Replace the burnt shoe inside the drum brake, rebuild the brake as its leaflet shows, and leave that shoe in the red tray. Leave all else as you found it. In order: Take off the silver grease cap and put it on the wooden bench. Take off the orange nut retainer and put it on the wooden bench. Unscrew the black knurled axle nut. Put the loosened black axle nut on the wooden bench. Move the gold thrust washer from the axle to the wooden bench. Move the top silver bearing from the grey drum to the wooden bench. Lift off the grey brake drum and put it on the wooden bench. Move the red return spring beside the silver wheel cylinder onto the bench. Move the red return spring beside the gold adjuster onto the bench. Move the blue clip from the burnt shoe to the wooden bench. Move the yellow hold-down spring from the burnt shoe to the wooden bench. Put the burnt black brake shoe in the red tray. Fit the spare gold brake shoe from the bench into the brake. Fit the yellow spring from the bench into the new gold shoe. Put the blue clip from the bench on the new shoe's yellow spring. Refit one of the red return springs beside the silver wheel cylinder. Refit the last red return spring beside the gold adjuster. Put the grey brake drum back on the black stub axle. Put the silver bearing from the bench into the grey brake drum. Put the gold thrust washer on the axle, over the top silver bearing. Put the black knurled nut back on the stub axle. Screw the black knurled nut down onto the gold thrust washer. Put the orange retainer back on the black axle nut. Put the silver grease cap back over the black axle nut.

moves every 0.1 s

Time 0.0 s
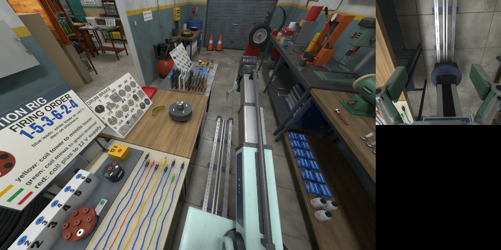C546 R575619420500600500597500475096e572570397 E516546

hold
R500497500
R500490500e500490500
R500481500e500481500
R500473500e500473500
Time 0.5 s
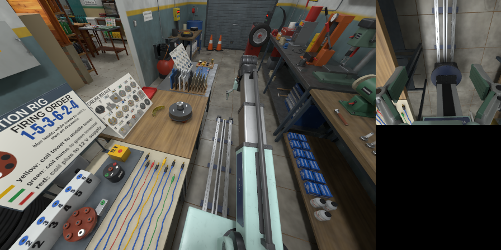C547 R576617414500600500596500473096e573567391 E516546

R500470500e500470500
R500472500e500472500
R500479500e500479500
Re500488500
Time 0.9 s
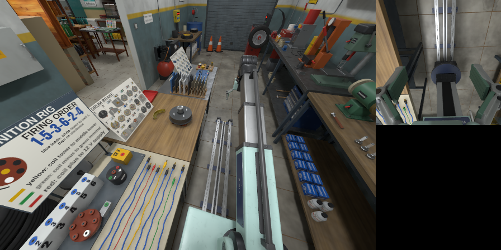C546 R575616416500600500596500473096e571567393 E516546

hold
hold
hold
hold
hold
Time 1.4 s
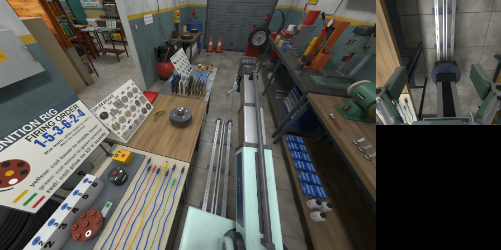C546 R575619417500600500596500473096e571570393 E516546

B503500503
B511500510
B521500519
B530500527
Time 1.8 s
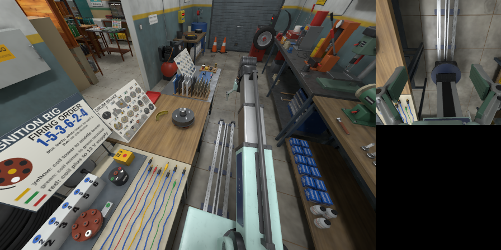C546 R573619421500600500597500474096e571570395 E516546

B538499535
B546497542
B553495548
B558494553
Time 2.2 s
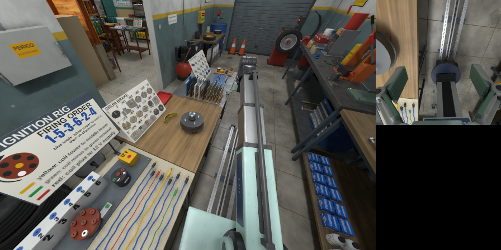C545 R576614426500600500596500473096e574565400 E516546

B562491556
B565487559
B566484560
B565480561
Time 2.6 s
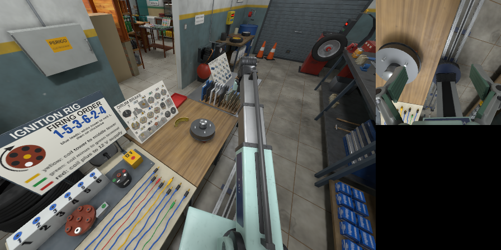C546 R575618420500600500597500475096e574569392 E516546

B563478560
B560477557
B554476553
B548475549
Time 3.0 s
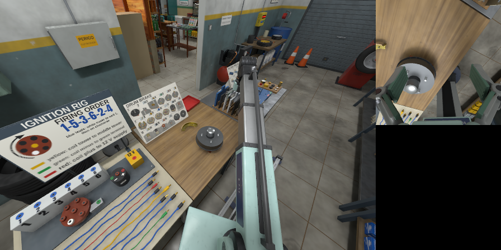C546 R573617419500600500597500476096e571569393 E516546

B541477543
B535480537
B527483530
B519486522
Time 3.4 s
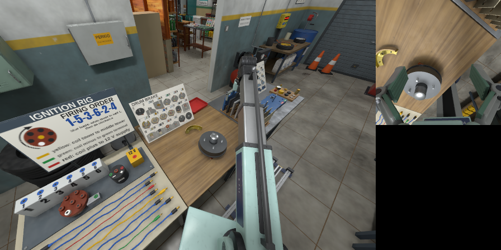C546 R575619416500600500597500474096e572571392 E516546

B511492513
hold
hold
R500499499
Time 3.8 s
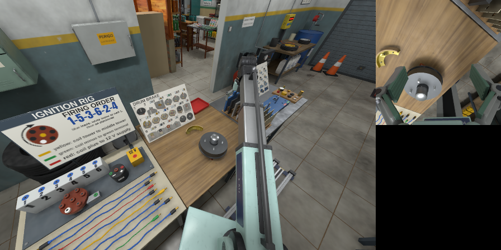C546 R578617417500600500596500473096e574569394 E516546

hold
hold
hold
E498502
E484513
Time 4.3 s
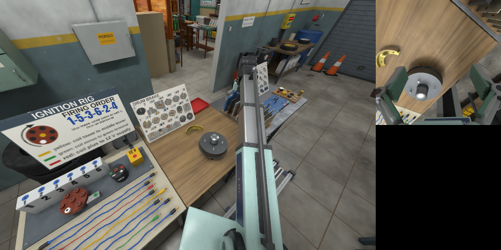C546 R578617418500600500596500473096e574568394 E516546

E466527
E457535
E466528
hold
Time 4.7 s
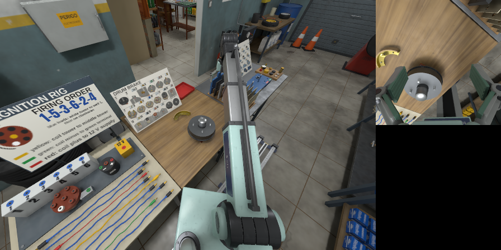C552 R551619431500600500599500485096e550570408 E507553

hold
hold
hold
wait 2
R493504488500500500474
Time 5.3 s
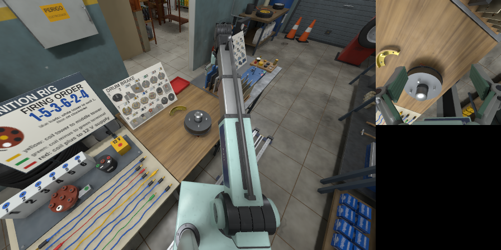C554 R543618434500600500599500490096e543570410 E506554

R486507474
R477511457
R471514447
R468516441
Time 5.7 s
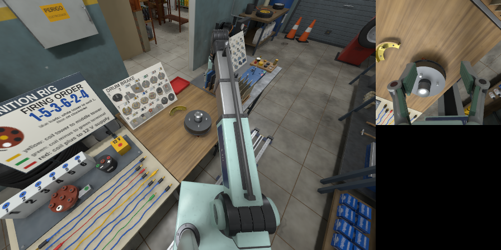C554 R537621423500600500599500490070e538573399 E506554

R466517439
R466517438
R466517438
R466517438
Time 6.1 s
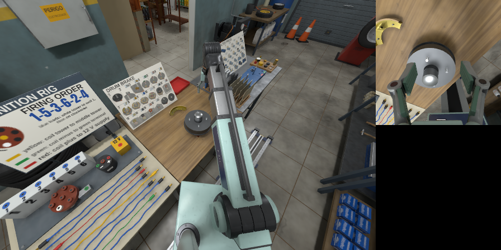C554 R525627403500600500599500490070e528578380 E506554

R467516440
R471514447
R478511458
R486507474
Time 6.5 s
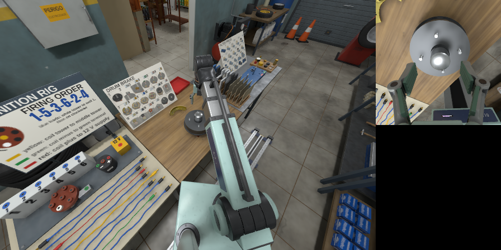C554 R516631385500600500599500490070e521583362 E506554

hold
R497501495
hold
hold
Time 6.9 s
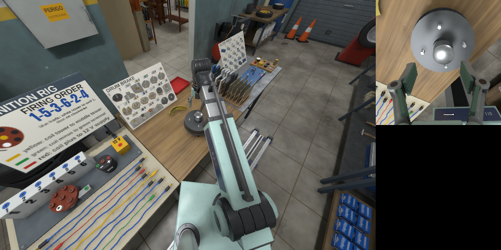C555 R510629377500600500600500491070e515581355 E506554

R500500500
R501506499500500500496
R503515498
R506527496
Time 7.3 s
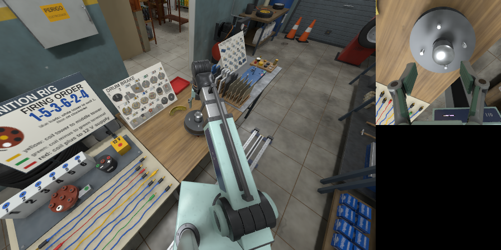C554 R514635382500600500599500490066e520586359 E506554

R508536494
R507539494
R505536495
R503530497
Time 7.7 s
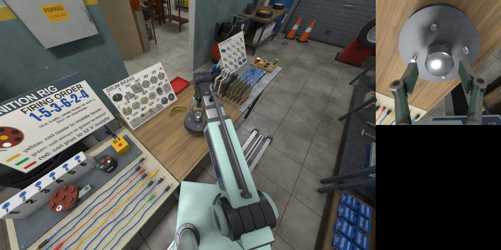C554 R516647380500600500599500490066e522595357 E506554

R502525499
R501518500
R501511500
hold
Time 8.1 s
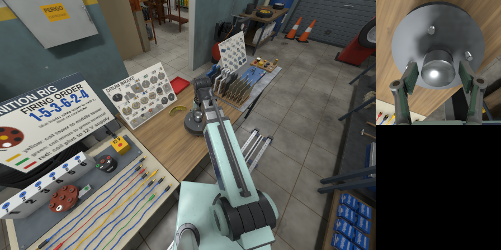C554 R517652380500600500599500490066e522601356 E506554

hold
R500501500500500500473
hold
hold
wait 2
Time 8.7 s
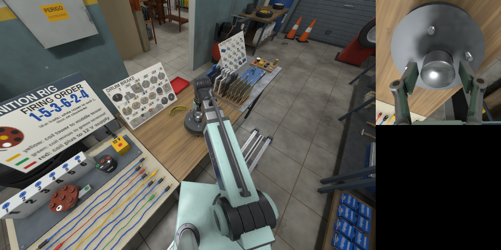C554 R517653380500600500599500490064e522601356 E506554

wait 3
R500500500
hold
hold
R500495500
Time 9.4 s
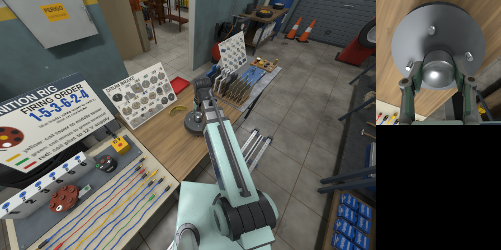C554 R517653380500600500599500490048e522601356 E506554

R500490500
R500480500
R500473500
R501472504
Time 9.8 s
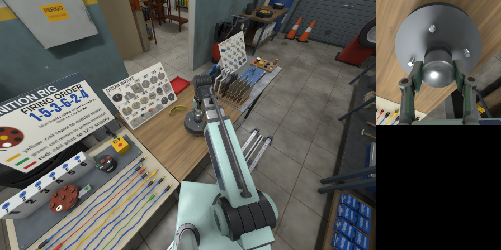C554 R517648380500600500599500490048e522597356 E506554

R502474510
R504482526
R506491542
R509501556
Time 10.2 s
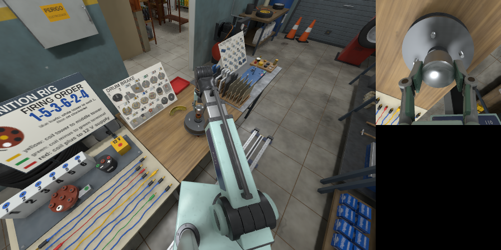C554 R518641386500600500599500490048e523591363 E506554

R510510564
R511520565
R510529563
R509539556
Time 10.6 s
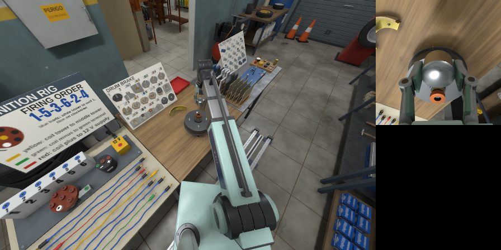C555 R517643402500600499600500491048e521592378 E506554

R508548548
R506556537
R504561527
R503557516
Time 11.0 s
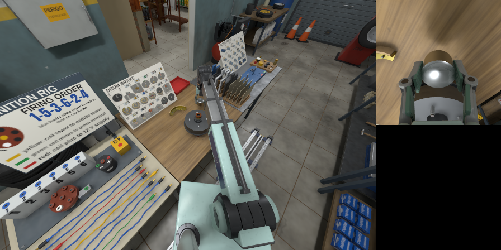C555 R519660416500600500600500491048e522606391 E506554

R502549508
R501536503
R500524501
R500513501
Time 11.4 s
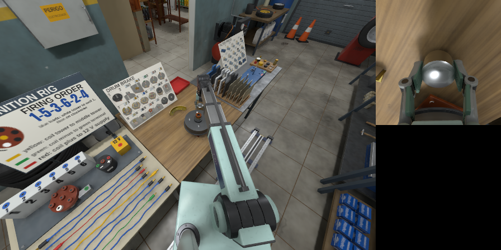C555 R519673418500600500600500491048e522617393 E506554

R500506500
hold
hold
R500500500500500500518
hold
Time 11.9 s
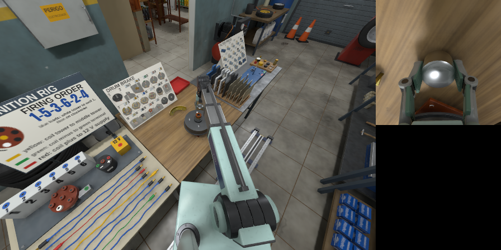C554 R524678423500600500599500490048e527622398 E506554

hold
hold
hold
hold
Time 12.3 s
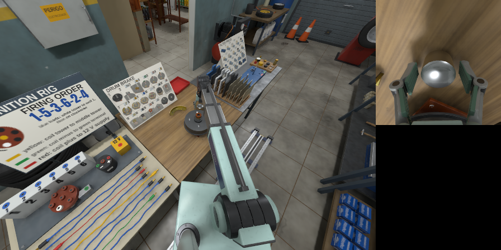C554 R524678423500600500599500490067e527622398 E506554

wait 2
R500489500
R500476499
R499463495
R498456488500500500484
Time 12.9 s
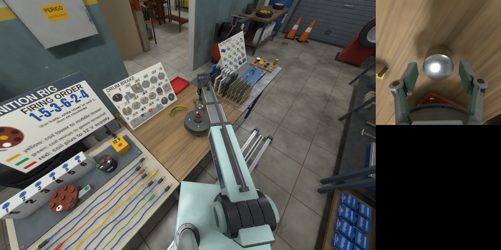C554 R524672422500600500599500490067e527617397 E506554

R496452475
R494453462
R492456451
R491461444
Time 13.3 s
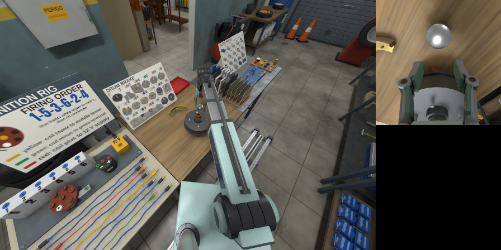C554 R522657412500600500599500490051e526604387 E506554

R490465439
R490470437
R491474438
R491480442
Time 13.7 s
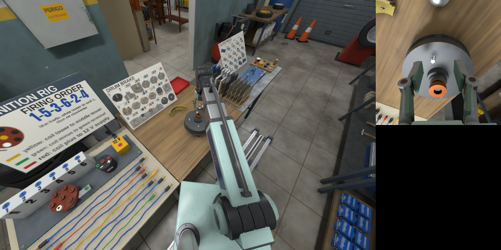C554 R519646392500600501599500490051e523596368 E506554

R493491455
R495502469
R497514483
R499520493
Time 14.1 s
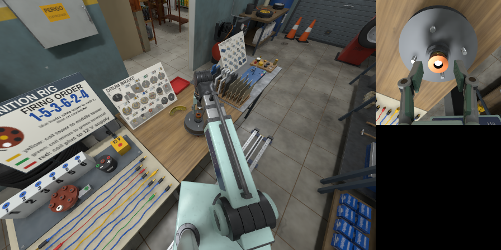C554 R517645380500600501599500490051e522595357 E506554

R500517498
hold
hold
R500501500500500500478
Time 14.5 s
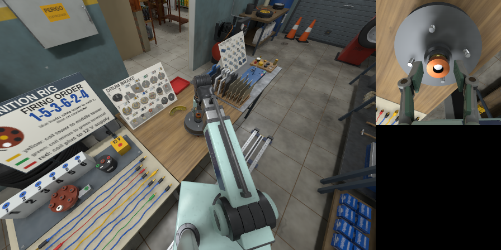C554 R517649380500600500599500490051e522599356 E506554

hold
hold
hold
hold
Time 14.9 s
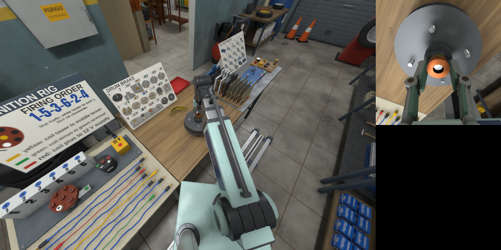C554 R517649380500600500599500490036e522599356 E506554

hold
R500500500500500500492
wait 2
R500492500
R501485500
R504481504
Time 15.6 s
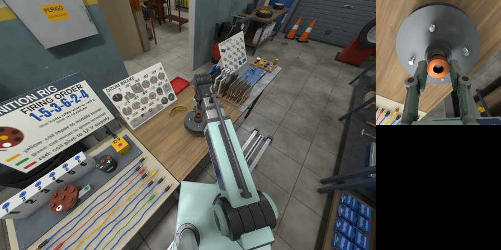C554 R517647380500600500599500490036e522597356 E506554

R509482511
R519488523
R529495535
R537504544
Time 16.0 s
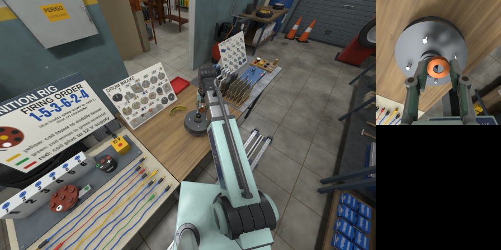C554 R523643387500600500599500490036e526593362 E506554

R541512549
R541522548
R538530546
R534541540
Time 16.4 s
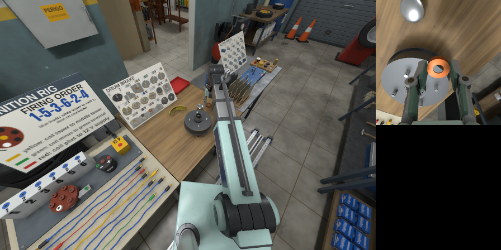C555 R532647398500600500600500491036e532594372 E506554

R529549534
R522556526
R516560518
R509555511
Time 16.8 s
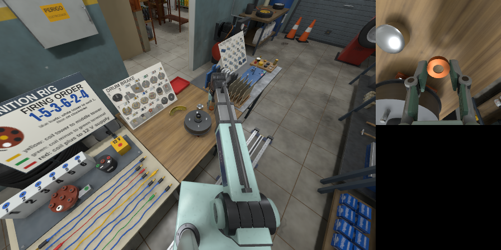C555 R539665407500600500600500491036e539608381 E506554

R505547505
R502533502
R501522500
R500512500
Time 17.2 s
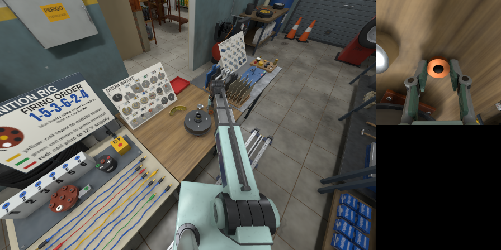C554 R544679412500600500599500490036e544622387 E506554

hold
hold
hold
R500500500500500500514
hold
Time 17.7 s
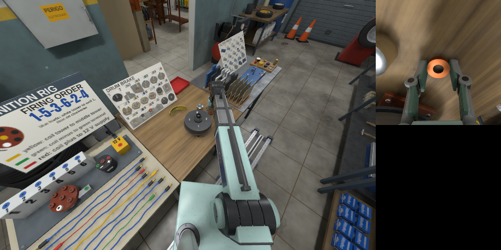C554 R544680412500600500599500490036e544623387 E506554

hold
hold
hold
hold
R500487500500505500500
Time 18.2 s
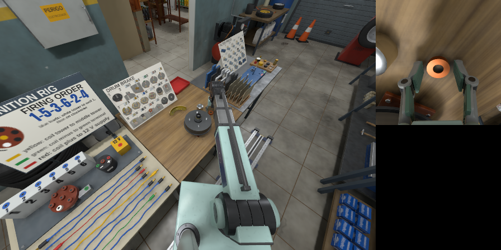C554 R544680412500600500599500490050e544623387 E506554

R499474499500512500500
R497458497500525500500
R494450493500537500492
R490446488500546500500
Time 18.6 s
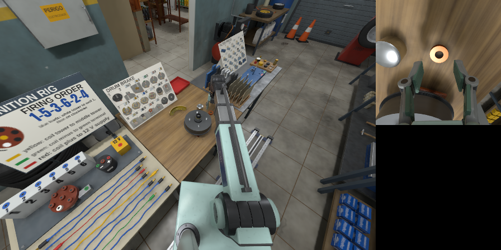C555 R538664406500600500593500463050e539611382 E506554

R486446483500550500500
R480450476500551500500
R475455470500551500500
R470462464500552500500
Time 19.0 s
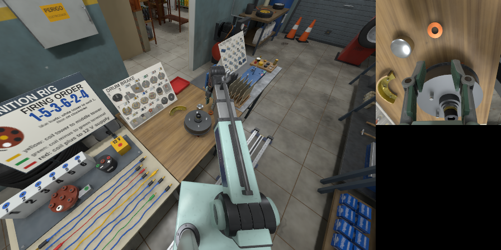C554 R537651403501600500558500418042e539600380 E506554

R467468460500552501500
R464476457499552501500
R463482456499551501500
R464490457499549500500
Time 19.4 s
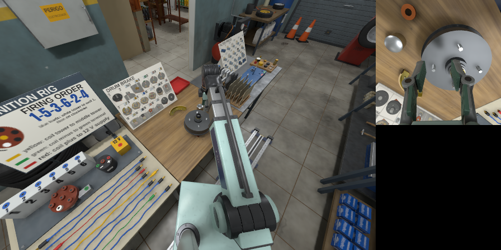C554 R525643390500600500504500400042e530593367 E506554

R467497460500544500500
R475506470500534500500
R484513481500523501500
R492520491
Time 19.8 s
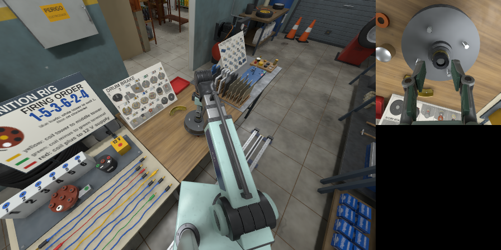C554 R517645380500600500468500405042e523594357 E506554

R497523496
R499519498
R500511500500500500478
R500504500
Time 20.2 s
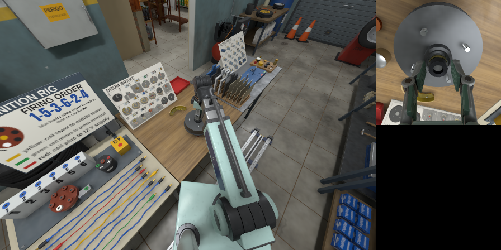C554 R517650380500600500465500406042e522599356 E506554

hold
hold
hold
hold
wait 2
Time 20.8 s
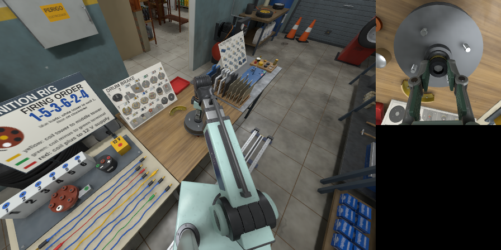C555 R513647375500600500466500406028e518596351 E506554

R500500500500477500500
R500500500500453500500
R500500500500433500500
R500500500500426500500
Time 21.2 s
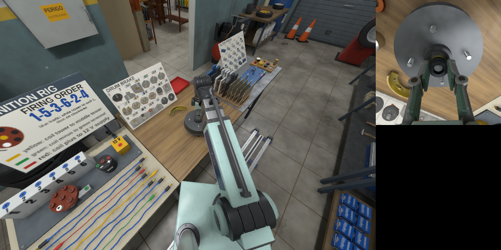C554 R517650380500600500503500400028e522599356 E506554

R500500500500423500500
R500500500500423500500
R500500500500423500500
R500500500500423500500
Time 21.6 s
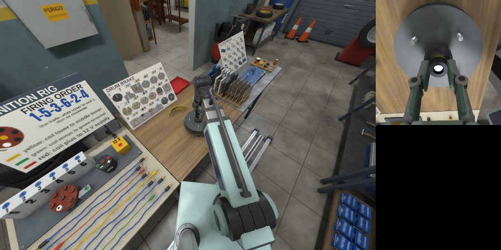C554 R517650380500600500577500437028e522599356 E506554

R500500500500423500500
R500500500500423500500
R500500500500423500500
R500500500500423500500
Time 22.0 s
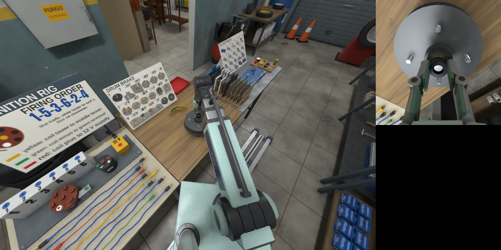C554 R517650380500600500599500517028e522599356 E506554

R500500500500423500500
R500500500500423500500
R500500500500423500500
R500500500500422500500
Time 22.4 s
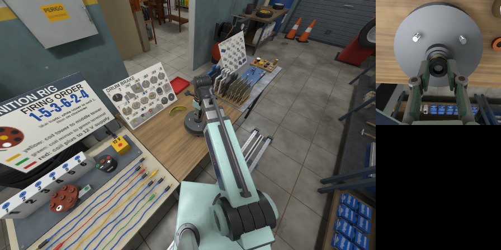C554 R517650380500600500552500585028e522599356 E506554

R500500500500422500500
R500500500500423500500
R500500500500423500500
R500500500500423500500
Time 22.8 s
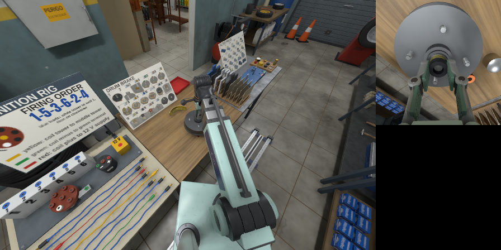C554 R517650380500600500469500595028e522599356 E506554

R500500500500423500500
R500500500500427500500
R500500500500446500500
hold
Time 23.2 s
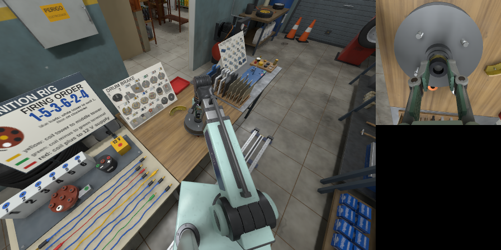C554 R517650380500600500411500545028e522599356 E506554

hold
hold
hold
hold
R500500500500500500512
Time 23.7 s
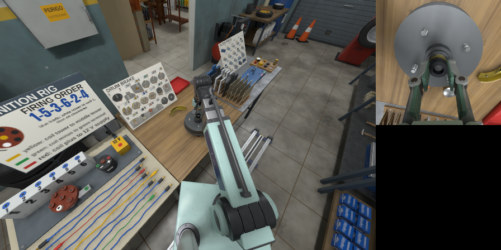C554 R517650380500600500406500535028e522599356 E506554

hold
hold
hold
hold
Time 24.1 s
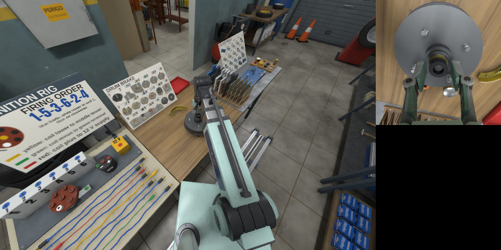C554 R517650380500600500406500535040e522599356 E506554

hold
R500500500500512500500
R500500500500535500500
R500500500500556500500
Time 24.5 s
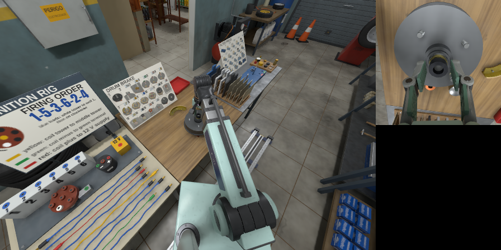C554 R517650380500600500415500553040e522599356 E506554

R500500500500570500500
R500500500500575500500
R500500500500576500500
R500500500500577500500
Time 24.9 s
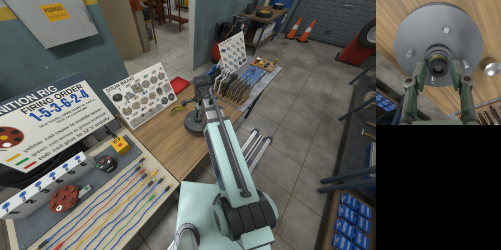C554 R517650380500600500481500598040e522599356 E506554

R500500500500577500500
R500500500500577500500
R500500500500577500500
R500500500500577500500
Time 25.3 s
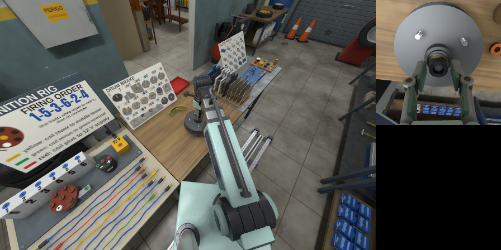C554 R517650380500600500562500578040e522599356 E506554

R500500500500577500500
R500500500500577500500
R500500500500577500500
R500500500500577500500
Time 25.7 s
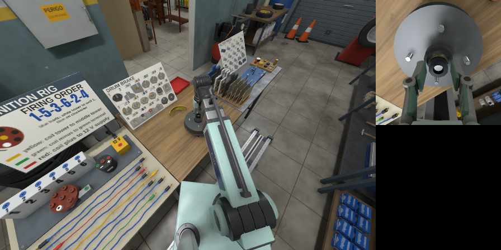C554 R517650380500600500600500505040e522599356 E506554

R500500500500577500500
R500500500500577500500
R500500500500577500500
R500500500500577500500
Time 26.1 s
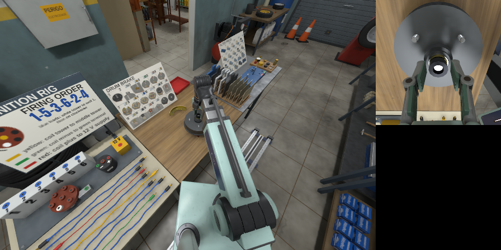C554 R517650380500600500569500428040e522599356 E506554

R500500500500577500500
R500500500500577500500
R500500500500577500500
R500500500500564500500
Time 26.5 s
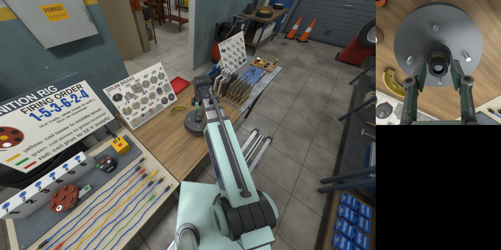C554 R517650380500600500491500400040e522599356 E506554

R500500500500542500500
R500500500500521500480
hold
hold
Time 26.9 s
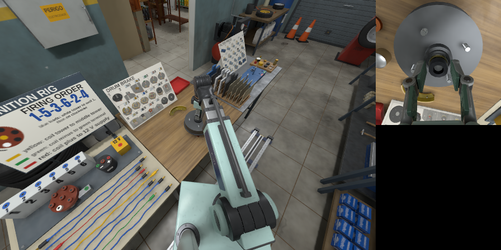C554 R517650380500600500465500406035e522599356 E506554

hold
hold
hold
R500500500500487500500
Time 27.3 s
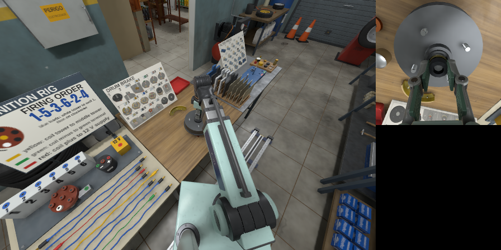C554 R517650380500600500465500406028e522599356 E506554

R500500500500464500500
R500500500500443500500
R500500500500430500500
R500500500500425500500
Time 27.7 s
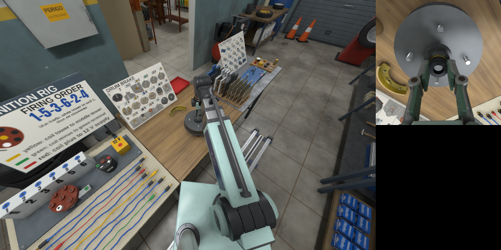C554 R517650380500600500524500403028e522599356 E506554

R500500500500424500500
R500500500500423500500
R500500500500423500500
R500500500500423500500
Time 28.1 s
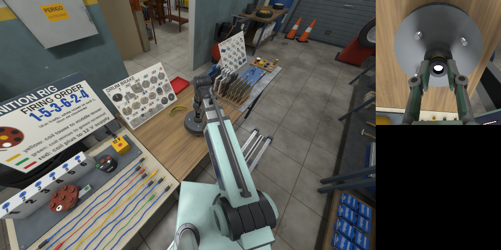C554 R517650380500600500589500455028e522599356 E506554

R500500500500423500500
R500500500500423500500
R500500500500423500500
R500500500500423500500
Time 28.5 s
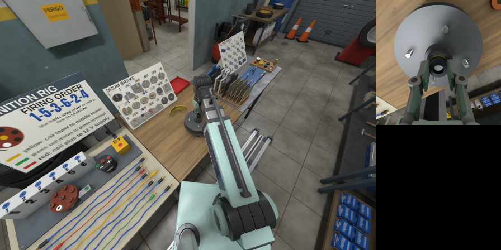C554 R517650380500600500593500537028e522599356 E506554

R500500500500423500500
R500500500500423500500
R500500500500423500500
R500500500500422500500
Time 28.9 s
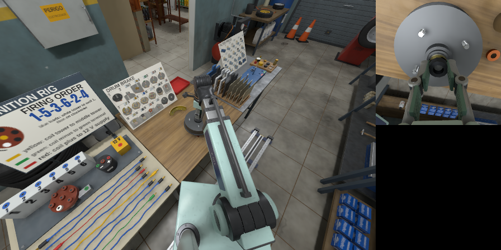C554 R517650380500600500533500595028e522599356 E506554

R500500500500422500500
R500500500500423500500
R500500500500423500500
R500500500500423500500
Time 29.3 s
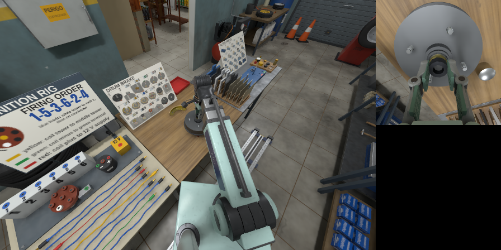C554 R517650380500600500450500586028e522599356 E506554

R500500500500423500500
R500500500500436500500
R500500500500458500500
hold
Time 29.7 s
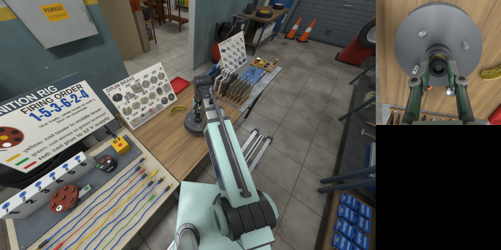C554 R517650380500600500408500538028e522599356 E506554

hold
hold
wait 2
R500500500500500500512
hold
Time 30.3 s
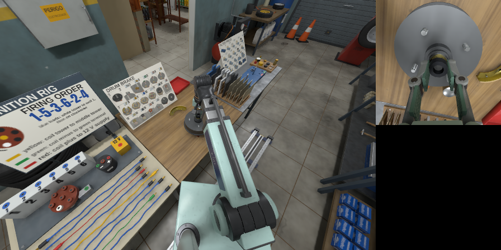C554 R517650380500600500406500535028e522599356 E506554

hold
hold
R500500500500504500500
R500500500500524500500
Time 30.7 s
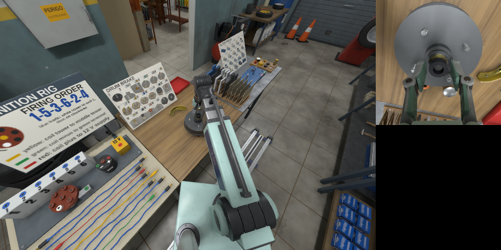C554 R517650380500600500407500536040e522599356 E506554

R500500500500547500500
R500500500500564500500
R500500500500572500500
R500500500500575500500
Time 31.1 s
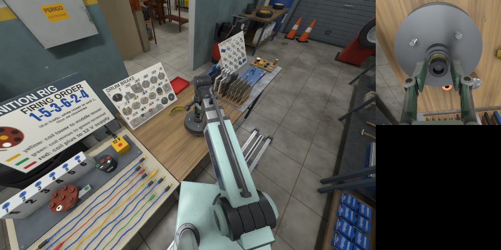C554 R517650380500600500442500582040e522599356 E506554

R500500500500577500500
R500500500500577500500
R500500500500577500500
R500500500500577500500
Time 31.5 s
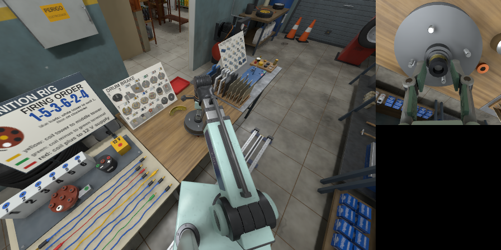C554 R517650380500600500524500597040e522599356 E506554

R500500500500577500500
R500500500500577500500
R500500500500577500500
R500500500500577500500
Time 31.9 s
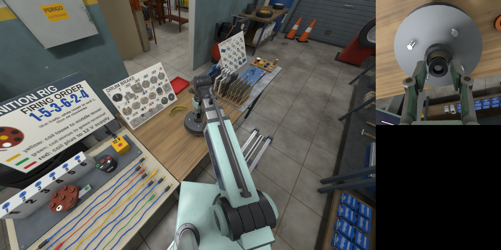C554 R517650380500600500589500546040e522599356 E506554

R500500500500577500500
R500500500500577500500
R500500500500577500500
R500500500500577500500
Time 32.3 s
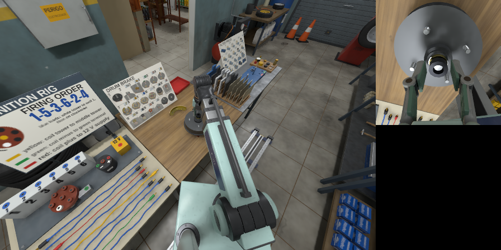C554 R517650380500600500593500463040e522599356 E506554

R500500500500577500500
R500500500500577500500
R500500500500577500500
R500500500500577500500
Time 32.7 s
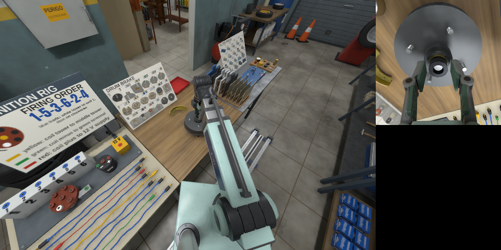C554 R517650380500600500533500406040e522599356 E506554

R500500500500573500500
R500500500501554500500
R500500500501531500480
hold
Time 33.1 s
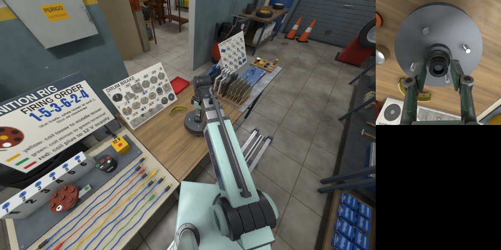C554 R517650380500600500468500405040e522599356 E506554

hold
hold
hold
hold
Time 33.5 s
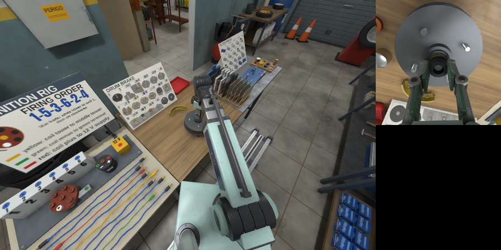C554 R517650380500600500465500406028e522599356 E506554

R500500500500496500500
R500500500500476500500
R500500500500453500500
R500500500500435500500
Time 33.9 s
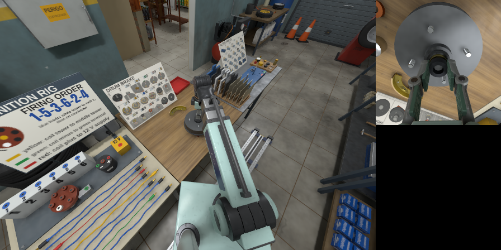C554 R517650380500600500495500400028e522599356 E506554

R500500500500427500500
R500500500500425500500
R500500500500424500500
R500500500500423500500
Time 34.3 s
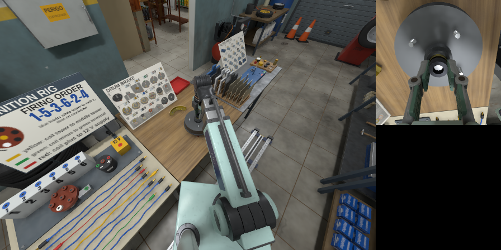C554 R517650380500600500570500429028e522599356 E506554

R500500500500423500500
R500500500500423500500
R500500500500423500500
R500500500500423500500
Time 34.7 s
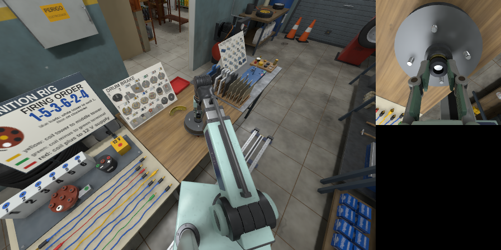C554 R517650380500600500600500506028e522599356 E506554

R500500500500423500500
R500500500500422500500
R500500500500422500500
R500500500500423500500
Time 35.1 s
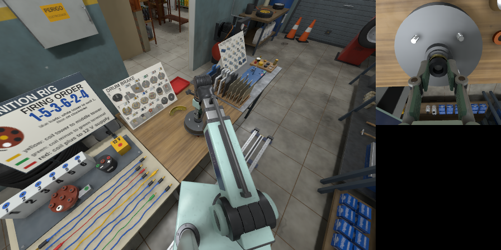C554 R517650380500600500560500580028e522599356 E506554

R500500500500423500500
R500500500500423500500
R500500500500423500500
R500500500500423500500
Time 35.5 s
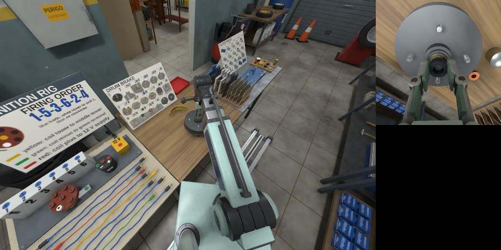C554 R517650380500600500480500598028e522599356 E506554

R500500500500423500500
R500500500500423500500
R500500500500426500500
R500500500500446500500
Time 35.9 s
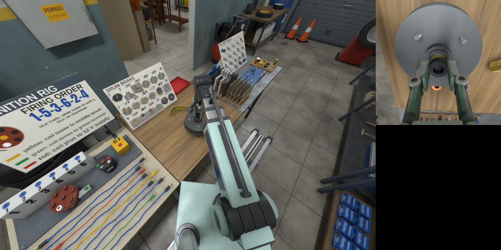C554 R517650380500600500414500551028e522599356 E506554

hold
hold
R500500500500496500500
hold
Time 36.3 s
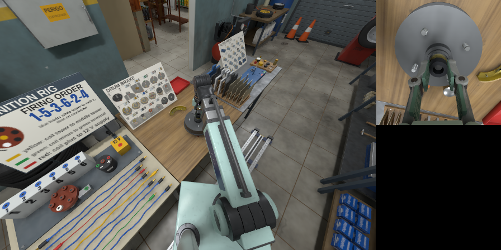C554 R517649380500600500406500535028e522599356 E506554

hold
hold
R500500500500500500512
hold
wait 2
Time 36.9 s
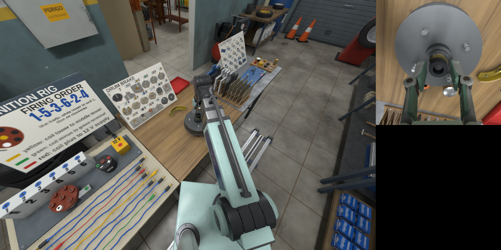C554 R517649380500600500406500535040e522599356 E506554

hold
hold
R500500500500513500500
R500500500500535500500
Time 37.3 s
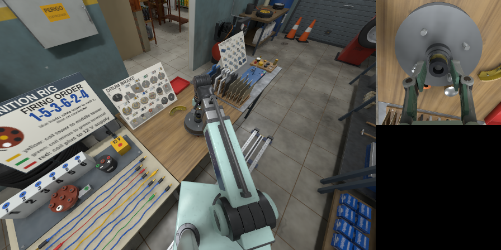C554 R517649380500600500409500541040e522599356 E506554

R500500500500556500500
R500500500500569500500
R500500500500575500500
R500500500500577500500
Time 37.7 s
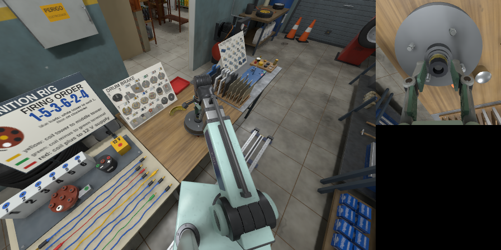C554 R517649380500600500461500592040e522599356 E506554

R500500500500577500500
R500500500500577500500
R500500500500577500500
R500500500500577500500
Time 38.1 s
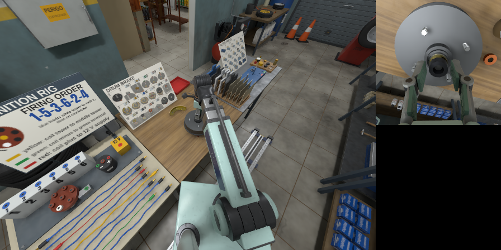C554 R517649380500600500544500590040e522599356 E506554

R500500500500577500500
R500500500500577500500
R500500500500577500500
R500500500500577500500
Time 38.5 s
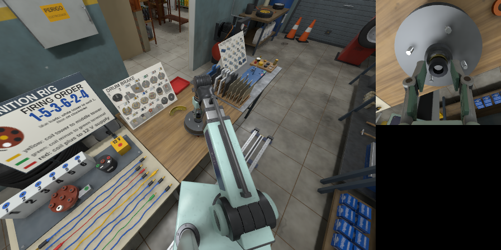C554 R517649380500600500597500526040e522599356 E506554

R500500500500577500500
R500500500500577500500
R500500500500577500500
R500500500500577500500
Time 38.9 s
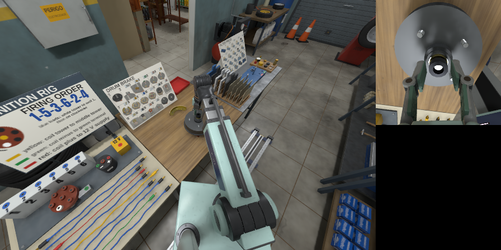C554 R517649380500600500583500444040e522599356 E506554

R500500500500577500500
R500500500500577500500
R500500500500577500500
R500500500500577500500
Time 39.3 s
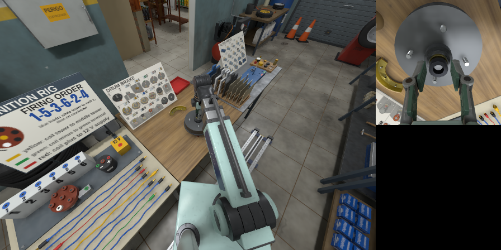C554 R517649380500600500512500401040e522599356 E506554

R500500500500564500500
R500500500500542500500
R500500500500520500480
hold
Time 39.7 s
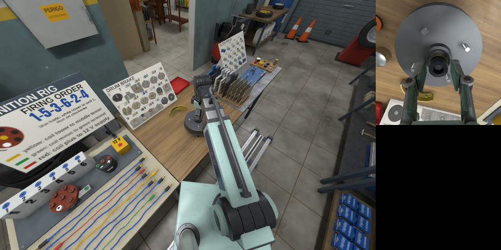C554 R517649380500600500466500406040e522599356 E506554

hold
hold
hold
hold
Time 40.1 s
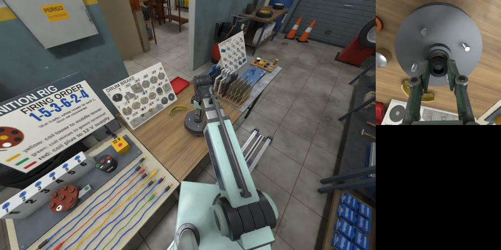C554 R517649380500600500465500406028e522599356 E506554

R500500500500488500500
R500500500500465500500
R500500500500443500500
R500500500500430500500
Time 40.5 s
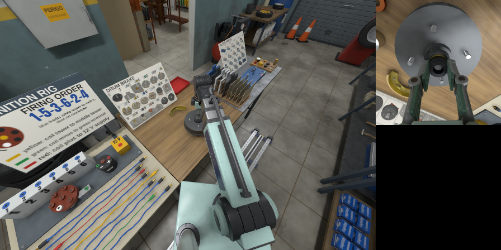C554 R517649380500600500504500400028e522599356 E506554

R500500500500426500500
R500500500500424500500
R500500500500423500500
R500500500500423500500
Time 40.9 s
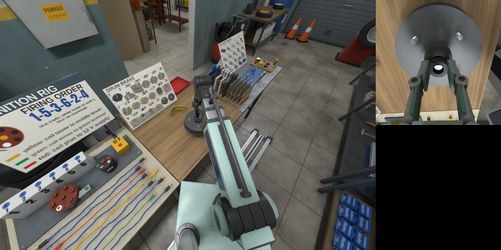C554 R517649380500600500577500437028e522599356 E506554

R500500500500423500500
R500500500500423500500
R500500500500423500500
R500500500500423500500
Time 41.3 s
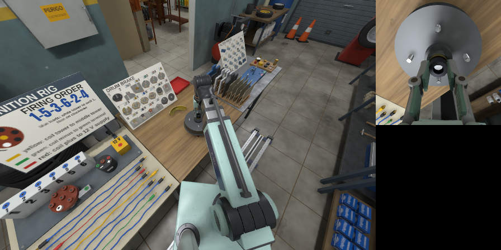C554 R517649380500600500599500517028e522599356 E506554

R500500500500423500500
R500500500500423500500
R500500500500423500500
R500500500500422500500
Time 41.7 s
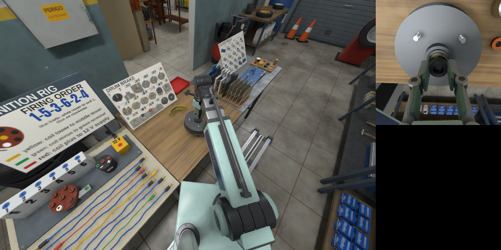C554 R517649380500600500552500585028e522599356 E506554

R500500500500422500500
R500500500500423500500
R500500500500423500500
R500500500500423500500
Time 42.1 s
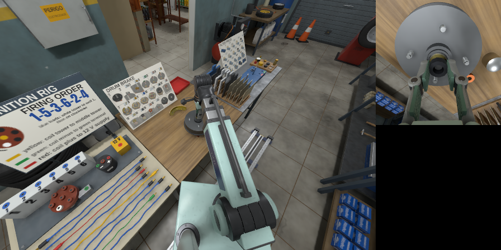C554 R517649380500600500469500595028e522598356 E506554

R500500500500423500500
R500500500500423500500
R500500500500435500500
R500500500500458500500
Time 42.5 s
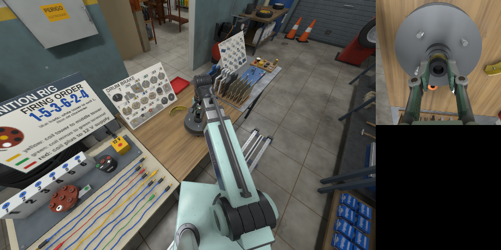C554 R517649380500600500411500545028e522598356 E506554

hold
hold
hold
hold
R500501500500500500512
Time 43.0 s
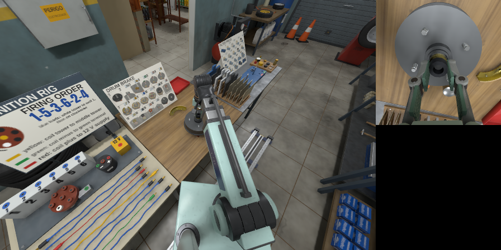C554 R517649380500600500406500535028e522598356 E506554

hold
hold
R500500500
R500500500500504500500
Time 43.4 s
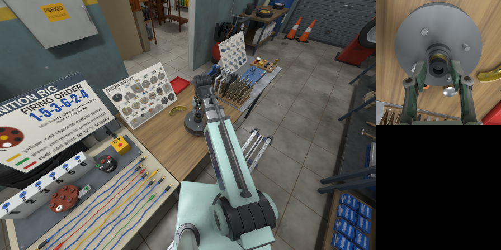C554 R517649380500600500406500535040e522599356 E506554

R500500500500524500500
R500500500500546500500
R500500500500564500500
R500500500500572500500
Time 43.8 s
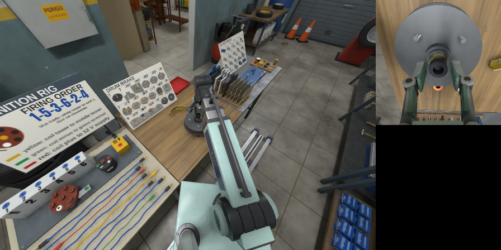C554 R517649380500600500427500568040e522599356 E506554

R500500500500576500500
R500500500500577500500
R500500500500577500500
R500500500500577500500
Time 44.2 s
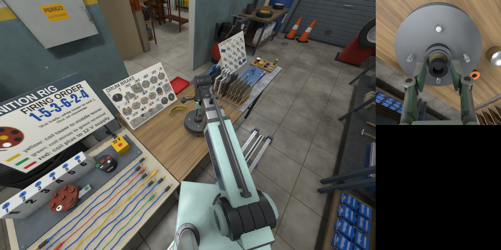C554 R517649380500600500503500600040e522599356 E506554

R500500500500577500500
R500500500500577500500
R500500500500577500500
R500500500500577500500
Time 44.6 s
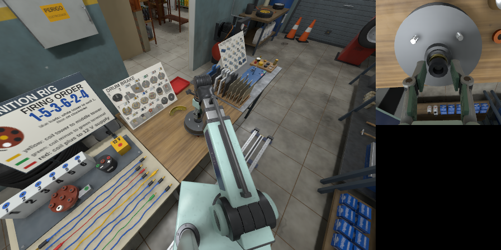C554 R517649380500600500577500564040e522599356 E506554

R500500500499577500500
R500500500499577500500
R500500500500577500500
R500500500500577500500
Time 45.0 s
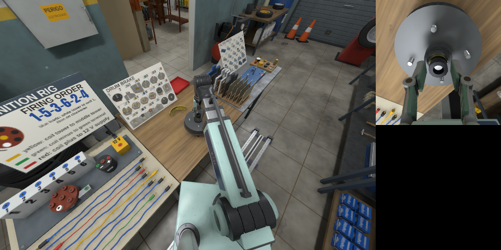C554 R517649380500600500599500483040e522599356 E506554

R500500500500577500500
R500500500500577500500
R500500500500577500500
R500500500500577500500
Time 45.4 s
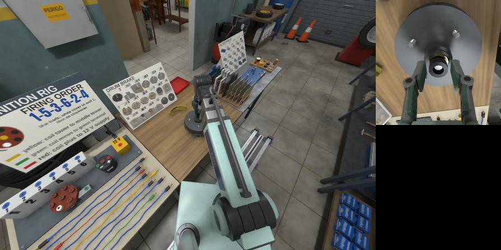C554 R517649380500600500552500415040e522599356 E506554

R500500500500577500500
R500500500500573500500
R500500500500553500500
R500500500500531500480
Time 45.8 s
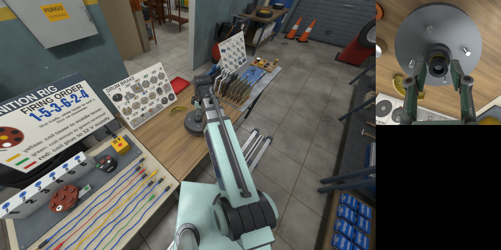C554 R517649380500600500476500403040e522599356 E506554

hold
hold
hold
R500500500500496500500
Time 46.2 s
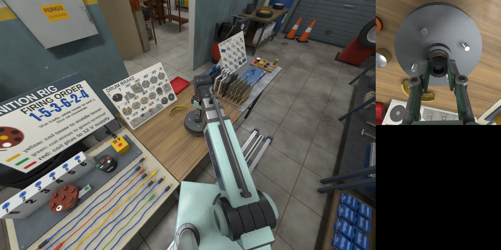C554 R517649380500600500465500406028e522599356 E506554

R500500500500476500500
R500500500500453500500
R500500500500435500500
R500500500500427500500
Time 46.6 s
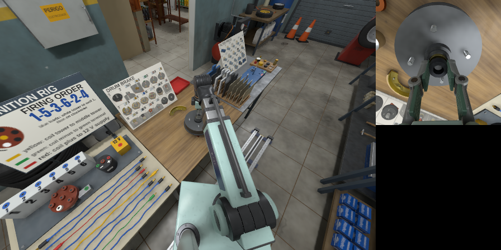C554 R517649380500600500504500400028e522599356 E506554

R500500500500424500500
R500500500500424500500
R500500500500423500500
R500500500500423500500
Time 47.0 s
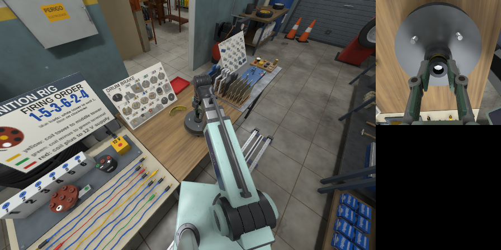C554 R517649380500600500577500437028e522599356 E506554

R500500500500423500500
R500500500500423500500
R500500500500423500500
R500500500500423500500
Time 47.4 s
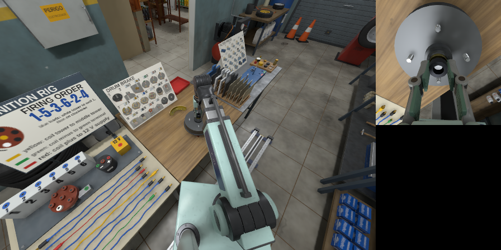C554 R517649380500600500599500517028e522598356 E506554

R500500500500423500500
R500500500500423500500
R500500500500423500500
R500500500500422500500
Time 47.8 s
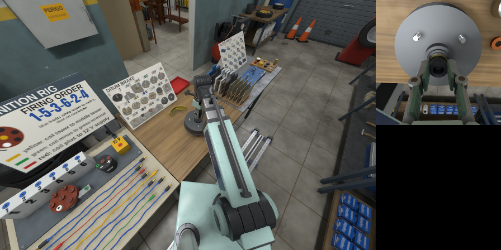C554 R517649380500600500552500585028e522598356 E506554

R500500500500422500500
R500500500500423500500
R500500500500423500500
R500500500500423500500
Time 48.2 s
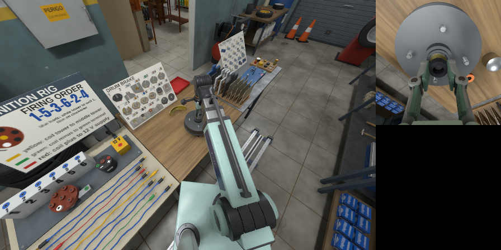C554 R517649380500600500469500595028e522598356 E506554

R500500500500423500500
R500500500500427500500
R500500500500446500500
hold
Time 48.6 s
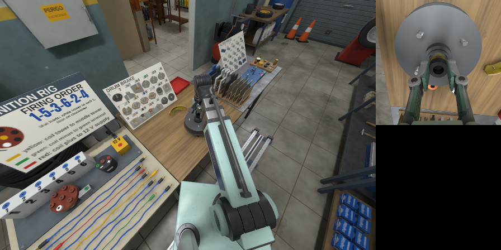C554 R517649380500600500411500545028e522598356 E506554

hold
hold
hold
hold
R500500500500500500512
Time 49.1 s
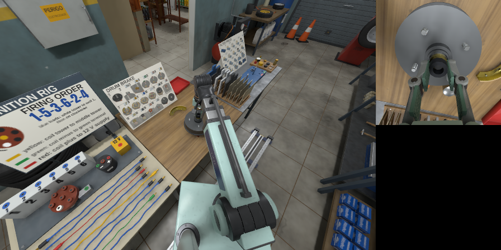C554 R517649380500600500406500535028e522598356 E506554

hold
hold
hold
R500500500500511500500
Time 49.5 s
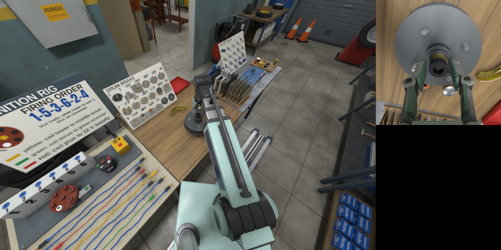C554 R517649380500600500406500535040e522598356 E506554

R500500500500532500500
R500500500500552500500
R500500500500564500500
R500500500500568500500
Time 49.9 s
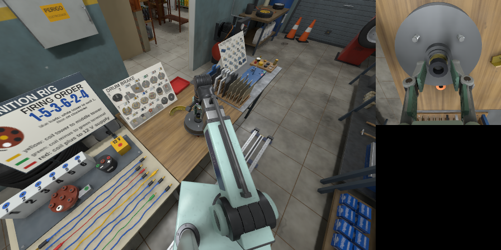C554 R517649380500600500431500573040e522598356 E506554

R500500500500570500500
R500500500500570500500
R500500500500571500500
R500500500500571500500
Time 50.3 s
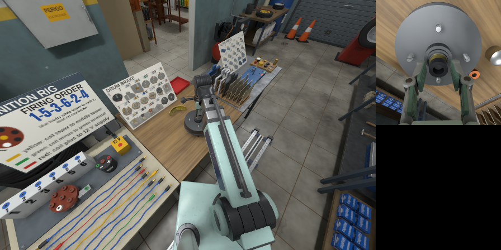C554 R517649380500600500502500600040e522598356 E506554

R500500500500571500500
R500500500500570500500
R500500500500570500500
R500500500500559500500
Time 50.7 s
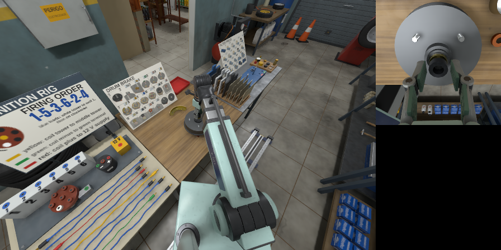C554 R517649380500600500572499569040e522598356 E506554

R500500500500538500500
R500500500500519500480
hold
hold
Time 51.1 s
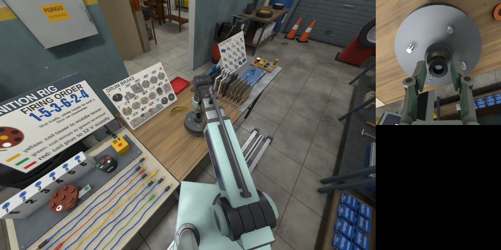C554 R517649380500600500591499542038e522598356 E506554

hold
hold
hold
R500500500500488500500
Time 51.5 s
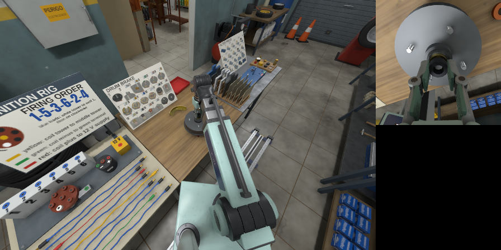C554 R517649380500600500591499541028e522598356 E506554

R500500500500467500500
R500499500500448500500
R500499500499436500500
R500499500499432500500
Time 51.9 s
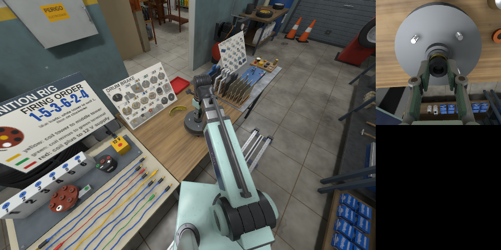C554 R517649380500600500563500577028e522598356 E506554

R500499500500430500500
R500498500500429500500
R500498500500429500500
R500498500500429500500
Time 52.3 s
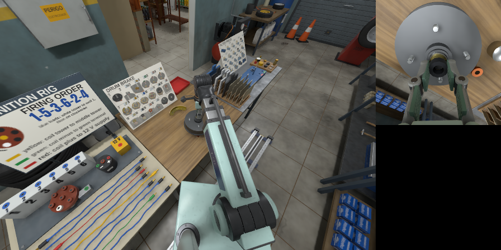C555 R513646375500600500489500599028e518595351 E506554

R500498500500430500500
R500498500500430500500
R500498500500429500500
R500499500500441500500
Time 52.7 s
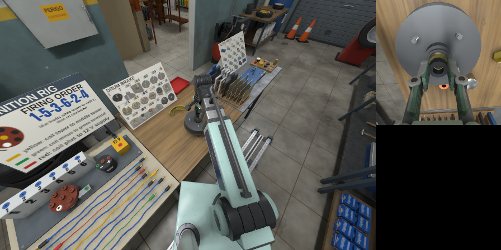C554 R517648380500600500423500564028e522598356 E506554

R500499500500462500500
hold
R500500500500493500500
hold
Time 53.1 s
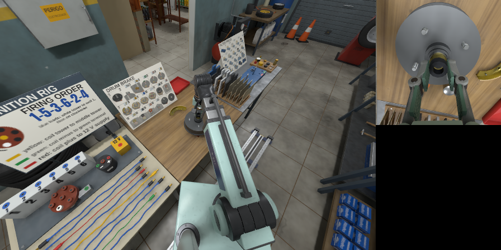C554 R517648380500600500406500535028e522598356 E506554

hold
hold
R500492500
R502485500500502500500
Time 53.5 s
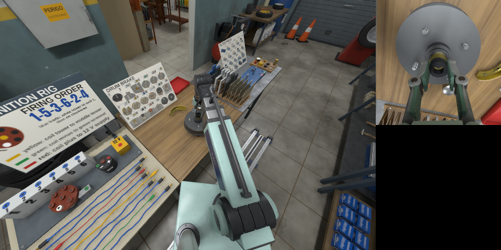C554 R517647380500600500406500535028e522597356 E506554

R512485505500510500500
R524490510500519500500
R539501518500532500500
R550510523500541500500
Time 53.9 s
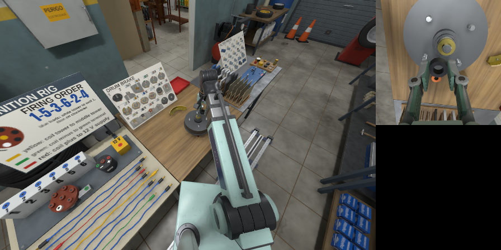C554 R525645383499600500417499555028e527594359 E506554

R557519526500547499500
R558526526500550499500
R555534525500551499500
R551542522500551499500
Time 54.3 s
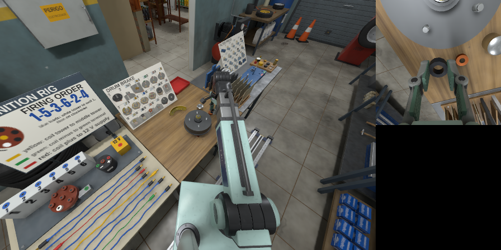C554 R543654392500600500458500591028e542600366 E506554

R543551519500551499500
R534556515500550499500
R522555509500543500500
R512550505501534500500
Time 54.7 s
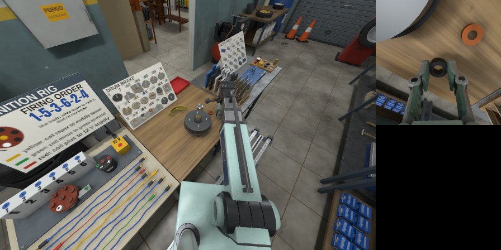C555 R549668392500600499509501600028e548611367 E506554

R506538502501521500500
R502526501
R501514500500504500500
hold
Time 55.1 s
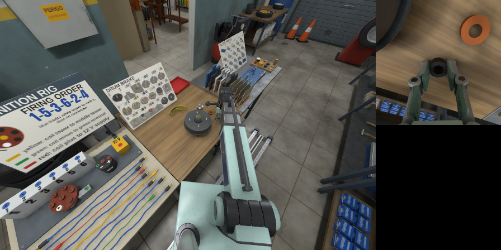C554 R555680397500600500523500597028e553623372 E506554

hold
hold
R499500500500500500512
hold
hold
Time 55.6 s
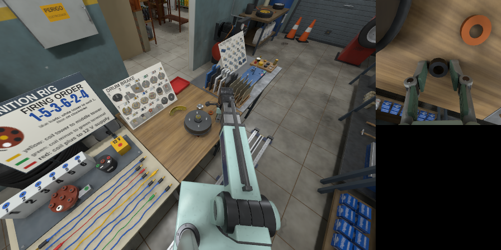C554 R554680397500600500524500597040e553623372 E506554

R500500500
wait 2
R500489500
R499475500
R497459499500502500500
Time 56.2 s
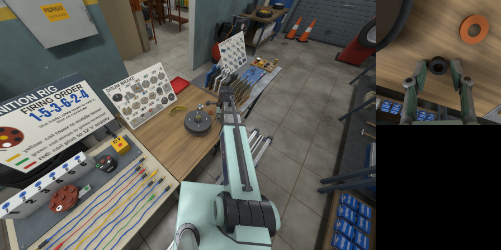C555 R550674392500600500523500597040e549618367 E506554

R493448497500503500504
R485442493500504500500
R476442489
R466448484500504500500
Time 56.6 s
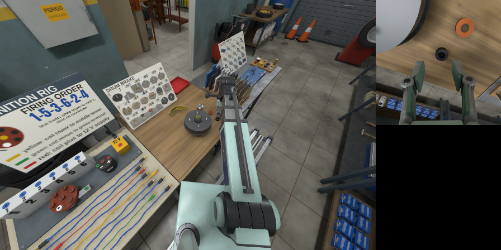C555 R546656391500600500526500597044e545603366 E506554

R457455480499504500500
R449466476499504500500
R444476474499504500500
R441487473500504500500
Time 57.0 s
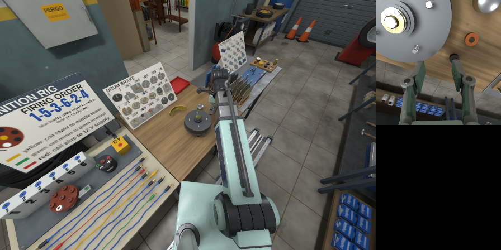C554 R535647388500600500531500595044e537596364 E506554

R442496474
R452503478500503501500
R465509484
R480516491
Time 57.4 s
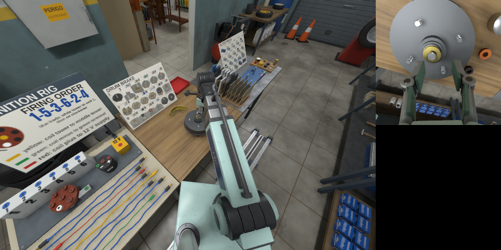C554 R519647381500600500534500594044e524596357 E506554

R490520496
R496516498
R499510499
R500503500500500500500
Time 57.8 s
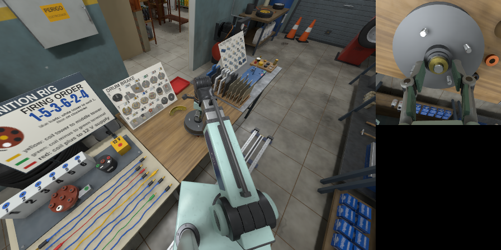C555 R513649375500600500534500594044e518597351 E506554

R500501500500500500478
hold
hold
hold
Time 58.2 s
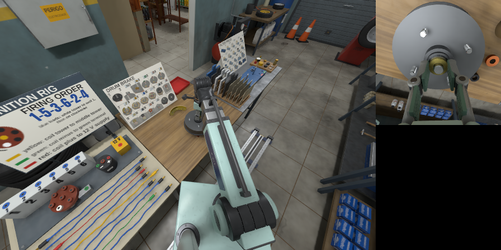C554 R517652380500600500535500594029e522601356 E506554

hold
hold
R500492500500500500504
R500484500
R501475500
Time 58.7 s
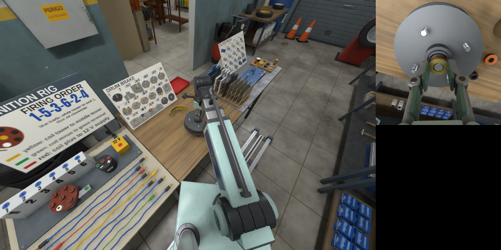C554 R517649380500600500535500594029e522599356 E506554

R503472500
R515479500
R529490500
R545503500
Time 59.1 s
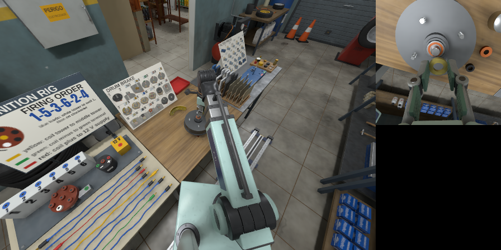C554 R522643380500600500535500594029e525593356 E506554

R557514500
R562523500
R563530500
R559538500
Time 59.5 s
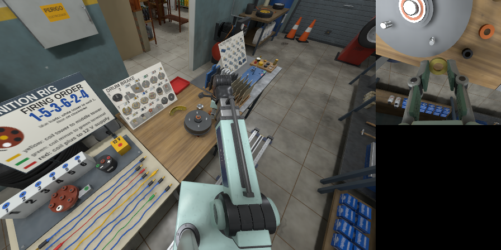C554 R542651380499600500535500594029e541599356 E506554

R553545500
R544553500
R535558500
R523556499
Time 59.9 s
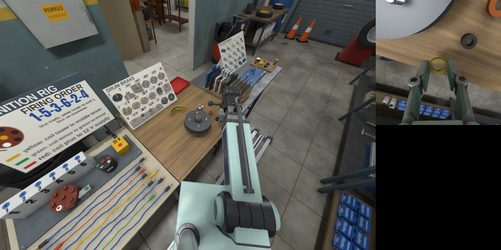C554 R556668380499600500535500594029e553612355 E506554

R512549499
R505536499
R501524500
R500513500
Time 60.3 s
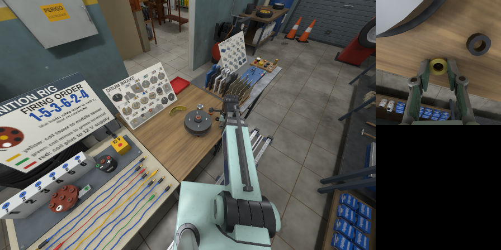C554 R558679380500600500535500594029e555622355 E506554

R500506500
hold
hold
R500501500500500500515
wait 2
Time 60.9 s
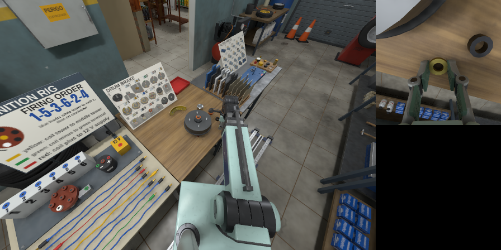C554 R558680380500600500535500594030e555623355 E506554

hold
hold
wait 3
R499486500
R498471500500500500503
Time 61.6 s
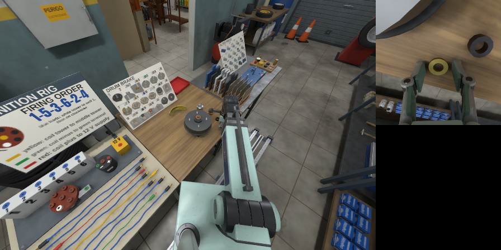C554 R558680380500600500535500594044e555623355 E506554

R491455500
R484446500
R473443500
R464445500
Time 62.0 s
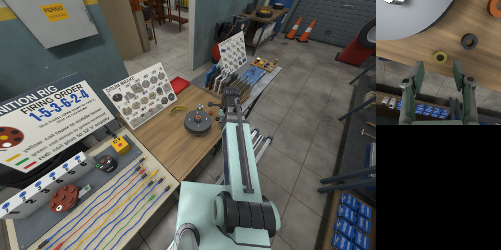C554 R553664380500600500535500594047e552610355 E506554

R454451500
R447457500
R442464499
R438472499
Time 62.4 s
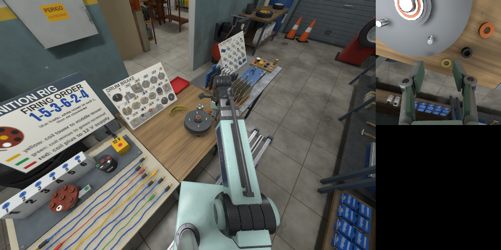C554 R538649380500600500535499594047e539598356 E506554

R440483499
R445494500
R460507500
R474517500
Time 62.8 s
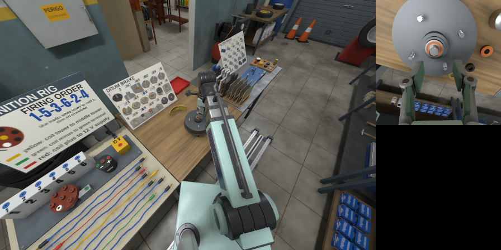C554 R520645380501600500535500594047e525595356 E506554

R487523500
R494524500
R498518500
hold
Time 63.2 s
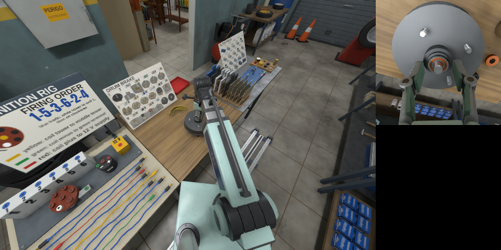C554 R517653380500600500535500594047e522601356 E506554

hold
R500501500500500500477
hold
hold
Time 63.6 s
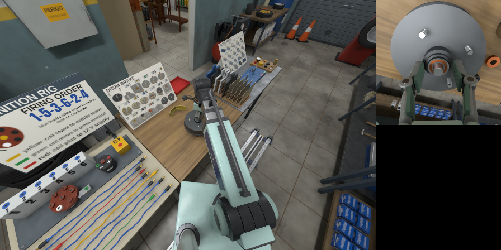C554 R517653380500600500535500594044e522602356 E506554

hold
hold
hold
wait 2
R500492500
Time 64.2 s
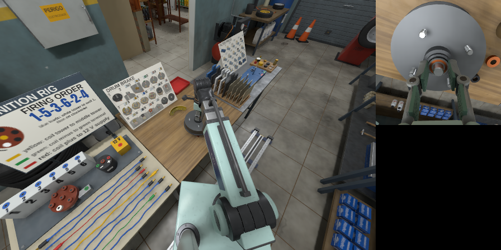C554 R517653380500600500535500594031e522602356 E506554

R500483500
R500473500
R500468501
R499473508
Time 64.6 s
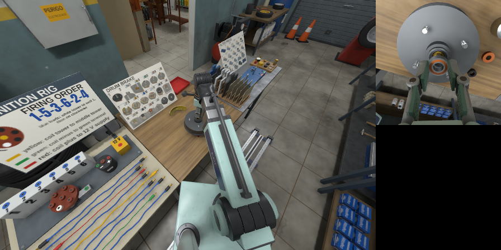C554 R517645380500600500535500594031e522596356 E506554

R497482519
R494496536
R491507551
R489516562
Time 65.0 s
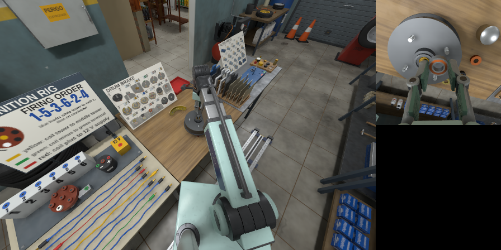C554 R515644392500600500535500594031e520593366 E506554

R489521566
R489526567
R489529566
R489534564
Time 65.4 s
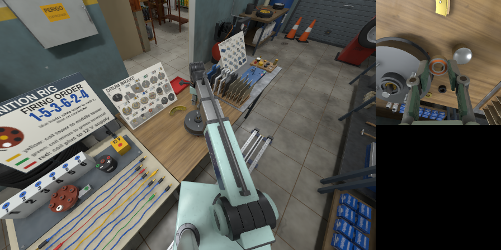C554 R511652413500600499535501594031e517599387 E506554

R489538562
R491544556
R492550549
R494550535
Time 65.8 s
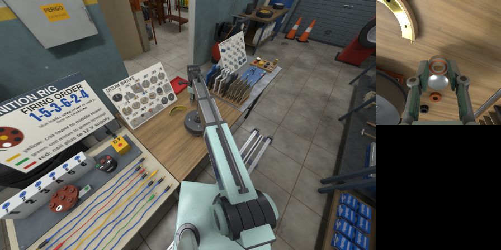C555 R504663426500600499534500594031e509607400 E506554

R496546521
R498535509
R500525503
R500514501
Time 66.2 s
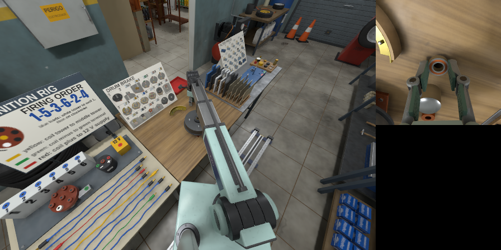C554 R508678435500600500535500594031e513621410 E506554

hold
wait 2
R500500500500500500516
hold
hold
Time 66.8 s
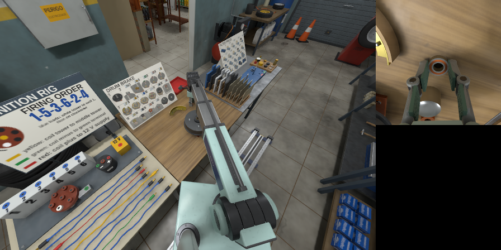C554 R508679435500600500535500594032e513622410 E506554

hold
hold
hold
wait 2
R500485498500502500500
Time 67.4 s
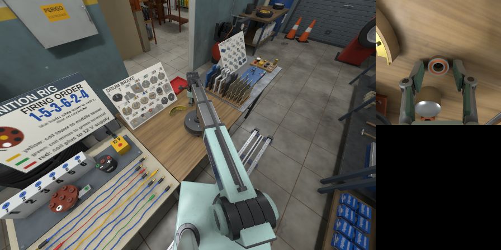C554 R508679435500600500535500594047e513622410 E506554

R501470493500504500521
R503455481500507500500
R505449468500509500500
R508449454500511500500
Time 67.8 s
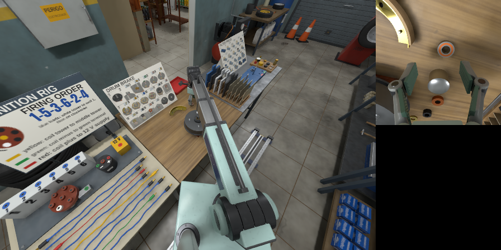C555 R504662423500600500541500591069e509609401 E506554

R509453445500512500500
R511460438500512500500
R511465435499512500500
R512471432499512500500
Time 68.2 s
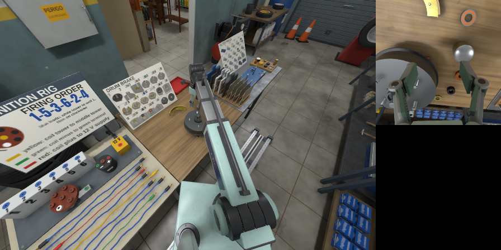C554 R512651409500600500554500584068e517600387 E506554

R511476431499512500500
R511483431500512500500
R511491434500511500500
R509501448500509500500
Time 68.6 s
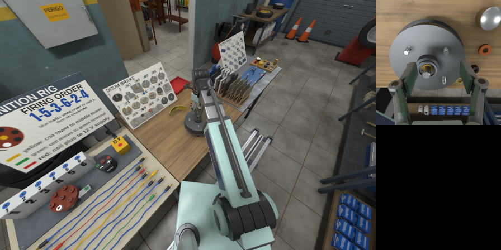C554 R516646387500600501564499577068e520596365 E506554

R507512464499507500500
R503521481
R501528491
R500530497
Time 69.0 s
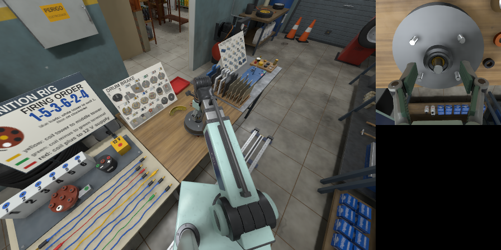C554 R517654380500600500568500574068e522603356 E506554

R500529499
R500520500
R500511500
hold
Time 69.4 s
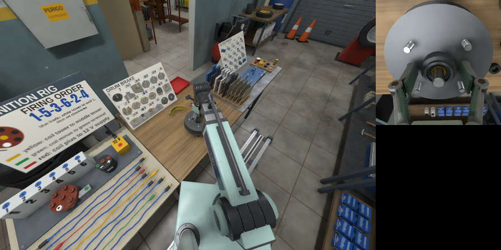C554 R517659380500600500568500574069e522606356 E506554

R501501500500500500474
hold
hold
R500500500
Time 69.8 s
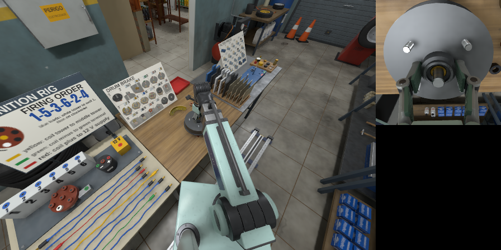C554 R517659380500600500568500574054e522607356 E506554

hold
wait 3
R500496500
R500491500
R500482500
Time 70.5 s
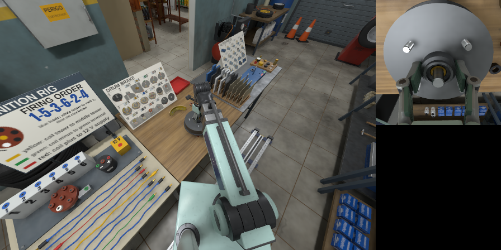C555 R513656375500600500567500574054e518603351 E506554

R500472500
R500463499
R500454500
R500453500
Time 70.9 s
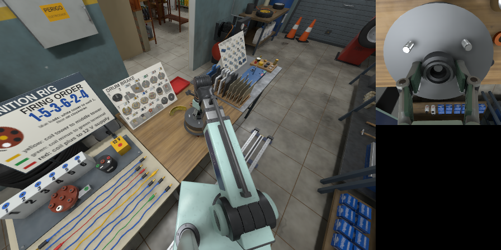C555 R513645375500600500567500574054e518596351 E506554

R500454499
R499460499
R497465498
R490471494
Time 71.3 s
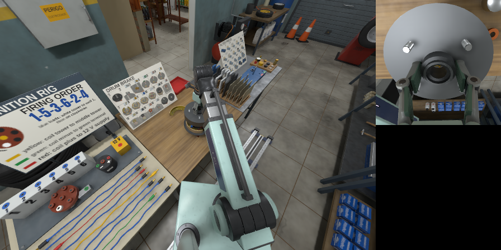C555 R512634375500600500567500574054e518586352 E506554

R480477488
R467483480
R456488474
R448494470
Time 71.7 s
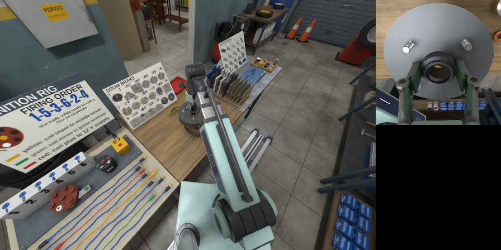C555 R502630369500600500567500574054e511582347 E506554

R444501467
R442509466
R443516466
R446524468
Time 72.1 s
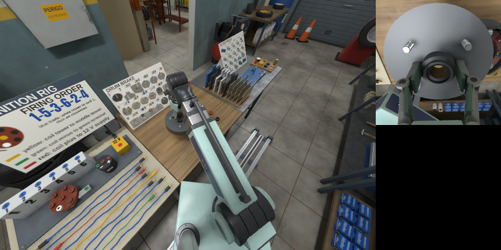C555 R483635358501600500567500574054e496586338 E506554

R451532471
R459542476
R467548481
R477549486
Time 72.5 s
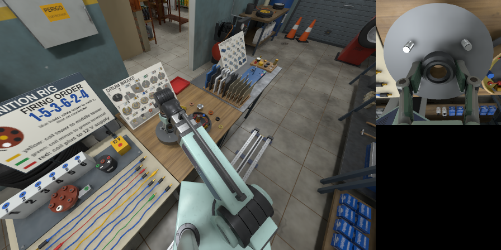C555 R470650351500600500567500574054e485597331 E506554

R486546491
R493537495
R498527498
R500514499
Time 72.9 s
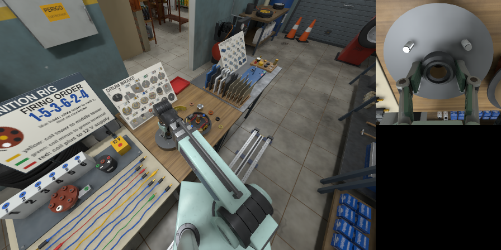C555 R467664349500600500567500574054e482609329 E506554

R500504499
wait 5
R501494499
hold
hold
R500495499
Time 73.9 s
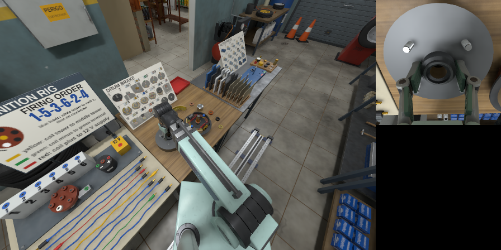C555 R467666349500600500567500574054e482611329 E506554

R500497499
R500499499
R501500499
R501500499
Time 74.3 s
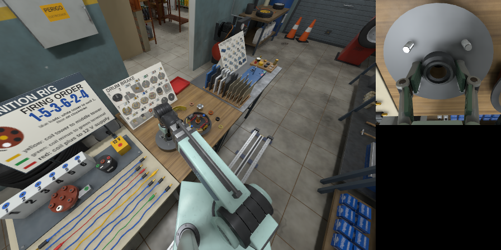C555 R467667349500600500567500574054e482612329 E506554

R501500500
R500500500
R500501500
R500502500
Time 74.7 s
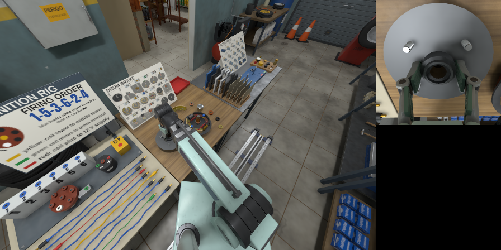C554 R471671354500600500568500574054e486616334 E506554

R500494500
hold
hold
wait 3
R500500499500500500514
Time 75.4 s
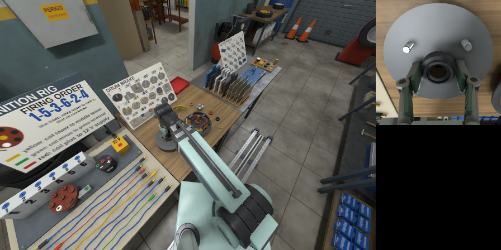C555 R467668349500600500567500574054e482613329 E506554

hold
hold
hold
hold
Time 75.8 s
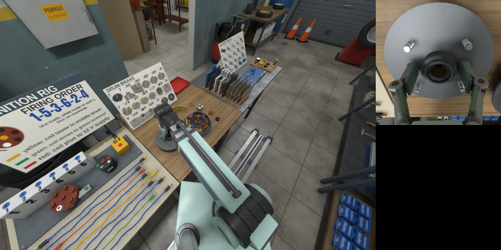C554 R471671354500600500568500574068e486616334 E506554

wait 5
R500500501
hold
hold
hold
R500489500
R501479501500500500481
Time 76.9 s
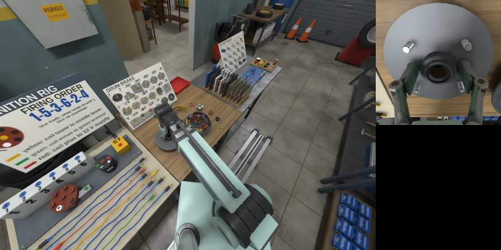C554 R471670354500600500568500574068e486616334 E506554

R506475505
R513476512
R525478522
R535478531
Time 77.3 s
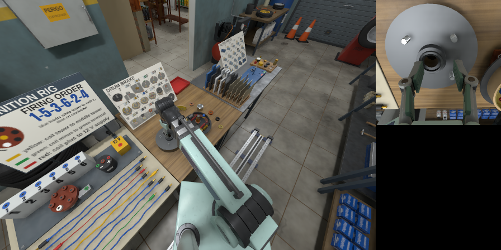C554 R475662357500600500568500574049e489609337 E506554

R543478537
R547478540
R548479541
R549480542
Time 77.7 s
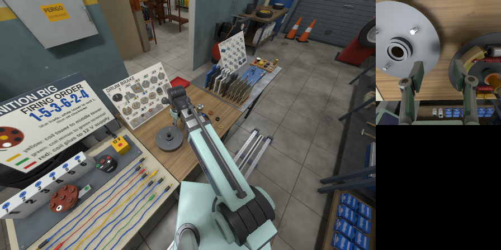C554 R489655369499600499568501574049e500604348 E506554

R549482542
R547484541
R541489536
R532493528
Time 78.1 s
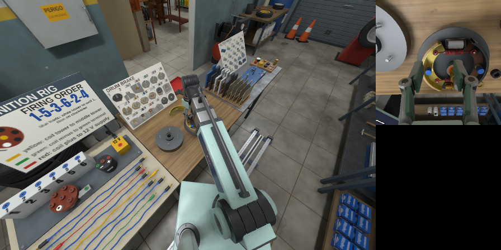C555 R500647378499600499567501574049e508596355 E506554

R520497517
hold
hold
R501500501
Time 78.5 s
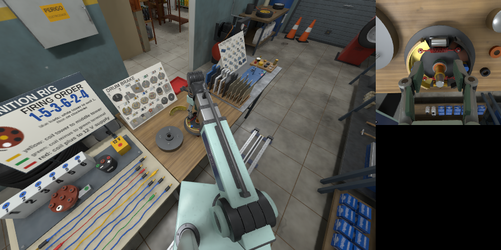C554 R509649387500600500568500574049e515598363 E506554

hold
hold
R500512500
R500525500
R500534500
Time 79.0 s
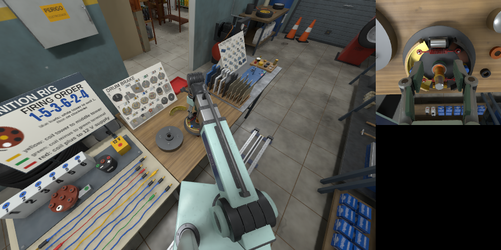C554 R509652387500600500568500574049e515601364 E506554

R500536500
R500532500
R500527500
R500518500
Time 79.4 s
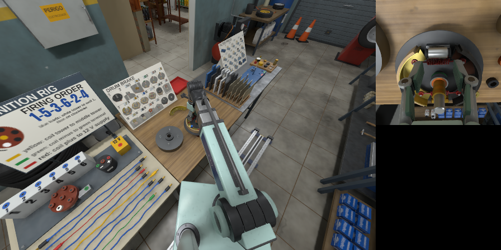C554 R509663387500600500568500574049e516610363 E506554

hold
hold
R500500500500500500486
hold
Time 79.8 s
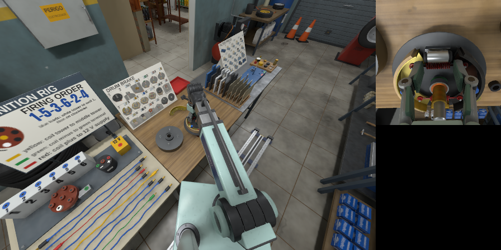C554 R509666387500600500568500574049e516612363 E506554

hold
hold
hold
hold
R500493500
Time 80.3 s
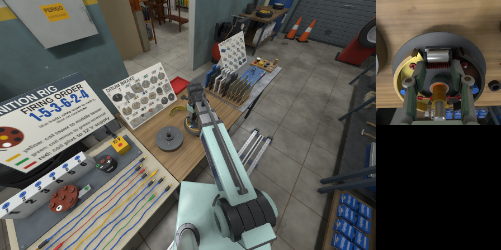C554 R509665387500600500568500574041e516611363 E506554

R500484500
R500475500
R500468500
R503460500
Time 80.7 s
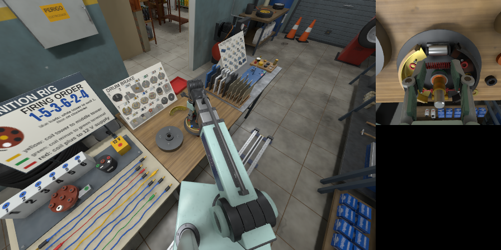C554 R509659387500600500568500574041e516606363 E506554

R509455501
R521456504
R533463506
R547477509
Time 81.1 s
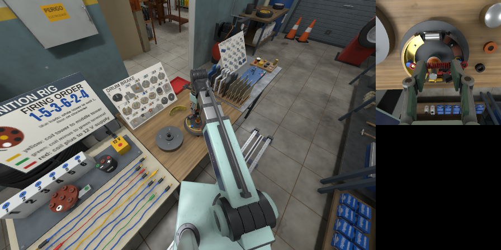C554 R514645388500600500568500574041e520594364 E506554

R558491510
R564505511
R565514512
R564522512
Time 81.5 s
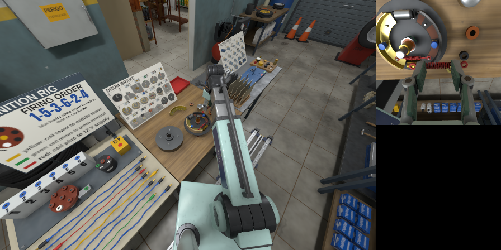C554 R533644391499600499568501574041e536594368 E506554

R562527511
R561532511
R559535510
R557538510
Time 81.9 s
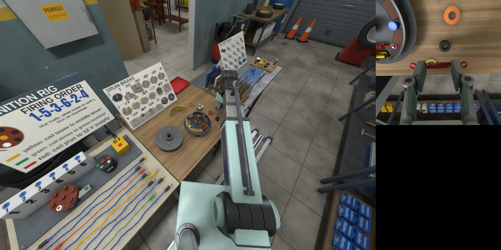C554 R553654395499600499568501574041e552602371 E506554

R555540510
R551542509
R546543508
R533541506
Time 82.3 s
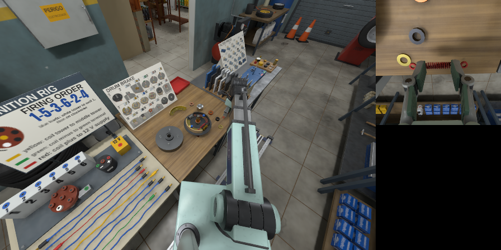C555 R566664394500600499567501574041e562610370 E506554

R521536503
R510527501
R504519500
R501511500
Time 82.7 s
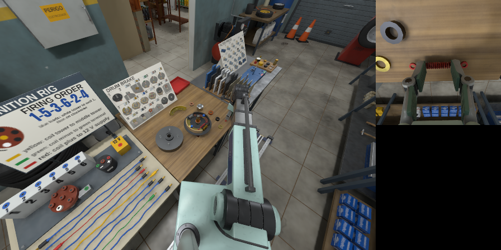C554 R576678399500600500568500574041e570622374 E506554

hold
hold
hold
R500500500500500500510
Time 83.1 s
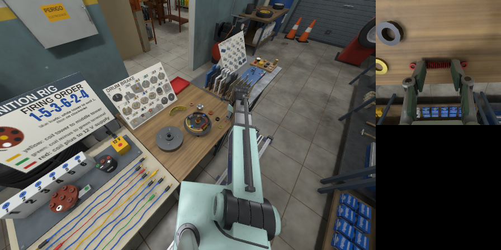C554 R576679399500600500568500574041e570622374 E506554

R500500500500500500507
hold
hold
hold
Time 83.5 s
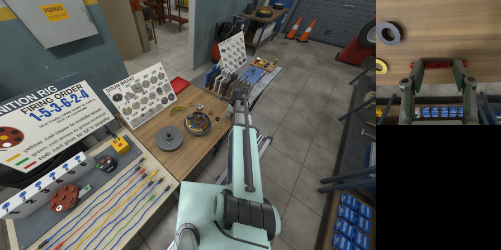C554 R576679399500600500568500574048e570622374 E506554

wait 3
R499487500
R496473498
R487458494
R477452488
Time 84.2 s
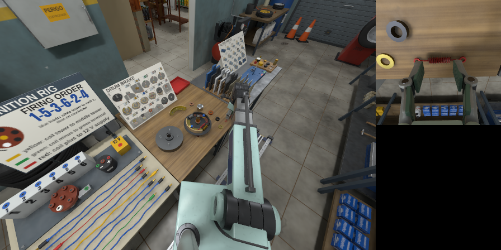C555 R570669394500600500567500574048e565613370 E506554

R464455481
R454462476
R446473472
R442481469
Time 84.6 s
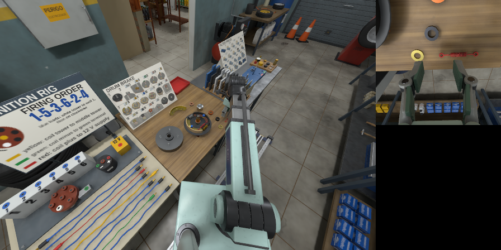C554 R561659392500600500568500574048e558606367 E506554

R439489468
R439494468
R438500468
R440504469
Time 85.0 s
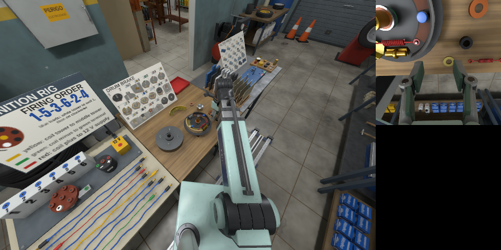C554 R542656381501600500568500574048e542604357 E506554

R446507472500500501500
R456510477
R471514484
R484517491
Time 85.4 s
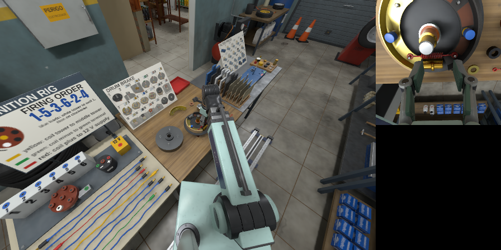C554 R526659373501600500568500574048e530606349 E506554

R493520496
R497520499
R499514500
hold
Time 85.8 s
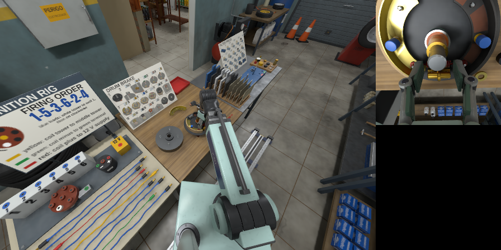C554 R524665373500600500568500573048e529611348 E506554

hold
R500501500500500500487
hold
hold
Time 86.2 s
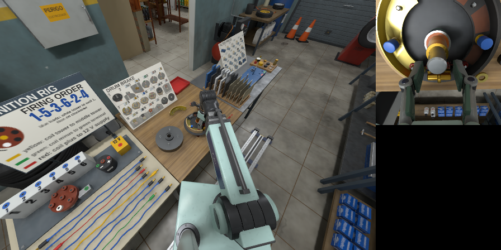C554 R524665373500600500568500573044e529612348 E506554

hold
hold
hold
R500492500
R500483500
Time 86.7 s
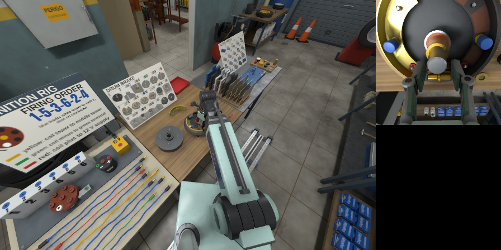C554 R524665373500600500568500573041e529612348 E506554

R500474500
R502471502
R511474512
R521481524
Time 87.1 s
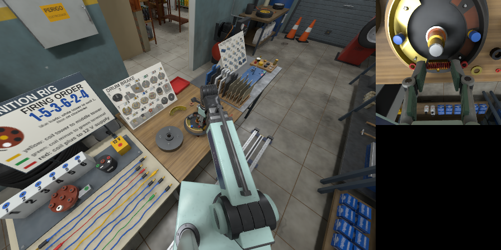C554 R525656373500600500568500574041e529605349 E506554

R533487537
R542492546
R547496551
R549500553
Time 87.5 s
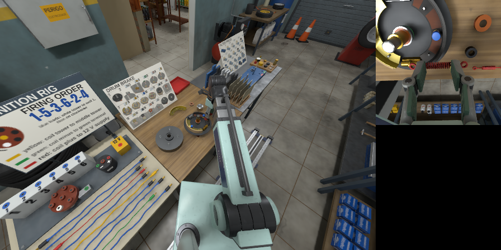C554 R537653387499600499568501574041e539601362 E506554

R550505554
R549510553
R548517552
R546524550
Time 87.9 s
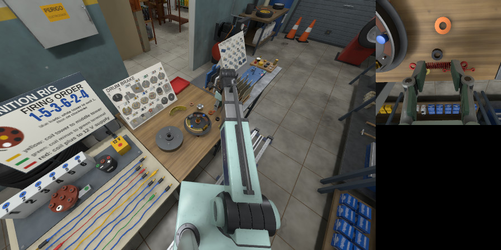C554 R553656404500600499568501573041e552603379 E506554

R541535544
R534545537
R524548525
R514546514
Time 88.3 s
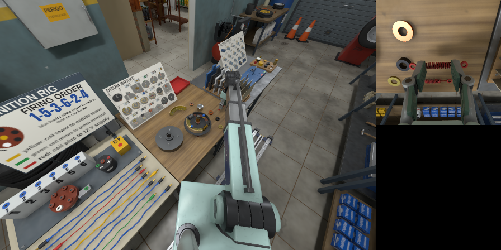C555 R560665412500600499567501574041e557610388 E506554

R506536506
R502525502
R500513501
R500506500
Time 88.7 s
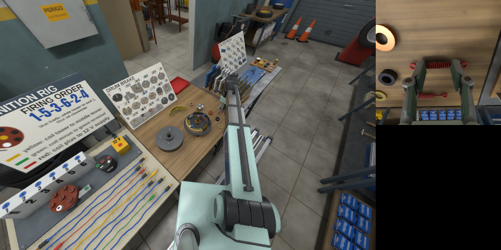C554 R566678418500600500568500574041e563622393 E506554

hold
hold
R500500500500500500510
R500500500500500500507
hold
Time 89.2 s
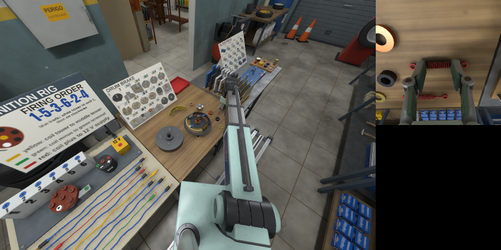C554 R566679418500600500568500573042e563622393 E506554

hold
hold
hold
R499488499500506500500
R496475498500514500476
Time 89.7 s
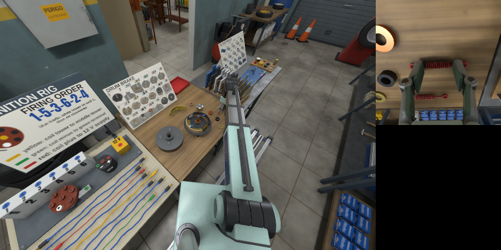C554 R566678418500600500569500573048e563622393 E506554

R488462492500526500500
R479458485500536500500
R469460477500543500500
R462465472500546500500
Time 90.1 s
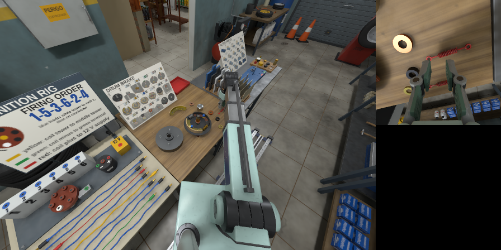C555 R556662410500600500589500546024e554608385 E506554

R456473469500548500500
R453478466500548500500
R451483465500549500500
R450487464500549501500
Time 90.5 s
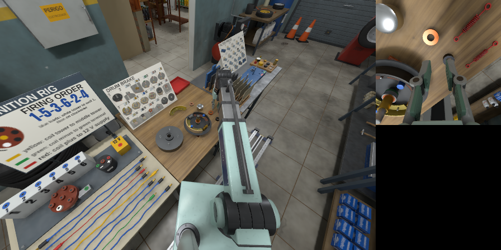C554 R546657404501600500600499493024e545604379 E506554

R450492465500548501500
R452495466500546501500
R460500471500539501500
R469504477500531501500
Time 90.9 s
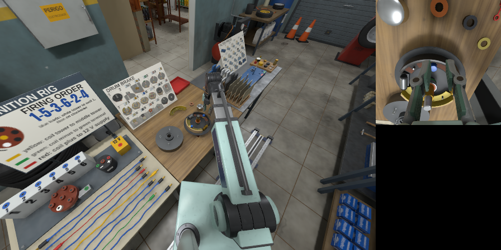C554 R531655393500600501584500446024e533603368 E506554

R481511486499519501500
R490517493499510500500
R497520498
R499520500500501500500
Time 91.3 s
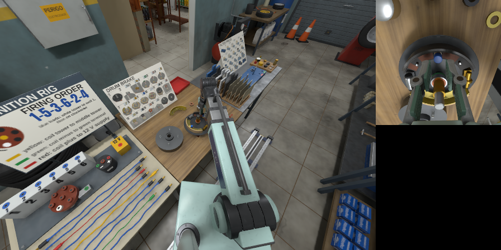C554 R526660389500600500573500432024e529607365 E506554

R500515500
R500508500500500500482
R500503500
hold
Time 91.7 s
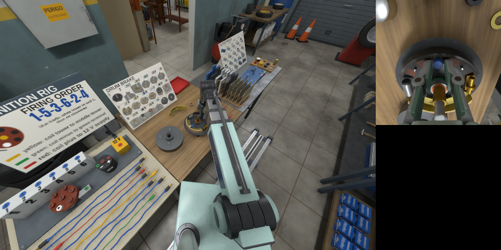C554 R526663390500600500573500432015e529610365 E506554

hold
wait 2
R500496500
R500491500
R501482501
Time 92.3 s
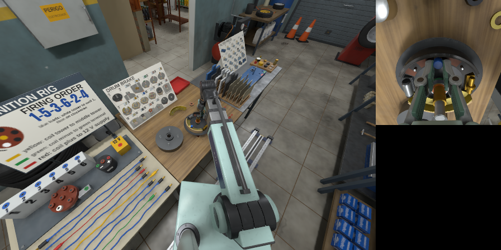C555 R521659385500600500574499433014e525606360 E506554

R502476504
R507477517
R512482533
R518490549
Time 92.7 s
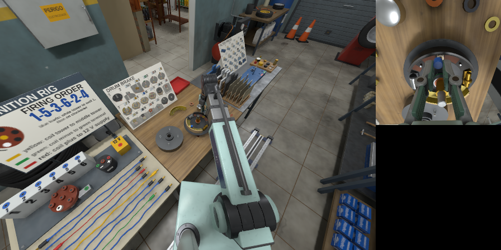C554 R527655394500600500573500432014e530603370 E506554

R522499559
R524511563
R524522562
R520537553
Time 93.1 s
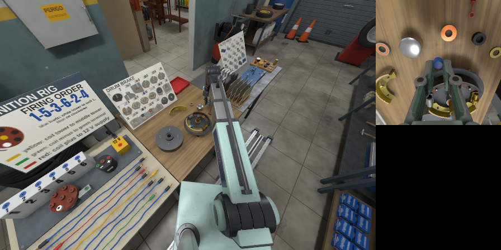C554 R535657413500600499573499432014e536604389 E506554

R516549541501500500500
R510553526
R506549514
R503537506
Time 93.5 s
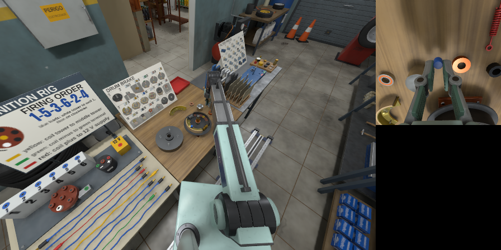C555 R534670419500600500574500433014e535614395 E506554

R501525502
R500514500
hold
R500502500
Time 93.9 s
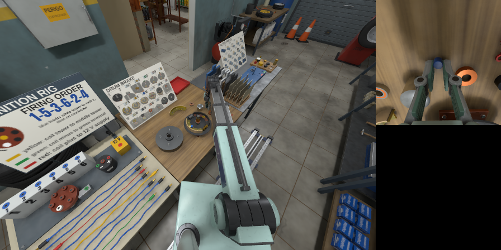C554 R539680424500600500573500432014e540623399 E506554

hold
hold
R500500500500500500510
hold
hold
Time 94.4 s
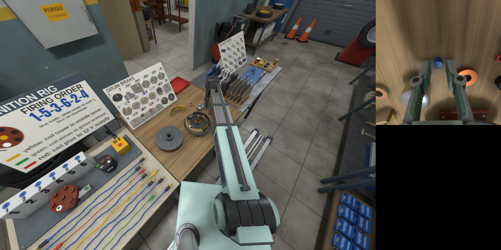C554 R539680424500600500573500432024e540623399 E506554

hold
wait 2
R500489500
R500475499
R498459495
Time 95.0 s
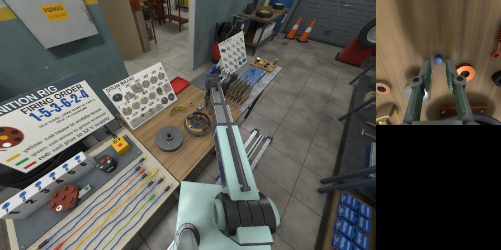C555 R534672420500600500574500433024e535617395 E506554

R496450488
R491449475
R486454463
R481465451
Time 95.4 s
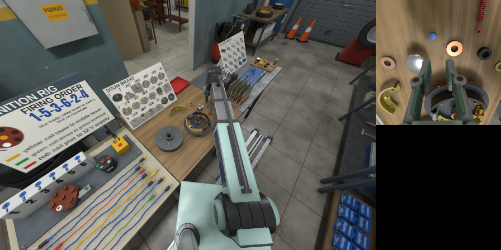C555 R531656412500600500574500433024e534604389 E506554

R478477444
R477490440
R478500440
R481507449
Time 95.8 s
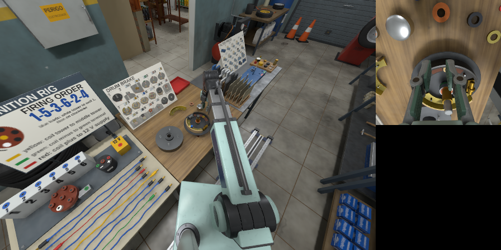C554 R529656397500600501573500432024e532603375 E506554

R486512461
R491517477
R496520489
R498521496
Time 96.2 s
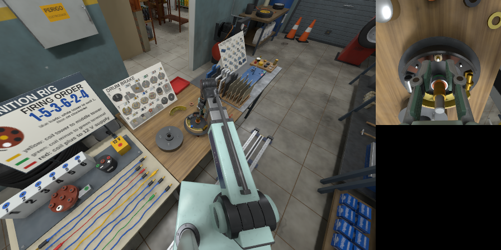C554 R526661390500600500573500432024e529607365 E506554

R499520499
R500514500
hold
R500503500
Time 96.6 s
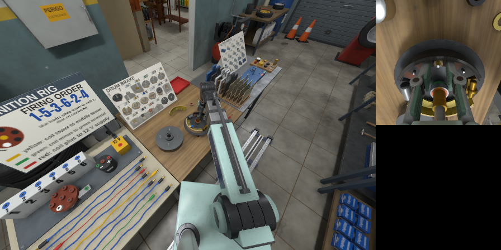C554 R526666390500600500573500432024e529611365 E506554

R500501500500500500486
hold
hold
hold
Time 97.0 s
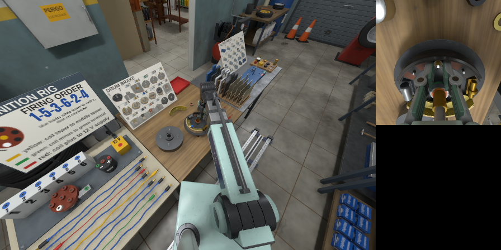C554 R526666390500600500573500432014e529612365 E506554

hold
R500500500500500500496
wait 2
R500492500
R500483500
R500473500
R498466500
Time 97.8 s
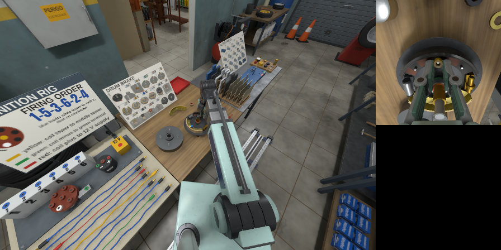C554 R526661390500600500573500432014e529608365 E506554

R493460500
R484457500
R470463501
R457474501
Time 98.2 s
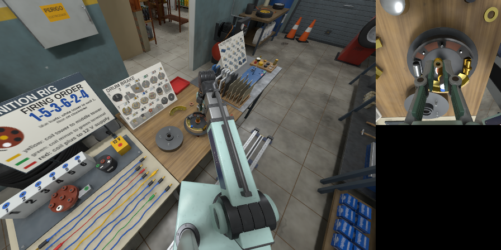C555 R517645385500600500574500433014e521594361 E506554

R445491502
R438506502
R437520502
R438529502
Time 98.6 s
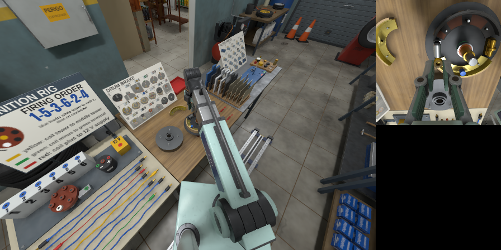C554 R503648390501600500573499432014e510597367 E506554

R442537501
R446544501
R453551501
R461554501
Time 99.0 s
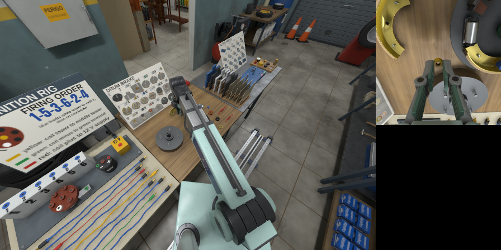C554 R485661391501600500573499432014e495608368 E506554

R474552501
R485545500
R493534500
R497523499
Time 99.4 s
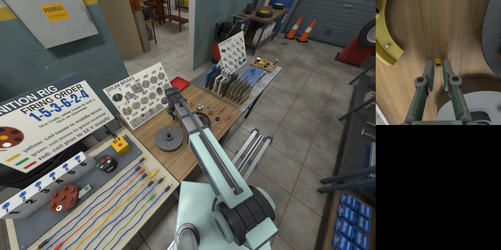C554 R478677391500600500573500432014e489621369 E506554

R499513500
hold
R500502500
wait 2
R500500500500500500510
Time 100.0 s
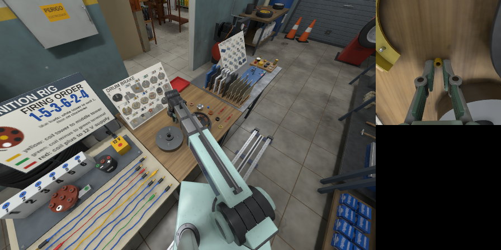C554 R478680391500600500573500432014e489623369 E506554

R500500500500500500509
hold
hold
hold
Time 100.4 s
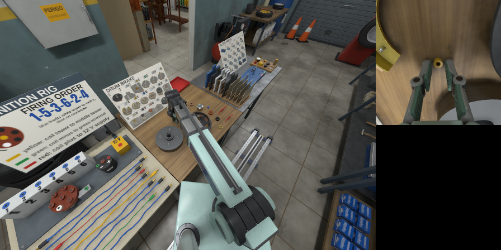C554 R478680391500600500573500432023e489623369 E506554

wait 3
R500488500500495500500
R501476500500488500500
R504462500500475500500
R508454501500464500497
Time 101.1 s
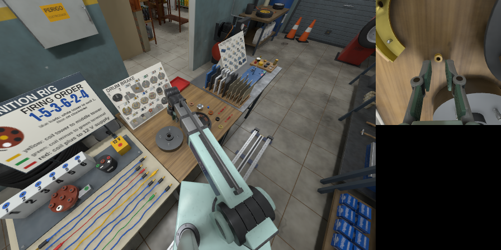C554 R479674391500600500581500441023e489618368 E506554

R516452502500456500500
R524454503500452500500
R534460505499451500500
R541467506499450500500
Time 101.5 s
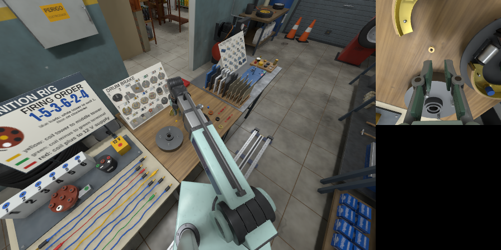C554 R485659392500600500599500487020e495606369 E506554

R547477507500450500500
R551486507500450500500
R554494507500450499500
R555500507500450499500
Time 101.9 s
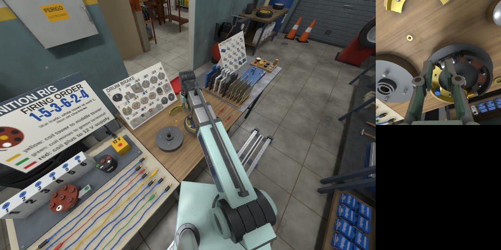C554 R501653394499600500591501542020e509601371 E506554

R554506507500450499500
R552511507500451500500
R545514506501456500500
R537515505501464500500
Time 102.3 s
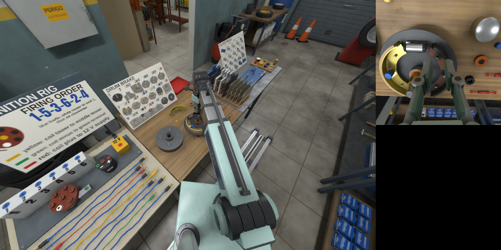C554 R518656397499600500557501582020e523603372 E506554

R524517503501476499500
R512519502500486499500
R505521501
R501521500
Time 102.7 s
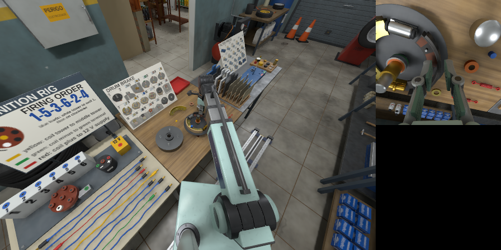C554 R524662397500600500538500593020e527608373 E506554

R500515500
R500509500500500500480
hold
hold
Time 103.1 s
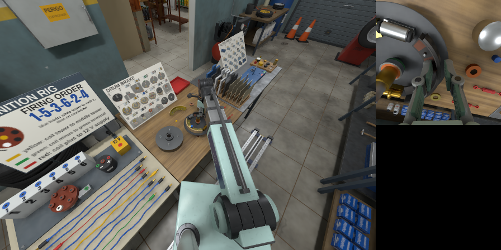C554 R524665397500600500537500593015e527611373 E506554

hold
hold
hold
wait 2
R500493500
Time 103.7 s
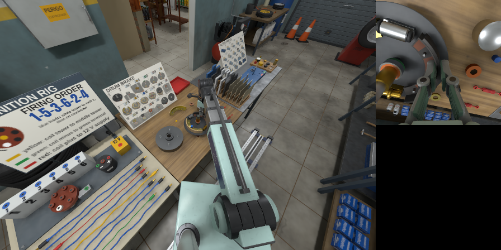C554 R524665397500600500537500593007e527611373 E506554

R500485500
R500475500
R500468500500501500500
R498459504500505500500
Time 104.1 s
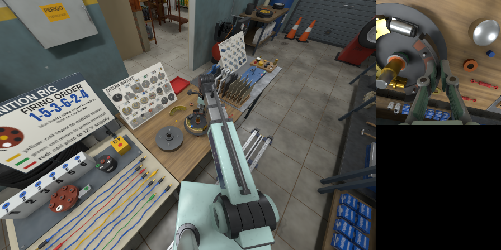C555 R519654393500600500537500593007e523603368 E506554

R496453509500510500500
R491450522500514500500
R485453535500517500500
R480460548500519500500
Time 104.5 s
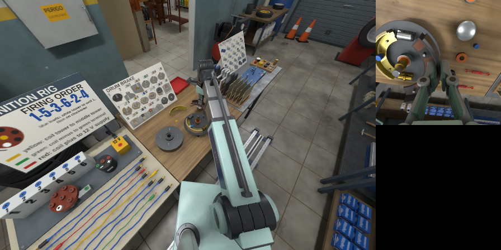C554 R520642405500600500552500586007e525593379 E506554

R477469556499520500500
R475478561500521500500
R474485563500520500500
R473491564500520500500
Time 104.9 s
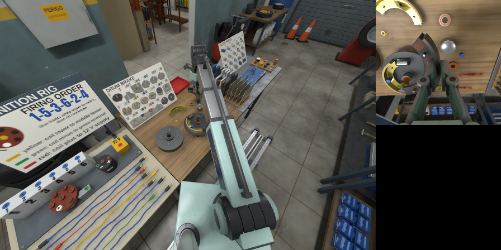C555 R508632419500600500569500572007e514582393 E506554

R473496565500520500500
R474501566500520500500
R473505566500520500500
R473508565500520500500
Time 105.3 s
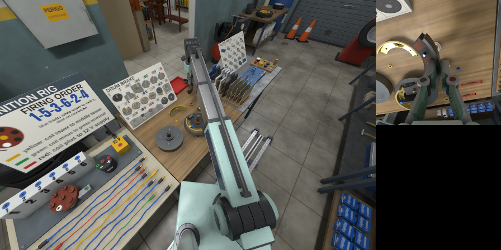C554 R504636445500600500584500554007e510584419 E506554

R473510564500520500500
R474513563501520500500
R474517563501520500500
R474521562501520500500
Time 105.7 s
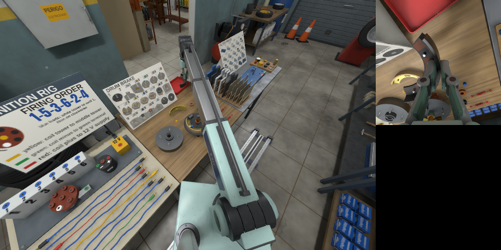C555 R491637461501600500594500535007e497584435 E506554

R475524561500520501500
R475528560500520501500
R476532557500520500500
R478539552500520500500
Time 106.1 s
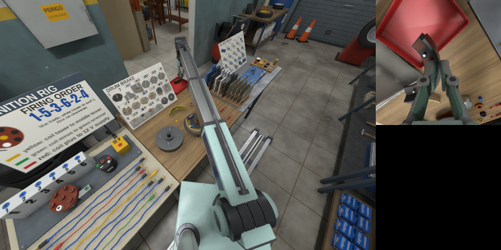C555 R482646480500600500599500513007e490592454 E506554

R481544545500520500500
R487543533500517500500
R492538521501514500500
R496525510
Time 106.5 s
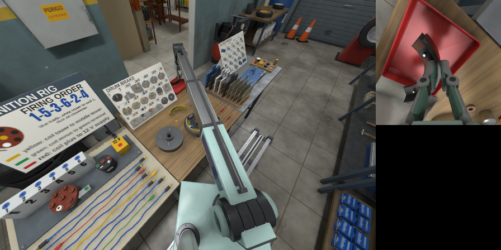C555 R478660491501600500600499494007e484604466 E506554

hold
hold
hold
R500500500
R500500500499500501500
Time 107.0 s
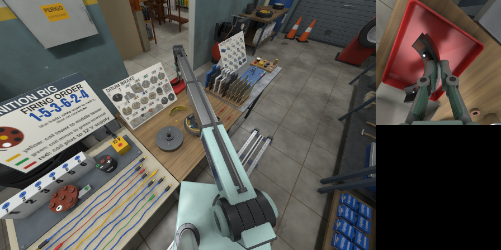C555 R478662491501600501600500492007e484607467 E506554

hold
hold
hold
R502507498
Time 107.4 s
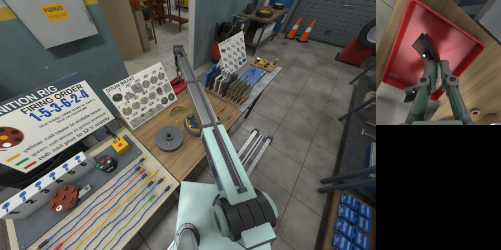C555 R478662491500600500600500492007e484607467 E506554

R503515496
R503523496
R502526497
R501522499
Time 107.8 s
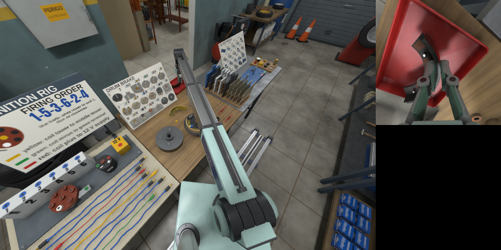C555 R479668490500600500600500492007e485612466 E506554

R500516500
R500509500
hold
hold
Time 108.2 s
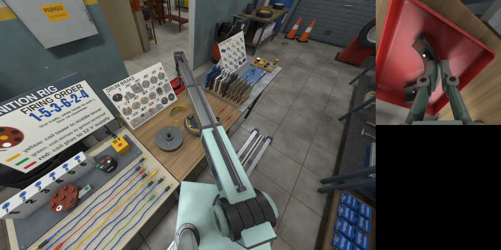C555 R479673490500600500600500492007e485616466 E506554

hold
R500500500500500500515
hold
hold
hold
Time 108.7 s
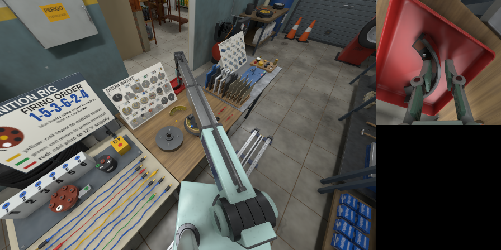C554 R484676495500600500600500491022e490619471 E506554

hold
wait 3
R500488499
R500474498500502500500
R499460491500505500500
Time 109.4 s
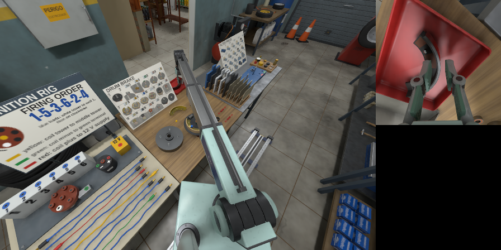C555 R479668490500600500600500491022e485613466 E506554

R497453481500509500497
R494454465500512500500
R492460450500514500500
R491471438500514500500
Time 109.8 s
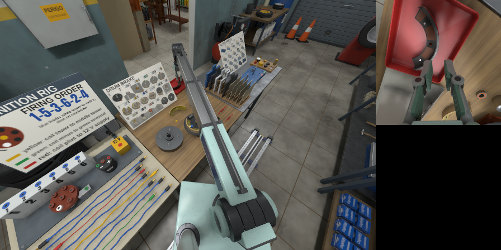C554 R482657483500600500597500477019e489604462 E506554

R490481432500515500500
R489489429500515500500
R488495428500515500500
R489500427499515500500
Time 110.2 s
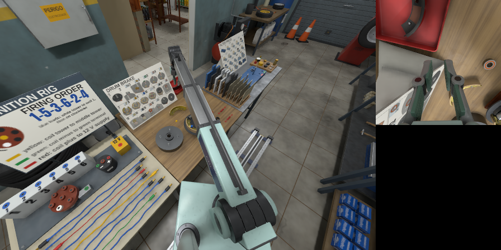C554 R478653461500600501592500461019e487600440 E506554

R488504427499515500500
R489507427499515500500
R489510428500515500500
R489514429500515500500
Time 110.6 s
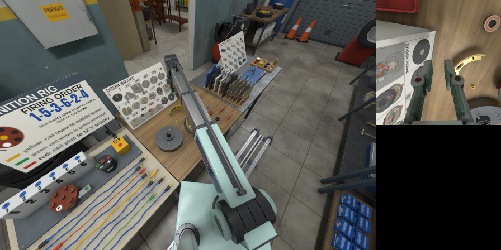C554 R475656437500600500584500446019e484602417 E506554

R490517433500515500500
R491519445499513500500
R494518459499510500500
R496513476
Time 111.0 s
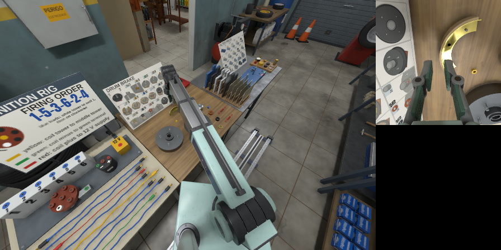C554 R472661420500600500576500435019e482607398 E506554

hold
hold
hold
hold
R500511500
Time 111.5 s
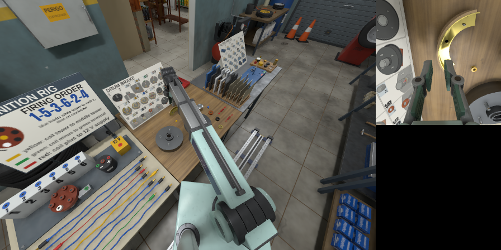C554 R472663418500600500575500434019e482608396 E506554

R500521500
R500530500
R500532500
R500529500
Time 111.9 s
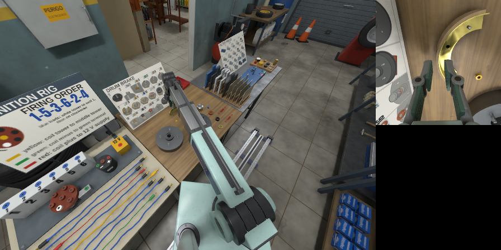C554 R472671418500600500575500434019e482615396 E506554

R500524500
R500515500
R500508500
hold
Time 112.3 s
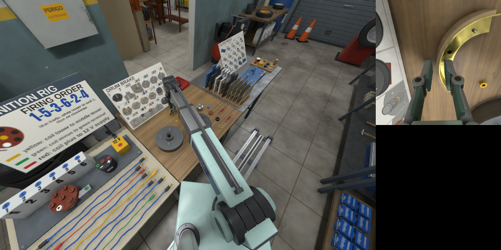C554 R472676418500600500575500434019e482620396 E506554

R500501500500500500481
hold
hold
hold
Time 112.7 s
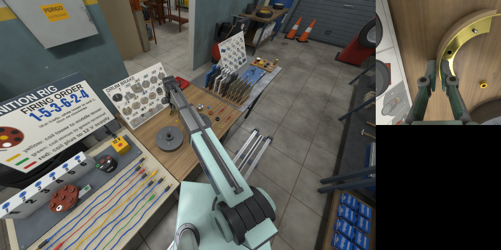C554 R472677418500600500575500434007e482620396 E506554

hold
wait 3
R501487499500505500500
R503472498500510500500
R510455496500517500500
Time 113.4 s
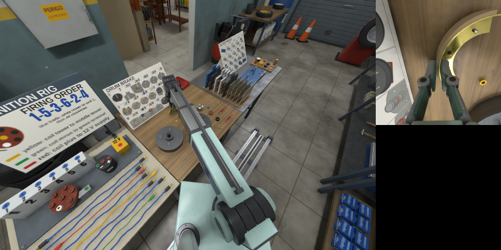C555 R467670413500600500573500432007e478615390 E506554

R519445493500523500500
R529444489500527500500
R538446485500529500500
R545452481500530499500
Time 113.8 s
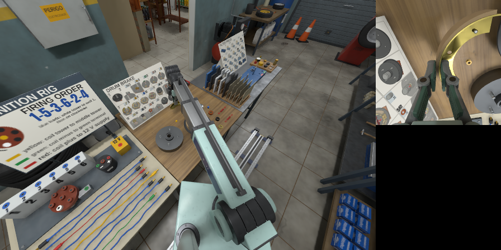C554 R480656415499600500551500414007e489603392 E506554

R550457479500530499500
R554464478500530499500
R557471477500530500500
R560479476500530500500
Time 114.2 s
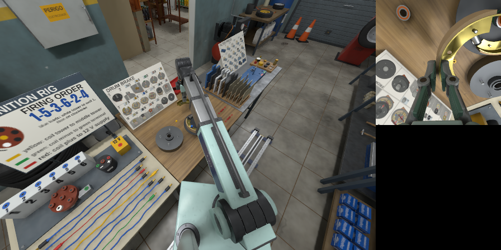C554 R497644408500600500519500402007e504592385 E506554

R561488475500530500500
R559501476500529499500
R554514478500528499500
R543528483499526499500
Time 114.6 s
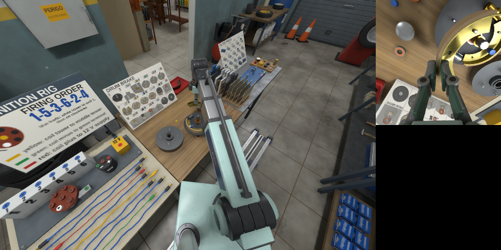C554 R516642401499600500487500401007e521592377 E506554

R530537488499524499500
R517538493499518499500
R508531496500512499500
R503520498
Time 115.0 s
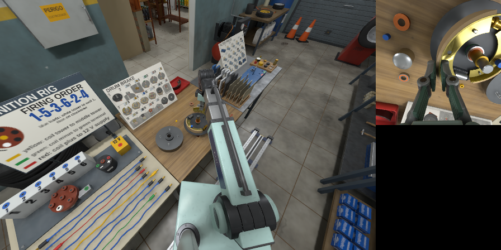C555 R519651393500600500466500406007e523599369 E506554

hold
hold
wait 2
R500500500
R500501500500499500500
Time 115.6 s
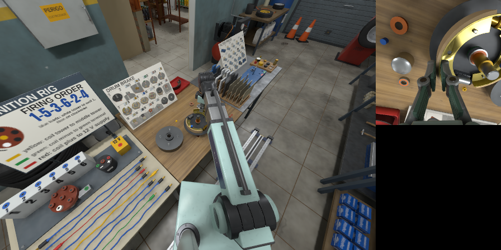C554 R524657397500600500463500407007e527604373 E506554

R500503500
R500505500
R500506500
R500506500
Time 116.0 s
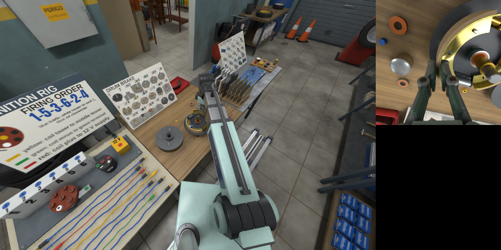C554 R524658397500600500464500407007e527605373 E506554

R500507500
R500507500
R500507500
R500507500
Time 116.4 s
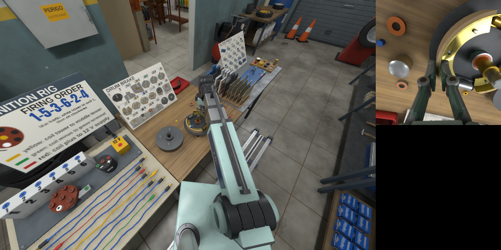C555 R519658393500600500464500407007e523604368 E506554

R500507500
R500507500
R500506500
R500506500
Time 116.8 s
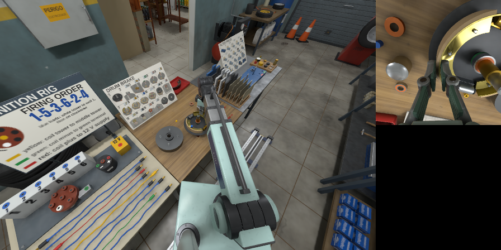C554 R524663397500600500464500407007e527609373 E506554

R500507500
R500507500
R500507500
R500507500
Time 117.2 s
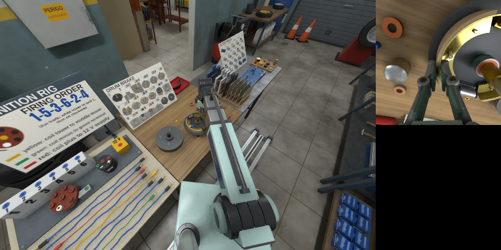C554 R524665397500600500464500407007e527611373 E506554

R500506500
R500500500
hold
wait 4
R500500500500500500513
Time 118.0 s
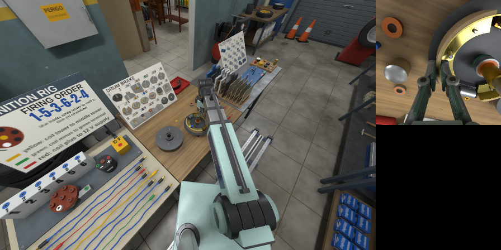C554 R524665397500600500464500407007e527611373 E506554

hold
hold
hold
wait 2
R500489499
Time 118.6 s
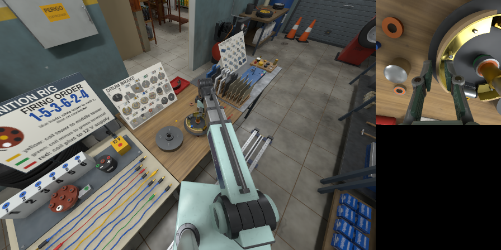C554 R524665397500600500464500407020e527611373 E506554

R498478499500498500503
R491474498500493500500
R480476497500486500500
R462481495500476500500
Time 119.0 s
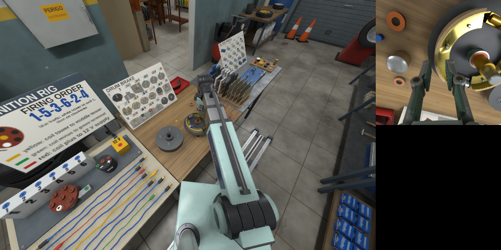C555 R517655392500600500471500404023e521602368 E506554

R447485493500467500500
R436490491500461500500
R432496490499458500500
R431505490499457500500
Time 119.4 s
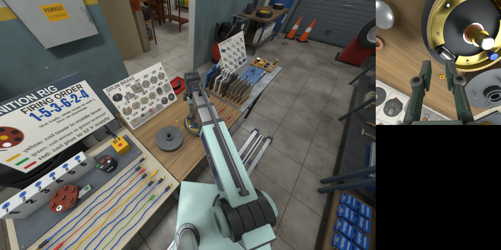C554 R503654394501600500509500400023e510602371 E506554

R433516491499457501500
R441530492500458501500
R452540493500459501500
R467544495500465501500
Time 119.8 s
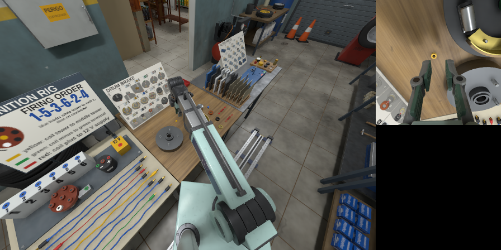C554 R483662392501600500553500415023e493609369 E506554

R481540497500472501500
R492527499500482501500
R497514499
hold
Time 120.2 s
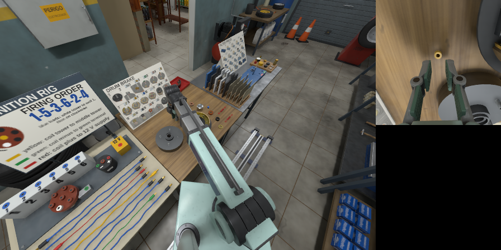C554 R478672391500600500573500431023e489617369 E506554

R500502500500499500500
R500501500
hold
R500504500
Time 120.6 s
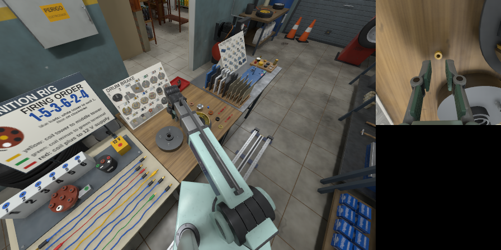C554 R478673391500600500573500432023e489617369 E506554

R500512500
R500518500
R500520500
R500516500
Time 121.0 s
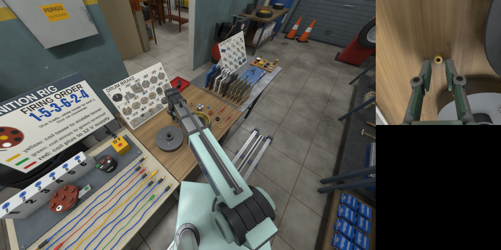C554 R478677391500600500573500432023e489621369 E506554

R500510500
hold
hold
R500500500500500500486
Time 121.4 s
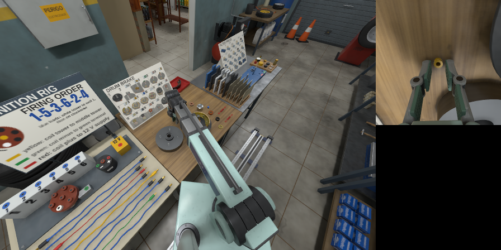C554 R478680391500600500573500432023e489623369 E506554

hold
hold
hold
hold
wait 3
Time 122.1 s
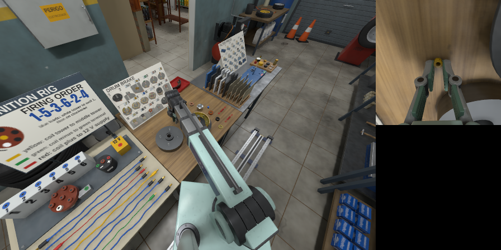C554 R478680391500600500573500432014e489623369 E506554

R501485500
R504469500
R512451500
R521442499
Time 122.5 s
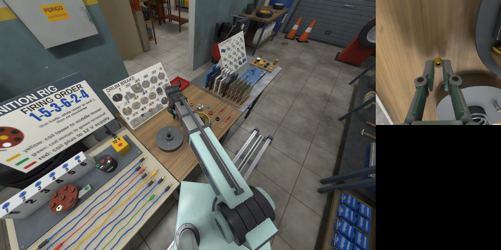C554 R480670391500600500573500432014e490617369 E506554

R533440499
R543443498
R552449498
R559456498
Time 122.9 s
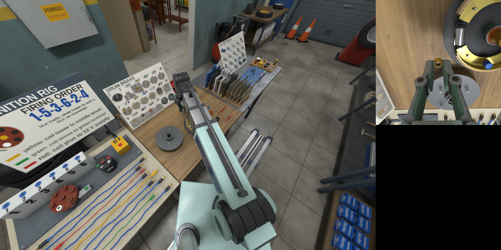C554 R494651391499600500573501432014e501601368 E506554

R565466497
R569478497
R567494497
R561511498
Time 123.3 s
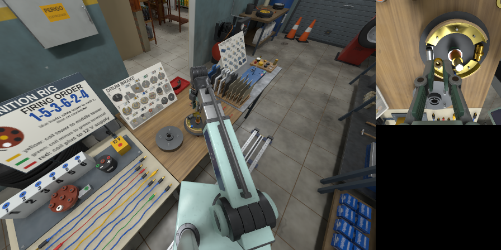C554 R515645390499600500573501432014e518594367 E506554

R546529498
R532541499
R518541499
R509534499
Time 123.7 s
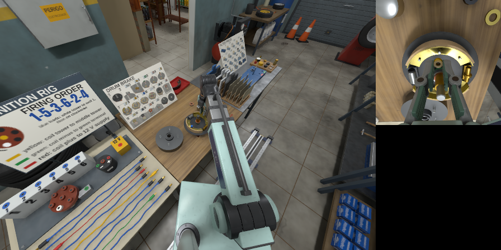C554 R525657389500600500573500432014e529603365 E506554

R503521500
R501511500
R500504500
hold
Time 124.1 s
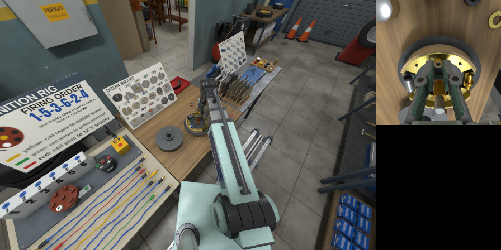C554 R526661389500600500573500432014e529608365 E506554

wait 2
R500502500
R500504500
R500506500
R500507500
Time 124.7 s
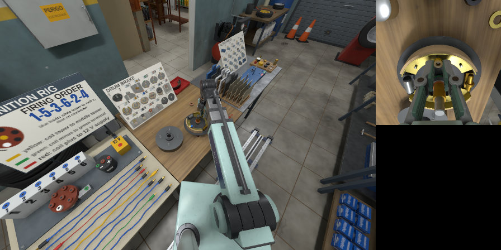C554 R526662389500600500573500432014e529608365 E506554

R500507500
R500507500
R500506500
R500507500
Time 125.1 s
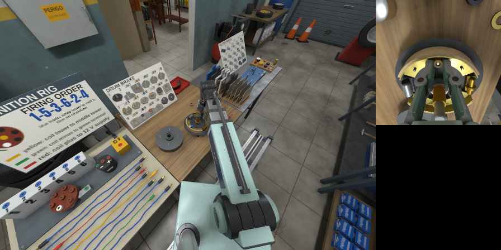C554 R526664389500600500573500432014e529610365 E506554

R500507500
R500507500
R500507500
R500506500
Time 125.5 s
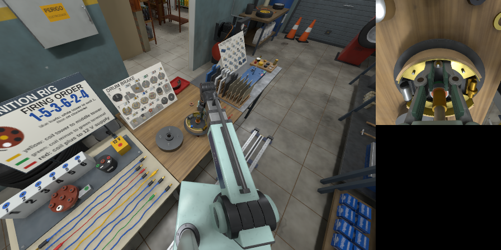C554 R526666389500600500573500432014e529612365 E506554

hold
R500500501
R500500500
hold
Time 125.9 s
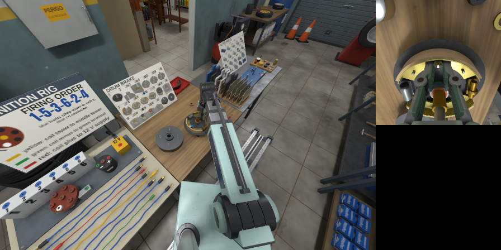C554 R526666390500600500573500432014e529612365 E506554

hold
hold
hold
R500500500500500500510
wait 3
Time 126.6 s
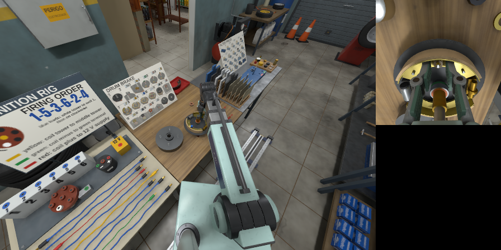C554 R526666389500600500573500432024e529612365 E506554

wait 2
R500488500
R500477501
R502471506
R505472514
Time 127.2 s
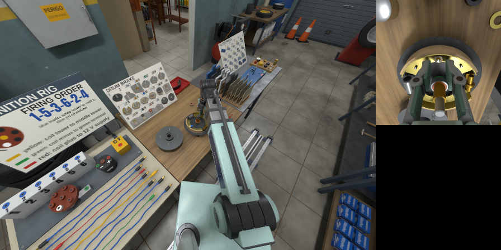C554 R526660390500600500573500432024e529607365 E506554

R511473528
R517474543
R521479555
R523487561
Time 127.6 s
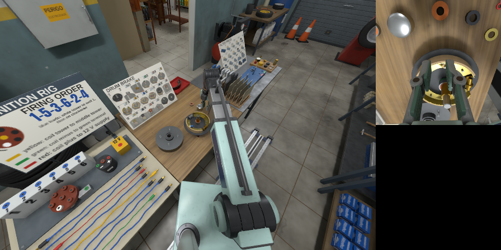C554 R530652401500600500573500432024e533600377 E506554

R523502559
R521517554
R517536543
R513549532
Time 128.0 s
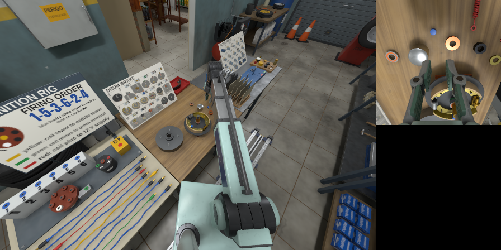C554 R537656419500600500573500432024e538603395 E506554

R508551520
R504543511
R502528504
hold
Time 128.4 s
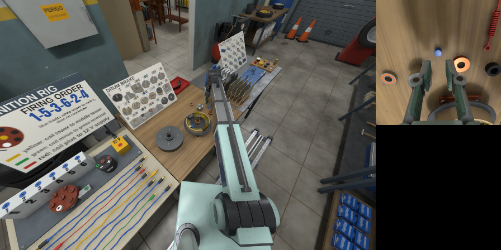C555 R534667420500600500574500433024e536612395 E506554

hold
R500502500
hold
hold
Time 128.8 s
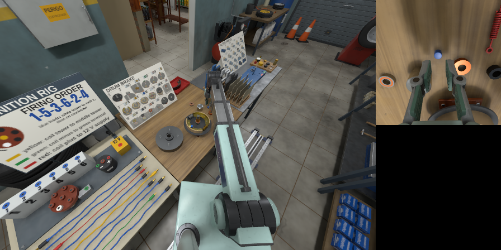C554 R539671424500600500573500432024e540616399 E506554

R500509500
R500518500
R500524500
R500522500
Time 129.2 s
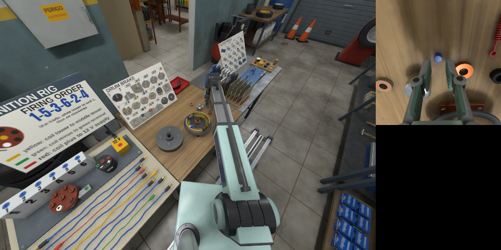C554 R539676424500600500573500432024e540620399 E506554

R500515500
hold
hold
R500501500500500500483
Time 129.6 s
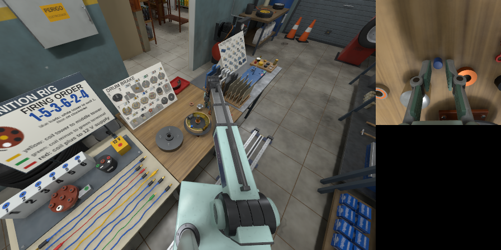C554 R539680424500600500573500432024e540623399 E506554

hold
hold
hold
hold
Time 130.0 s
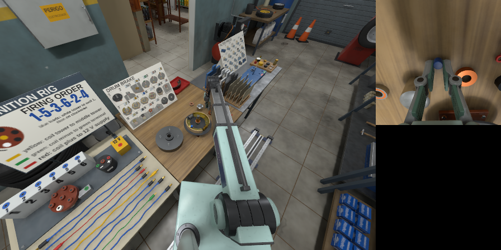C554 R539680424500600500573500432014e540623399 E506554

hold
R500488500
R499475499
R497459494
R495450486
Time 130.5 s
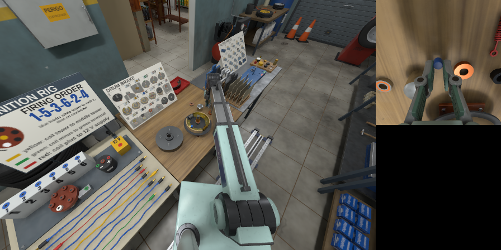C555 R534670420500600500574500433014e535614394 E506554

R490448475
R486453463
R482464452
R479475445
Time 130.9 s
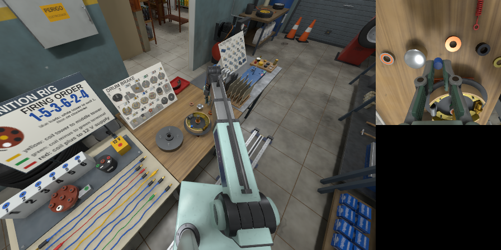C554 R535658414500600500573500432014e536605389 E506554

R478487441
R478496441
R481504449
R486509460
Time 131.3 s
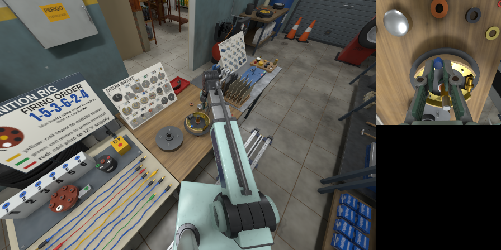C554 R528655396500600500573500432014e531603371 E506554

R491515476
R495517488
R498514496
hold
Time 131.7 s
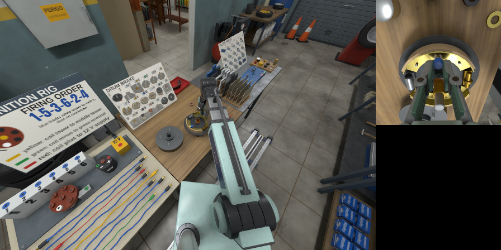C554 R526660389500600500573500432014e529607365 E506554

hold
hold
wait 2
R500502500
R500504500
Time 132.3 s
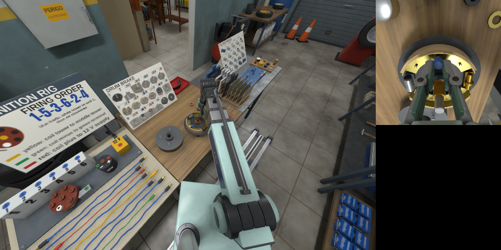C554 R526661389500600500573500432014e529608365 E506554

R500506500
R500507500
R500507500
R500507500
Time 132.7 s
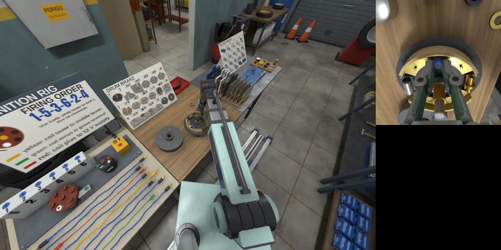C554 R526663389500600500573500432014e529609365 E506554

R500507500
R500507500
R500508500
hold
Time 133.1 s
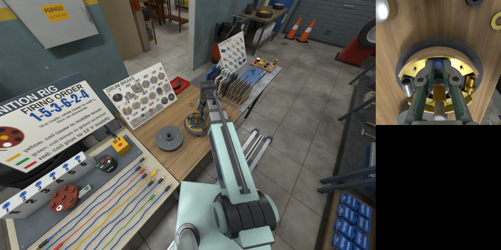C554 R526663390500600500573500432014e529610365 E506554

R500500500
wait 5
R500499499
R500498499
hold
hold
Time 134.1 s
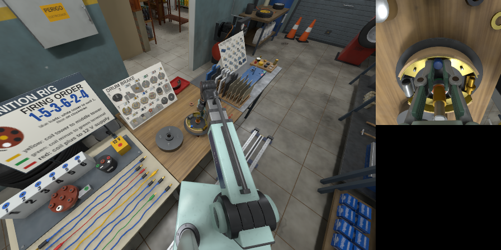C555 R522660385500600500574500433014e525607360 E506554

R500500500
hold
hold
hold
R500500500500500500510
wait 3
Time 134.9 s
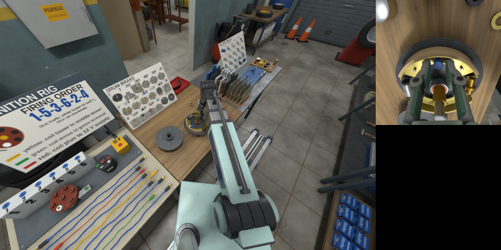C554 R526663390500600500573500432024e529610365 E506554

hold
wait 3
R501490500500499500500
R503482500500497500524
R513480502500488500500
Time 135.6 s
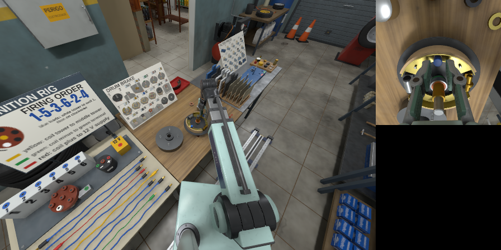C554 R526660390500600500575500434025e530608365 E506554

R525484504500479500500
R539490508500468500500
R549493509500461500500
R555497510500457500500
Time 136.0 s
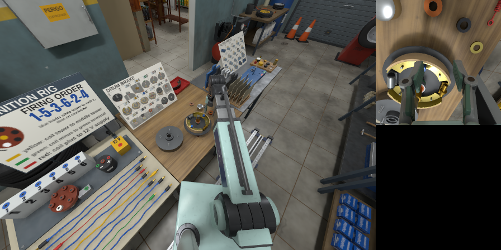C554 R539656392500600500593500463048e538604367 E506554

R557500511500455500500
R558504511500455499500
R558508511500454499500
R557512510500454499500
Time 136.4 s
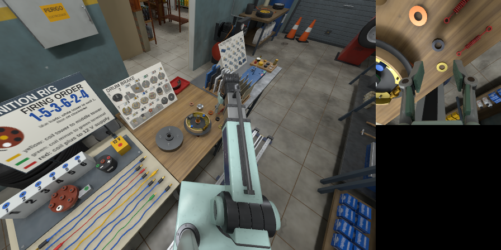C554 R557658395500600500599501513048e553605370 E506554

R554517510500454499500
R548525509500456499500
R540531508500458500500
R528532505500464500500
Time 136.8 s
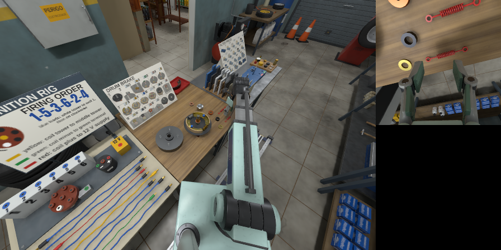C554 R572666398499600500582501558048e567611374 E506554

R517530503501471500500
R508520501501482499500
hold
hold
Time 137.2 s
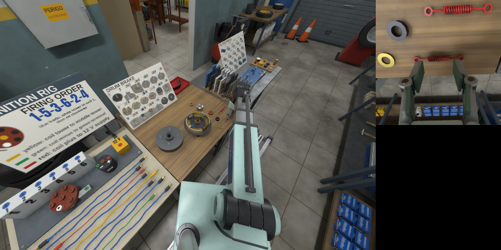C554 R575672399500600500568500573048e570617374 E506554

R500501500500499500500
hold
hold
R500507500
R500514500
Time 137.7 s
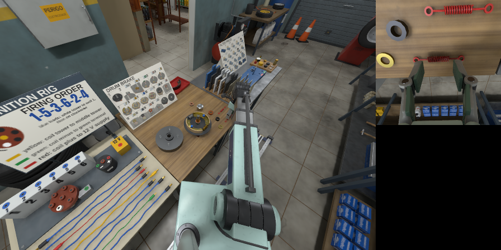C554 R575673399500600500568500573048e570617374 E506554

R500518500
R500517500
R500511500
hold
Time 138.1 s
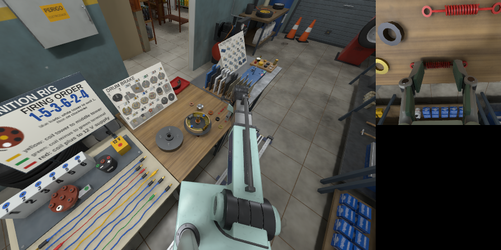C554 R575678399500600500568500573048e570622374 E506554

hold
R500501500500500500487
hold
hold
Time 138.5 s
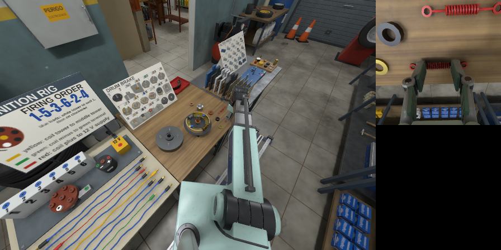C554 R575679399500600500568500573041e570622374 E506554

hold
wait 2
R497486499
R491471498
R478457496
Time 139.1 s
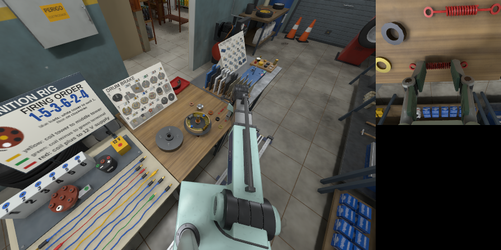C555 R570672394500600500567500574041e565616370 E506554

R465451494
R454450492
R447452490
R442455489
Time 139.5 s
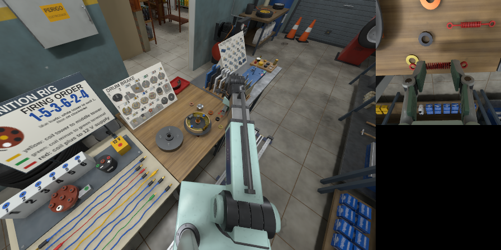C554 R562659396500600500568499573041e559606372 E506554

R439459488
R436463488
R434467488
R432473487
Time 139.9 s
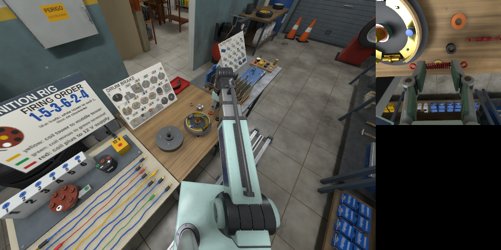C554 R542647393500600500568499573041e542596368 E506554

R431479487
R432491487
R435504488
R446523490
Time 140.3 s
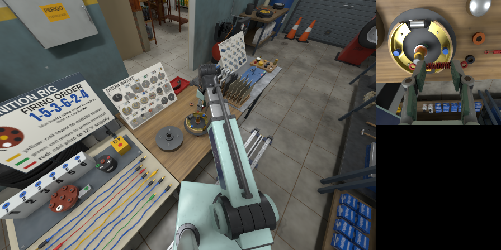C554 R520642389501600500568499573041e524592365 E506554

R458537492
R474543495
R486541497
R495535499
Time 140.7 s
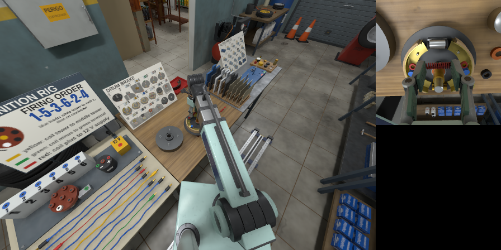C554 R509654387500600500568500573041e516602363 E506554

R499528500
R500518500
R500510500
hold
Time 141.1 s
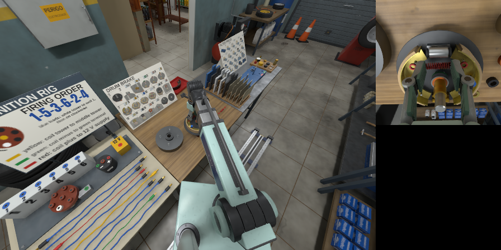C554 R509662387500600500568500573041e515608363 E506554

R500501500
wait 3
R501501501500499500500
R501503501
R501505501
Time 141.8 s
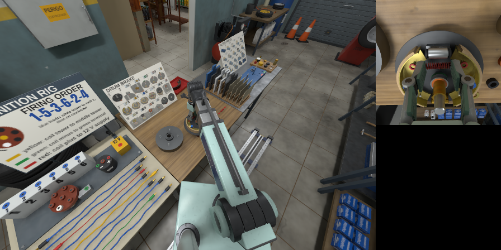C554 R509663387500600500567500574041e516609363 E506554

R500506500
R500506500
R500507500
R500507500
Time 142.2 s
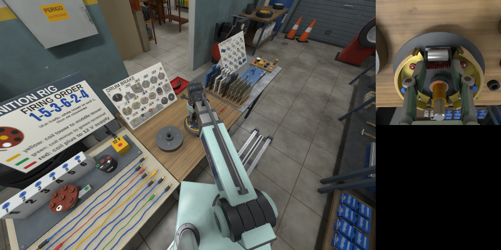C554 R509665387500600500567500574041e516611363 E506554

R500507500
R500506500
R500506500
hold
R500500500
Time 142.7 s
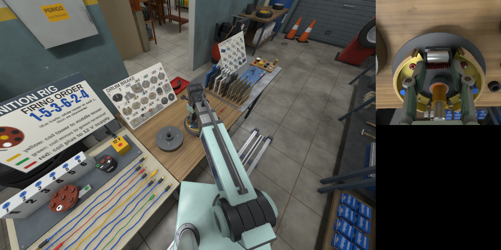C554 R509666387500600500567500574041e516612363 E506554

hold
hold
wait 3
R500500500500500500510
R500500500500500500507
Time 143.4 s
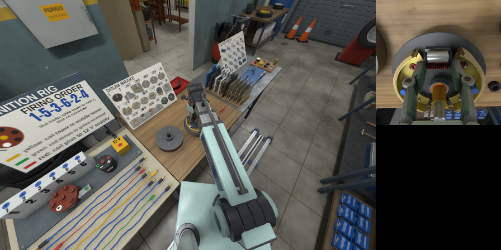C554 R509665387500600500567500574042e516611363 E506554

hold
hold
hold
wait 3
R500488500
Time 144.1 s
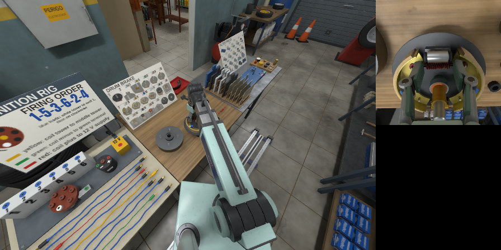C554 R509665387500600500567500574048e516611363 E506554

R501475500
R504460502
R509453505
R520454511
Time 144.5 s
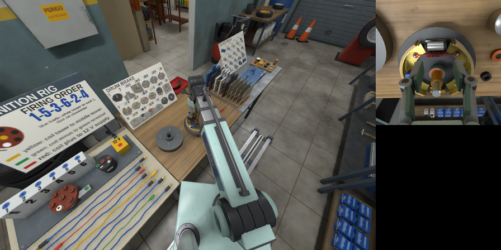C554 R511653388500600500567500574048e516603364 E506554

R532462518
R545477525
R554492530
R558506532
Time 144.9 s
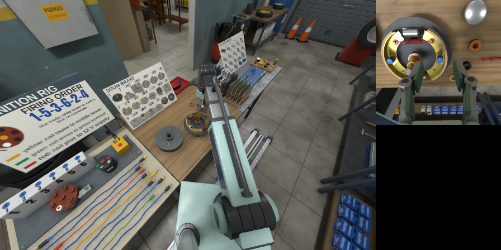C554 R525646396499600500567500574048e526595370 E506554

R560516532
R559523532
R558528532
R556533531
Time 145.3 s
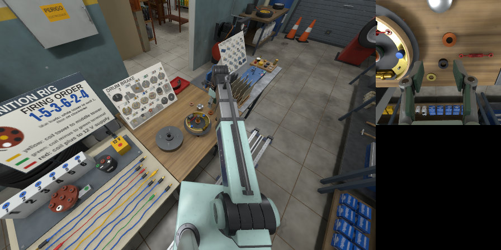C554 R544653406499600500567501574048e542600380 E506554

R555536530
R553539528
R549540526500501499500
R540537521
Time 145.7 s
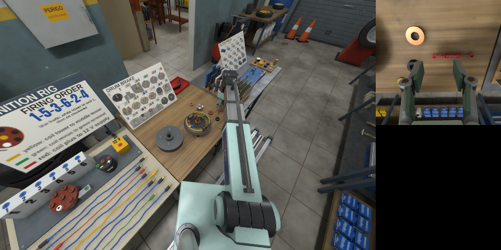C555 R556663411499600500567501574048e552607385 E506554

R529532516
R517521509
hold
R503504501
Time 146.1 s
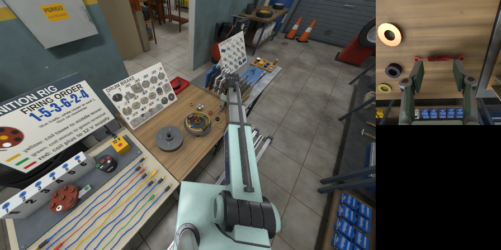C555 R562669414500600500567500574048e558614389 E506554

hold
hold
hold
R500507500
R500513500
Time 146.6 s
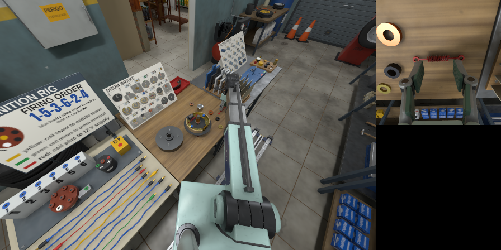C554 R566673418500600500568500573048e563617393 E506554

R500518500
R500517500
R500512500
hold
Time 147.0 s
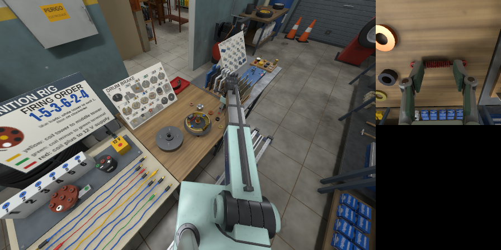C554 R566678418500600500568500573048e563622393 E506554

hold
R500500500500500500487
hold
hold
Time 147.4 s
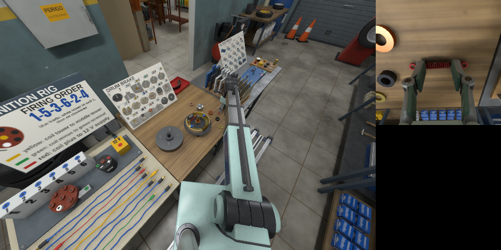C554 R566679418500600500568500573041e563622394 E506554

hold
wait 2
R499487499
R497472497
R489457489
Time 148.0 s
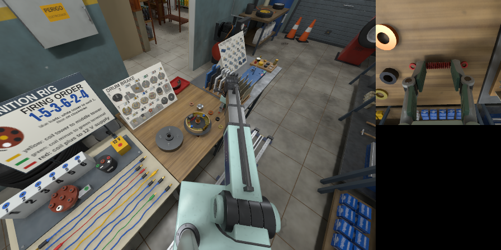C555 R561672414500600500567500574041e558616389 E506554

R481451479
R471454468
R464461460
R458470454
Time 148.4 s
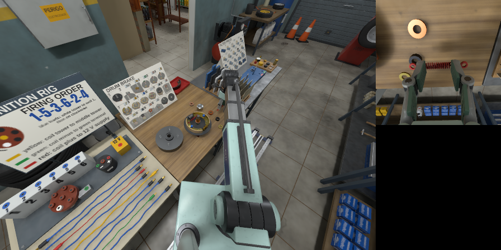C554 R558660410500600500568500573041e556607385 E506554

R456478451
R454485449
R453490448
R453495447
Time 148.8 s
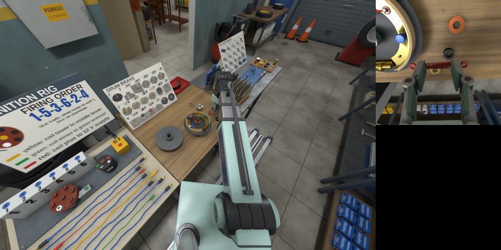C554 R543654394501600500568500573041e543602369 E506554

R453498448
R456502451
R461506457
R472511468
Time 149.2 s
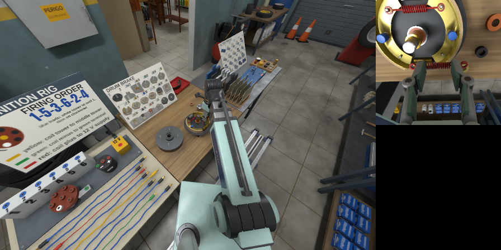C554 R529654378501600500568499573041e532603353 E506554

R483515480
R491519491
R496520497
R499516499
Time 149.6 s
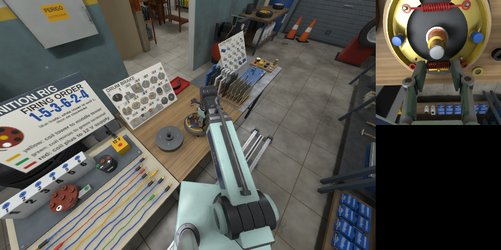C554 R524660373500600500568500573041e529607349 E506554

hold
hold
hold
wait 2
R499501501500499500500
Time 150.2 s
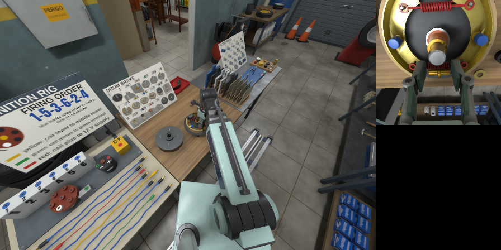C554 R524662372500600500568500573041e529609348 E506554

R499502501
R499504501
R500505500
R500506500
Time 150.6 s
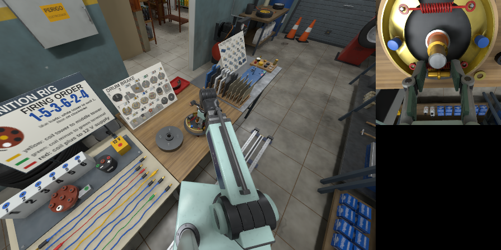C554 R524663373500600500567500574041e528610349 E506554

R500506500
R500507500
R500507500
R500506500
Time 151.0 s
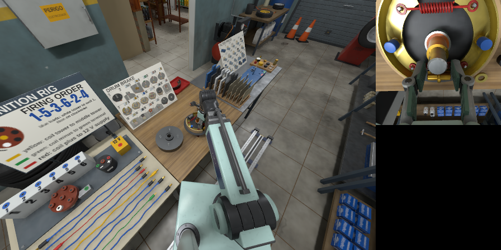C554 R524665373500600500567500574041e528612348 E506554

R500506500
hold
R500500500
hold
hold
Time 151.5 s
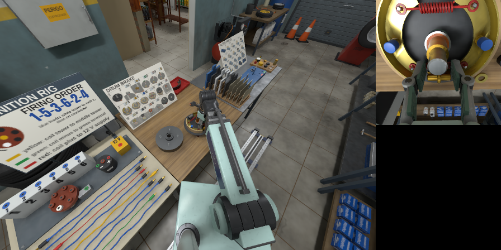C554 R524665373500600500567500574041e528612348 E506554

hold
hold
hold
R500500500500500500510
R500500500500500500507
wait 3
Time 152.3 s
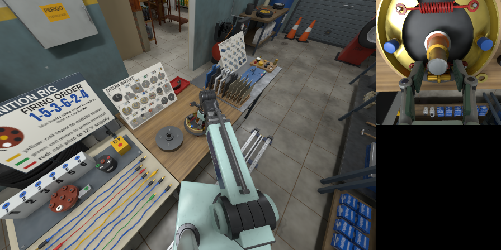C554 R524665373500600500567500574048e528612348 E506554

hold
R500488500
R500475500
R496459499
R491451497500500500520
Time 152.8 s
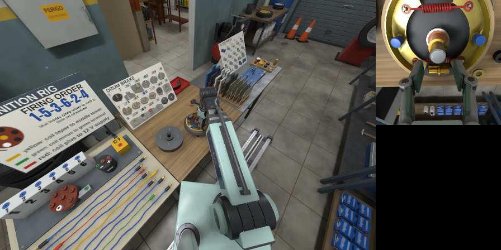C554 R524659373500600500567500574048e528607348 E506554

R479451492
R467458488
R453474483
R443489479
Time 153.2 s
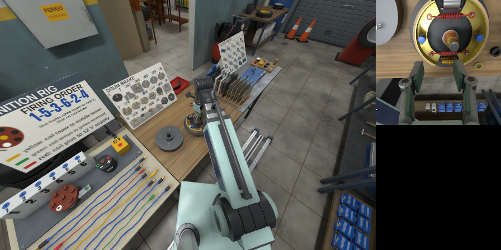C554 R515645370500600500567500574048e521596346 E506554

R437504477
R436515476
R436523477
R438529478500501501500
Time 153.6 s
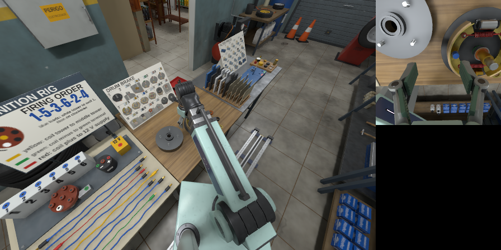C554 R495648362501600500567499574068e505598341 E506554

R439533478
R443536479
R452534483
R464529487
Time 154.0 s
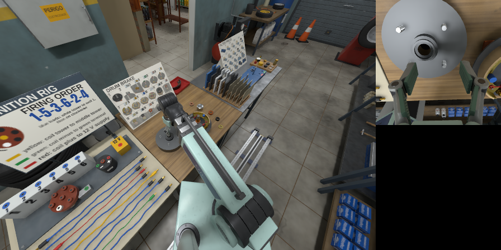C554 R476659356501600500568499574068e490606335 E506554

R478519492
hold
hold
hold
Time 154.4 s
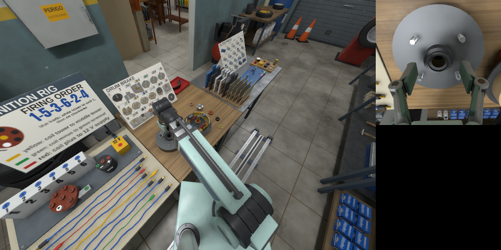C554 R471663354500600500568500573068e486610334 E506554

hold
R500508500
R500516501
R500521501
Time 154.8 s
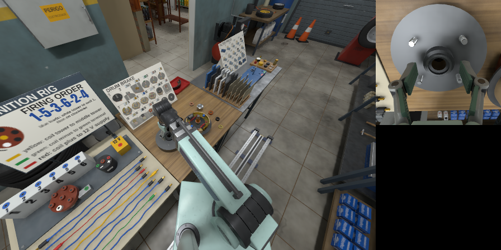C554 R471666354500600500568500573068e486612334 E506554

R500521501
R500515500
hold
hold
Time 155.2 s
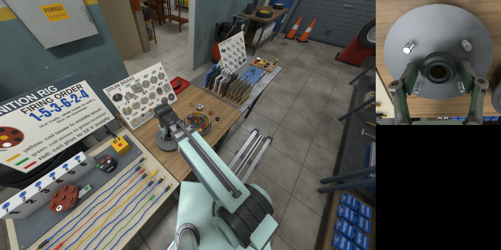C554 R471671354500600500568500573068e486616334 E506554

R500501500500500500474
hold
R500500500
hold
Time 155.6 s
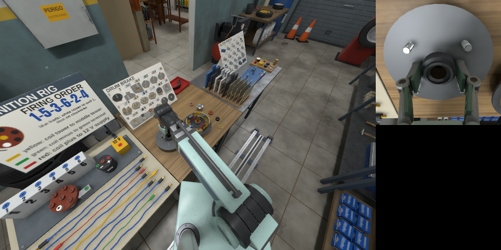C555 R467668349500600500567500574054e482613329 E506554

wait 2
R500490500
R500479500
R502463500
R504448501
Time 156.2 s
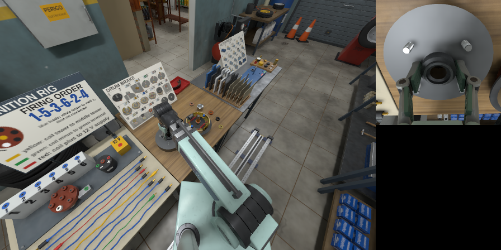C555 R467664349500600500567500574054e482610329 E506554

R509433505
R515429509
R524431513
R533439517
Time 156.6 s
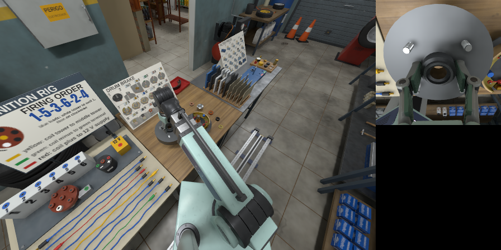C554 R475647356500600500568500573054e489597336 E506554

R542449523
R549458527
R556470531
R559480533
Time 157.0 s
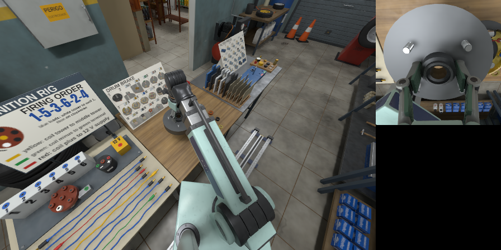C555 R486631360499600500567501574054e497583339 E506554

R561490534
R559498533
R552503529
R543507523
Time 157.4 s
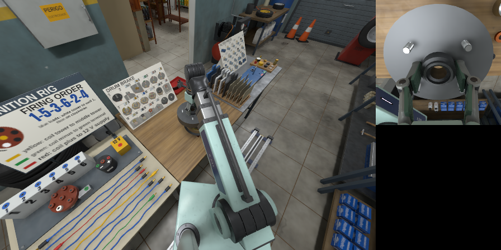C555 R504630370499600500567501574054e512582348 E506554

R529509516
R518509509
R508505505
hold
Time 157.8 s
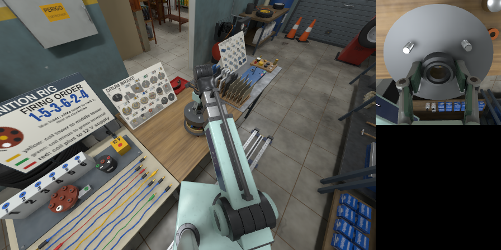C555 R512635375500600500567500574054e518586351 E506554

R501496500
hold
hold
R500502500
R501509500
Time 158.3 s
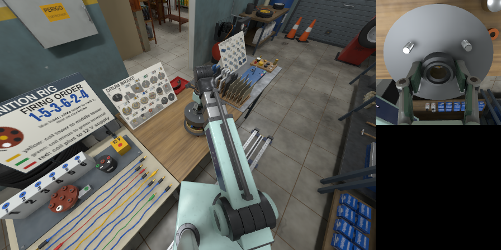C555 R512636375500600500567500574054e518587352 E506554

R501516500
R501518499
R500518499
R500515499
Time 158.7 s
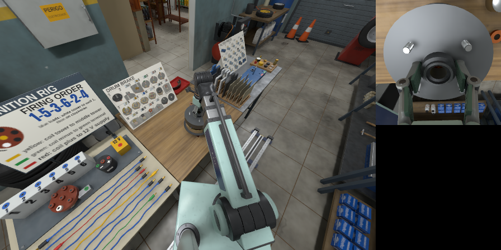C555 R513643375500600500567500574054e518593351 E506554

R500509499
hold
hold
hold
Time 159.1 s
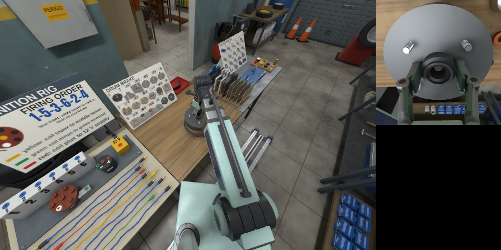C555 R513647375500600500567500574054e518596351 E506554

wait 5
R500495498
R500497498
R500499499
R500500499
R500501500
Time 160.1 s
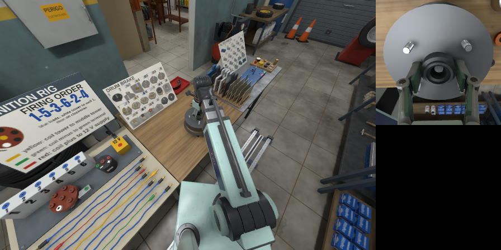C555 R513648375500600500567500574054e518597351 E506554

R500501499
R500501499
R500501499
R500501499
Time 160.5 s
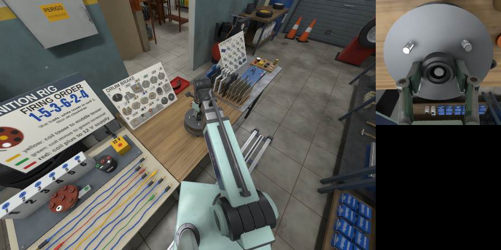C555 R512650375500600500567500574054e518599351 E506554

R500501499
R500500499
R500500499
R500500500
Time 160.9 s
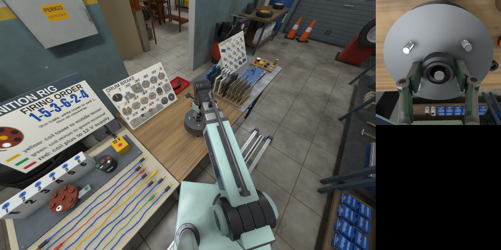C555 R512653375500600500567500574054e518601351 E506554

R500501500
R500501500
R501501499
R501501499
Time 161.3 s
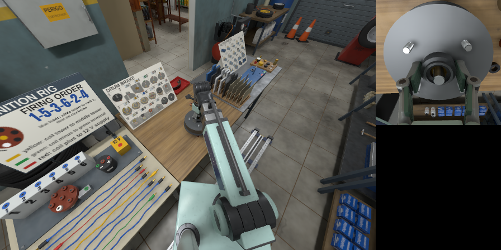C555 R512655375500600500567500574054e518603351 E506554

R501501499
R500501499
R500501499
R500502499
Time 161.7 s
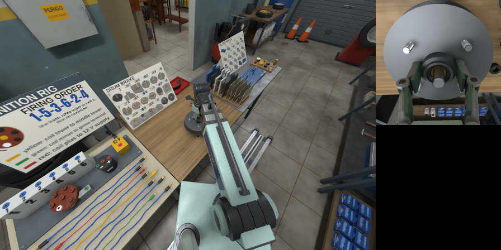C555 R513656375500600500567500574054e518604351 E506554

R500494500
hold
hold
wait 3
R500500499500500500514
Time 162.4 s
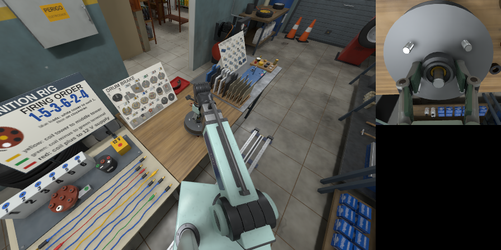C555 R513656375500600500567500574054e518604351 E506554

hold
hold
hold
hold
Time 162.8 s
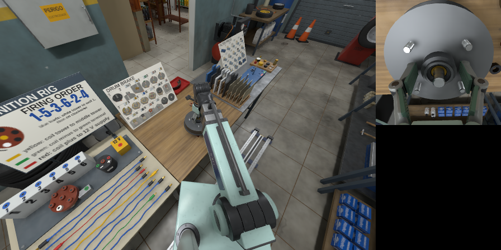C554 R517659380500600500568500573068e522607356 E506554

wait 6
R500500501
hold
hold
R500488500
R500476501
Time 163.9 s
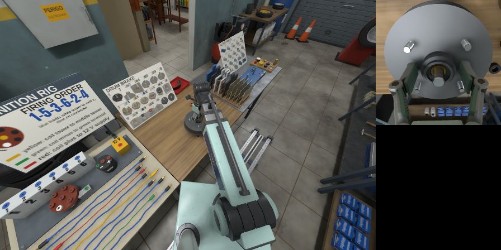C554 R517656380500600500568500573068e522604356 E506554

R499467505500502500500
R498466513500504500479
R495473530500507500500
R492482548500509500500
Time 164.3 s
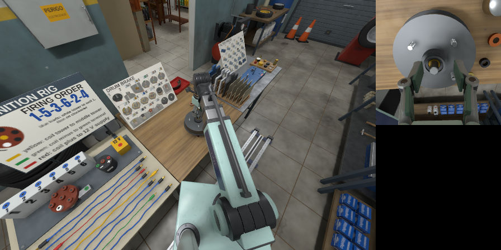C554 R516648385500600500571500570046e521598360 E506554

R489494561500511500500
R488504568500511500500
R488513568500511500500
R489520568500512500500
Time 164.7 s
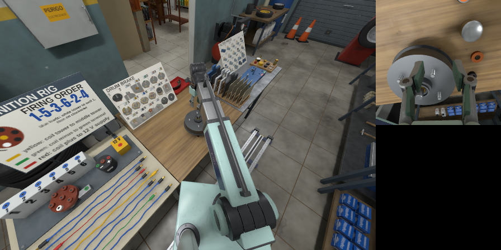C554 R512649407500600500579500561047e518597380 E506554

R489527566500512500500
R490533563500512500500
R490540558501511500500
R491546550501511500500
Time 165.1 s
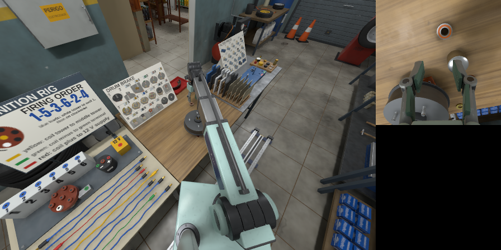C554 R509660427500600499587500550047e514605401 E506554

R494545536501510500500
R496540523501508500500
R498527511
hold
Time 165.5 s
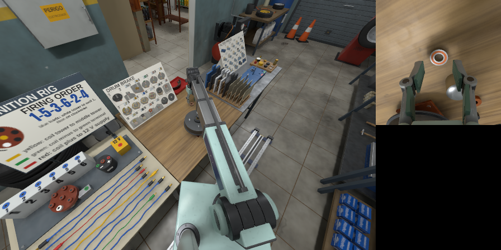C555 R503669429500600500590500543047e508613405 E506554

R500505501500501500500
hold
hold
R500507501
R500513501
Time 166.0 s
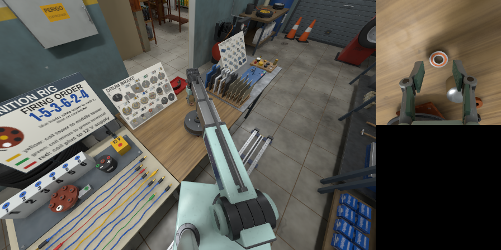C554 R508673434500600500591500542047e513617410 E506554

R500518501
R500517501
R500512500
hold
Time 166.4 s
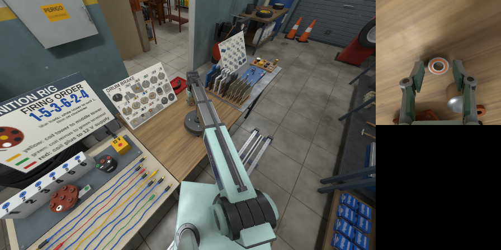C554 R508678435500600500591500542047e513622410 E506554

R500502500
R500501500500500500477
hold
R500500500
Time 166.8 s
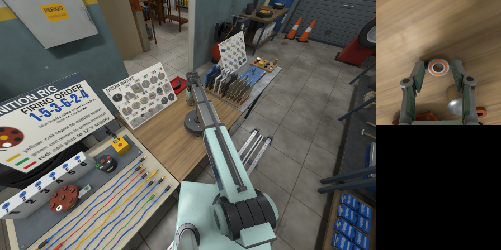C554 R508679435500600500591500542039e513622410 E506554

hold
hold
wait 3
R500486499
R501472496
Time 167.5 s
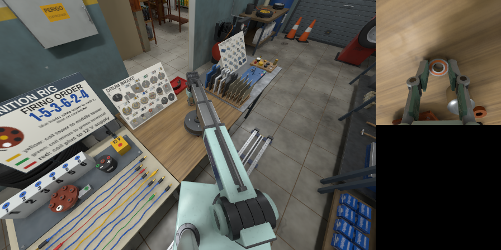C554 R508678435500600500591500542031e513622410 E506554

R502456488
R504448478
R506447466
R507450456
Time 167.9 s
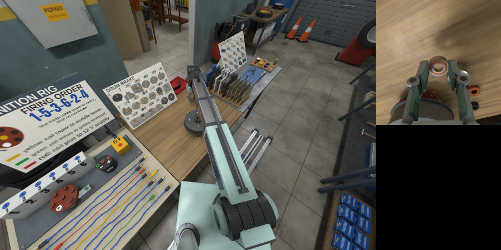C555 R504660424500600500591500543031e509605400 E506554

R508457448
R509463443
R510469439
R511474436
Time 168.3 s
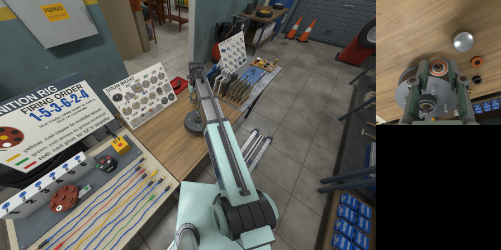C554 R511650411500600500591500542031e517598387 E506554

R511480434
R511485434
R510491438
R509497445
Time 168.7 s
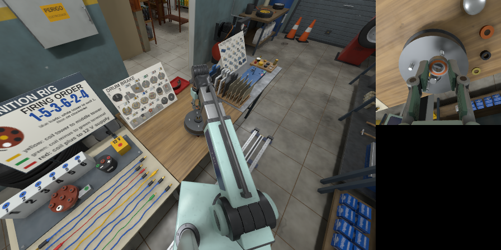C554 R515644390500600500591500542031e520594367 E506554

R507505460
R504510476
R502510489
hold
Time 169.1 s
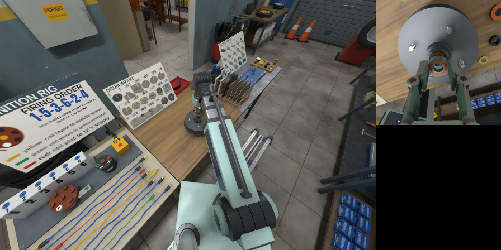C554 R517647380500600500591500542031e522596356 E506554

hold
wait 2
R500501500
R500503500
R500505500
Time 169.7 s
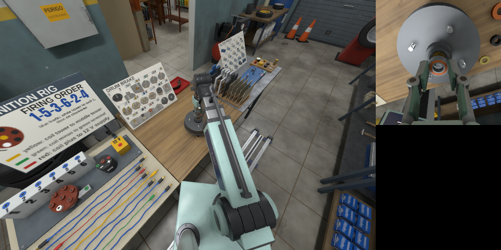C554 R517647380500600500591500542031e522597356 E506554

R500507500
R500507500
R500508499
R500507499
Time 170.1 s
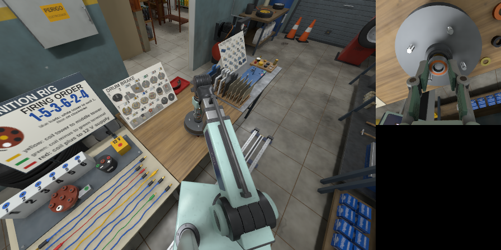C555 R512646375500600500591500543031e518595351 E506554

R500507499
R500507500
R500507500
R500507500
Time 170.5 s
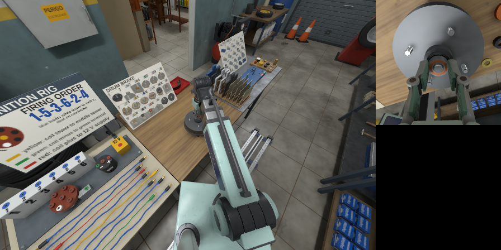C555 R512649375500600500591500543031e518597351 E506554

R500507500
R500508500
R500508499
R500507499
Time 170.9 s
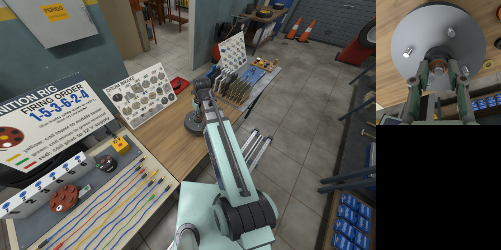C554 R517653380500600500591500542031e522602356 E506554

R500500500
hold
hold
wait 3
R500500500500500500516
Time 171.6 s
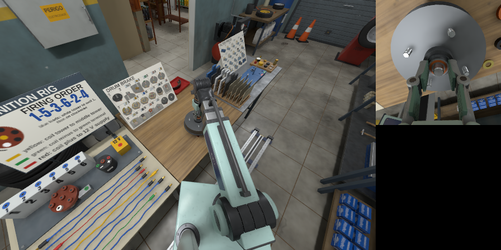C554 R517653380500600500591500542031e522602356 E506554

hold
hold
hold
hold
hold
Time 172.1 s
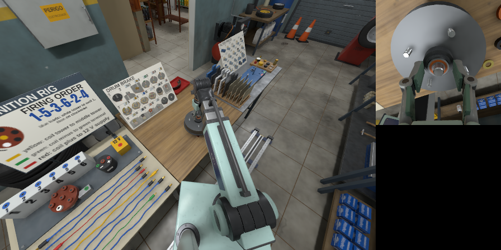C554 R517653380500600500591500542047e522602356 E506554

R500488500
R502477500500500500497
R513469500
R526470500
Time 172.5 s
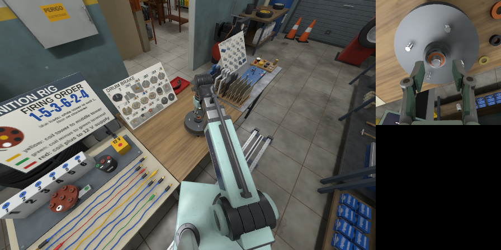C554 R519647380500600500591500542044e523597356 E506554

R544479500
R558490500
R566505500
R568519499
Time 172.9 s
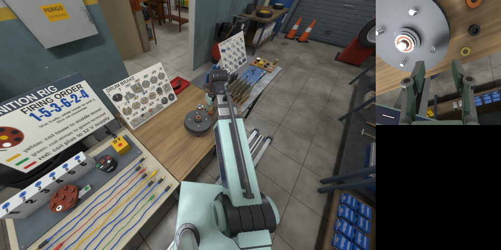C554 R537644380499600500591501542044e536594356 E506554

R562534499
R555545500
R543556500
R532562500
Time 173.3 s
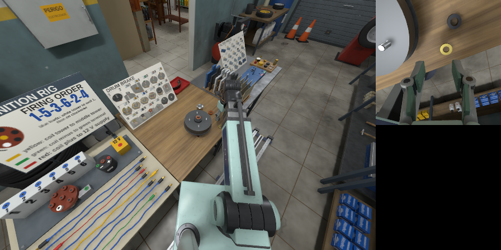C554 R554659380499600500591501542044e551604356 E506554

R520558499
R511548499
R505530499
R502516500
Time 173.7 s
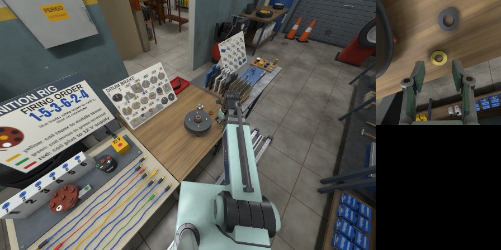C555 R553670375500600500590500543044e551614351 E506554

hold
hold
hold
hold
R499507500
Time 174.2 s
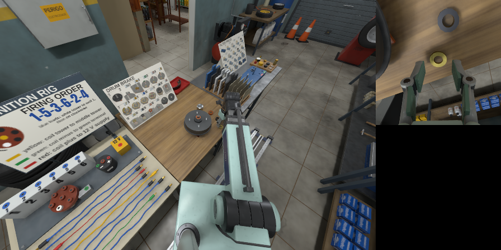C554 R558674380500600500591500542044e555619355 E506554

R499513500
R499517500
R500516500
R500512500
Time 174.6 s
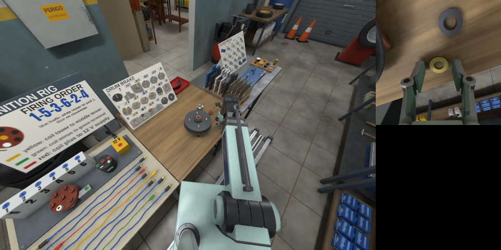C554 R558679380500600500591500542044e555622355 E506554

hold
hold
R500500500500500500478
R500500500
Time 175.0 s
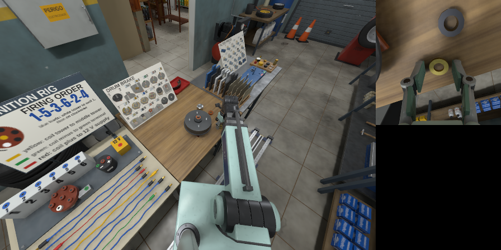C554 R558680380500600500591500542044e555624355 E506554

hold
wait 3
R500500500500500500493
R500500500500500500504
hold
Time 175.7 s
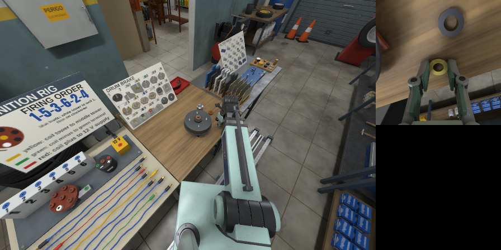C554 R558680380500600500591500542029e555623355 E506554

hold
hold
hold
R500486500
R498471500
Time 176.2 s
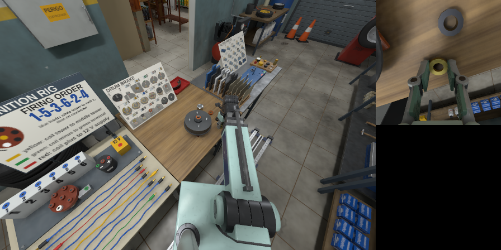C555 R553675375500600500591500543029e551620350 E506554

R493453500
R486443500
R477439500
R467441500
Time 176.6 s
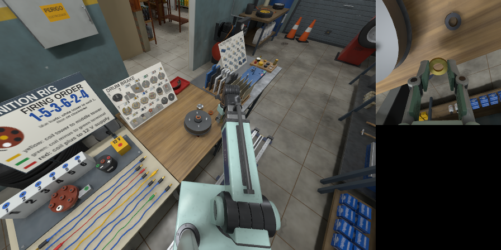C554 R553660380500600500591500542029e552610355 E506554

R456447499
R447455499
R440466499
R435476499
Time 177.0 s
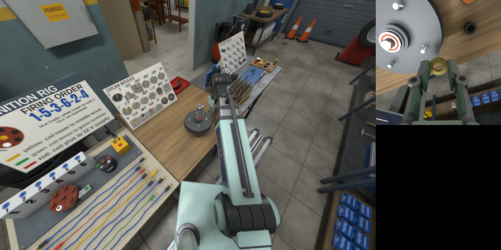C554 R536646380501600500591499542029e539597356 E506554

R436488500
R441498499
R457508500
R473513500
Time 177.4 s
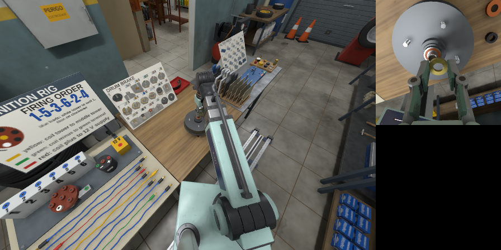C554 R519646380501600500591499542029e524595356 E506554

R487512500
hold
hold
hold
hold
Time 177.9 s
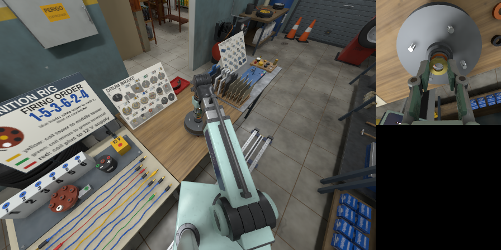C554 R516648380500600500591500542029e522598356 E506554

R500501500
R501503500
R501505501
R501507501
R501507501
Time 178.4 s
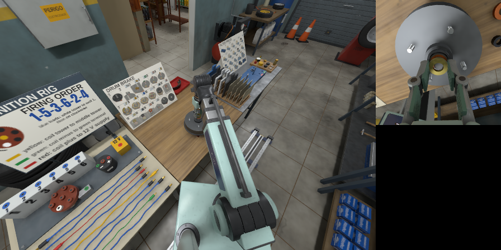C554 R517649380500600500591500542029e522599356 E506554

R500507500
R500507500
R500507500
R500507500
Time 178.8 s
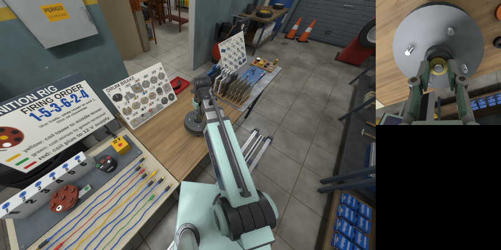C554 R517652380500600500591500542029e522601356 E506554

R500507500
R500506500
R500507500
R500500500
hold
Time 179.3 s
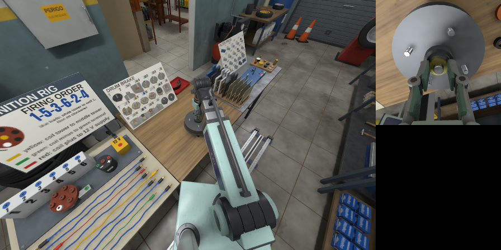C554 R517652380500600500591500542029e522601356 E506554

hold
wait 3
R500500500500500500515
hold
hold
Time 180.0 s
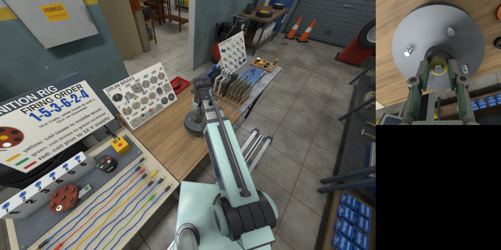C554 R517652380500600500591500542038e522601356 E506554

hold
hold
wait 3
R500490500
R502482501500500500497
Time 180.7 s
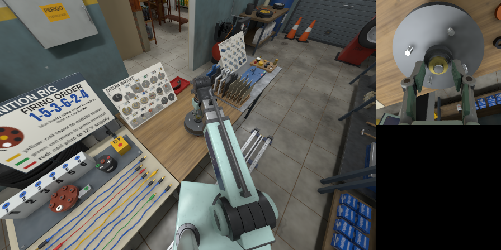C554 R517651380500600500591500542044e522600356 E506554

R511478505500499500500
R523481510500498500500
R538490517500497500500
R550498522500497500500
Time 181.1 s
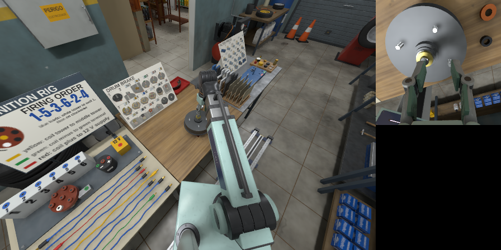C554 R525645383500600500590500544041e527595359 E506554

R557508525500496500500
R558517526500496500500
R555527525500496500500
R551536523500496499500
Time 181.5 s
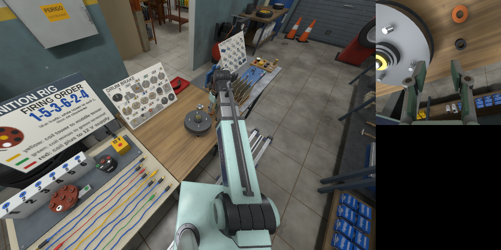C554 R543651392499600500588501548041e542599366 E506554

R543545519500496499500
R534551515500496499500
R522549509
R512541505501498499500
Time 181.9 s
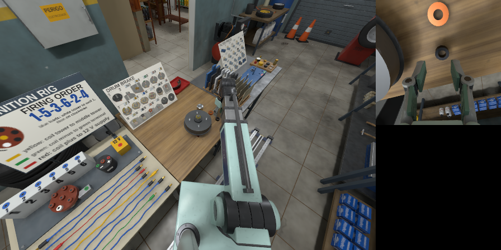C555 R549664392500600499586501552041e547608367 E506554

R506527502
R502514501501499500500
hold
R500501500
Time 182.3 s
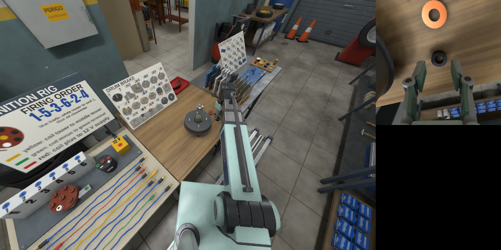C554 R554672397500600500585500552041e553617372 E506554

hold
hold
R500509500
R501518500
R501523500
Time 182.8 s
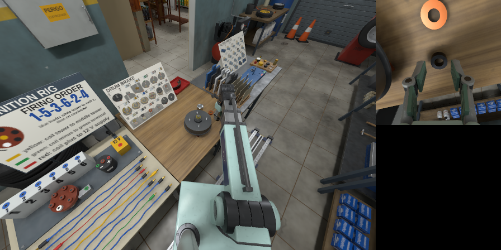C554 R554675397500600500585500552041e553618371 E506554

R501522500
R500515500
hold
hold
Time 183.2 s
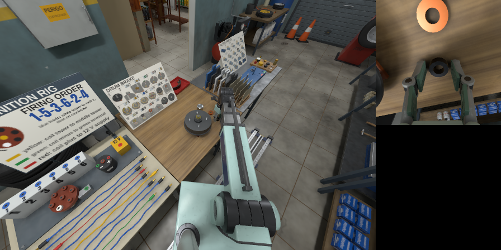C555 R550677392500600500585500553041e549620367 E506554

R500500500500500500479
hold
hold
hold
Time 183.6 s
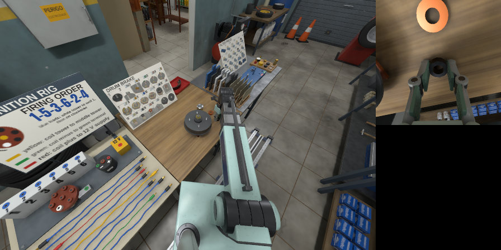C554 R555680397500600500585500552028e553623371 E506554

hold
hold
R499486500500496500500
R498471499500490500500
R494453497500483500500
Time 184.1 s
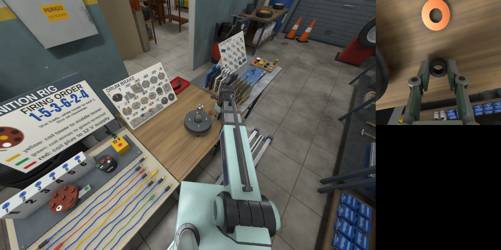C555 R550671392500600500582500558028e549617367 E506554

R488443494500477500500
R478439490500473500500
R469440486500470500500
R459447481500470500500
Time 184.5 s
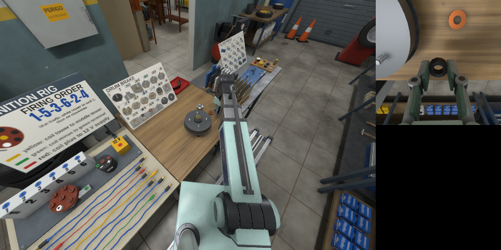C555 R543652389500600501561500579028e544602365 E506554

R452455478499469500500
R445466475499469500500
R441476473499470500500
R441488473500472500500
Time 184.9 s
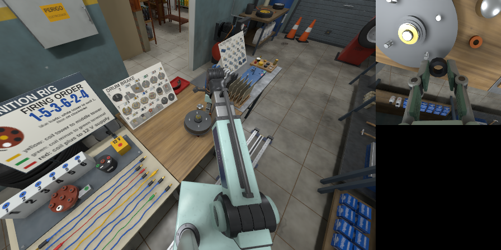C554 R530644385501600500532500595028e534595363 E506554

R447498475500475501500
R461508482500481501500
R476514489500487501500
R488512495
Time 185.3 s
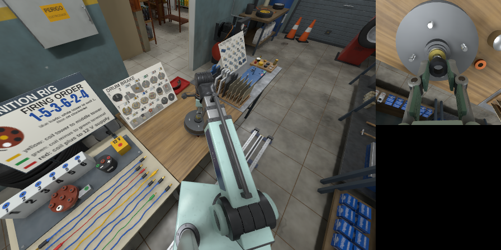C554 R517647380500600500512500599028e523596356 E506554

hold
R498502499500499500500
R500501500
hold
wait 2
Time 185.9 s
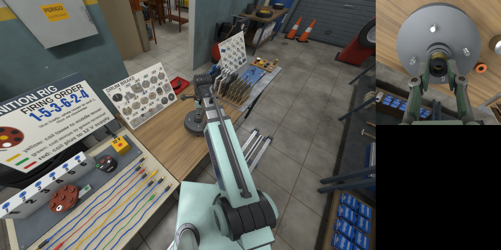C554 R517648380500600500510500599028e522597356 E506554

hold
R500502500
R501504501
R501506501
R501506500
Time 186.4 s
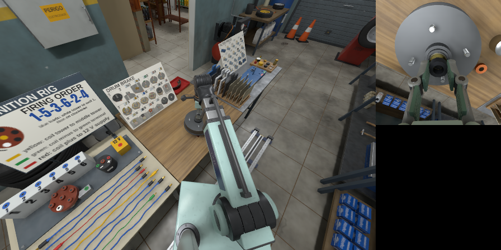C555 R513646375500600500509500600028e518595351 E506554

R500505500
R500500500
hold
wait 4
R500500500500522500500
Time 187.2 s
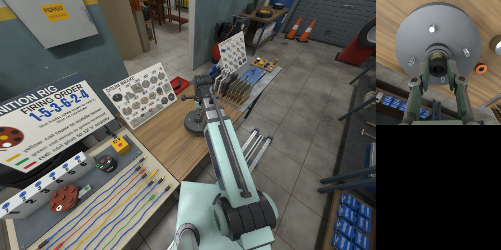C554 R517649380500600500511500599028e522598356 E506554

R500500500500544500500
R500500500500562500500
R500500500500569500500
R500500500500571500500
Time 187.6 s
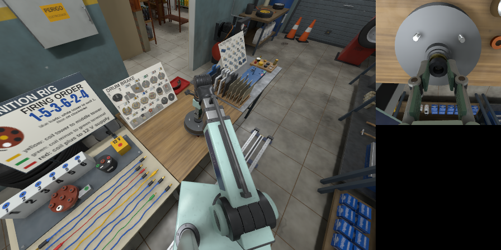C554 R517649380500600500569500572028e522598356 E506554

R500500500500572500500
R500500500500572500500
R500500500500573500500
R500500500500573500500
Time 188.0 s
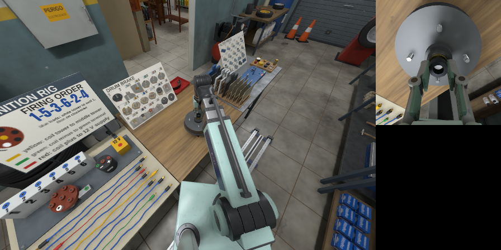C554 R517649380500600500600500500028e522598356 E506554

R500500500500573500500
R500500500500572500500
R500500500500572500500
R500500500500572500500
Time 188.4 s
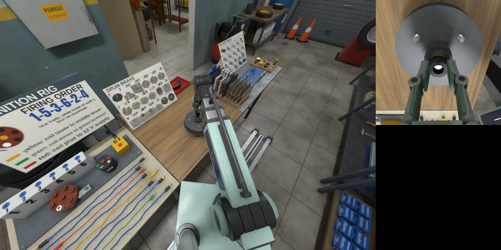C554 R517649380500600500570500428028e522598356 E506554

R500501500500573500500
R500501500500573500500
R500501500500573500500
R500501500500572500500
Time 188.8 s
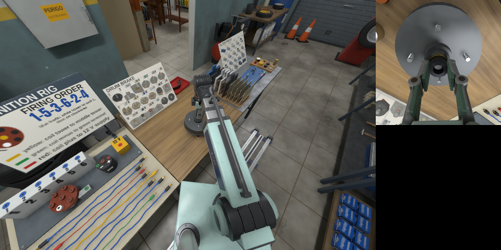C554 R517649380500600500496500400028e522598356 E506554

R500501500500572500500
R500501500500572500500
R500501500500569500500
R500501500500550500500
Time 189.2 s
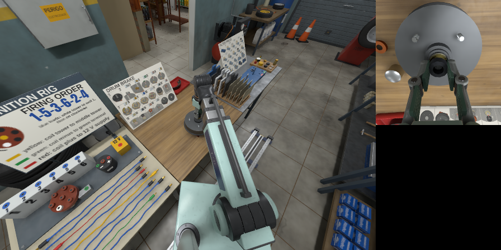C554 R517649380500600500427500432028e522598356 E506554

R500501500500529500500
hold
hold
hold
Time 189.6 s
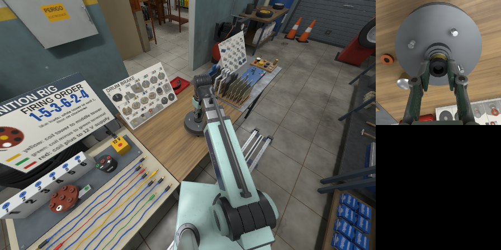C554 R517649380500600500417500445028e522598356 E506554

hold
hold
R500501500500500500512
hold
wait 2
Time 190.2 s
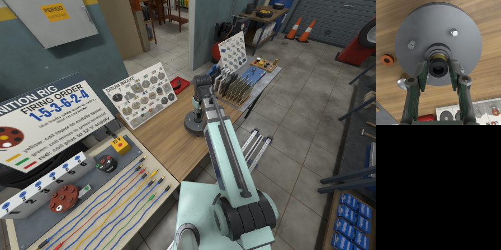C554 R517649380500600500416500445040e522599356 E506554

hold
hold
R500500500500487500500
R500500500500465500500
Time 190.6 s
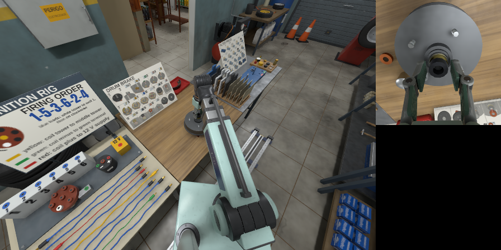C554 R517649380500600500420500440040e522599356 E506554

R500500500500444500500
R500500500500431500500
R500500500500426500500
R500500500500425500500
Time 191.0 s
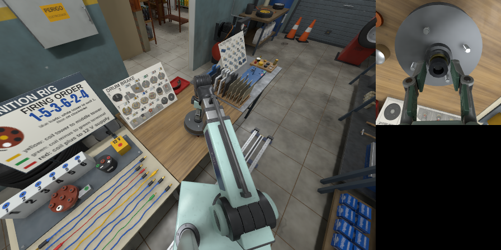C554 R517649380500600500482500402040e522599356 E506554

R500500500500424500500
R500500500500424500500
R500500500500424500500
R500500500500424500500
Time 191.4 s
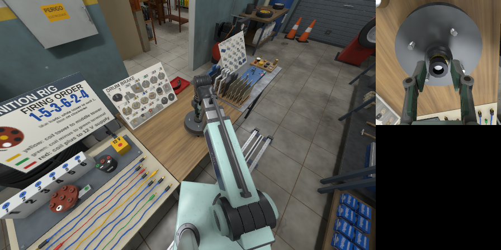C554 R517649380500600500561500421040e522599356 E506554

R500500500500424500500
R500500500500424500500
R500500500500424500500
R500500500500424500500
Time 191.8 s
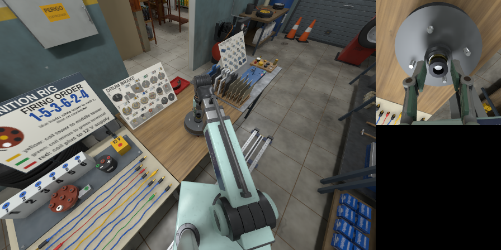C554 R517649380500600500600500494040e522599356 E506554

R500500500500424500500
R500500500500424500500
R500500500500424500500
R500500500500424500500
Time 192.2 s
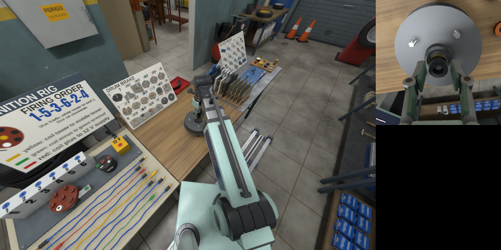C554 R517649380500600500571500570040e522599356 E506554

R500500500500424500500
R500500500500424500500
R500500500500424500500
R500500500500424500500
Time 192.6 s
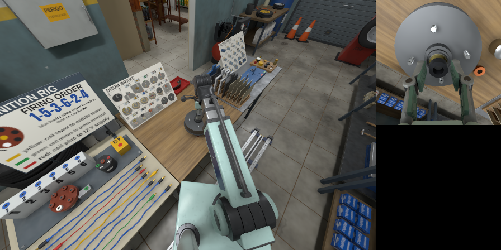C554 R517649380500600500484500599040e522599356 E506554

R500500500500424500500
R500500500500424500500
R500500500501424500500
R500500500501424500500
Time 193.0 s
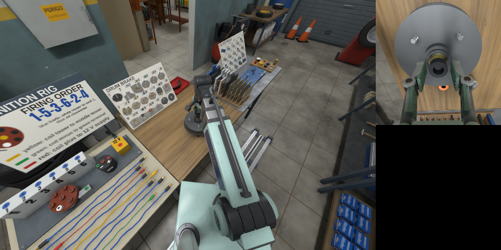C554 R517649380500600500422500562040e522599356 E506554

R500500500500436500500
R500500500500459500500
R500500500500480500480
hold
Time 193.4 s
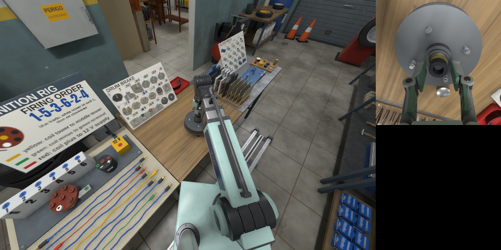C554 R517649380500600500402500521039e522599356 E506554

hold
hold
hold
hold
R500500500500512500500
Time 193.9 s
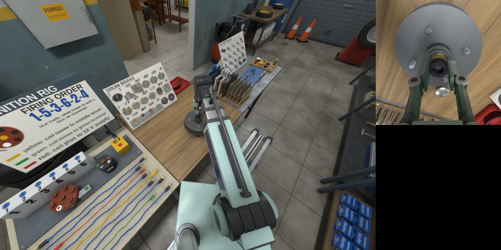C554 R517649380500600500402500520028e522599356 E506554

R500500500500535500500
R500500500500556500500
R500500500500569500500
R500500500500573500500
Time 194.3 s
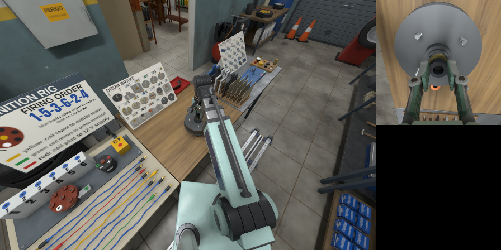C554 R517649380500600500423500564028e522599356 E506554

R500500500500575500500
R500500500500576500500
R500500500500576500500
R500500500500576500500
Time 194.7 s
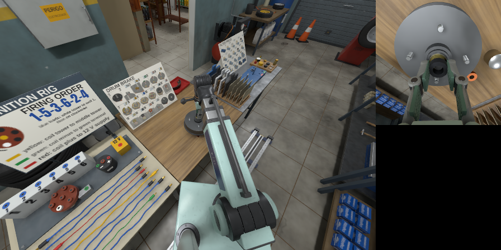C554 R517649380500600500496500600028e522599356 E506554

R500500500500576500500
R500500500500576500500
R500500500500576500500
R500500500500576500500
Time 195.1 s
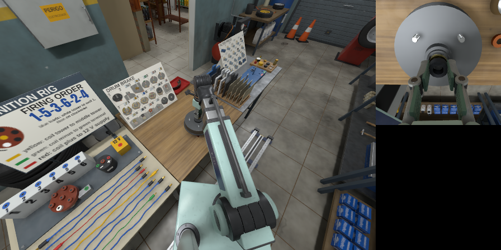C554 R517649380500600500572500569028e522599356 E506554

R500500500500577500500
R500500500500577500500
R500500500500576500500
R500500500500576500500
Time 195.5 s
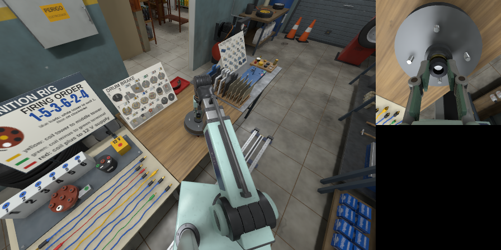C554 R517649380500600500600500492028e522599356 E506554

R500500500500576500500
R500500500500576500500
R500500500500576500500
R500500500500576500500
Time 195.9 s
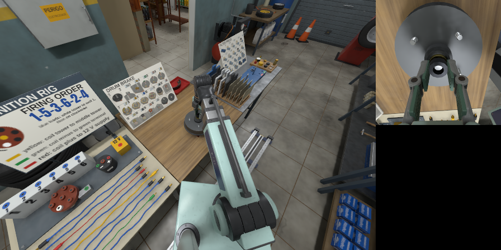C554 R517650380500600500551500414028e522599356 E506554

R500500500500576500500
R500500500500576500500
R500500500500576500500
R500500500500577500500
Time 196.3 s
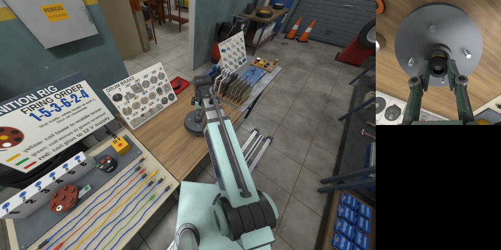C554 R517650380500600500480500402028e522599356 E506554

R500500500500577500500
R500500500500564500500
R500500500500541500500
hold
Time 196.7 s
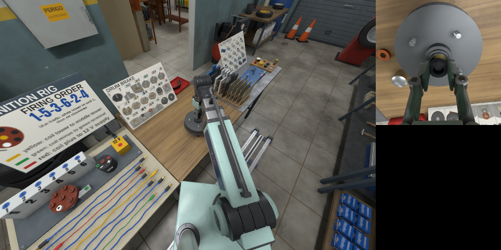C554 R517650380500600500420500440028e522599356 E506554

hold
hold
hold
R500500500500500500512
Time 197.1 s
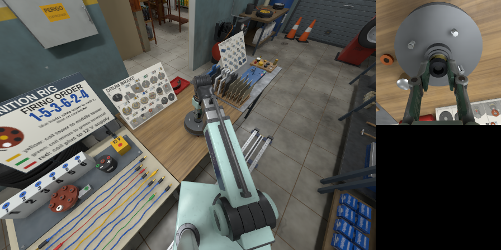C554 R517650380500600500417500445028e522599356 E506554

hold
hold
hold
R500500500500496500500
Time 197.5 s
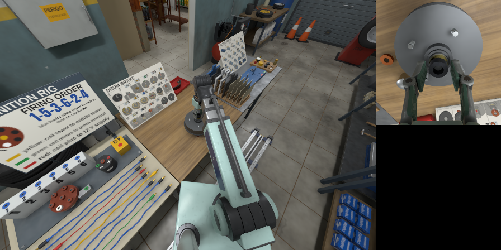C554 R517650380500600500417500445040e522599356 E506554

R500500500500477500500
R500500500500454500500
R500500500500437500500
R500500500500428500500
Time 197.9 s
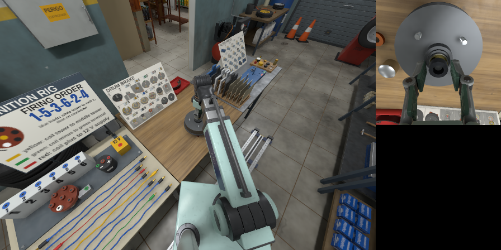C554 R517650380500600500452500412040e522599356 E506554

R500500500500425500500
R500500500500424500500
R500500500500424500500
R500500500500424500500
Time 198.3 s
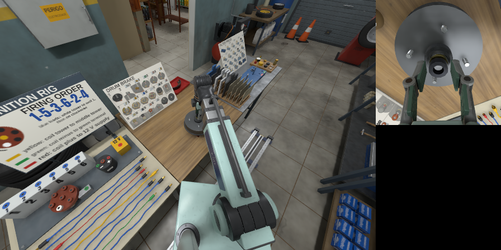C554 R517650380500600500534500406040e522599356 E506554

R500500500500424500500
R500500500500424500500
R500500500500424500500
R500500500500424500500
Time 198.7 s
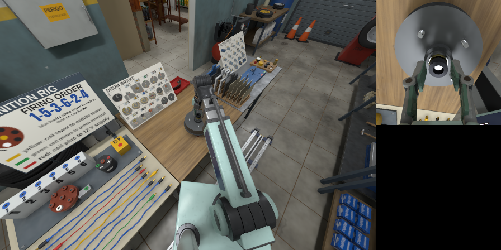C554 R517650380500600500593500463040e522599356 E506554

R500500500500424500500
R500500500500424500500
R500500500500424500500
R500500500500424500500
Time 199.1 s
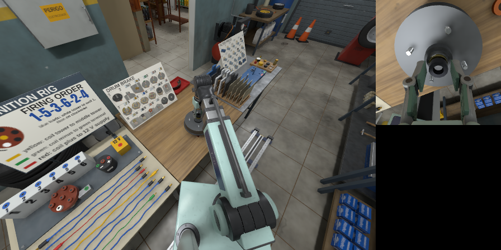C554 R517650380500600500589500545040e522599356 E506554

R500500500500424500500
R500500500500424500500
R500500500500424500500
R500500500500424500500
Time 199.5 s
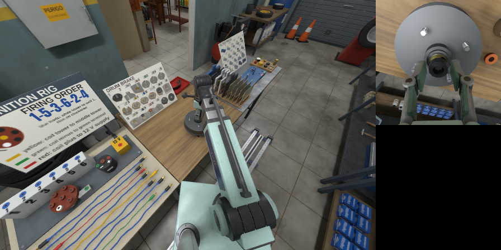C554 R517650380500600500526500597040e522599356 E506554

R500500500500424500500
R500500500501424500500
R500500500501424500500
R500500500500424500500
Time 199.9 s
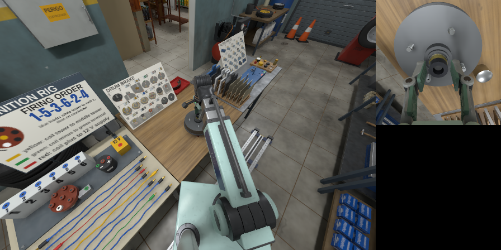C554 R517650380500600500445500583040e522599356 E506554

R500500500500424500500
R500500500500428500500
R500500500500447500500
R500500500500470500480
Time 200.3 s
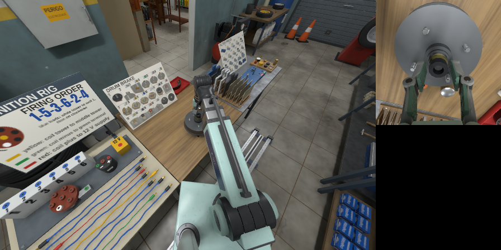C554 R517650380500600500403500526040e522599356 E506554

hold
hold
hold
hold
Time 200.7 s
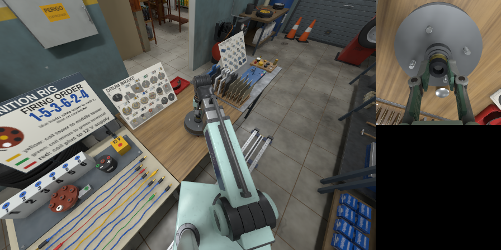C554 R517650380500600500402500520028e522599356 E506554

hold
R500500500500504500500
R500500500500523500500
R500500500500546500500
R500500500500564500500
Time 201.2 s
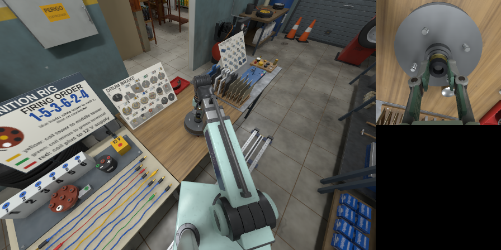C554 R517650380500600500408500539028e522599356 E506554

R500500500500572500500
R500500500500575500500
R500500500500576500500
R500500500500576500500
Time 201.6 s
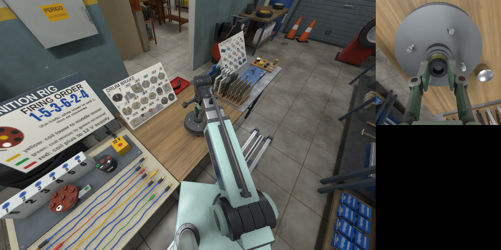C554 R517650380500600500465500594028e522599356 E506554

R500500500500576500500
R500500500500576500500
R500500500500576500500
R500500500500576500500
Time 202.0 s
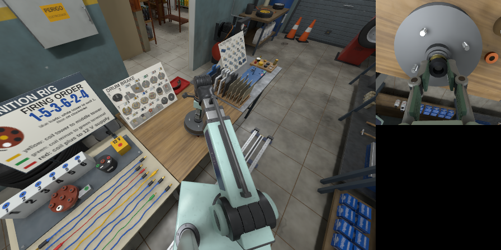C554 R517650380500600500547500588028e522599356 E506554

R500500500500576500500
R500500500500576500500
R500500500500576500500
R500500500500576500500
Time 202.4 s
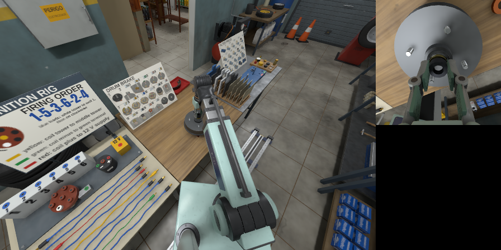C554 R517650380500600500597500523028e522599356 E506554

R500500500500576500500
R500500500500576500500
R500500500500576500500
R500500500500576500500
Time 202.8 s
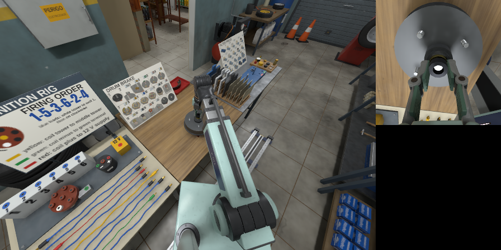C554 R517650380500600500582500443028e522599356 E506554

R500500500500577500500
R500500500500577500500
R500500500500576500500
R500500500500576500500
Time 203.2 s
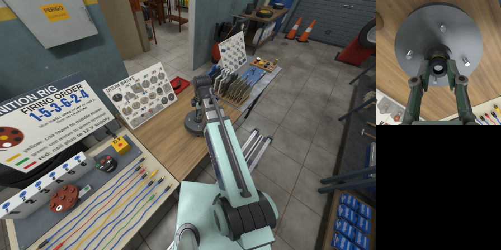C554 R517650380500600500511500401028e522599356 E506554

R500500500500576500500
R500500500500576500500
R500500500500572500500
R500500500500553500500
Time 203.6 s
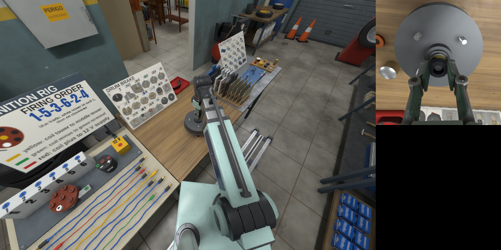C554 R517650380500600500434500425028e522599356 E506554

hold
R500500500500513500500
hold
hold
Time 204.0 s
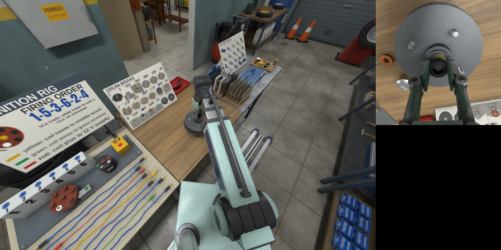C554 R517650380500600500417500445028e522599356 E506554

hold
hold
R500500500500500500512
hold
hold
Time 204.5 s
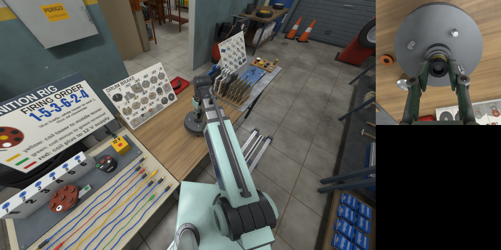C554 R517650380500600500416500445040e522599356 E506554

hold
R500500500500487500500
R500500500500465500500
R500500500500444500500
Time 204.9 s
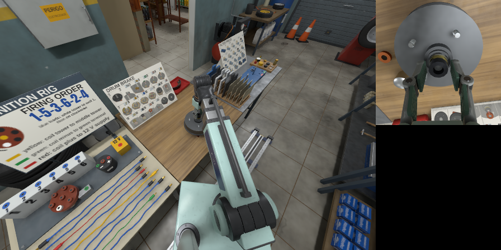C554 R517650380500600500424500435040e522599356 E506554

R500500500500431500500
R500500500500426500500
R500500500500425500500
R500500500500424500500
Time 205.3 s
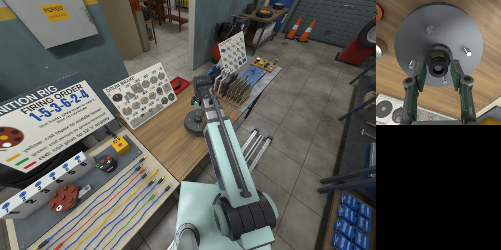C554 R517650380500600500492500400040e522599356 E506554

R500500500500424500500
R500500500500424500500
R500500500500424500500
R500500500500424500500
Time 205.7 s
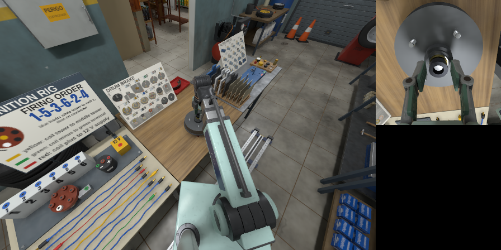C554 R517650380500600500569500428040e522599356 E506554

R500500500500424500500
R500500500500424500500
R500500500500424500500
R500500500500424500500
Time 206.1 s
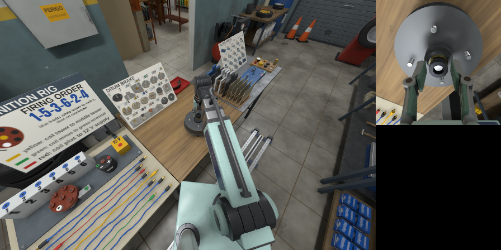C554 R517650380500600500600500504040e522599356 E506554

R500500500500424499500
R500500500500424499500
R500500500500424500500
R500500500500424500500
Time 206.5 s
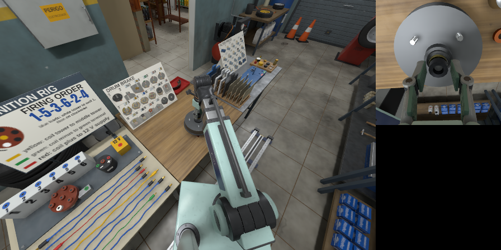C554 R517650380500600500563500578040e522599356 E506554

R500500500500424500500
R500500500500424500500
R500500500500424500500
R500500500500424500500
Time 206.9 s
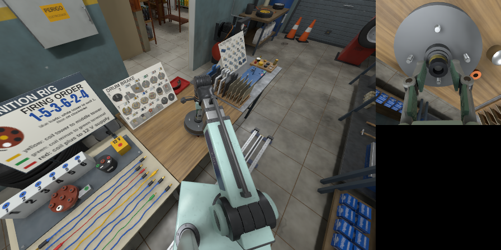C554 R517650380500600500484500599040e522599356 E506554

R500500500500424500500
R500500500500424500500
R500500500500424500500
R500500500500436500500
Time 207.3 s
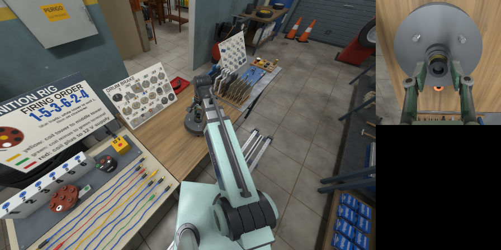C554 R517650380500600500415500553040e522599356 E506554

R500500500500459500500
R500500500500480500480
hold
hold
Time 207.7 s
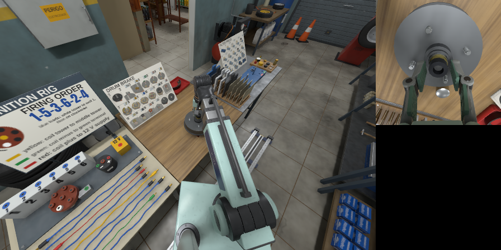C554 R517650380500600500402500520039e522599356 E506554

hold
hold
hold
R500500500500513500500
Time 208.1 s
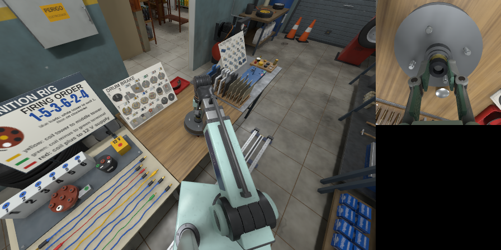C554 R517650380500600500402500520028e522599356 E506554

R500500500500535500500
R500500500500556500500
R500500500500568500500
R500500500500573500500
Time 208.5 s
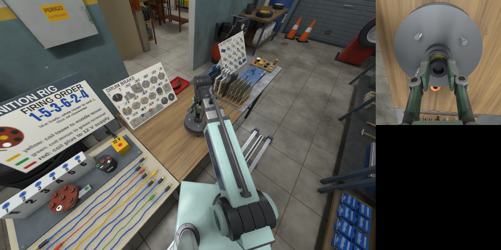C554 R517650380500600500423500564028e522599356 E506554

R500500500500575500500
R500500500500576500500
R500500500500576500500
R500500500500576500500
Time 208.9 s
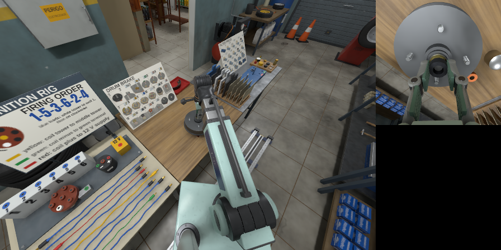C554 R517650380500600500496500600028e522599356 E506554

R500500500500576500500
R500500500500577500500
R500500500500577500500
R500500500500576500500
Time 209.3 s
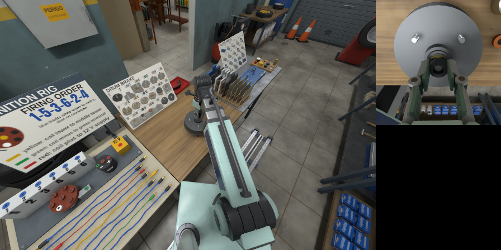C554 R517650380500600500572500569028e522599356 E506554

R500500500500576500500
R500500500500576500500
R500500500500576500500
R500500500500576500500
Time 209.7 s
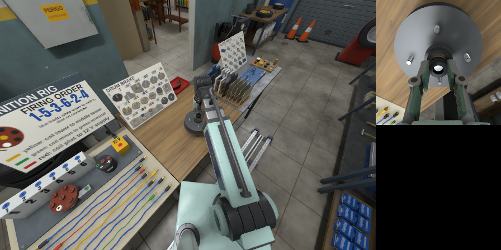C554 R517650380500600500600500492028e522599356 E506554

R500500500500576500500
R500500500500576500500
R500500500500576500500
R500500500500576500500
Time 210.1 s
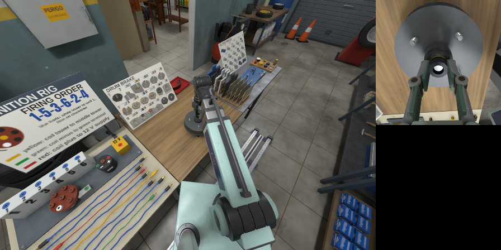C554 R517650380500600500560500420028e522599356 E506554

R500500500500577500500
R500500500500577500500
R500500500500576500500
R500500500500576500500
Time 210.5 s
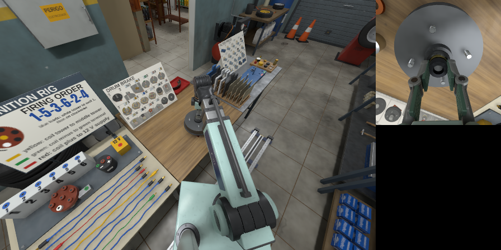C554 R517650380500600500480500402028e522599356 E506554

R500500500500576500500
R500500500500564500500
R500500500500541500500
hold
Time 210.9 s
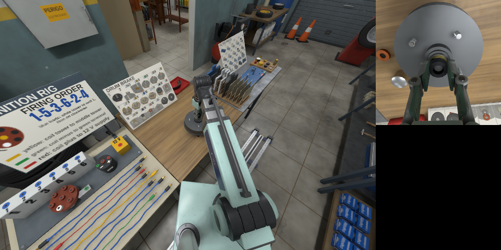C554 R517650380500600500420500440028e522599356 E506554

hold
hold
hold
R500500500500501500512
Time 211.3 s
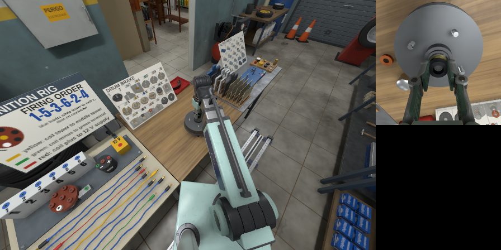C554 R517650380500600500417500445028e522599356 E506554

hold
hold
hold
R500500500500496500500
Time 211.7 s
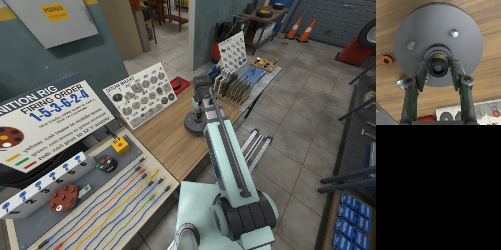C554 R517650380500600500416500445040e522599356 E506554

R500500500500476500500
R500500500500454500500
R500500500500436500500
R500500500500428500500
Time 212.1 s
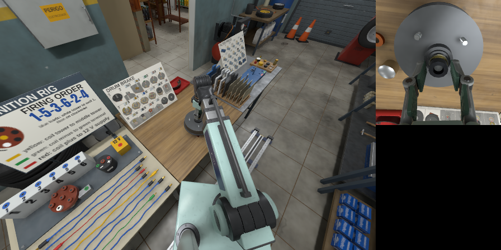C554 R517650380500600500452500412040e522599356 E506554

R500500500500425500500
R500500500500424500500
R500500500500424500500
R500500500500424500500
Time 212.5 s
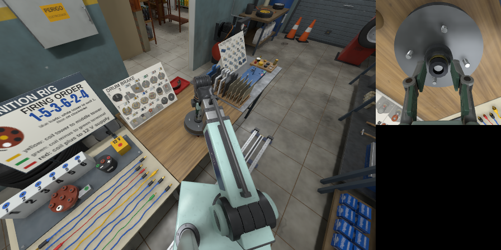C554 R517650380500600500534500406040e522599356 E506554

R500500500499424500500
R500500500499424500500
R500500500500424500500
R500500500500424500500
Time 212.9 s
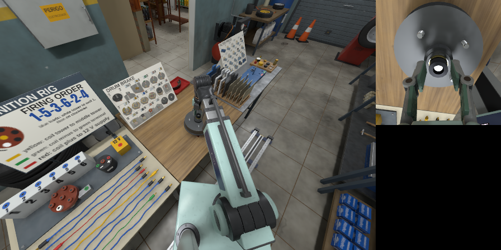C554 R517650380500600500593500463040e522599356 E506554

R500500500500424500500
R500500500500424500500
R500500500500424500500
R500500500500424500500
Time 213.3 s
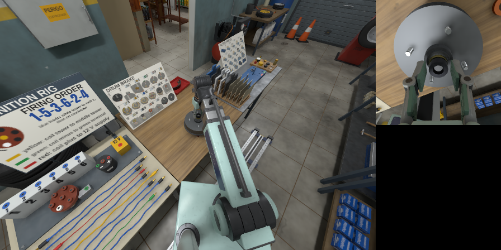C554 R517650380500600500589500545040e522599356 E506554

R500500500500424500500
R500500500500424500500
R500500500500424500500
R500500500500424500500
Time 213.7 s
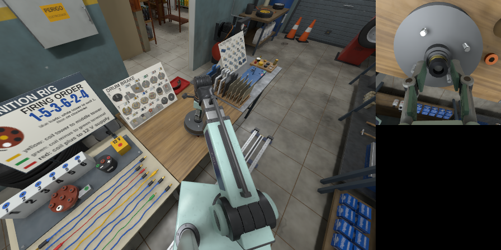C554 R517650380500600500526500597040e522599356 E506554

R500500500500424500500
R500500500500424500500
R500500500500424500500
R500500500500424500500
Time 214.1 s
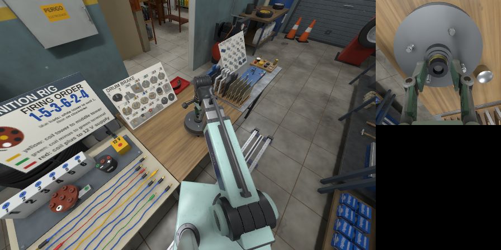C554 R517650380500600500445500583040e522599356 E506554

R500500500500424500500
R500500500500428500500
R500500500500447500500
R500500500500470500480
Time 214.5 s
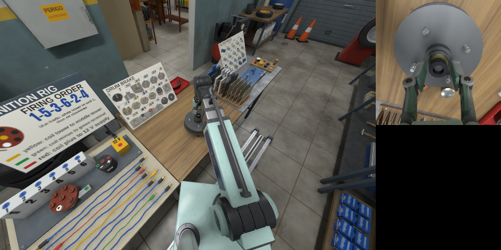C554 R517650380500600500403500526040e522599356 E506554

hold
hold
hold
hold
hold
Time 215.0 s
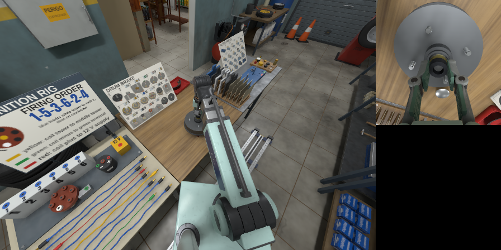C554 R517650380500600500402500520028e522599356 E506554

R500500500500504500500
R500500500500522500500
R500500500500544500500
R500500500501561500500
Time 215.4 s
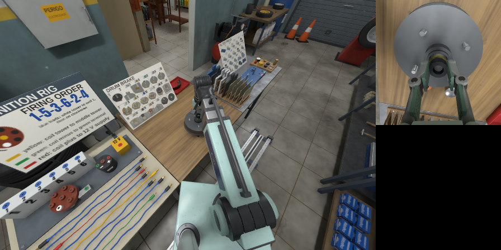C554 R517650380500600500412500547028e522599356 E506554

R500500500501569500500
R500500500500572500500
R500500500500573500500
R500500500500573500500
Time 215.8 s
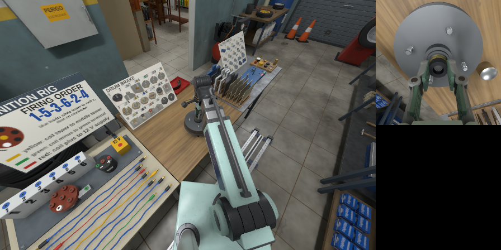C554 R517650380500600500471500596028e522599356 E506554

R500500500500573500500
R500500500500573500500
R500500500500573500500
R500500500500573500500
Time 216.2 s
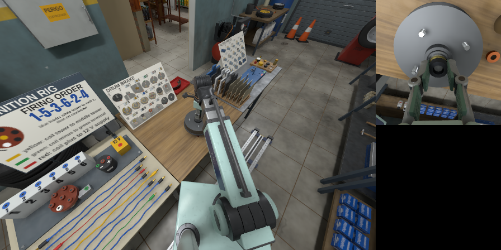C554 R517650380500600500549500587028e522599356 E506554

R500500500500573500500
R500500500500573500500
R500500500500573500500
R500500500500573500500
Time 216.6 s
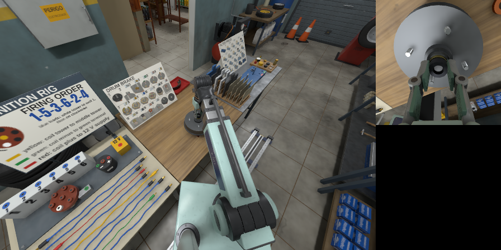C554 R517650380500600500597500524028e522599356 E506554

R500500500500573500500
R500500500500573500500
R500500500500573500500
R500500500500574500500
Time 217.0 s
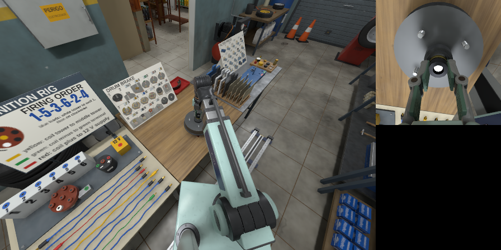C554 R517650380500600500584500446028e522599356 E506554

R500500500499570500500
R500500500499551500500
R500500500500529500500
hold
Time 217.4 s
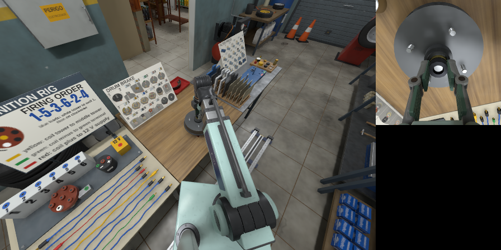C554 R517650380500600500545500411028e522600356 E506554

hold
hold
hold
hold
R500500500500509500500
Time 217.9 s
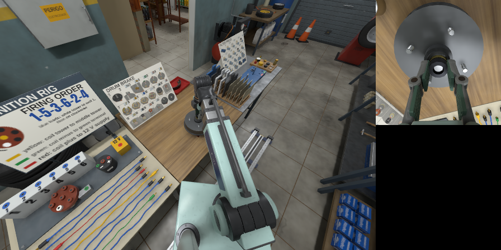C554 R517650380500600500543500410028e522600356 E506554

R500500500500518500500
R500500500500524500500
R500500500500527500500
R500500500500528500500
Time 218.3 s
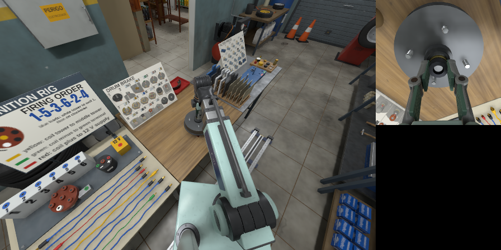C554 R517651380500600500522500403028e522600356 E506554

R500500500500529500500
R500500500500529500500
R500500500500528500500
R500500500500523500500
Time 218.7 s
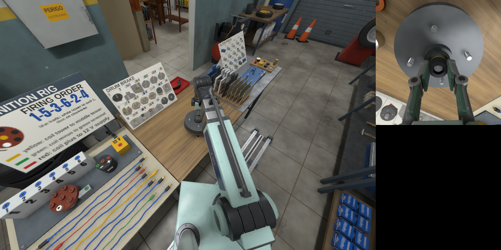C554 R517651380500600500491500400028e522600356 E506554

R500500500500518500500
R500500500500494500500
hold
hold
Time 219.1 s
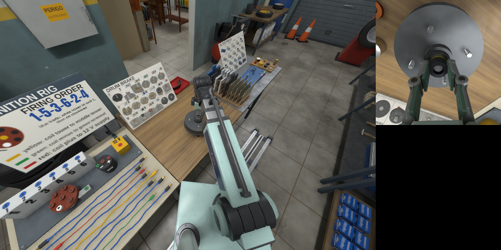C554 R517651380500600500486500401028e522600356 E506554

hold
hold
R500500500500498500514
hold
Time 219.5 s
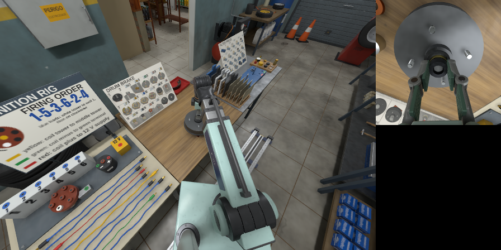C554 R517651380500600500489500401028e522600356 E506554

hold
hold
hold
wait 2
R500491501
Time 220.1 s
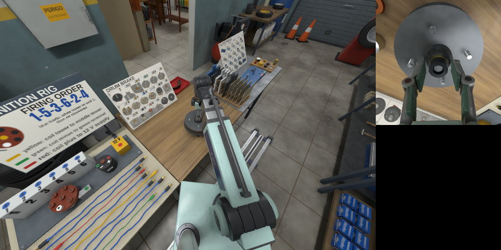C554 R517651380500600500491500400042e522600356 E506554

R502482503500498500508
R511479512500494500500
R521483524500489500500
R531490537500484500500
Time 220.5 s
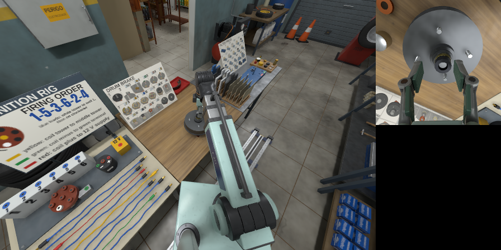C554 R520645383500600501496501400050e524595359 E506554

R538497546499480500500
R542507550500478500500
R543517551500477500500
R540529547500476500500
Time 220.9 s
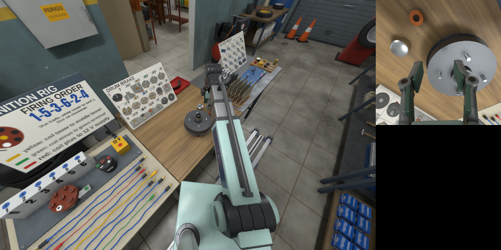C554 R532646398500600500519500402050e534595374 E506554

R536541541500476500500
R528551533500477499500
R520557524501477499500
R512554515501480499500
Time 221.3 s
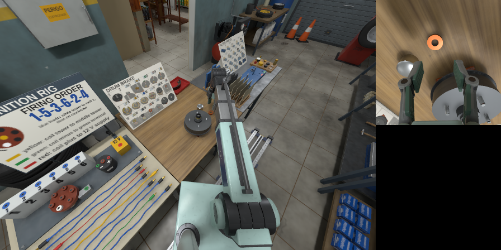C555 R538658406500600499545500411050e538604381 E506554

R507545507501484500500
R503528503
hold
R500505500500498500500
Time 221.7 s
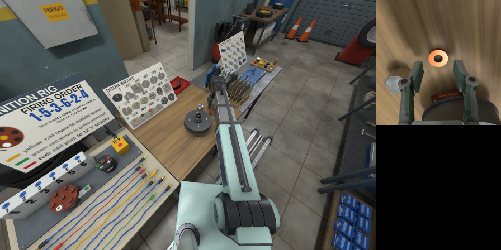C555 R539669407500600500557500418050e540614382 E506554

hold
hold
hold
R501508500
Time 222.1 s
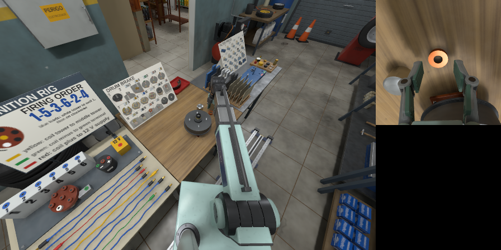C554 R544673412500600500557500418050e544617387 E506554

R501516501
R501521501
R500520501
R500514500
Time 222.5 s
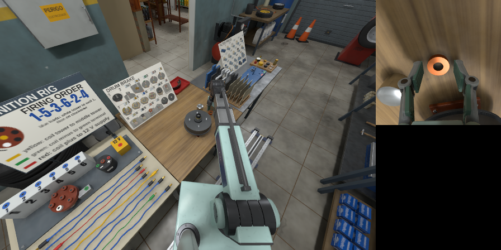C554 R544679412500600500557500418050e544622387 E506554

hold
hold
R500500500500500500478
hold
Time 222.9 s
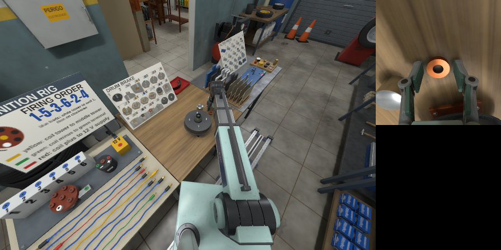C554 R544680412500600500557500418044e544623387 E506554

hold
R500500500
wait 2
R500487500
R499472499
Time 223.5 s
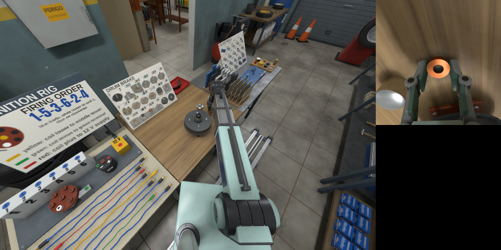C554 R544679412500600500557500418036e544623387 E506554

R495454495
R490443489
R483439480
R477441471
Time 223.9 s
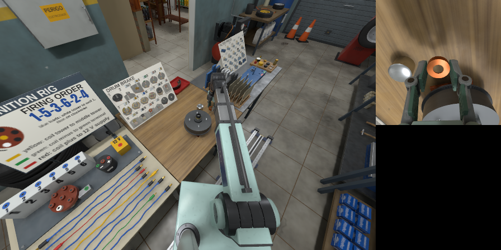C555 R537660405500600500558500418036e538606380 E506554

R470447463
R465453457
R460461452
R458470450
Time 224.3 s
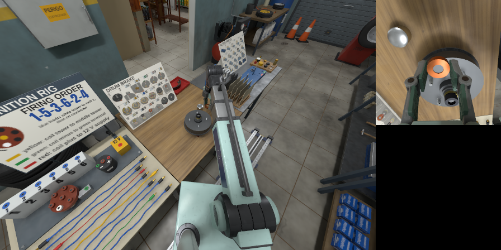C554 R531647397500600500557500418036e533596372 E506554

R458482451
R463494455
R473506467
R483514480
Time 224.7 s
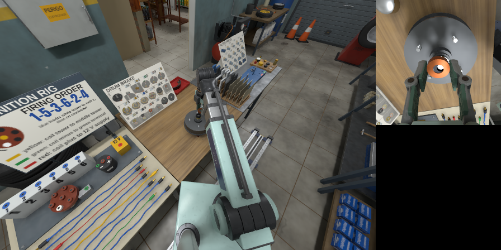C554 R519643382500600500557500418036e524593359 E506554

R492513491
R496509496
hold
hold
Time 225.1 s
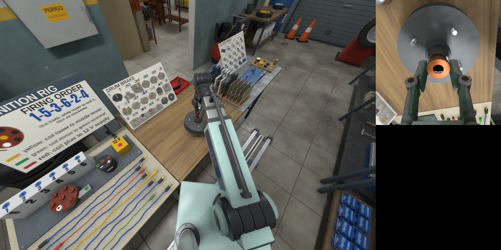C554 R517646380500600500557500418036e522596356 E506554

R500500500
hold
R500501500
R500503500
R500505500
R500506500
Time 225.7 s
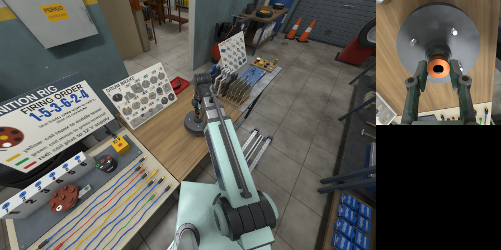C554 R517647380500600500557500418036e522597356 E506554

R500506500
R500507500
R500507500
R500507500
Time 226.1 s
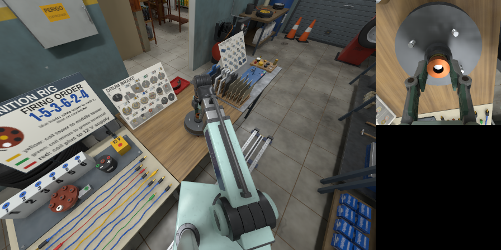C554 R517649380500600500557500418036e522599356 E506554

R500506500
R500500500
hold
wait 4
R500500500500500500514
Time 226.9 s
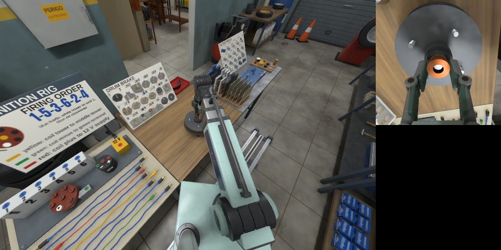C554 R517649380500600500557500418036e522599356 E506554

hold
hold
hold
hold
hold
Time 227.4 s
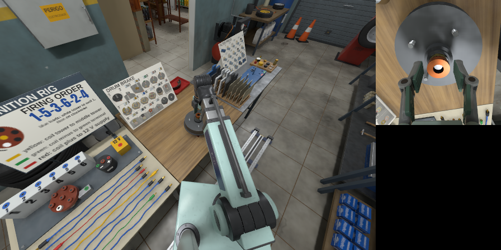C554 R517649380500600500557500418050e522599356 E506554

R500493501
R501486505500500500516
R503483517500499500500
R505486531500498500500
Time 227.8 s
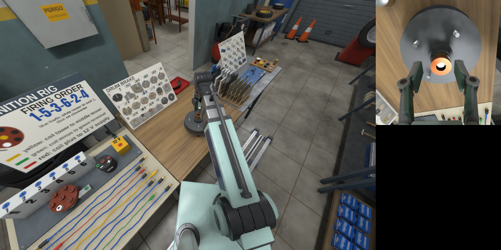C554 R517645383500600500557500418059e522596358 E506554

R507491546500497500500
R509497556500497500500
R510504561500496500500
R511511563500496500500
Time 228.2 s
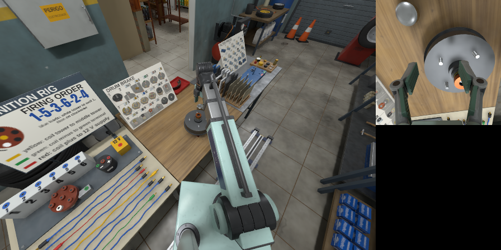C554 R520645400500600500560500420066e524594374 E506554

R510520561501496500500
R509528557501496500500
R508539547501496500500
R506546537500496500500
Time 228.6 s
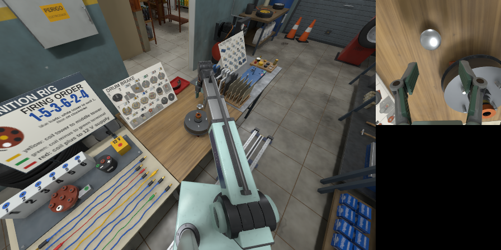C555 R519653414499600500565500424066e522600390 E506554

R504545524500497499500
R502538514
R501525506501498500500
hold
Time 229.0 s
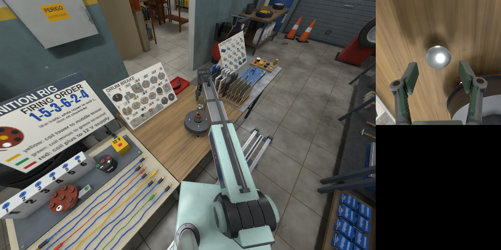C554 R524666422500600500566500425066e527611398 E506554

hold
R500501500500500500500
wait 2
R500509500
R500518500
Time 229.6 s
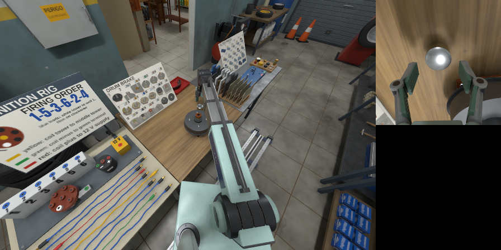C554 R524667423500600500566500425066e527612398 E506554

R500524500
R500524500
R500522500
R500520500
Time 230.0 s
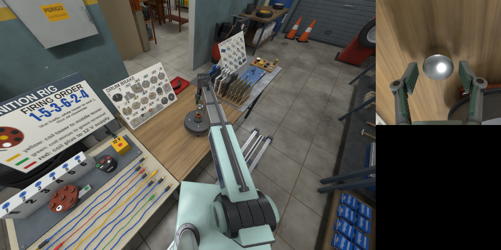C554 R524675423500600500566500425066e527619398 E506554

R500513500
hold
R500503500
R500501500500500500473
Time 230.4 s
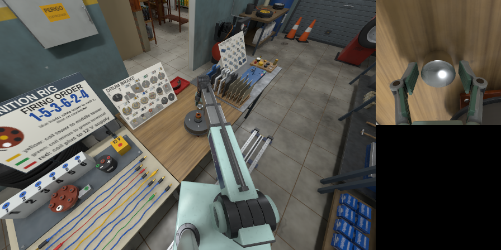C554 R524678423500600500566500425066e527622398 E506554

hold
hold
hold
hold
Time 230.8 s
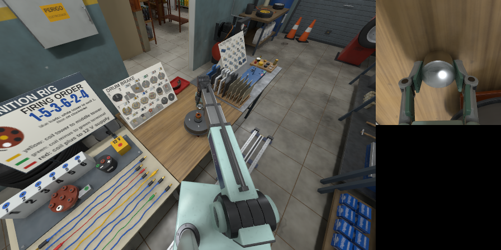C554 R524678423500600500566500425049e527622398 E506554

hold
R500485500500499500500
R500469498500498500500
R499451492500496500500
R497440485500495500500
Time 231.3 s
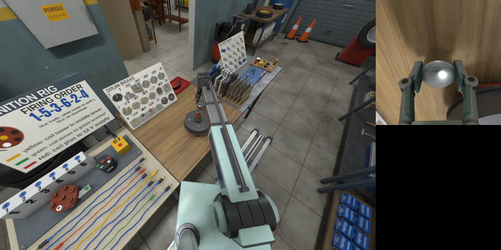C555 R519667417500600500568500427049e523612393 E506554

R496437474500494500500
R494439464500494500500
R493447453500494500500
R491455445500494500500
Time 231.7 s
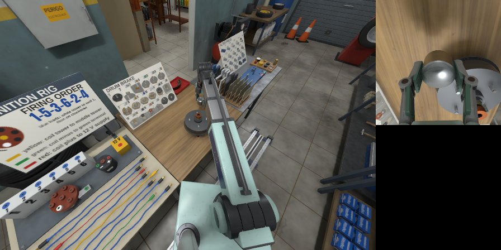C555 R517647407500600500573500431049e521595383 E506554

R490465438500493500500
R489474434499493500500
R490485434499494500500
R490496440499495500500
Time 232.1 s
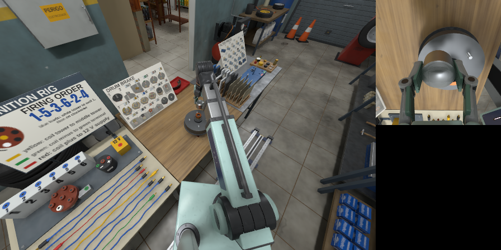C554 R519641392500600501577500436049e523591368 E506554

R493506455499496500500
R496512473
R498511487
hold
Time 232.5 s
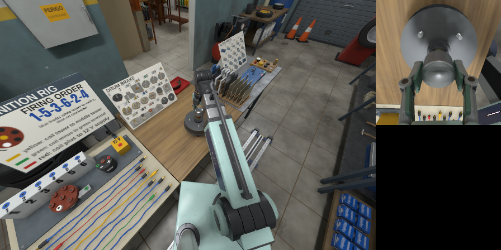C554 R517643380500600500579500439049e522594357 E506554

hold
hold
hold
R500505500
R500509500
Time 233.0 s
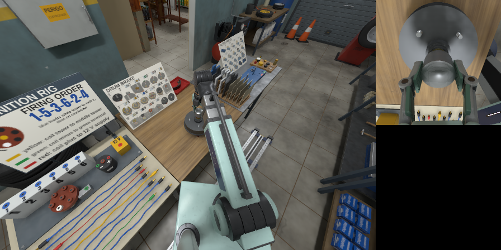C554 R517644380500600500579500439049e522594356 E506554

R500513500
R500512500
R500509500
hold
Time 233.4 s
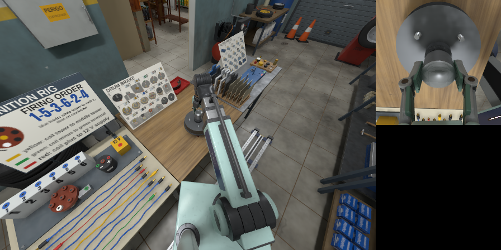C554 R517648380500600500579500439049e522597356 E506554

hold
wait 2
R500501500
R500503500
R500505500
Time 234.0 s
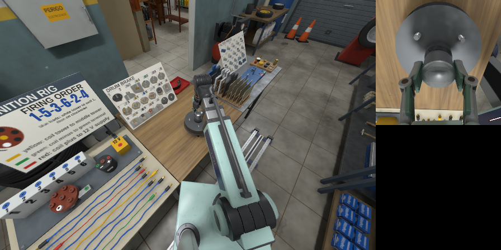C554 R517649380500600500579500439049e522598356 E506554

R500506500
R500506500
R500506500
R500506500
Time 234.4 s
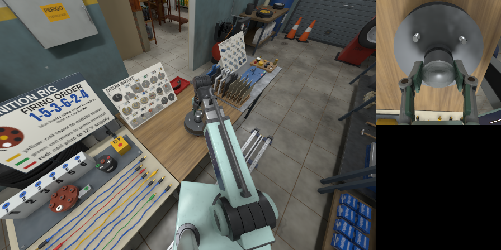C554 R517651380500600500579500439049e522600356 E506554

R500506500
R500506500
R500507500
R500507500
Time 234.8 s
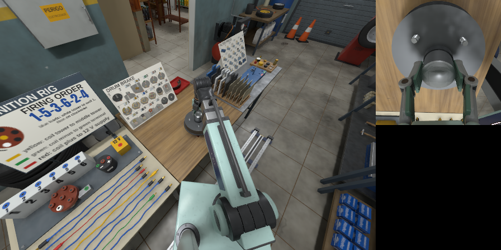C554 R517652380500600500579500439049e522601356 E506554

R500508500
R500509500
hold
R500500500
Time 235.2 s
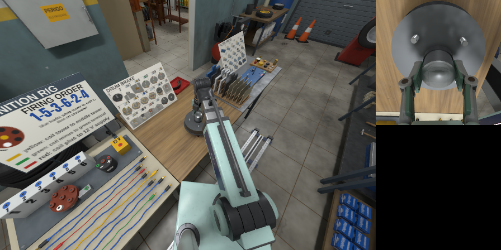C554 R517653380500600500579500439049e522602357 E506554

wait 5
R499499500
R499498500
hold
hold
R500500500
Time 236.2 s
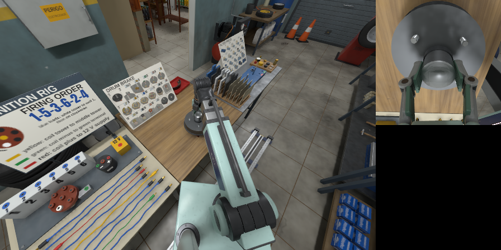C555 R512650375500600500580500440048e518598351 E506554

hold
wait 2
R500500500500500500517
hold
hold
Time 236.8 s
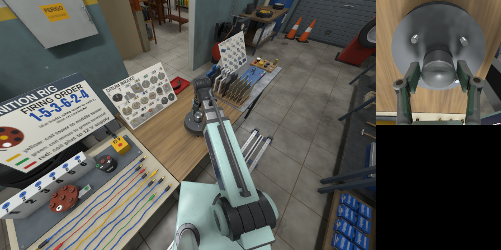C554 R517653380500600500579500439066e522601356 E506554

hold
hold
hold
R500488500
R500475500
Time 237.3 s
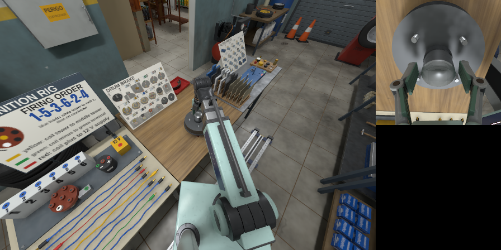C554 R517651380500600500579500439066e522601356 E506554

R499461500
R500454500
R500456500
R501464500
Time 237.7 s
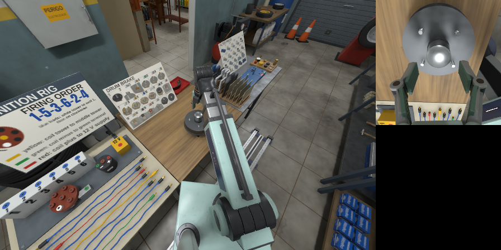C554 R517637380500600500579500439066e522590357 E506554

R500477500
hold
hold
R500499500
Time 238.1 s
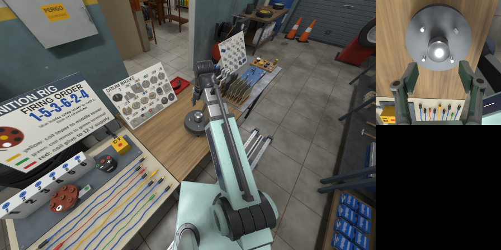C554 R517633380500600500579500439066e522585357 E506554

hold
hold
hold
hold
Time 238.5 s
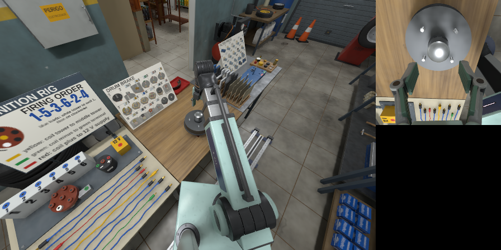C554 R517633380500600500579500439066e522585357 E506554

hold
hold
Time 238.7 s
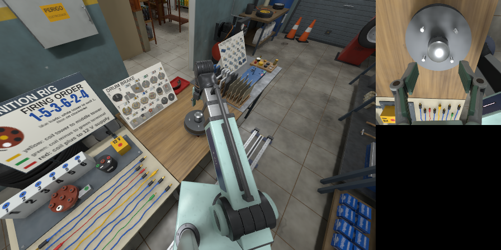C554 R517633380500600500579500439066e522585357 E506554

hold
hold
hold
hold
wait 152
done
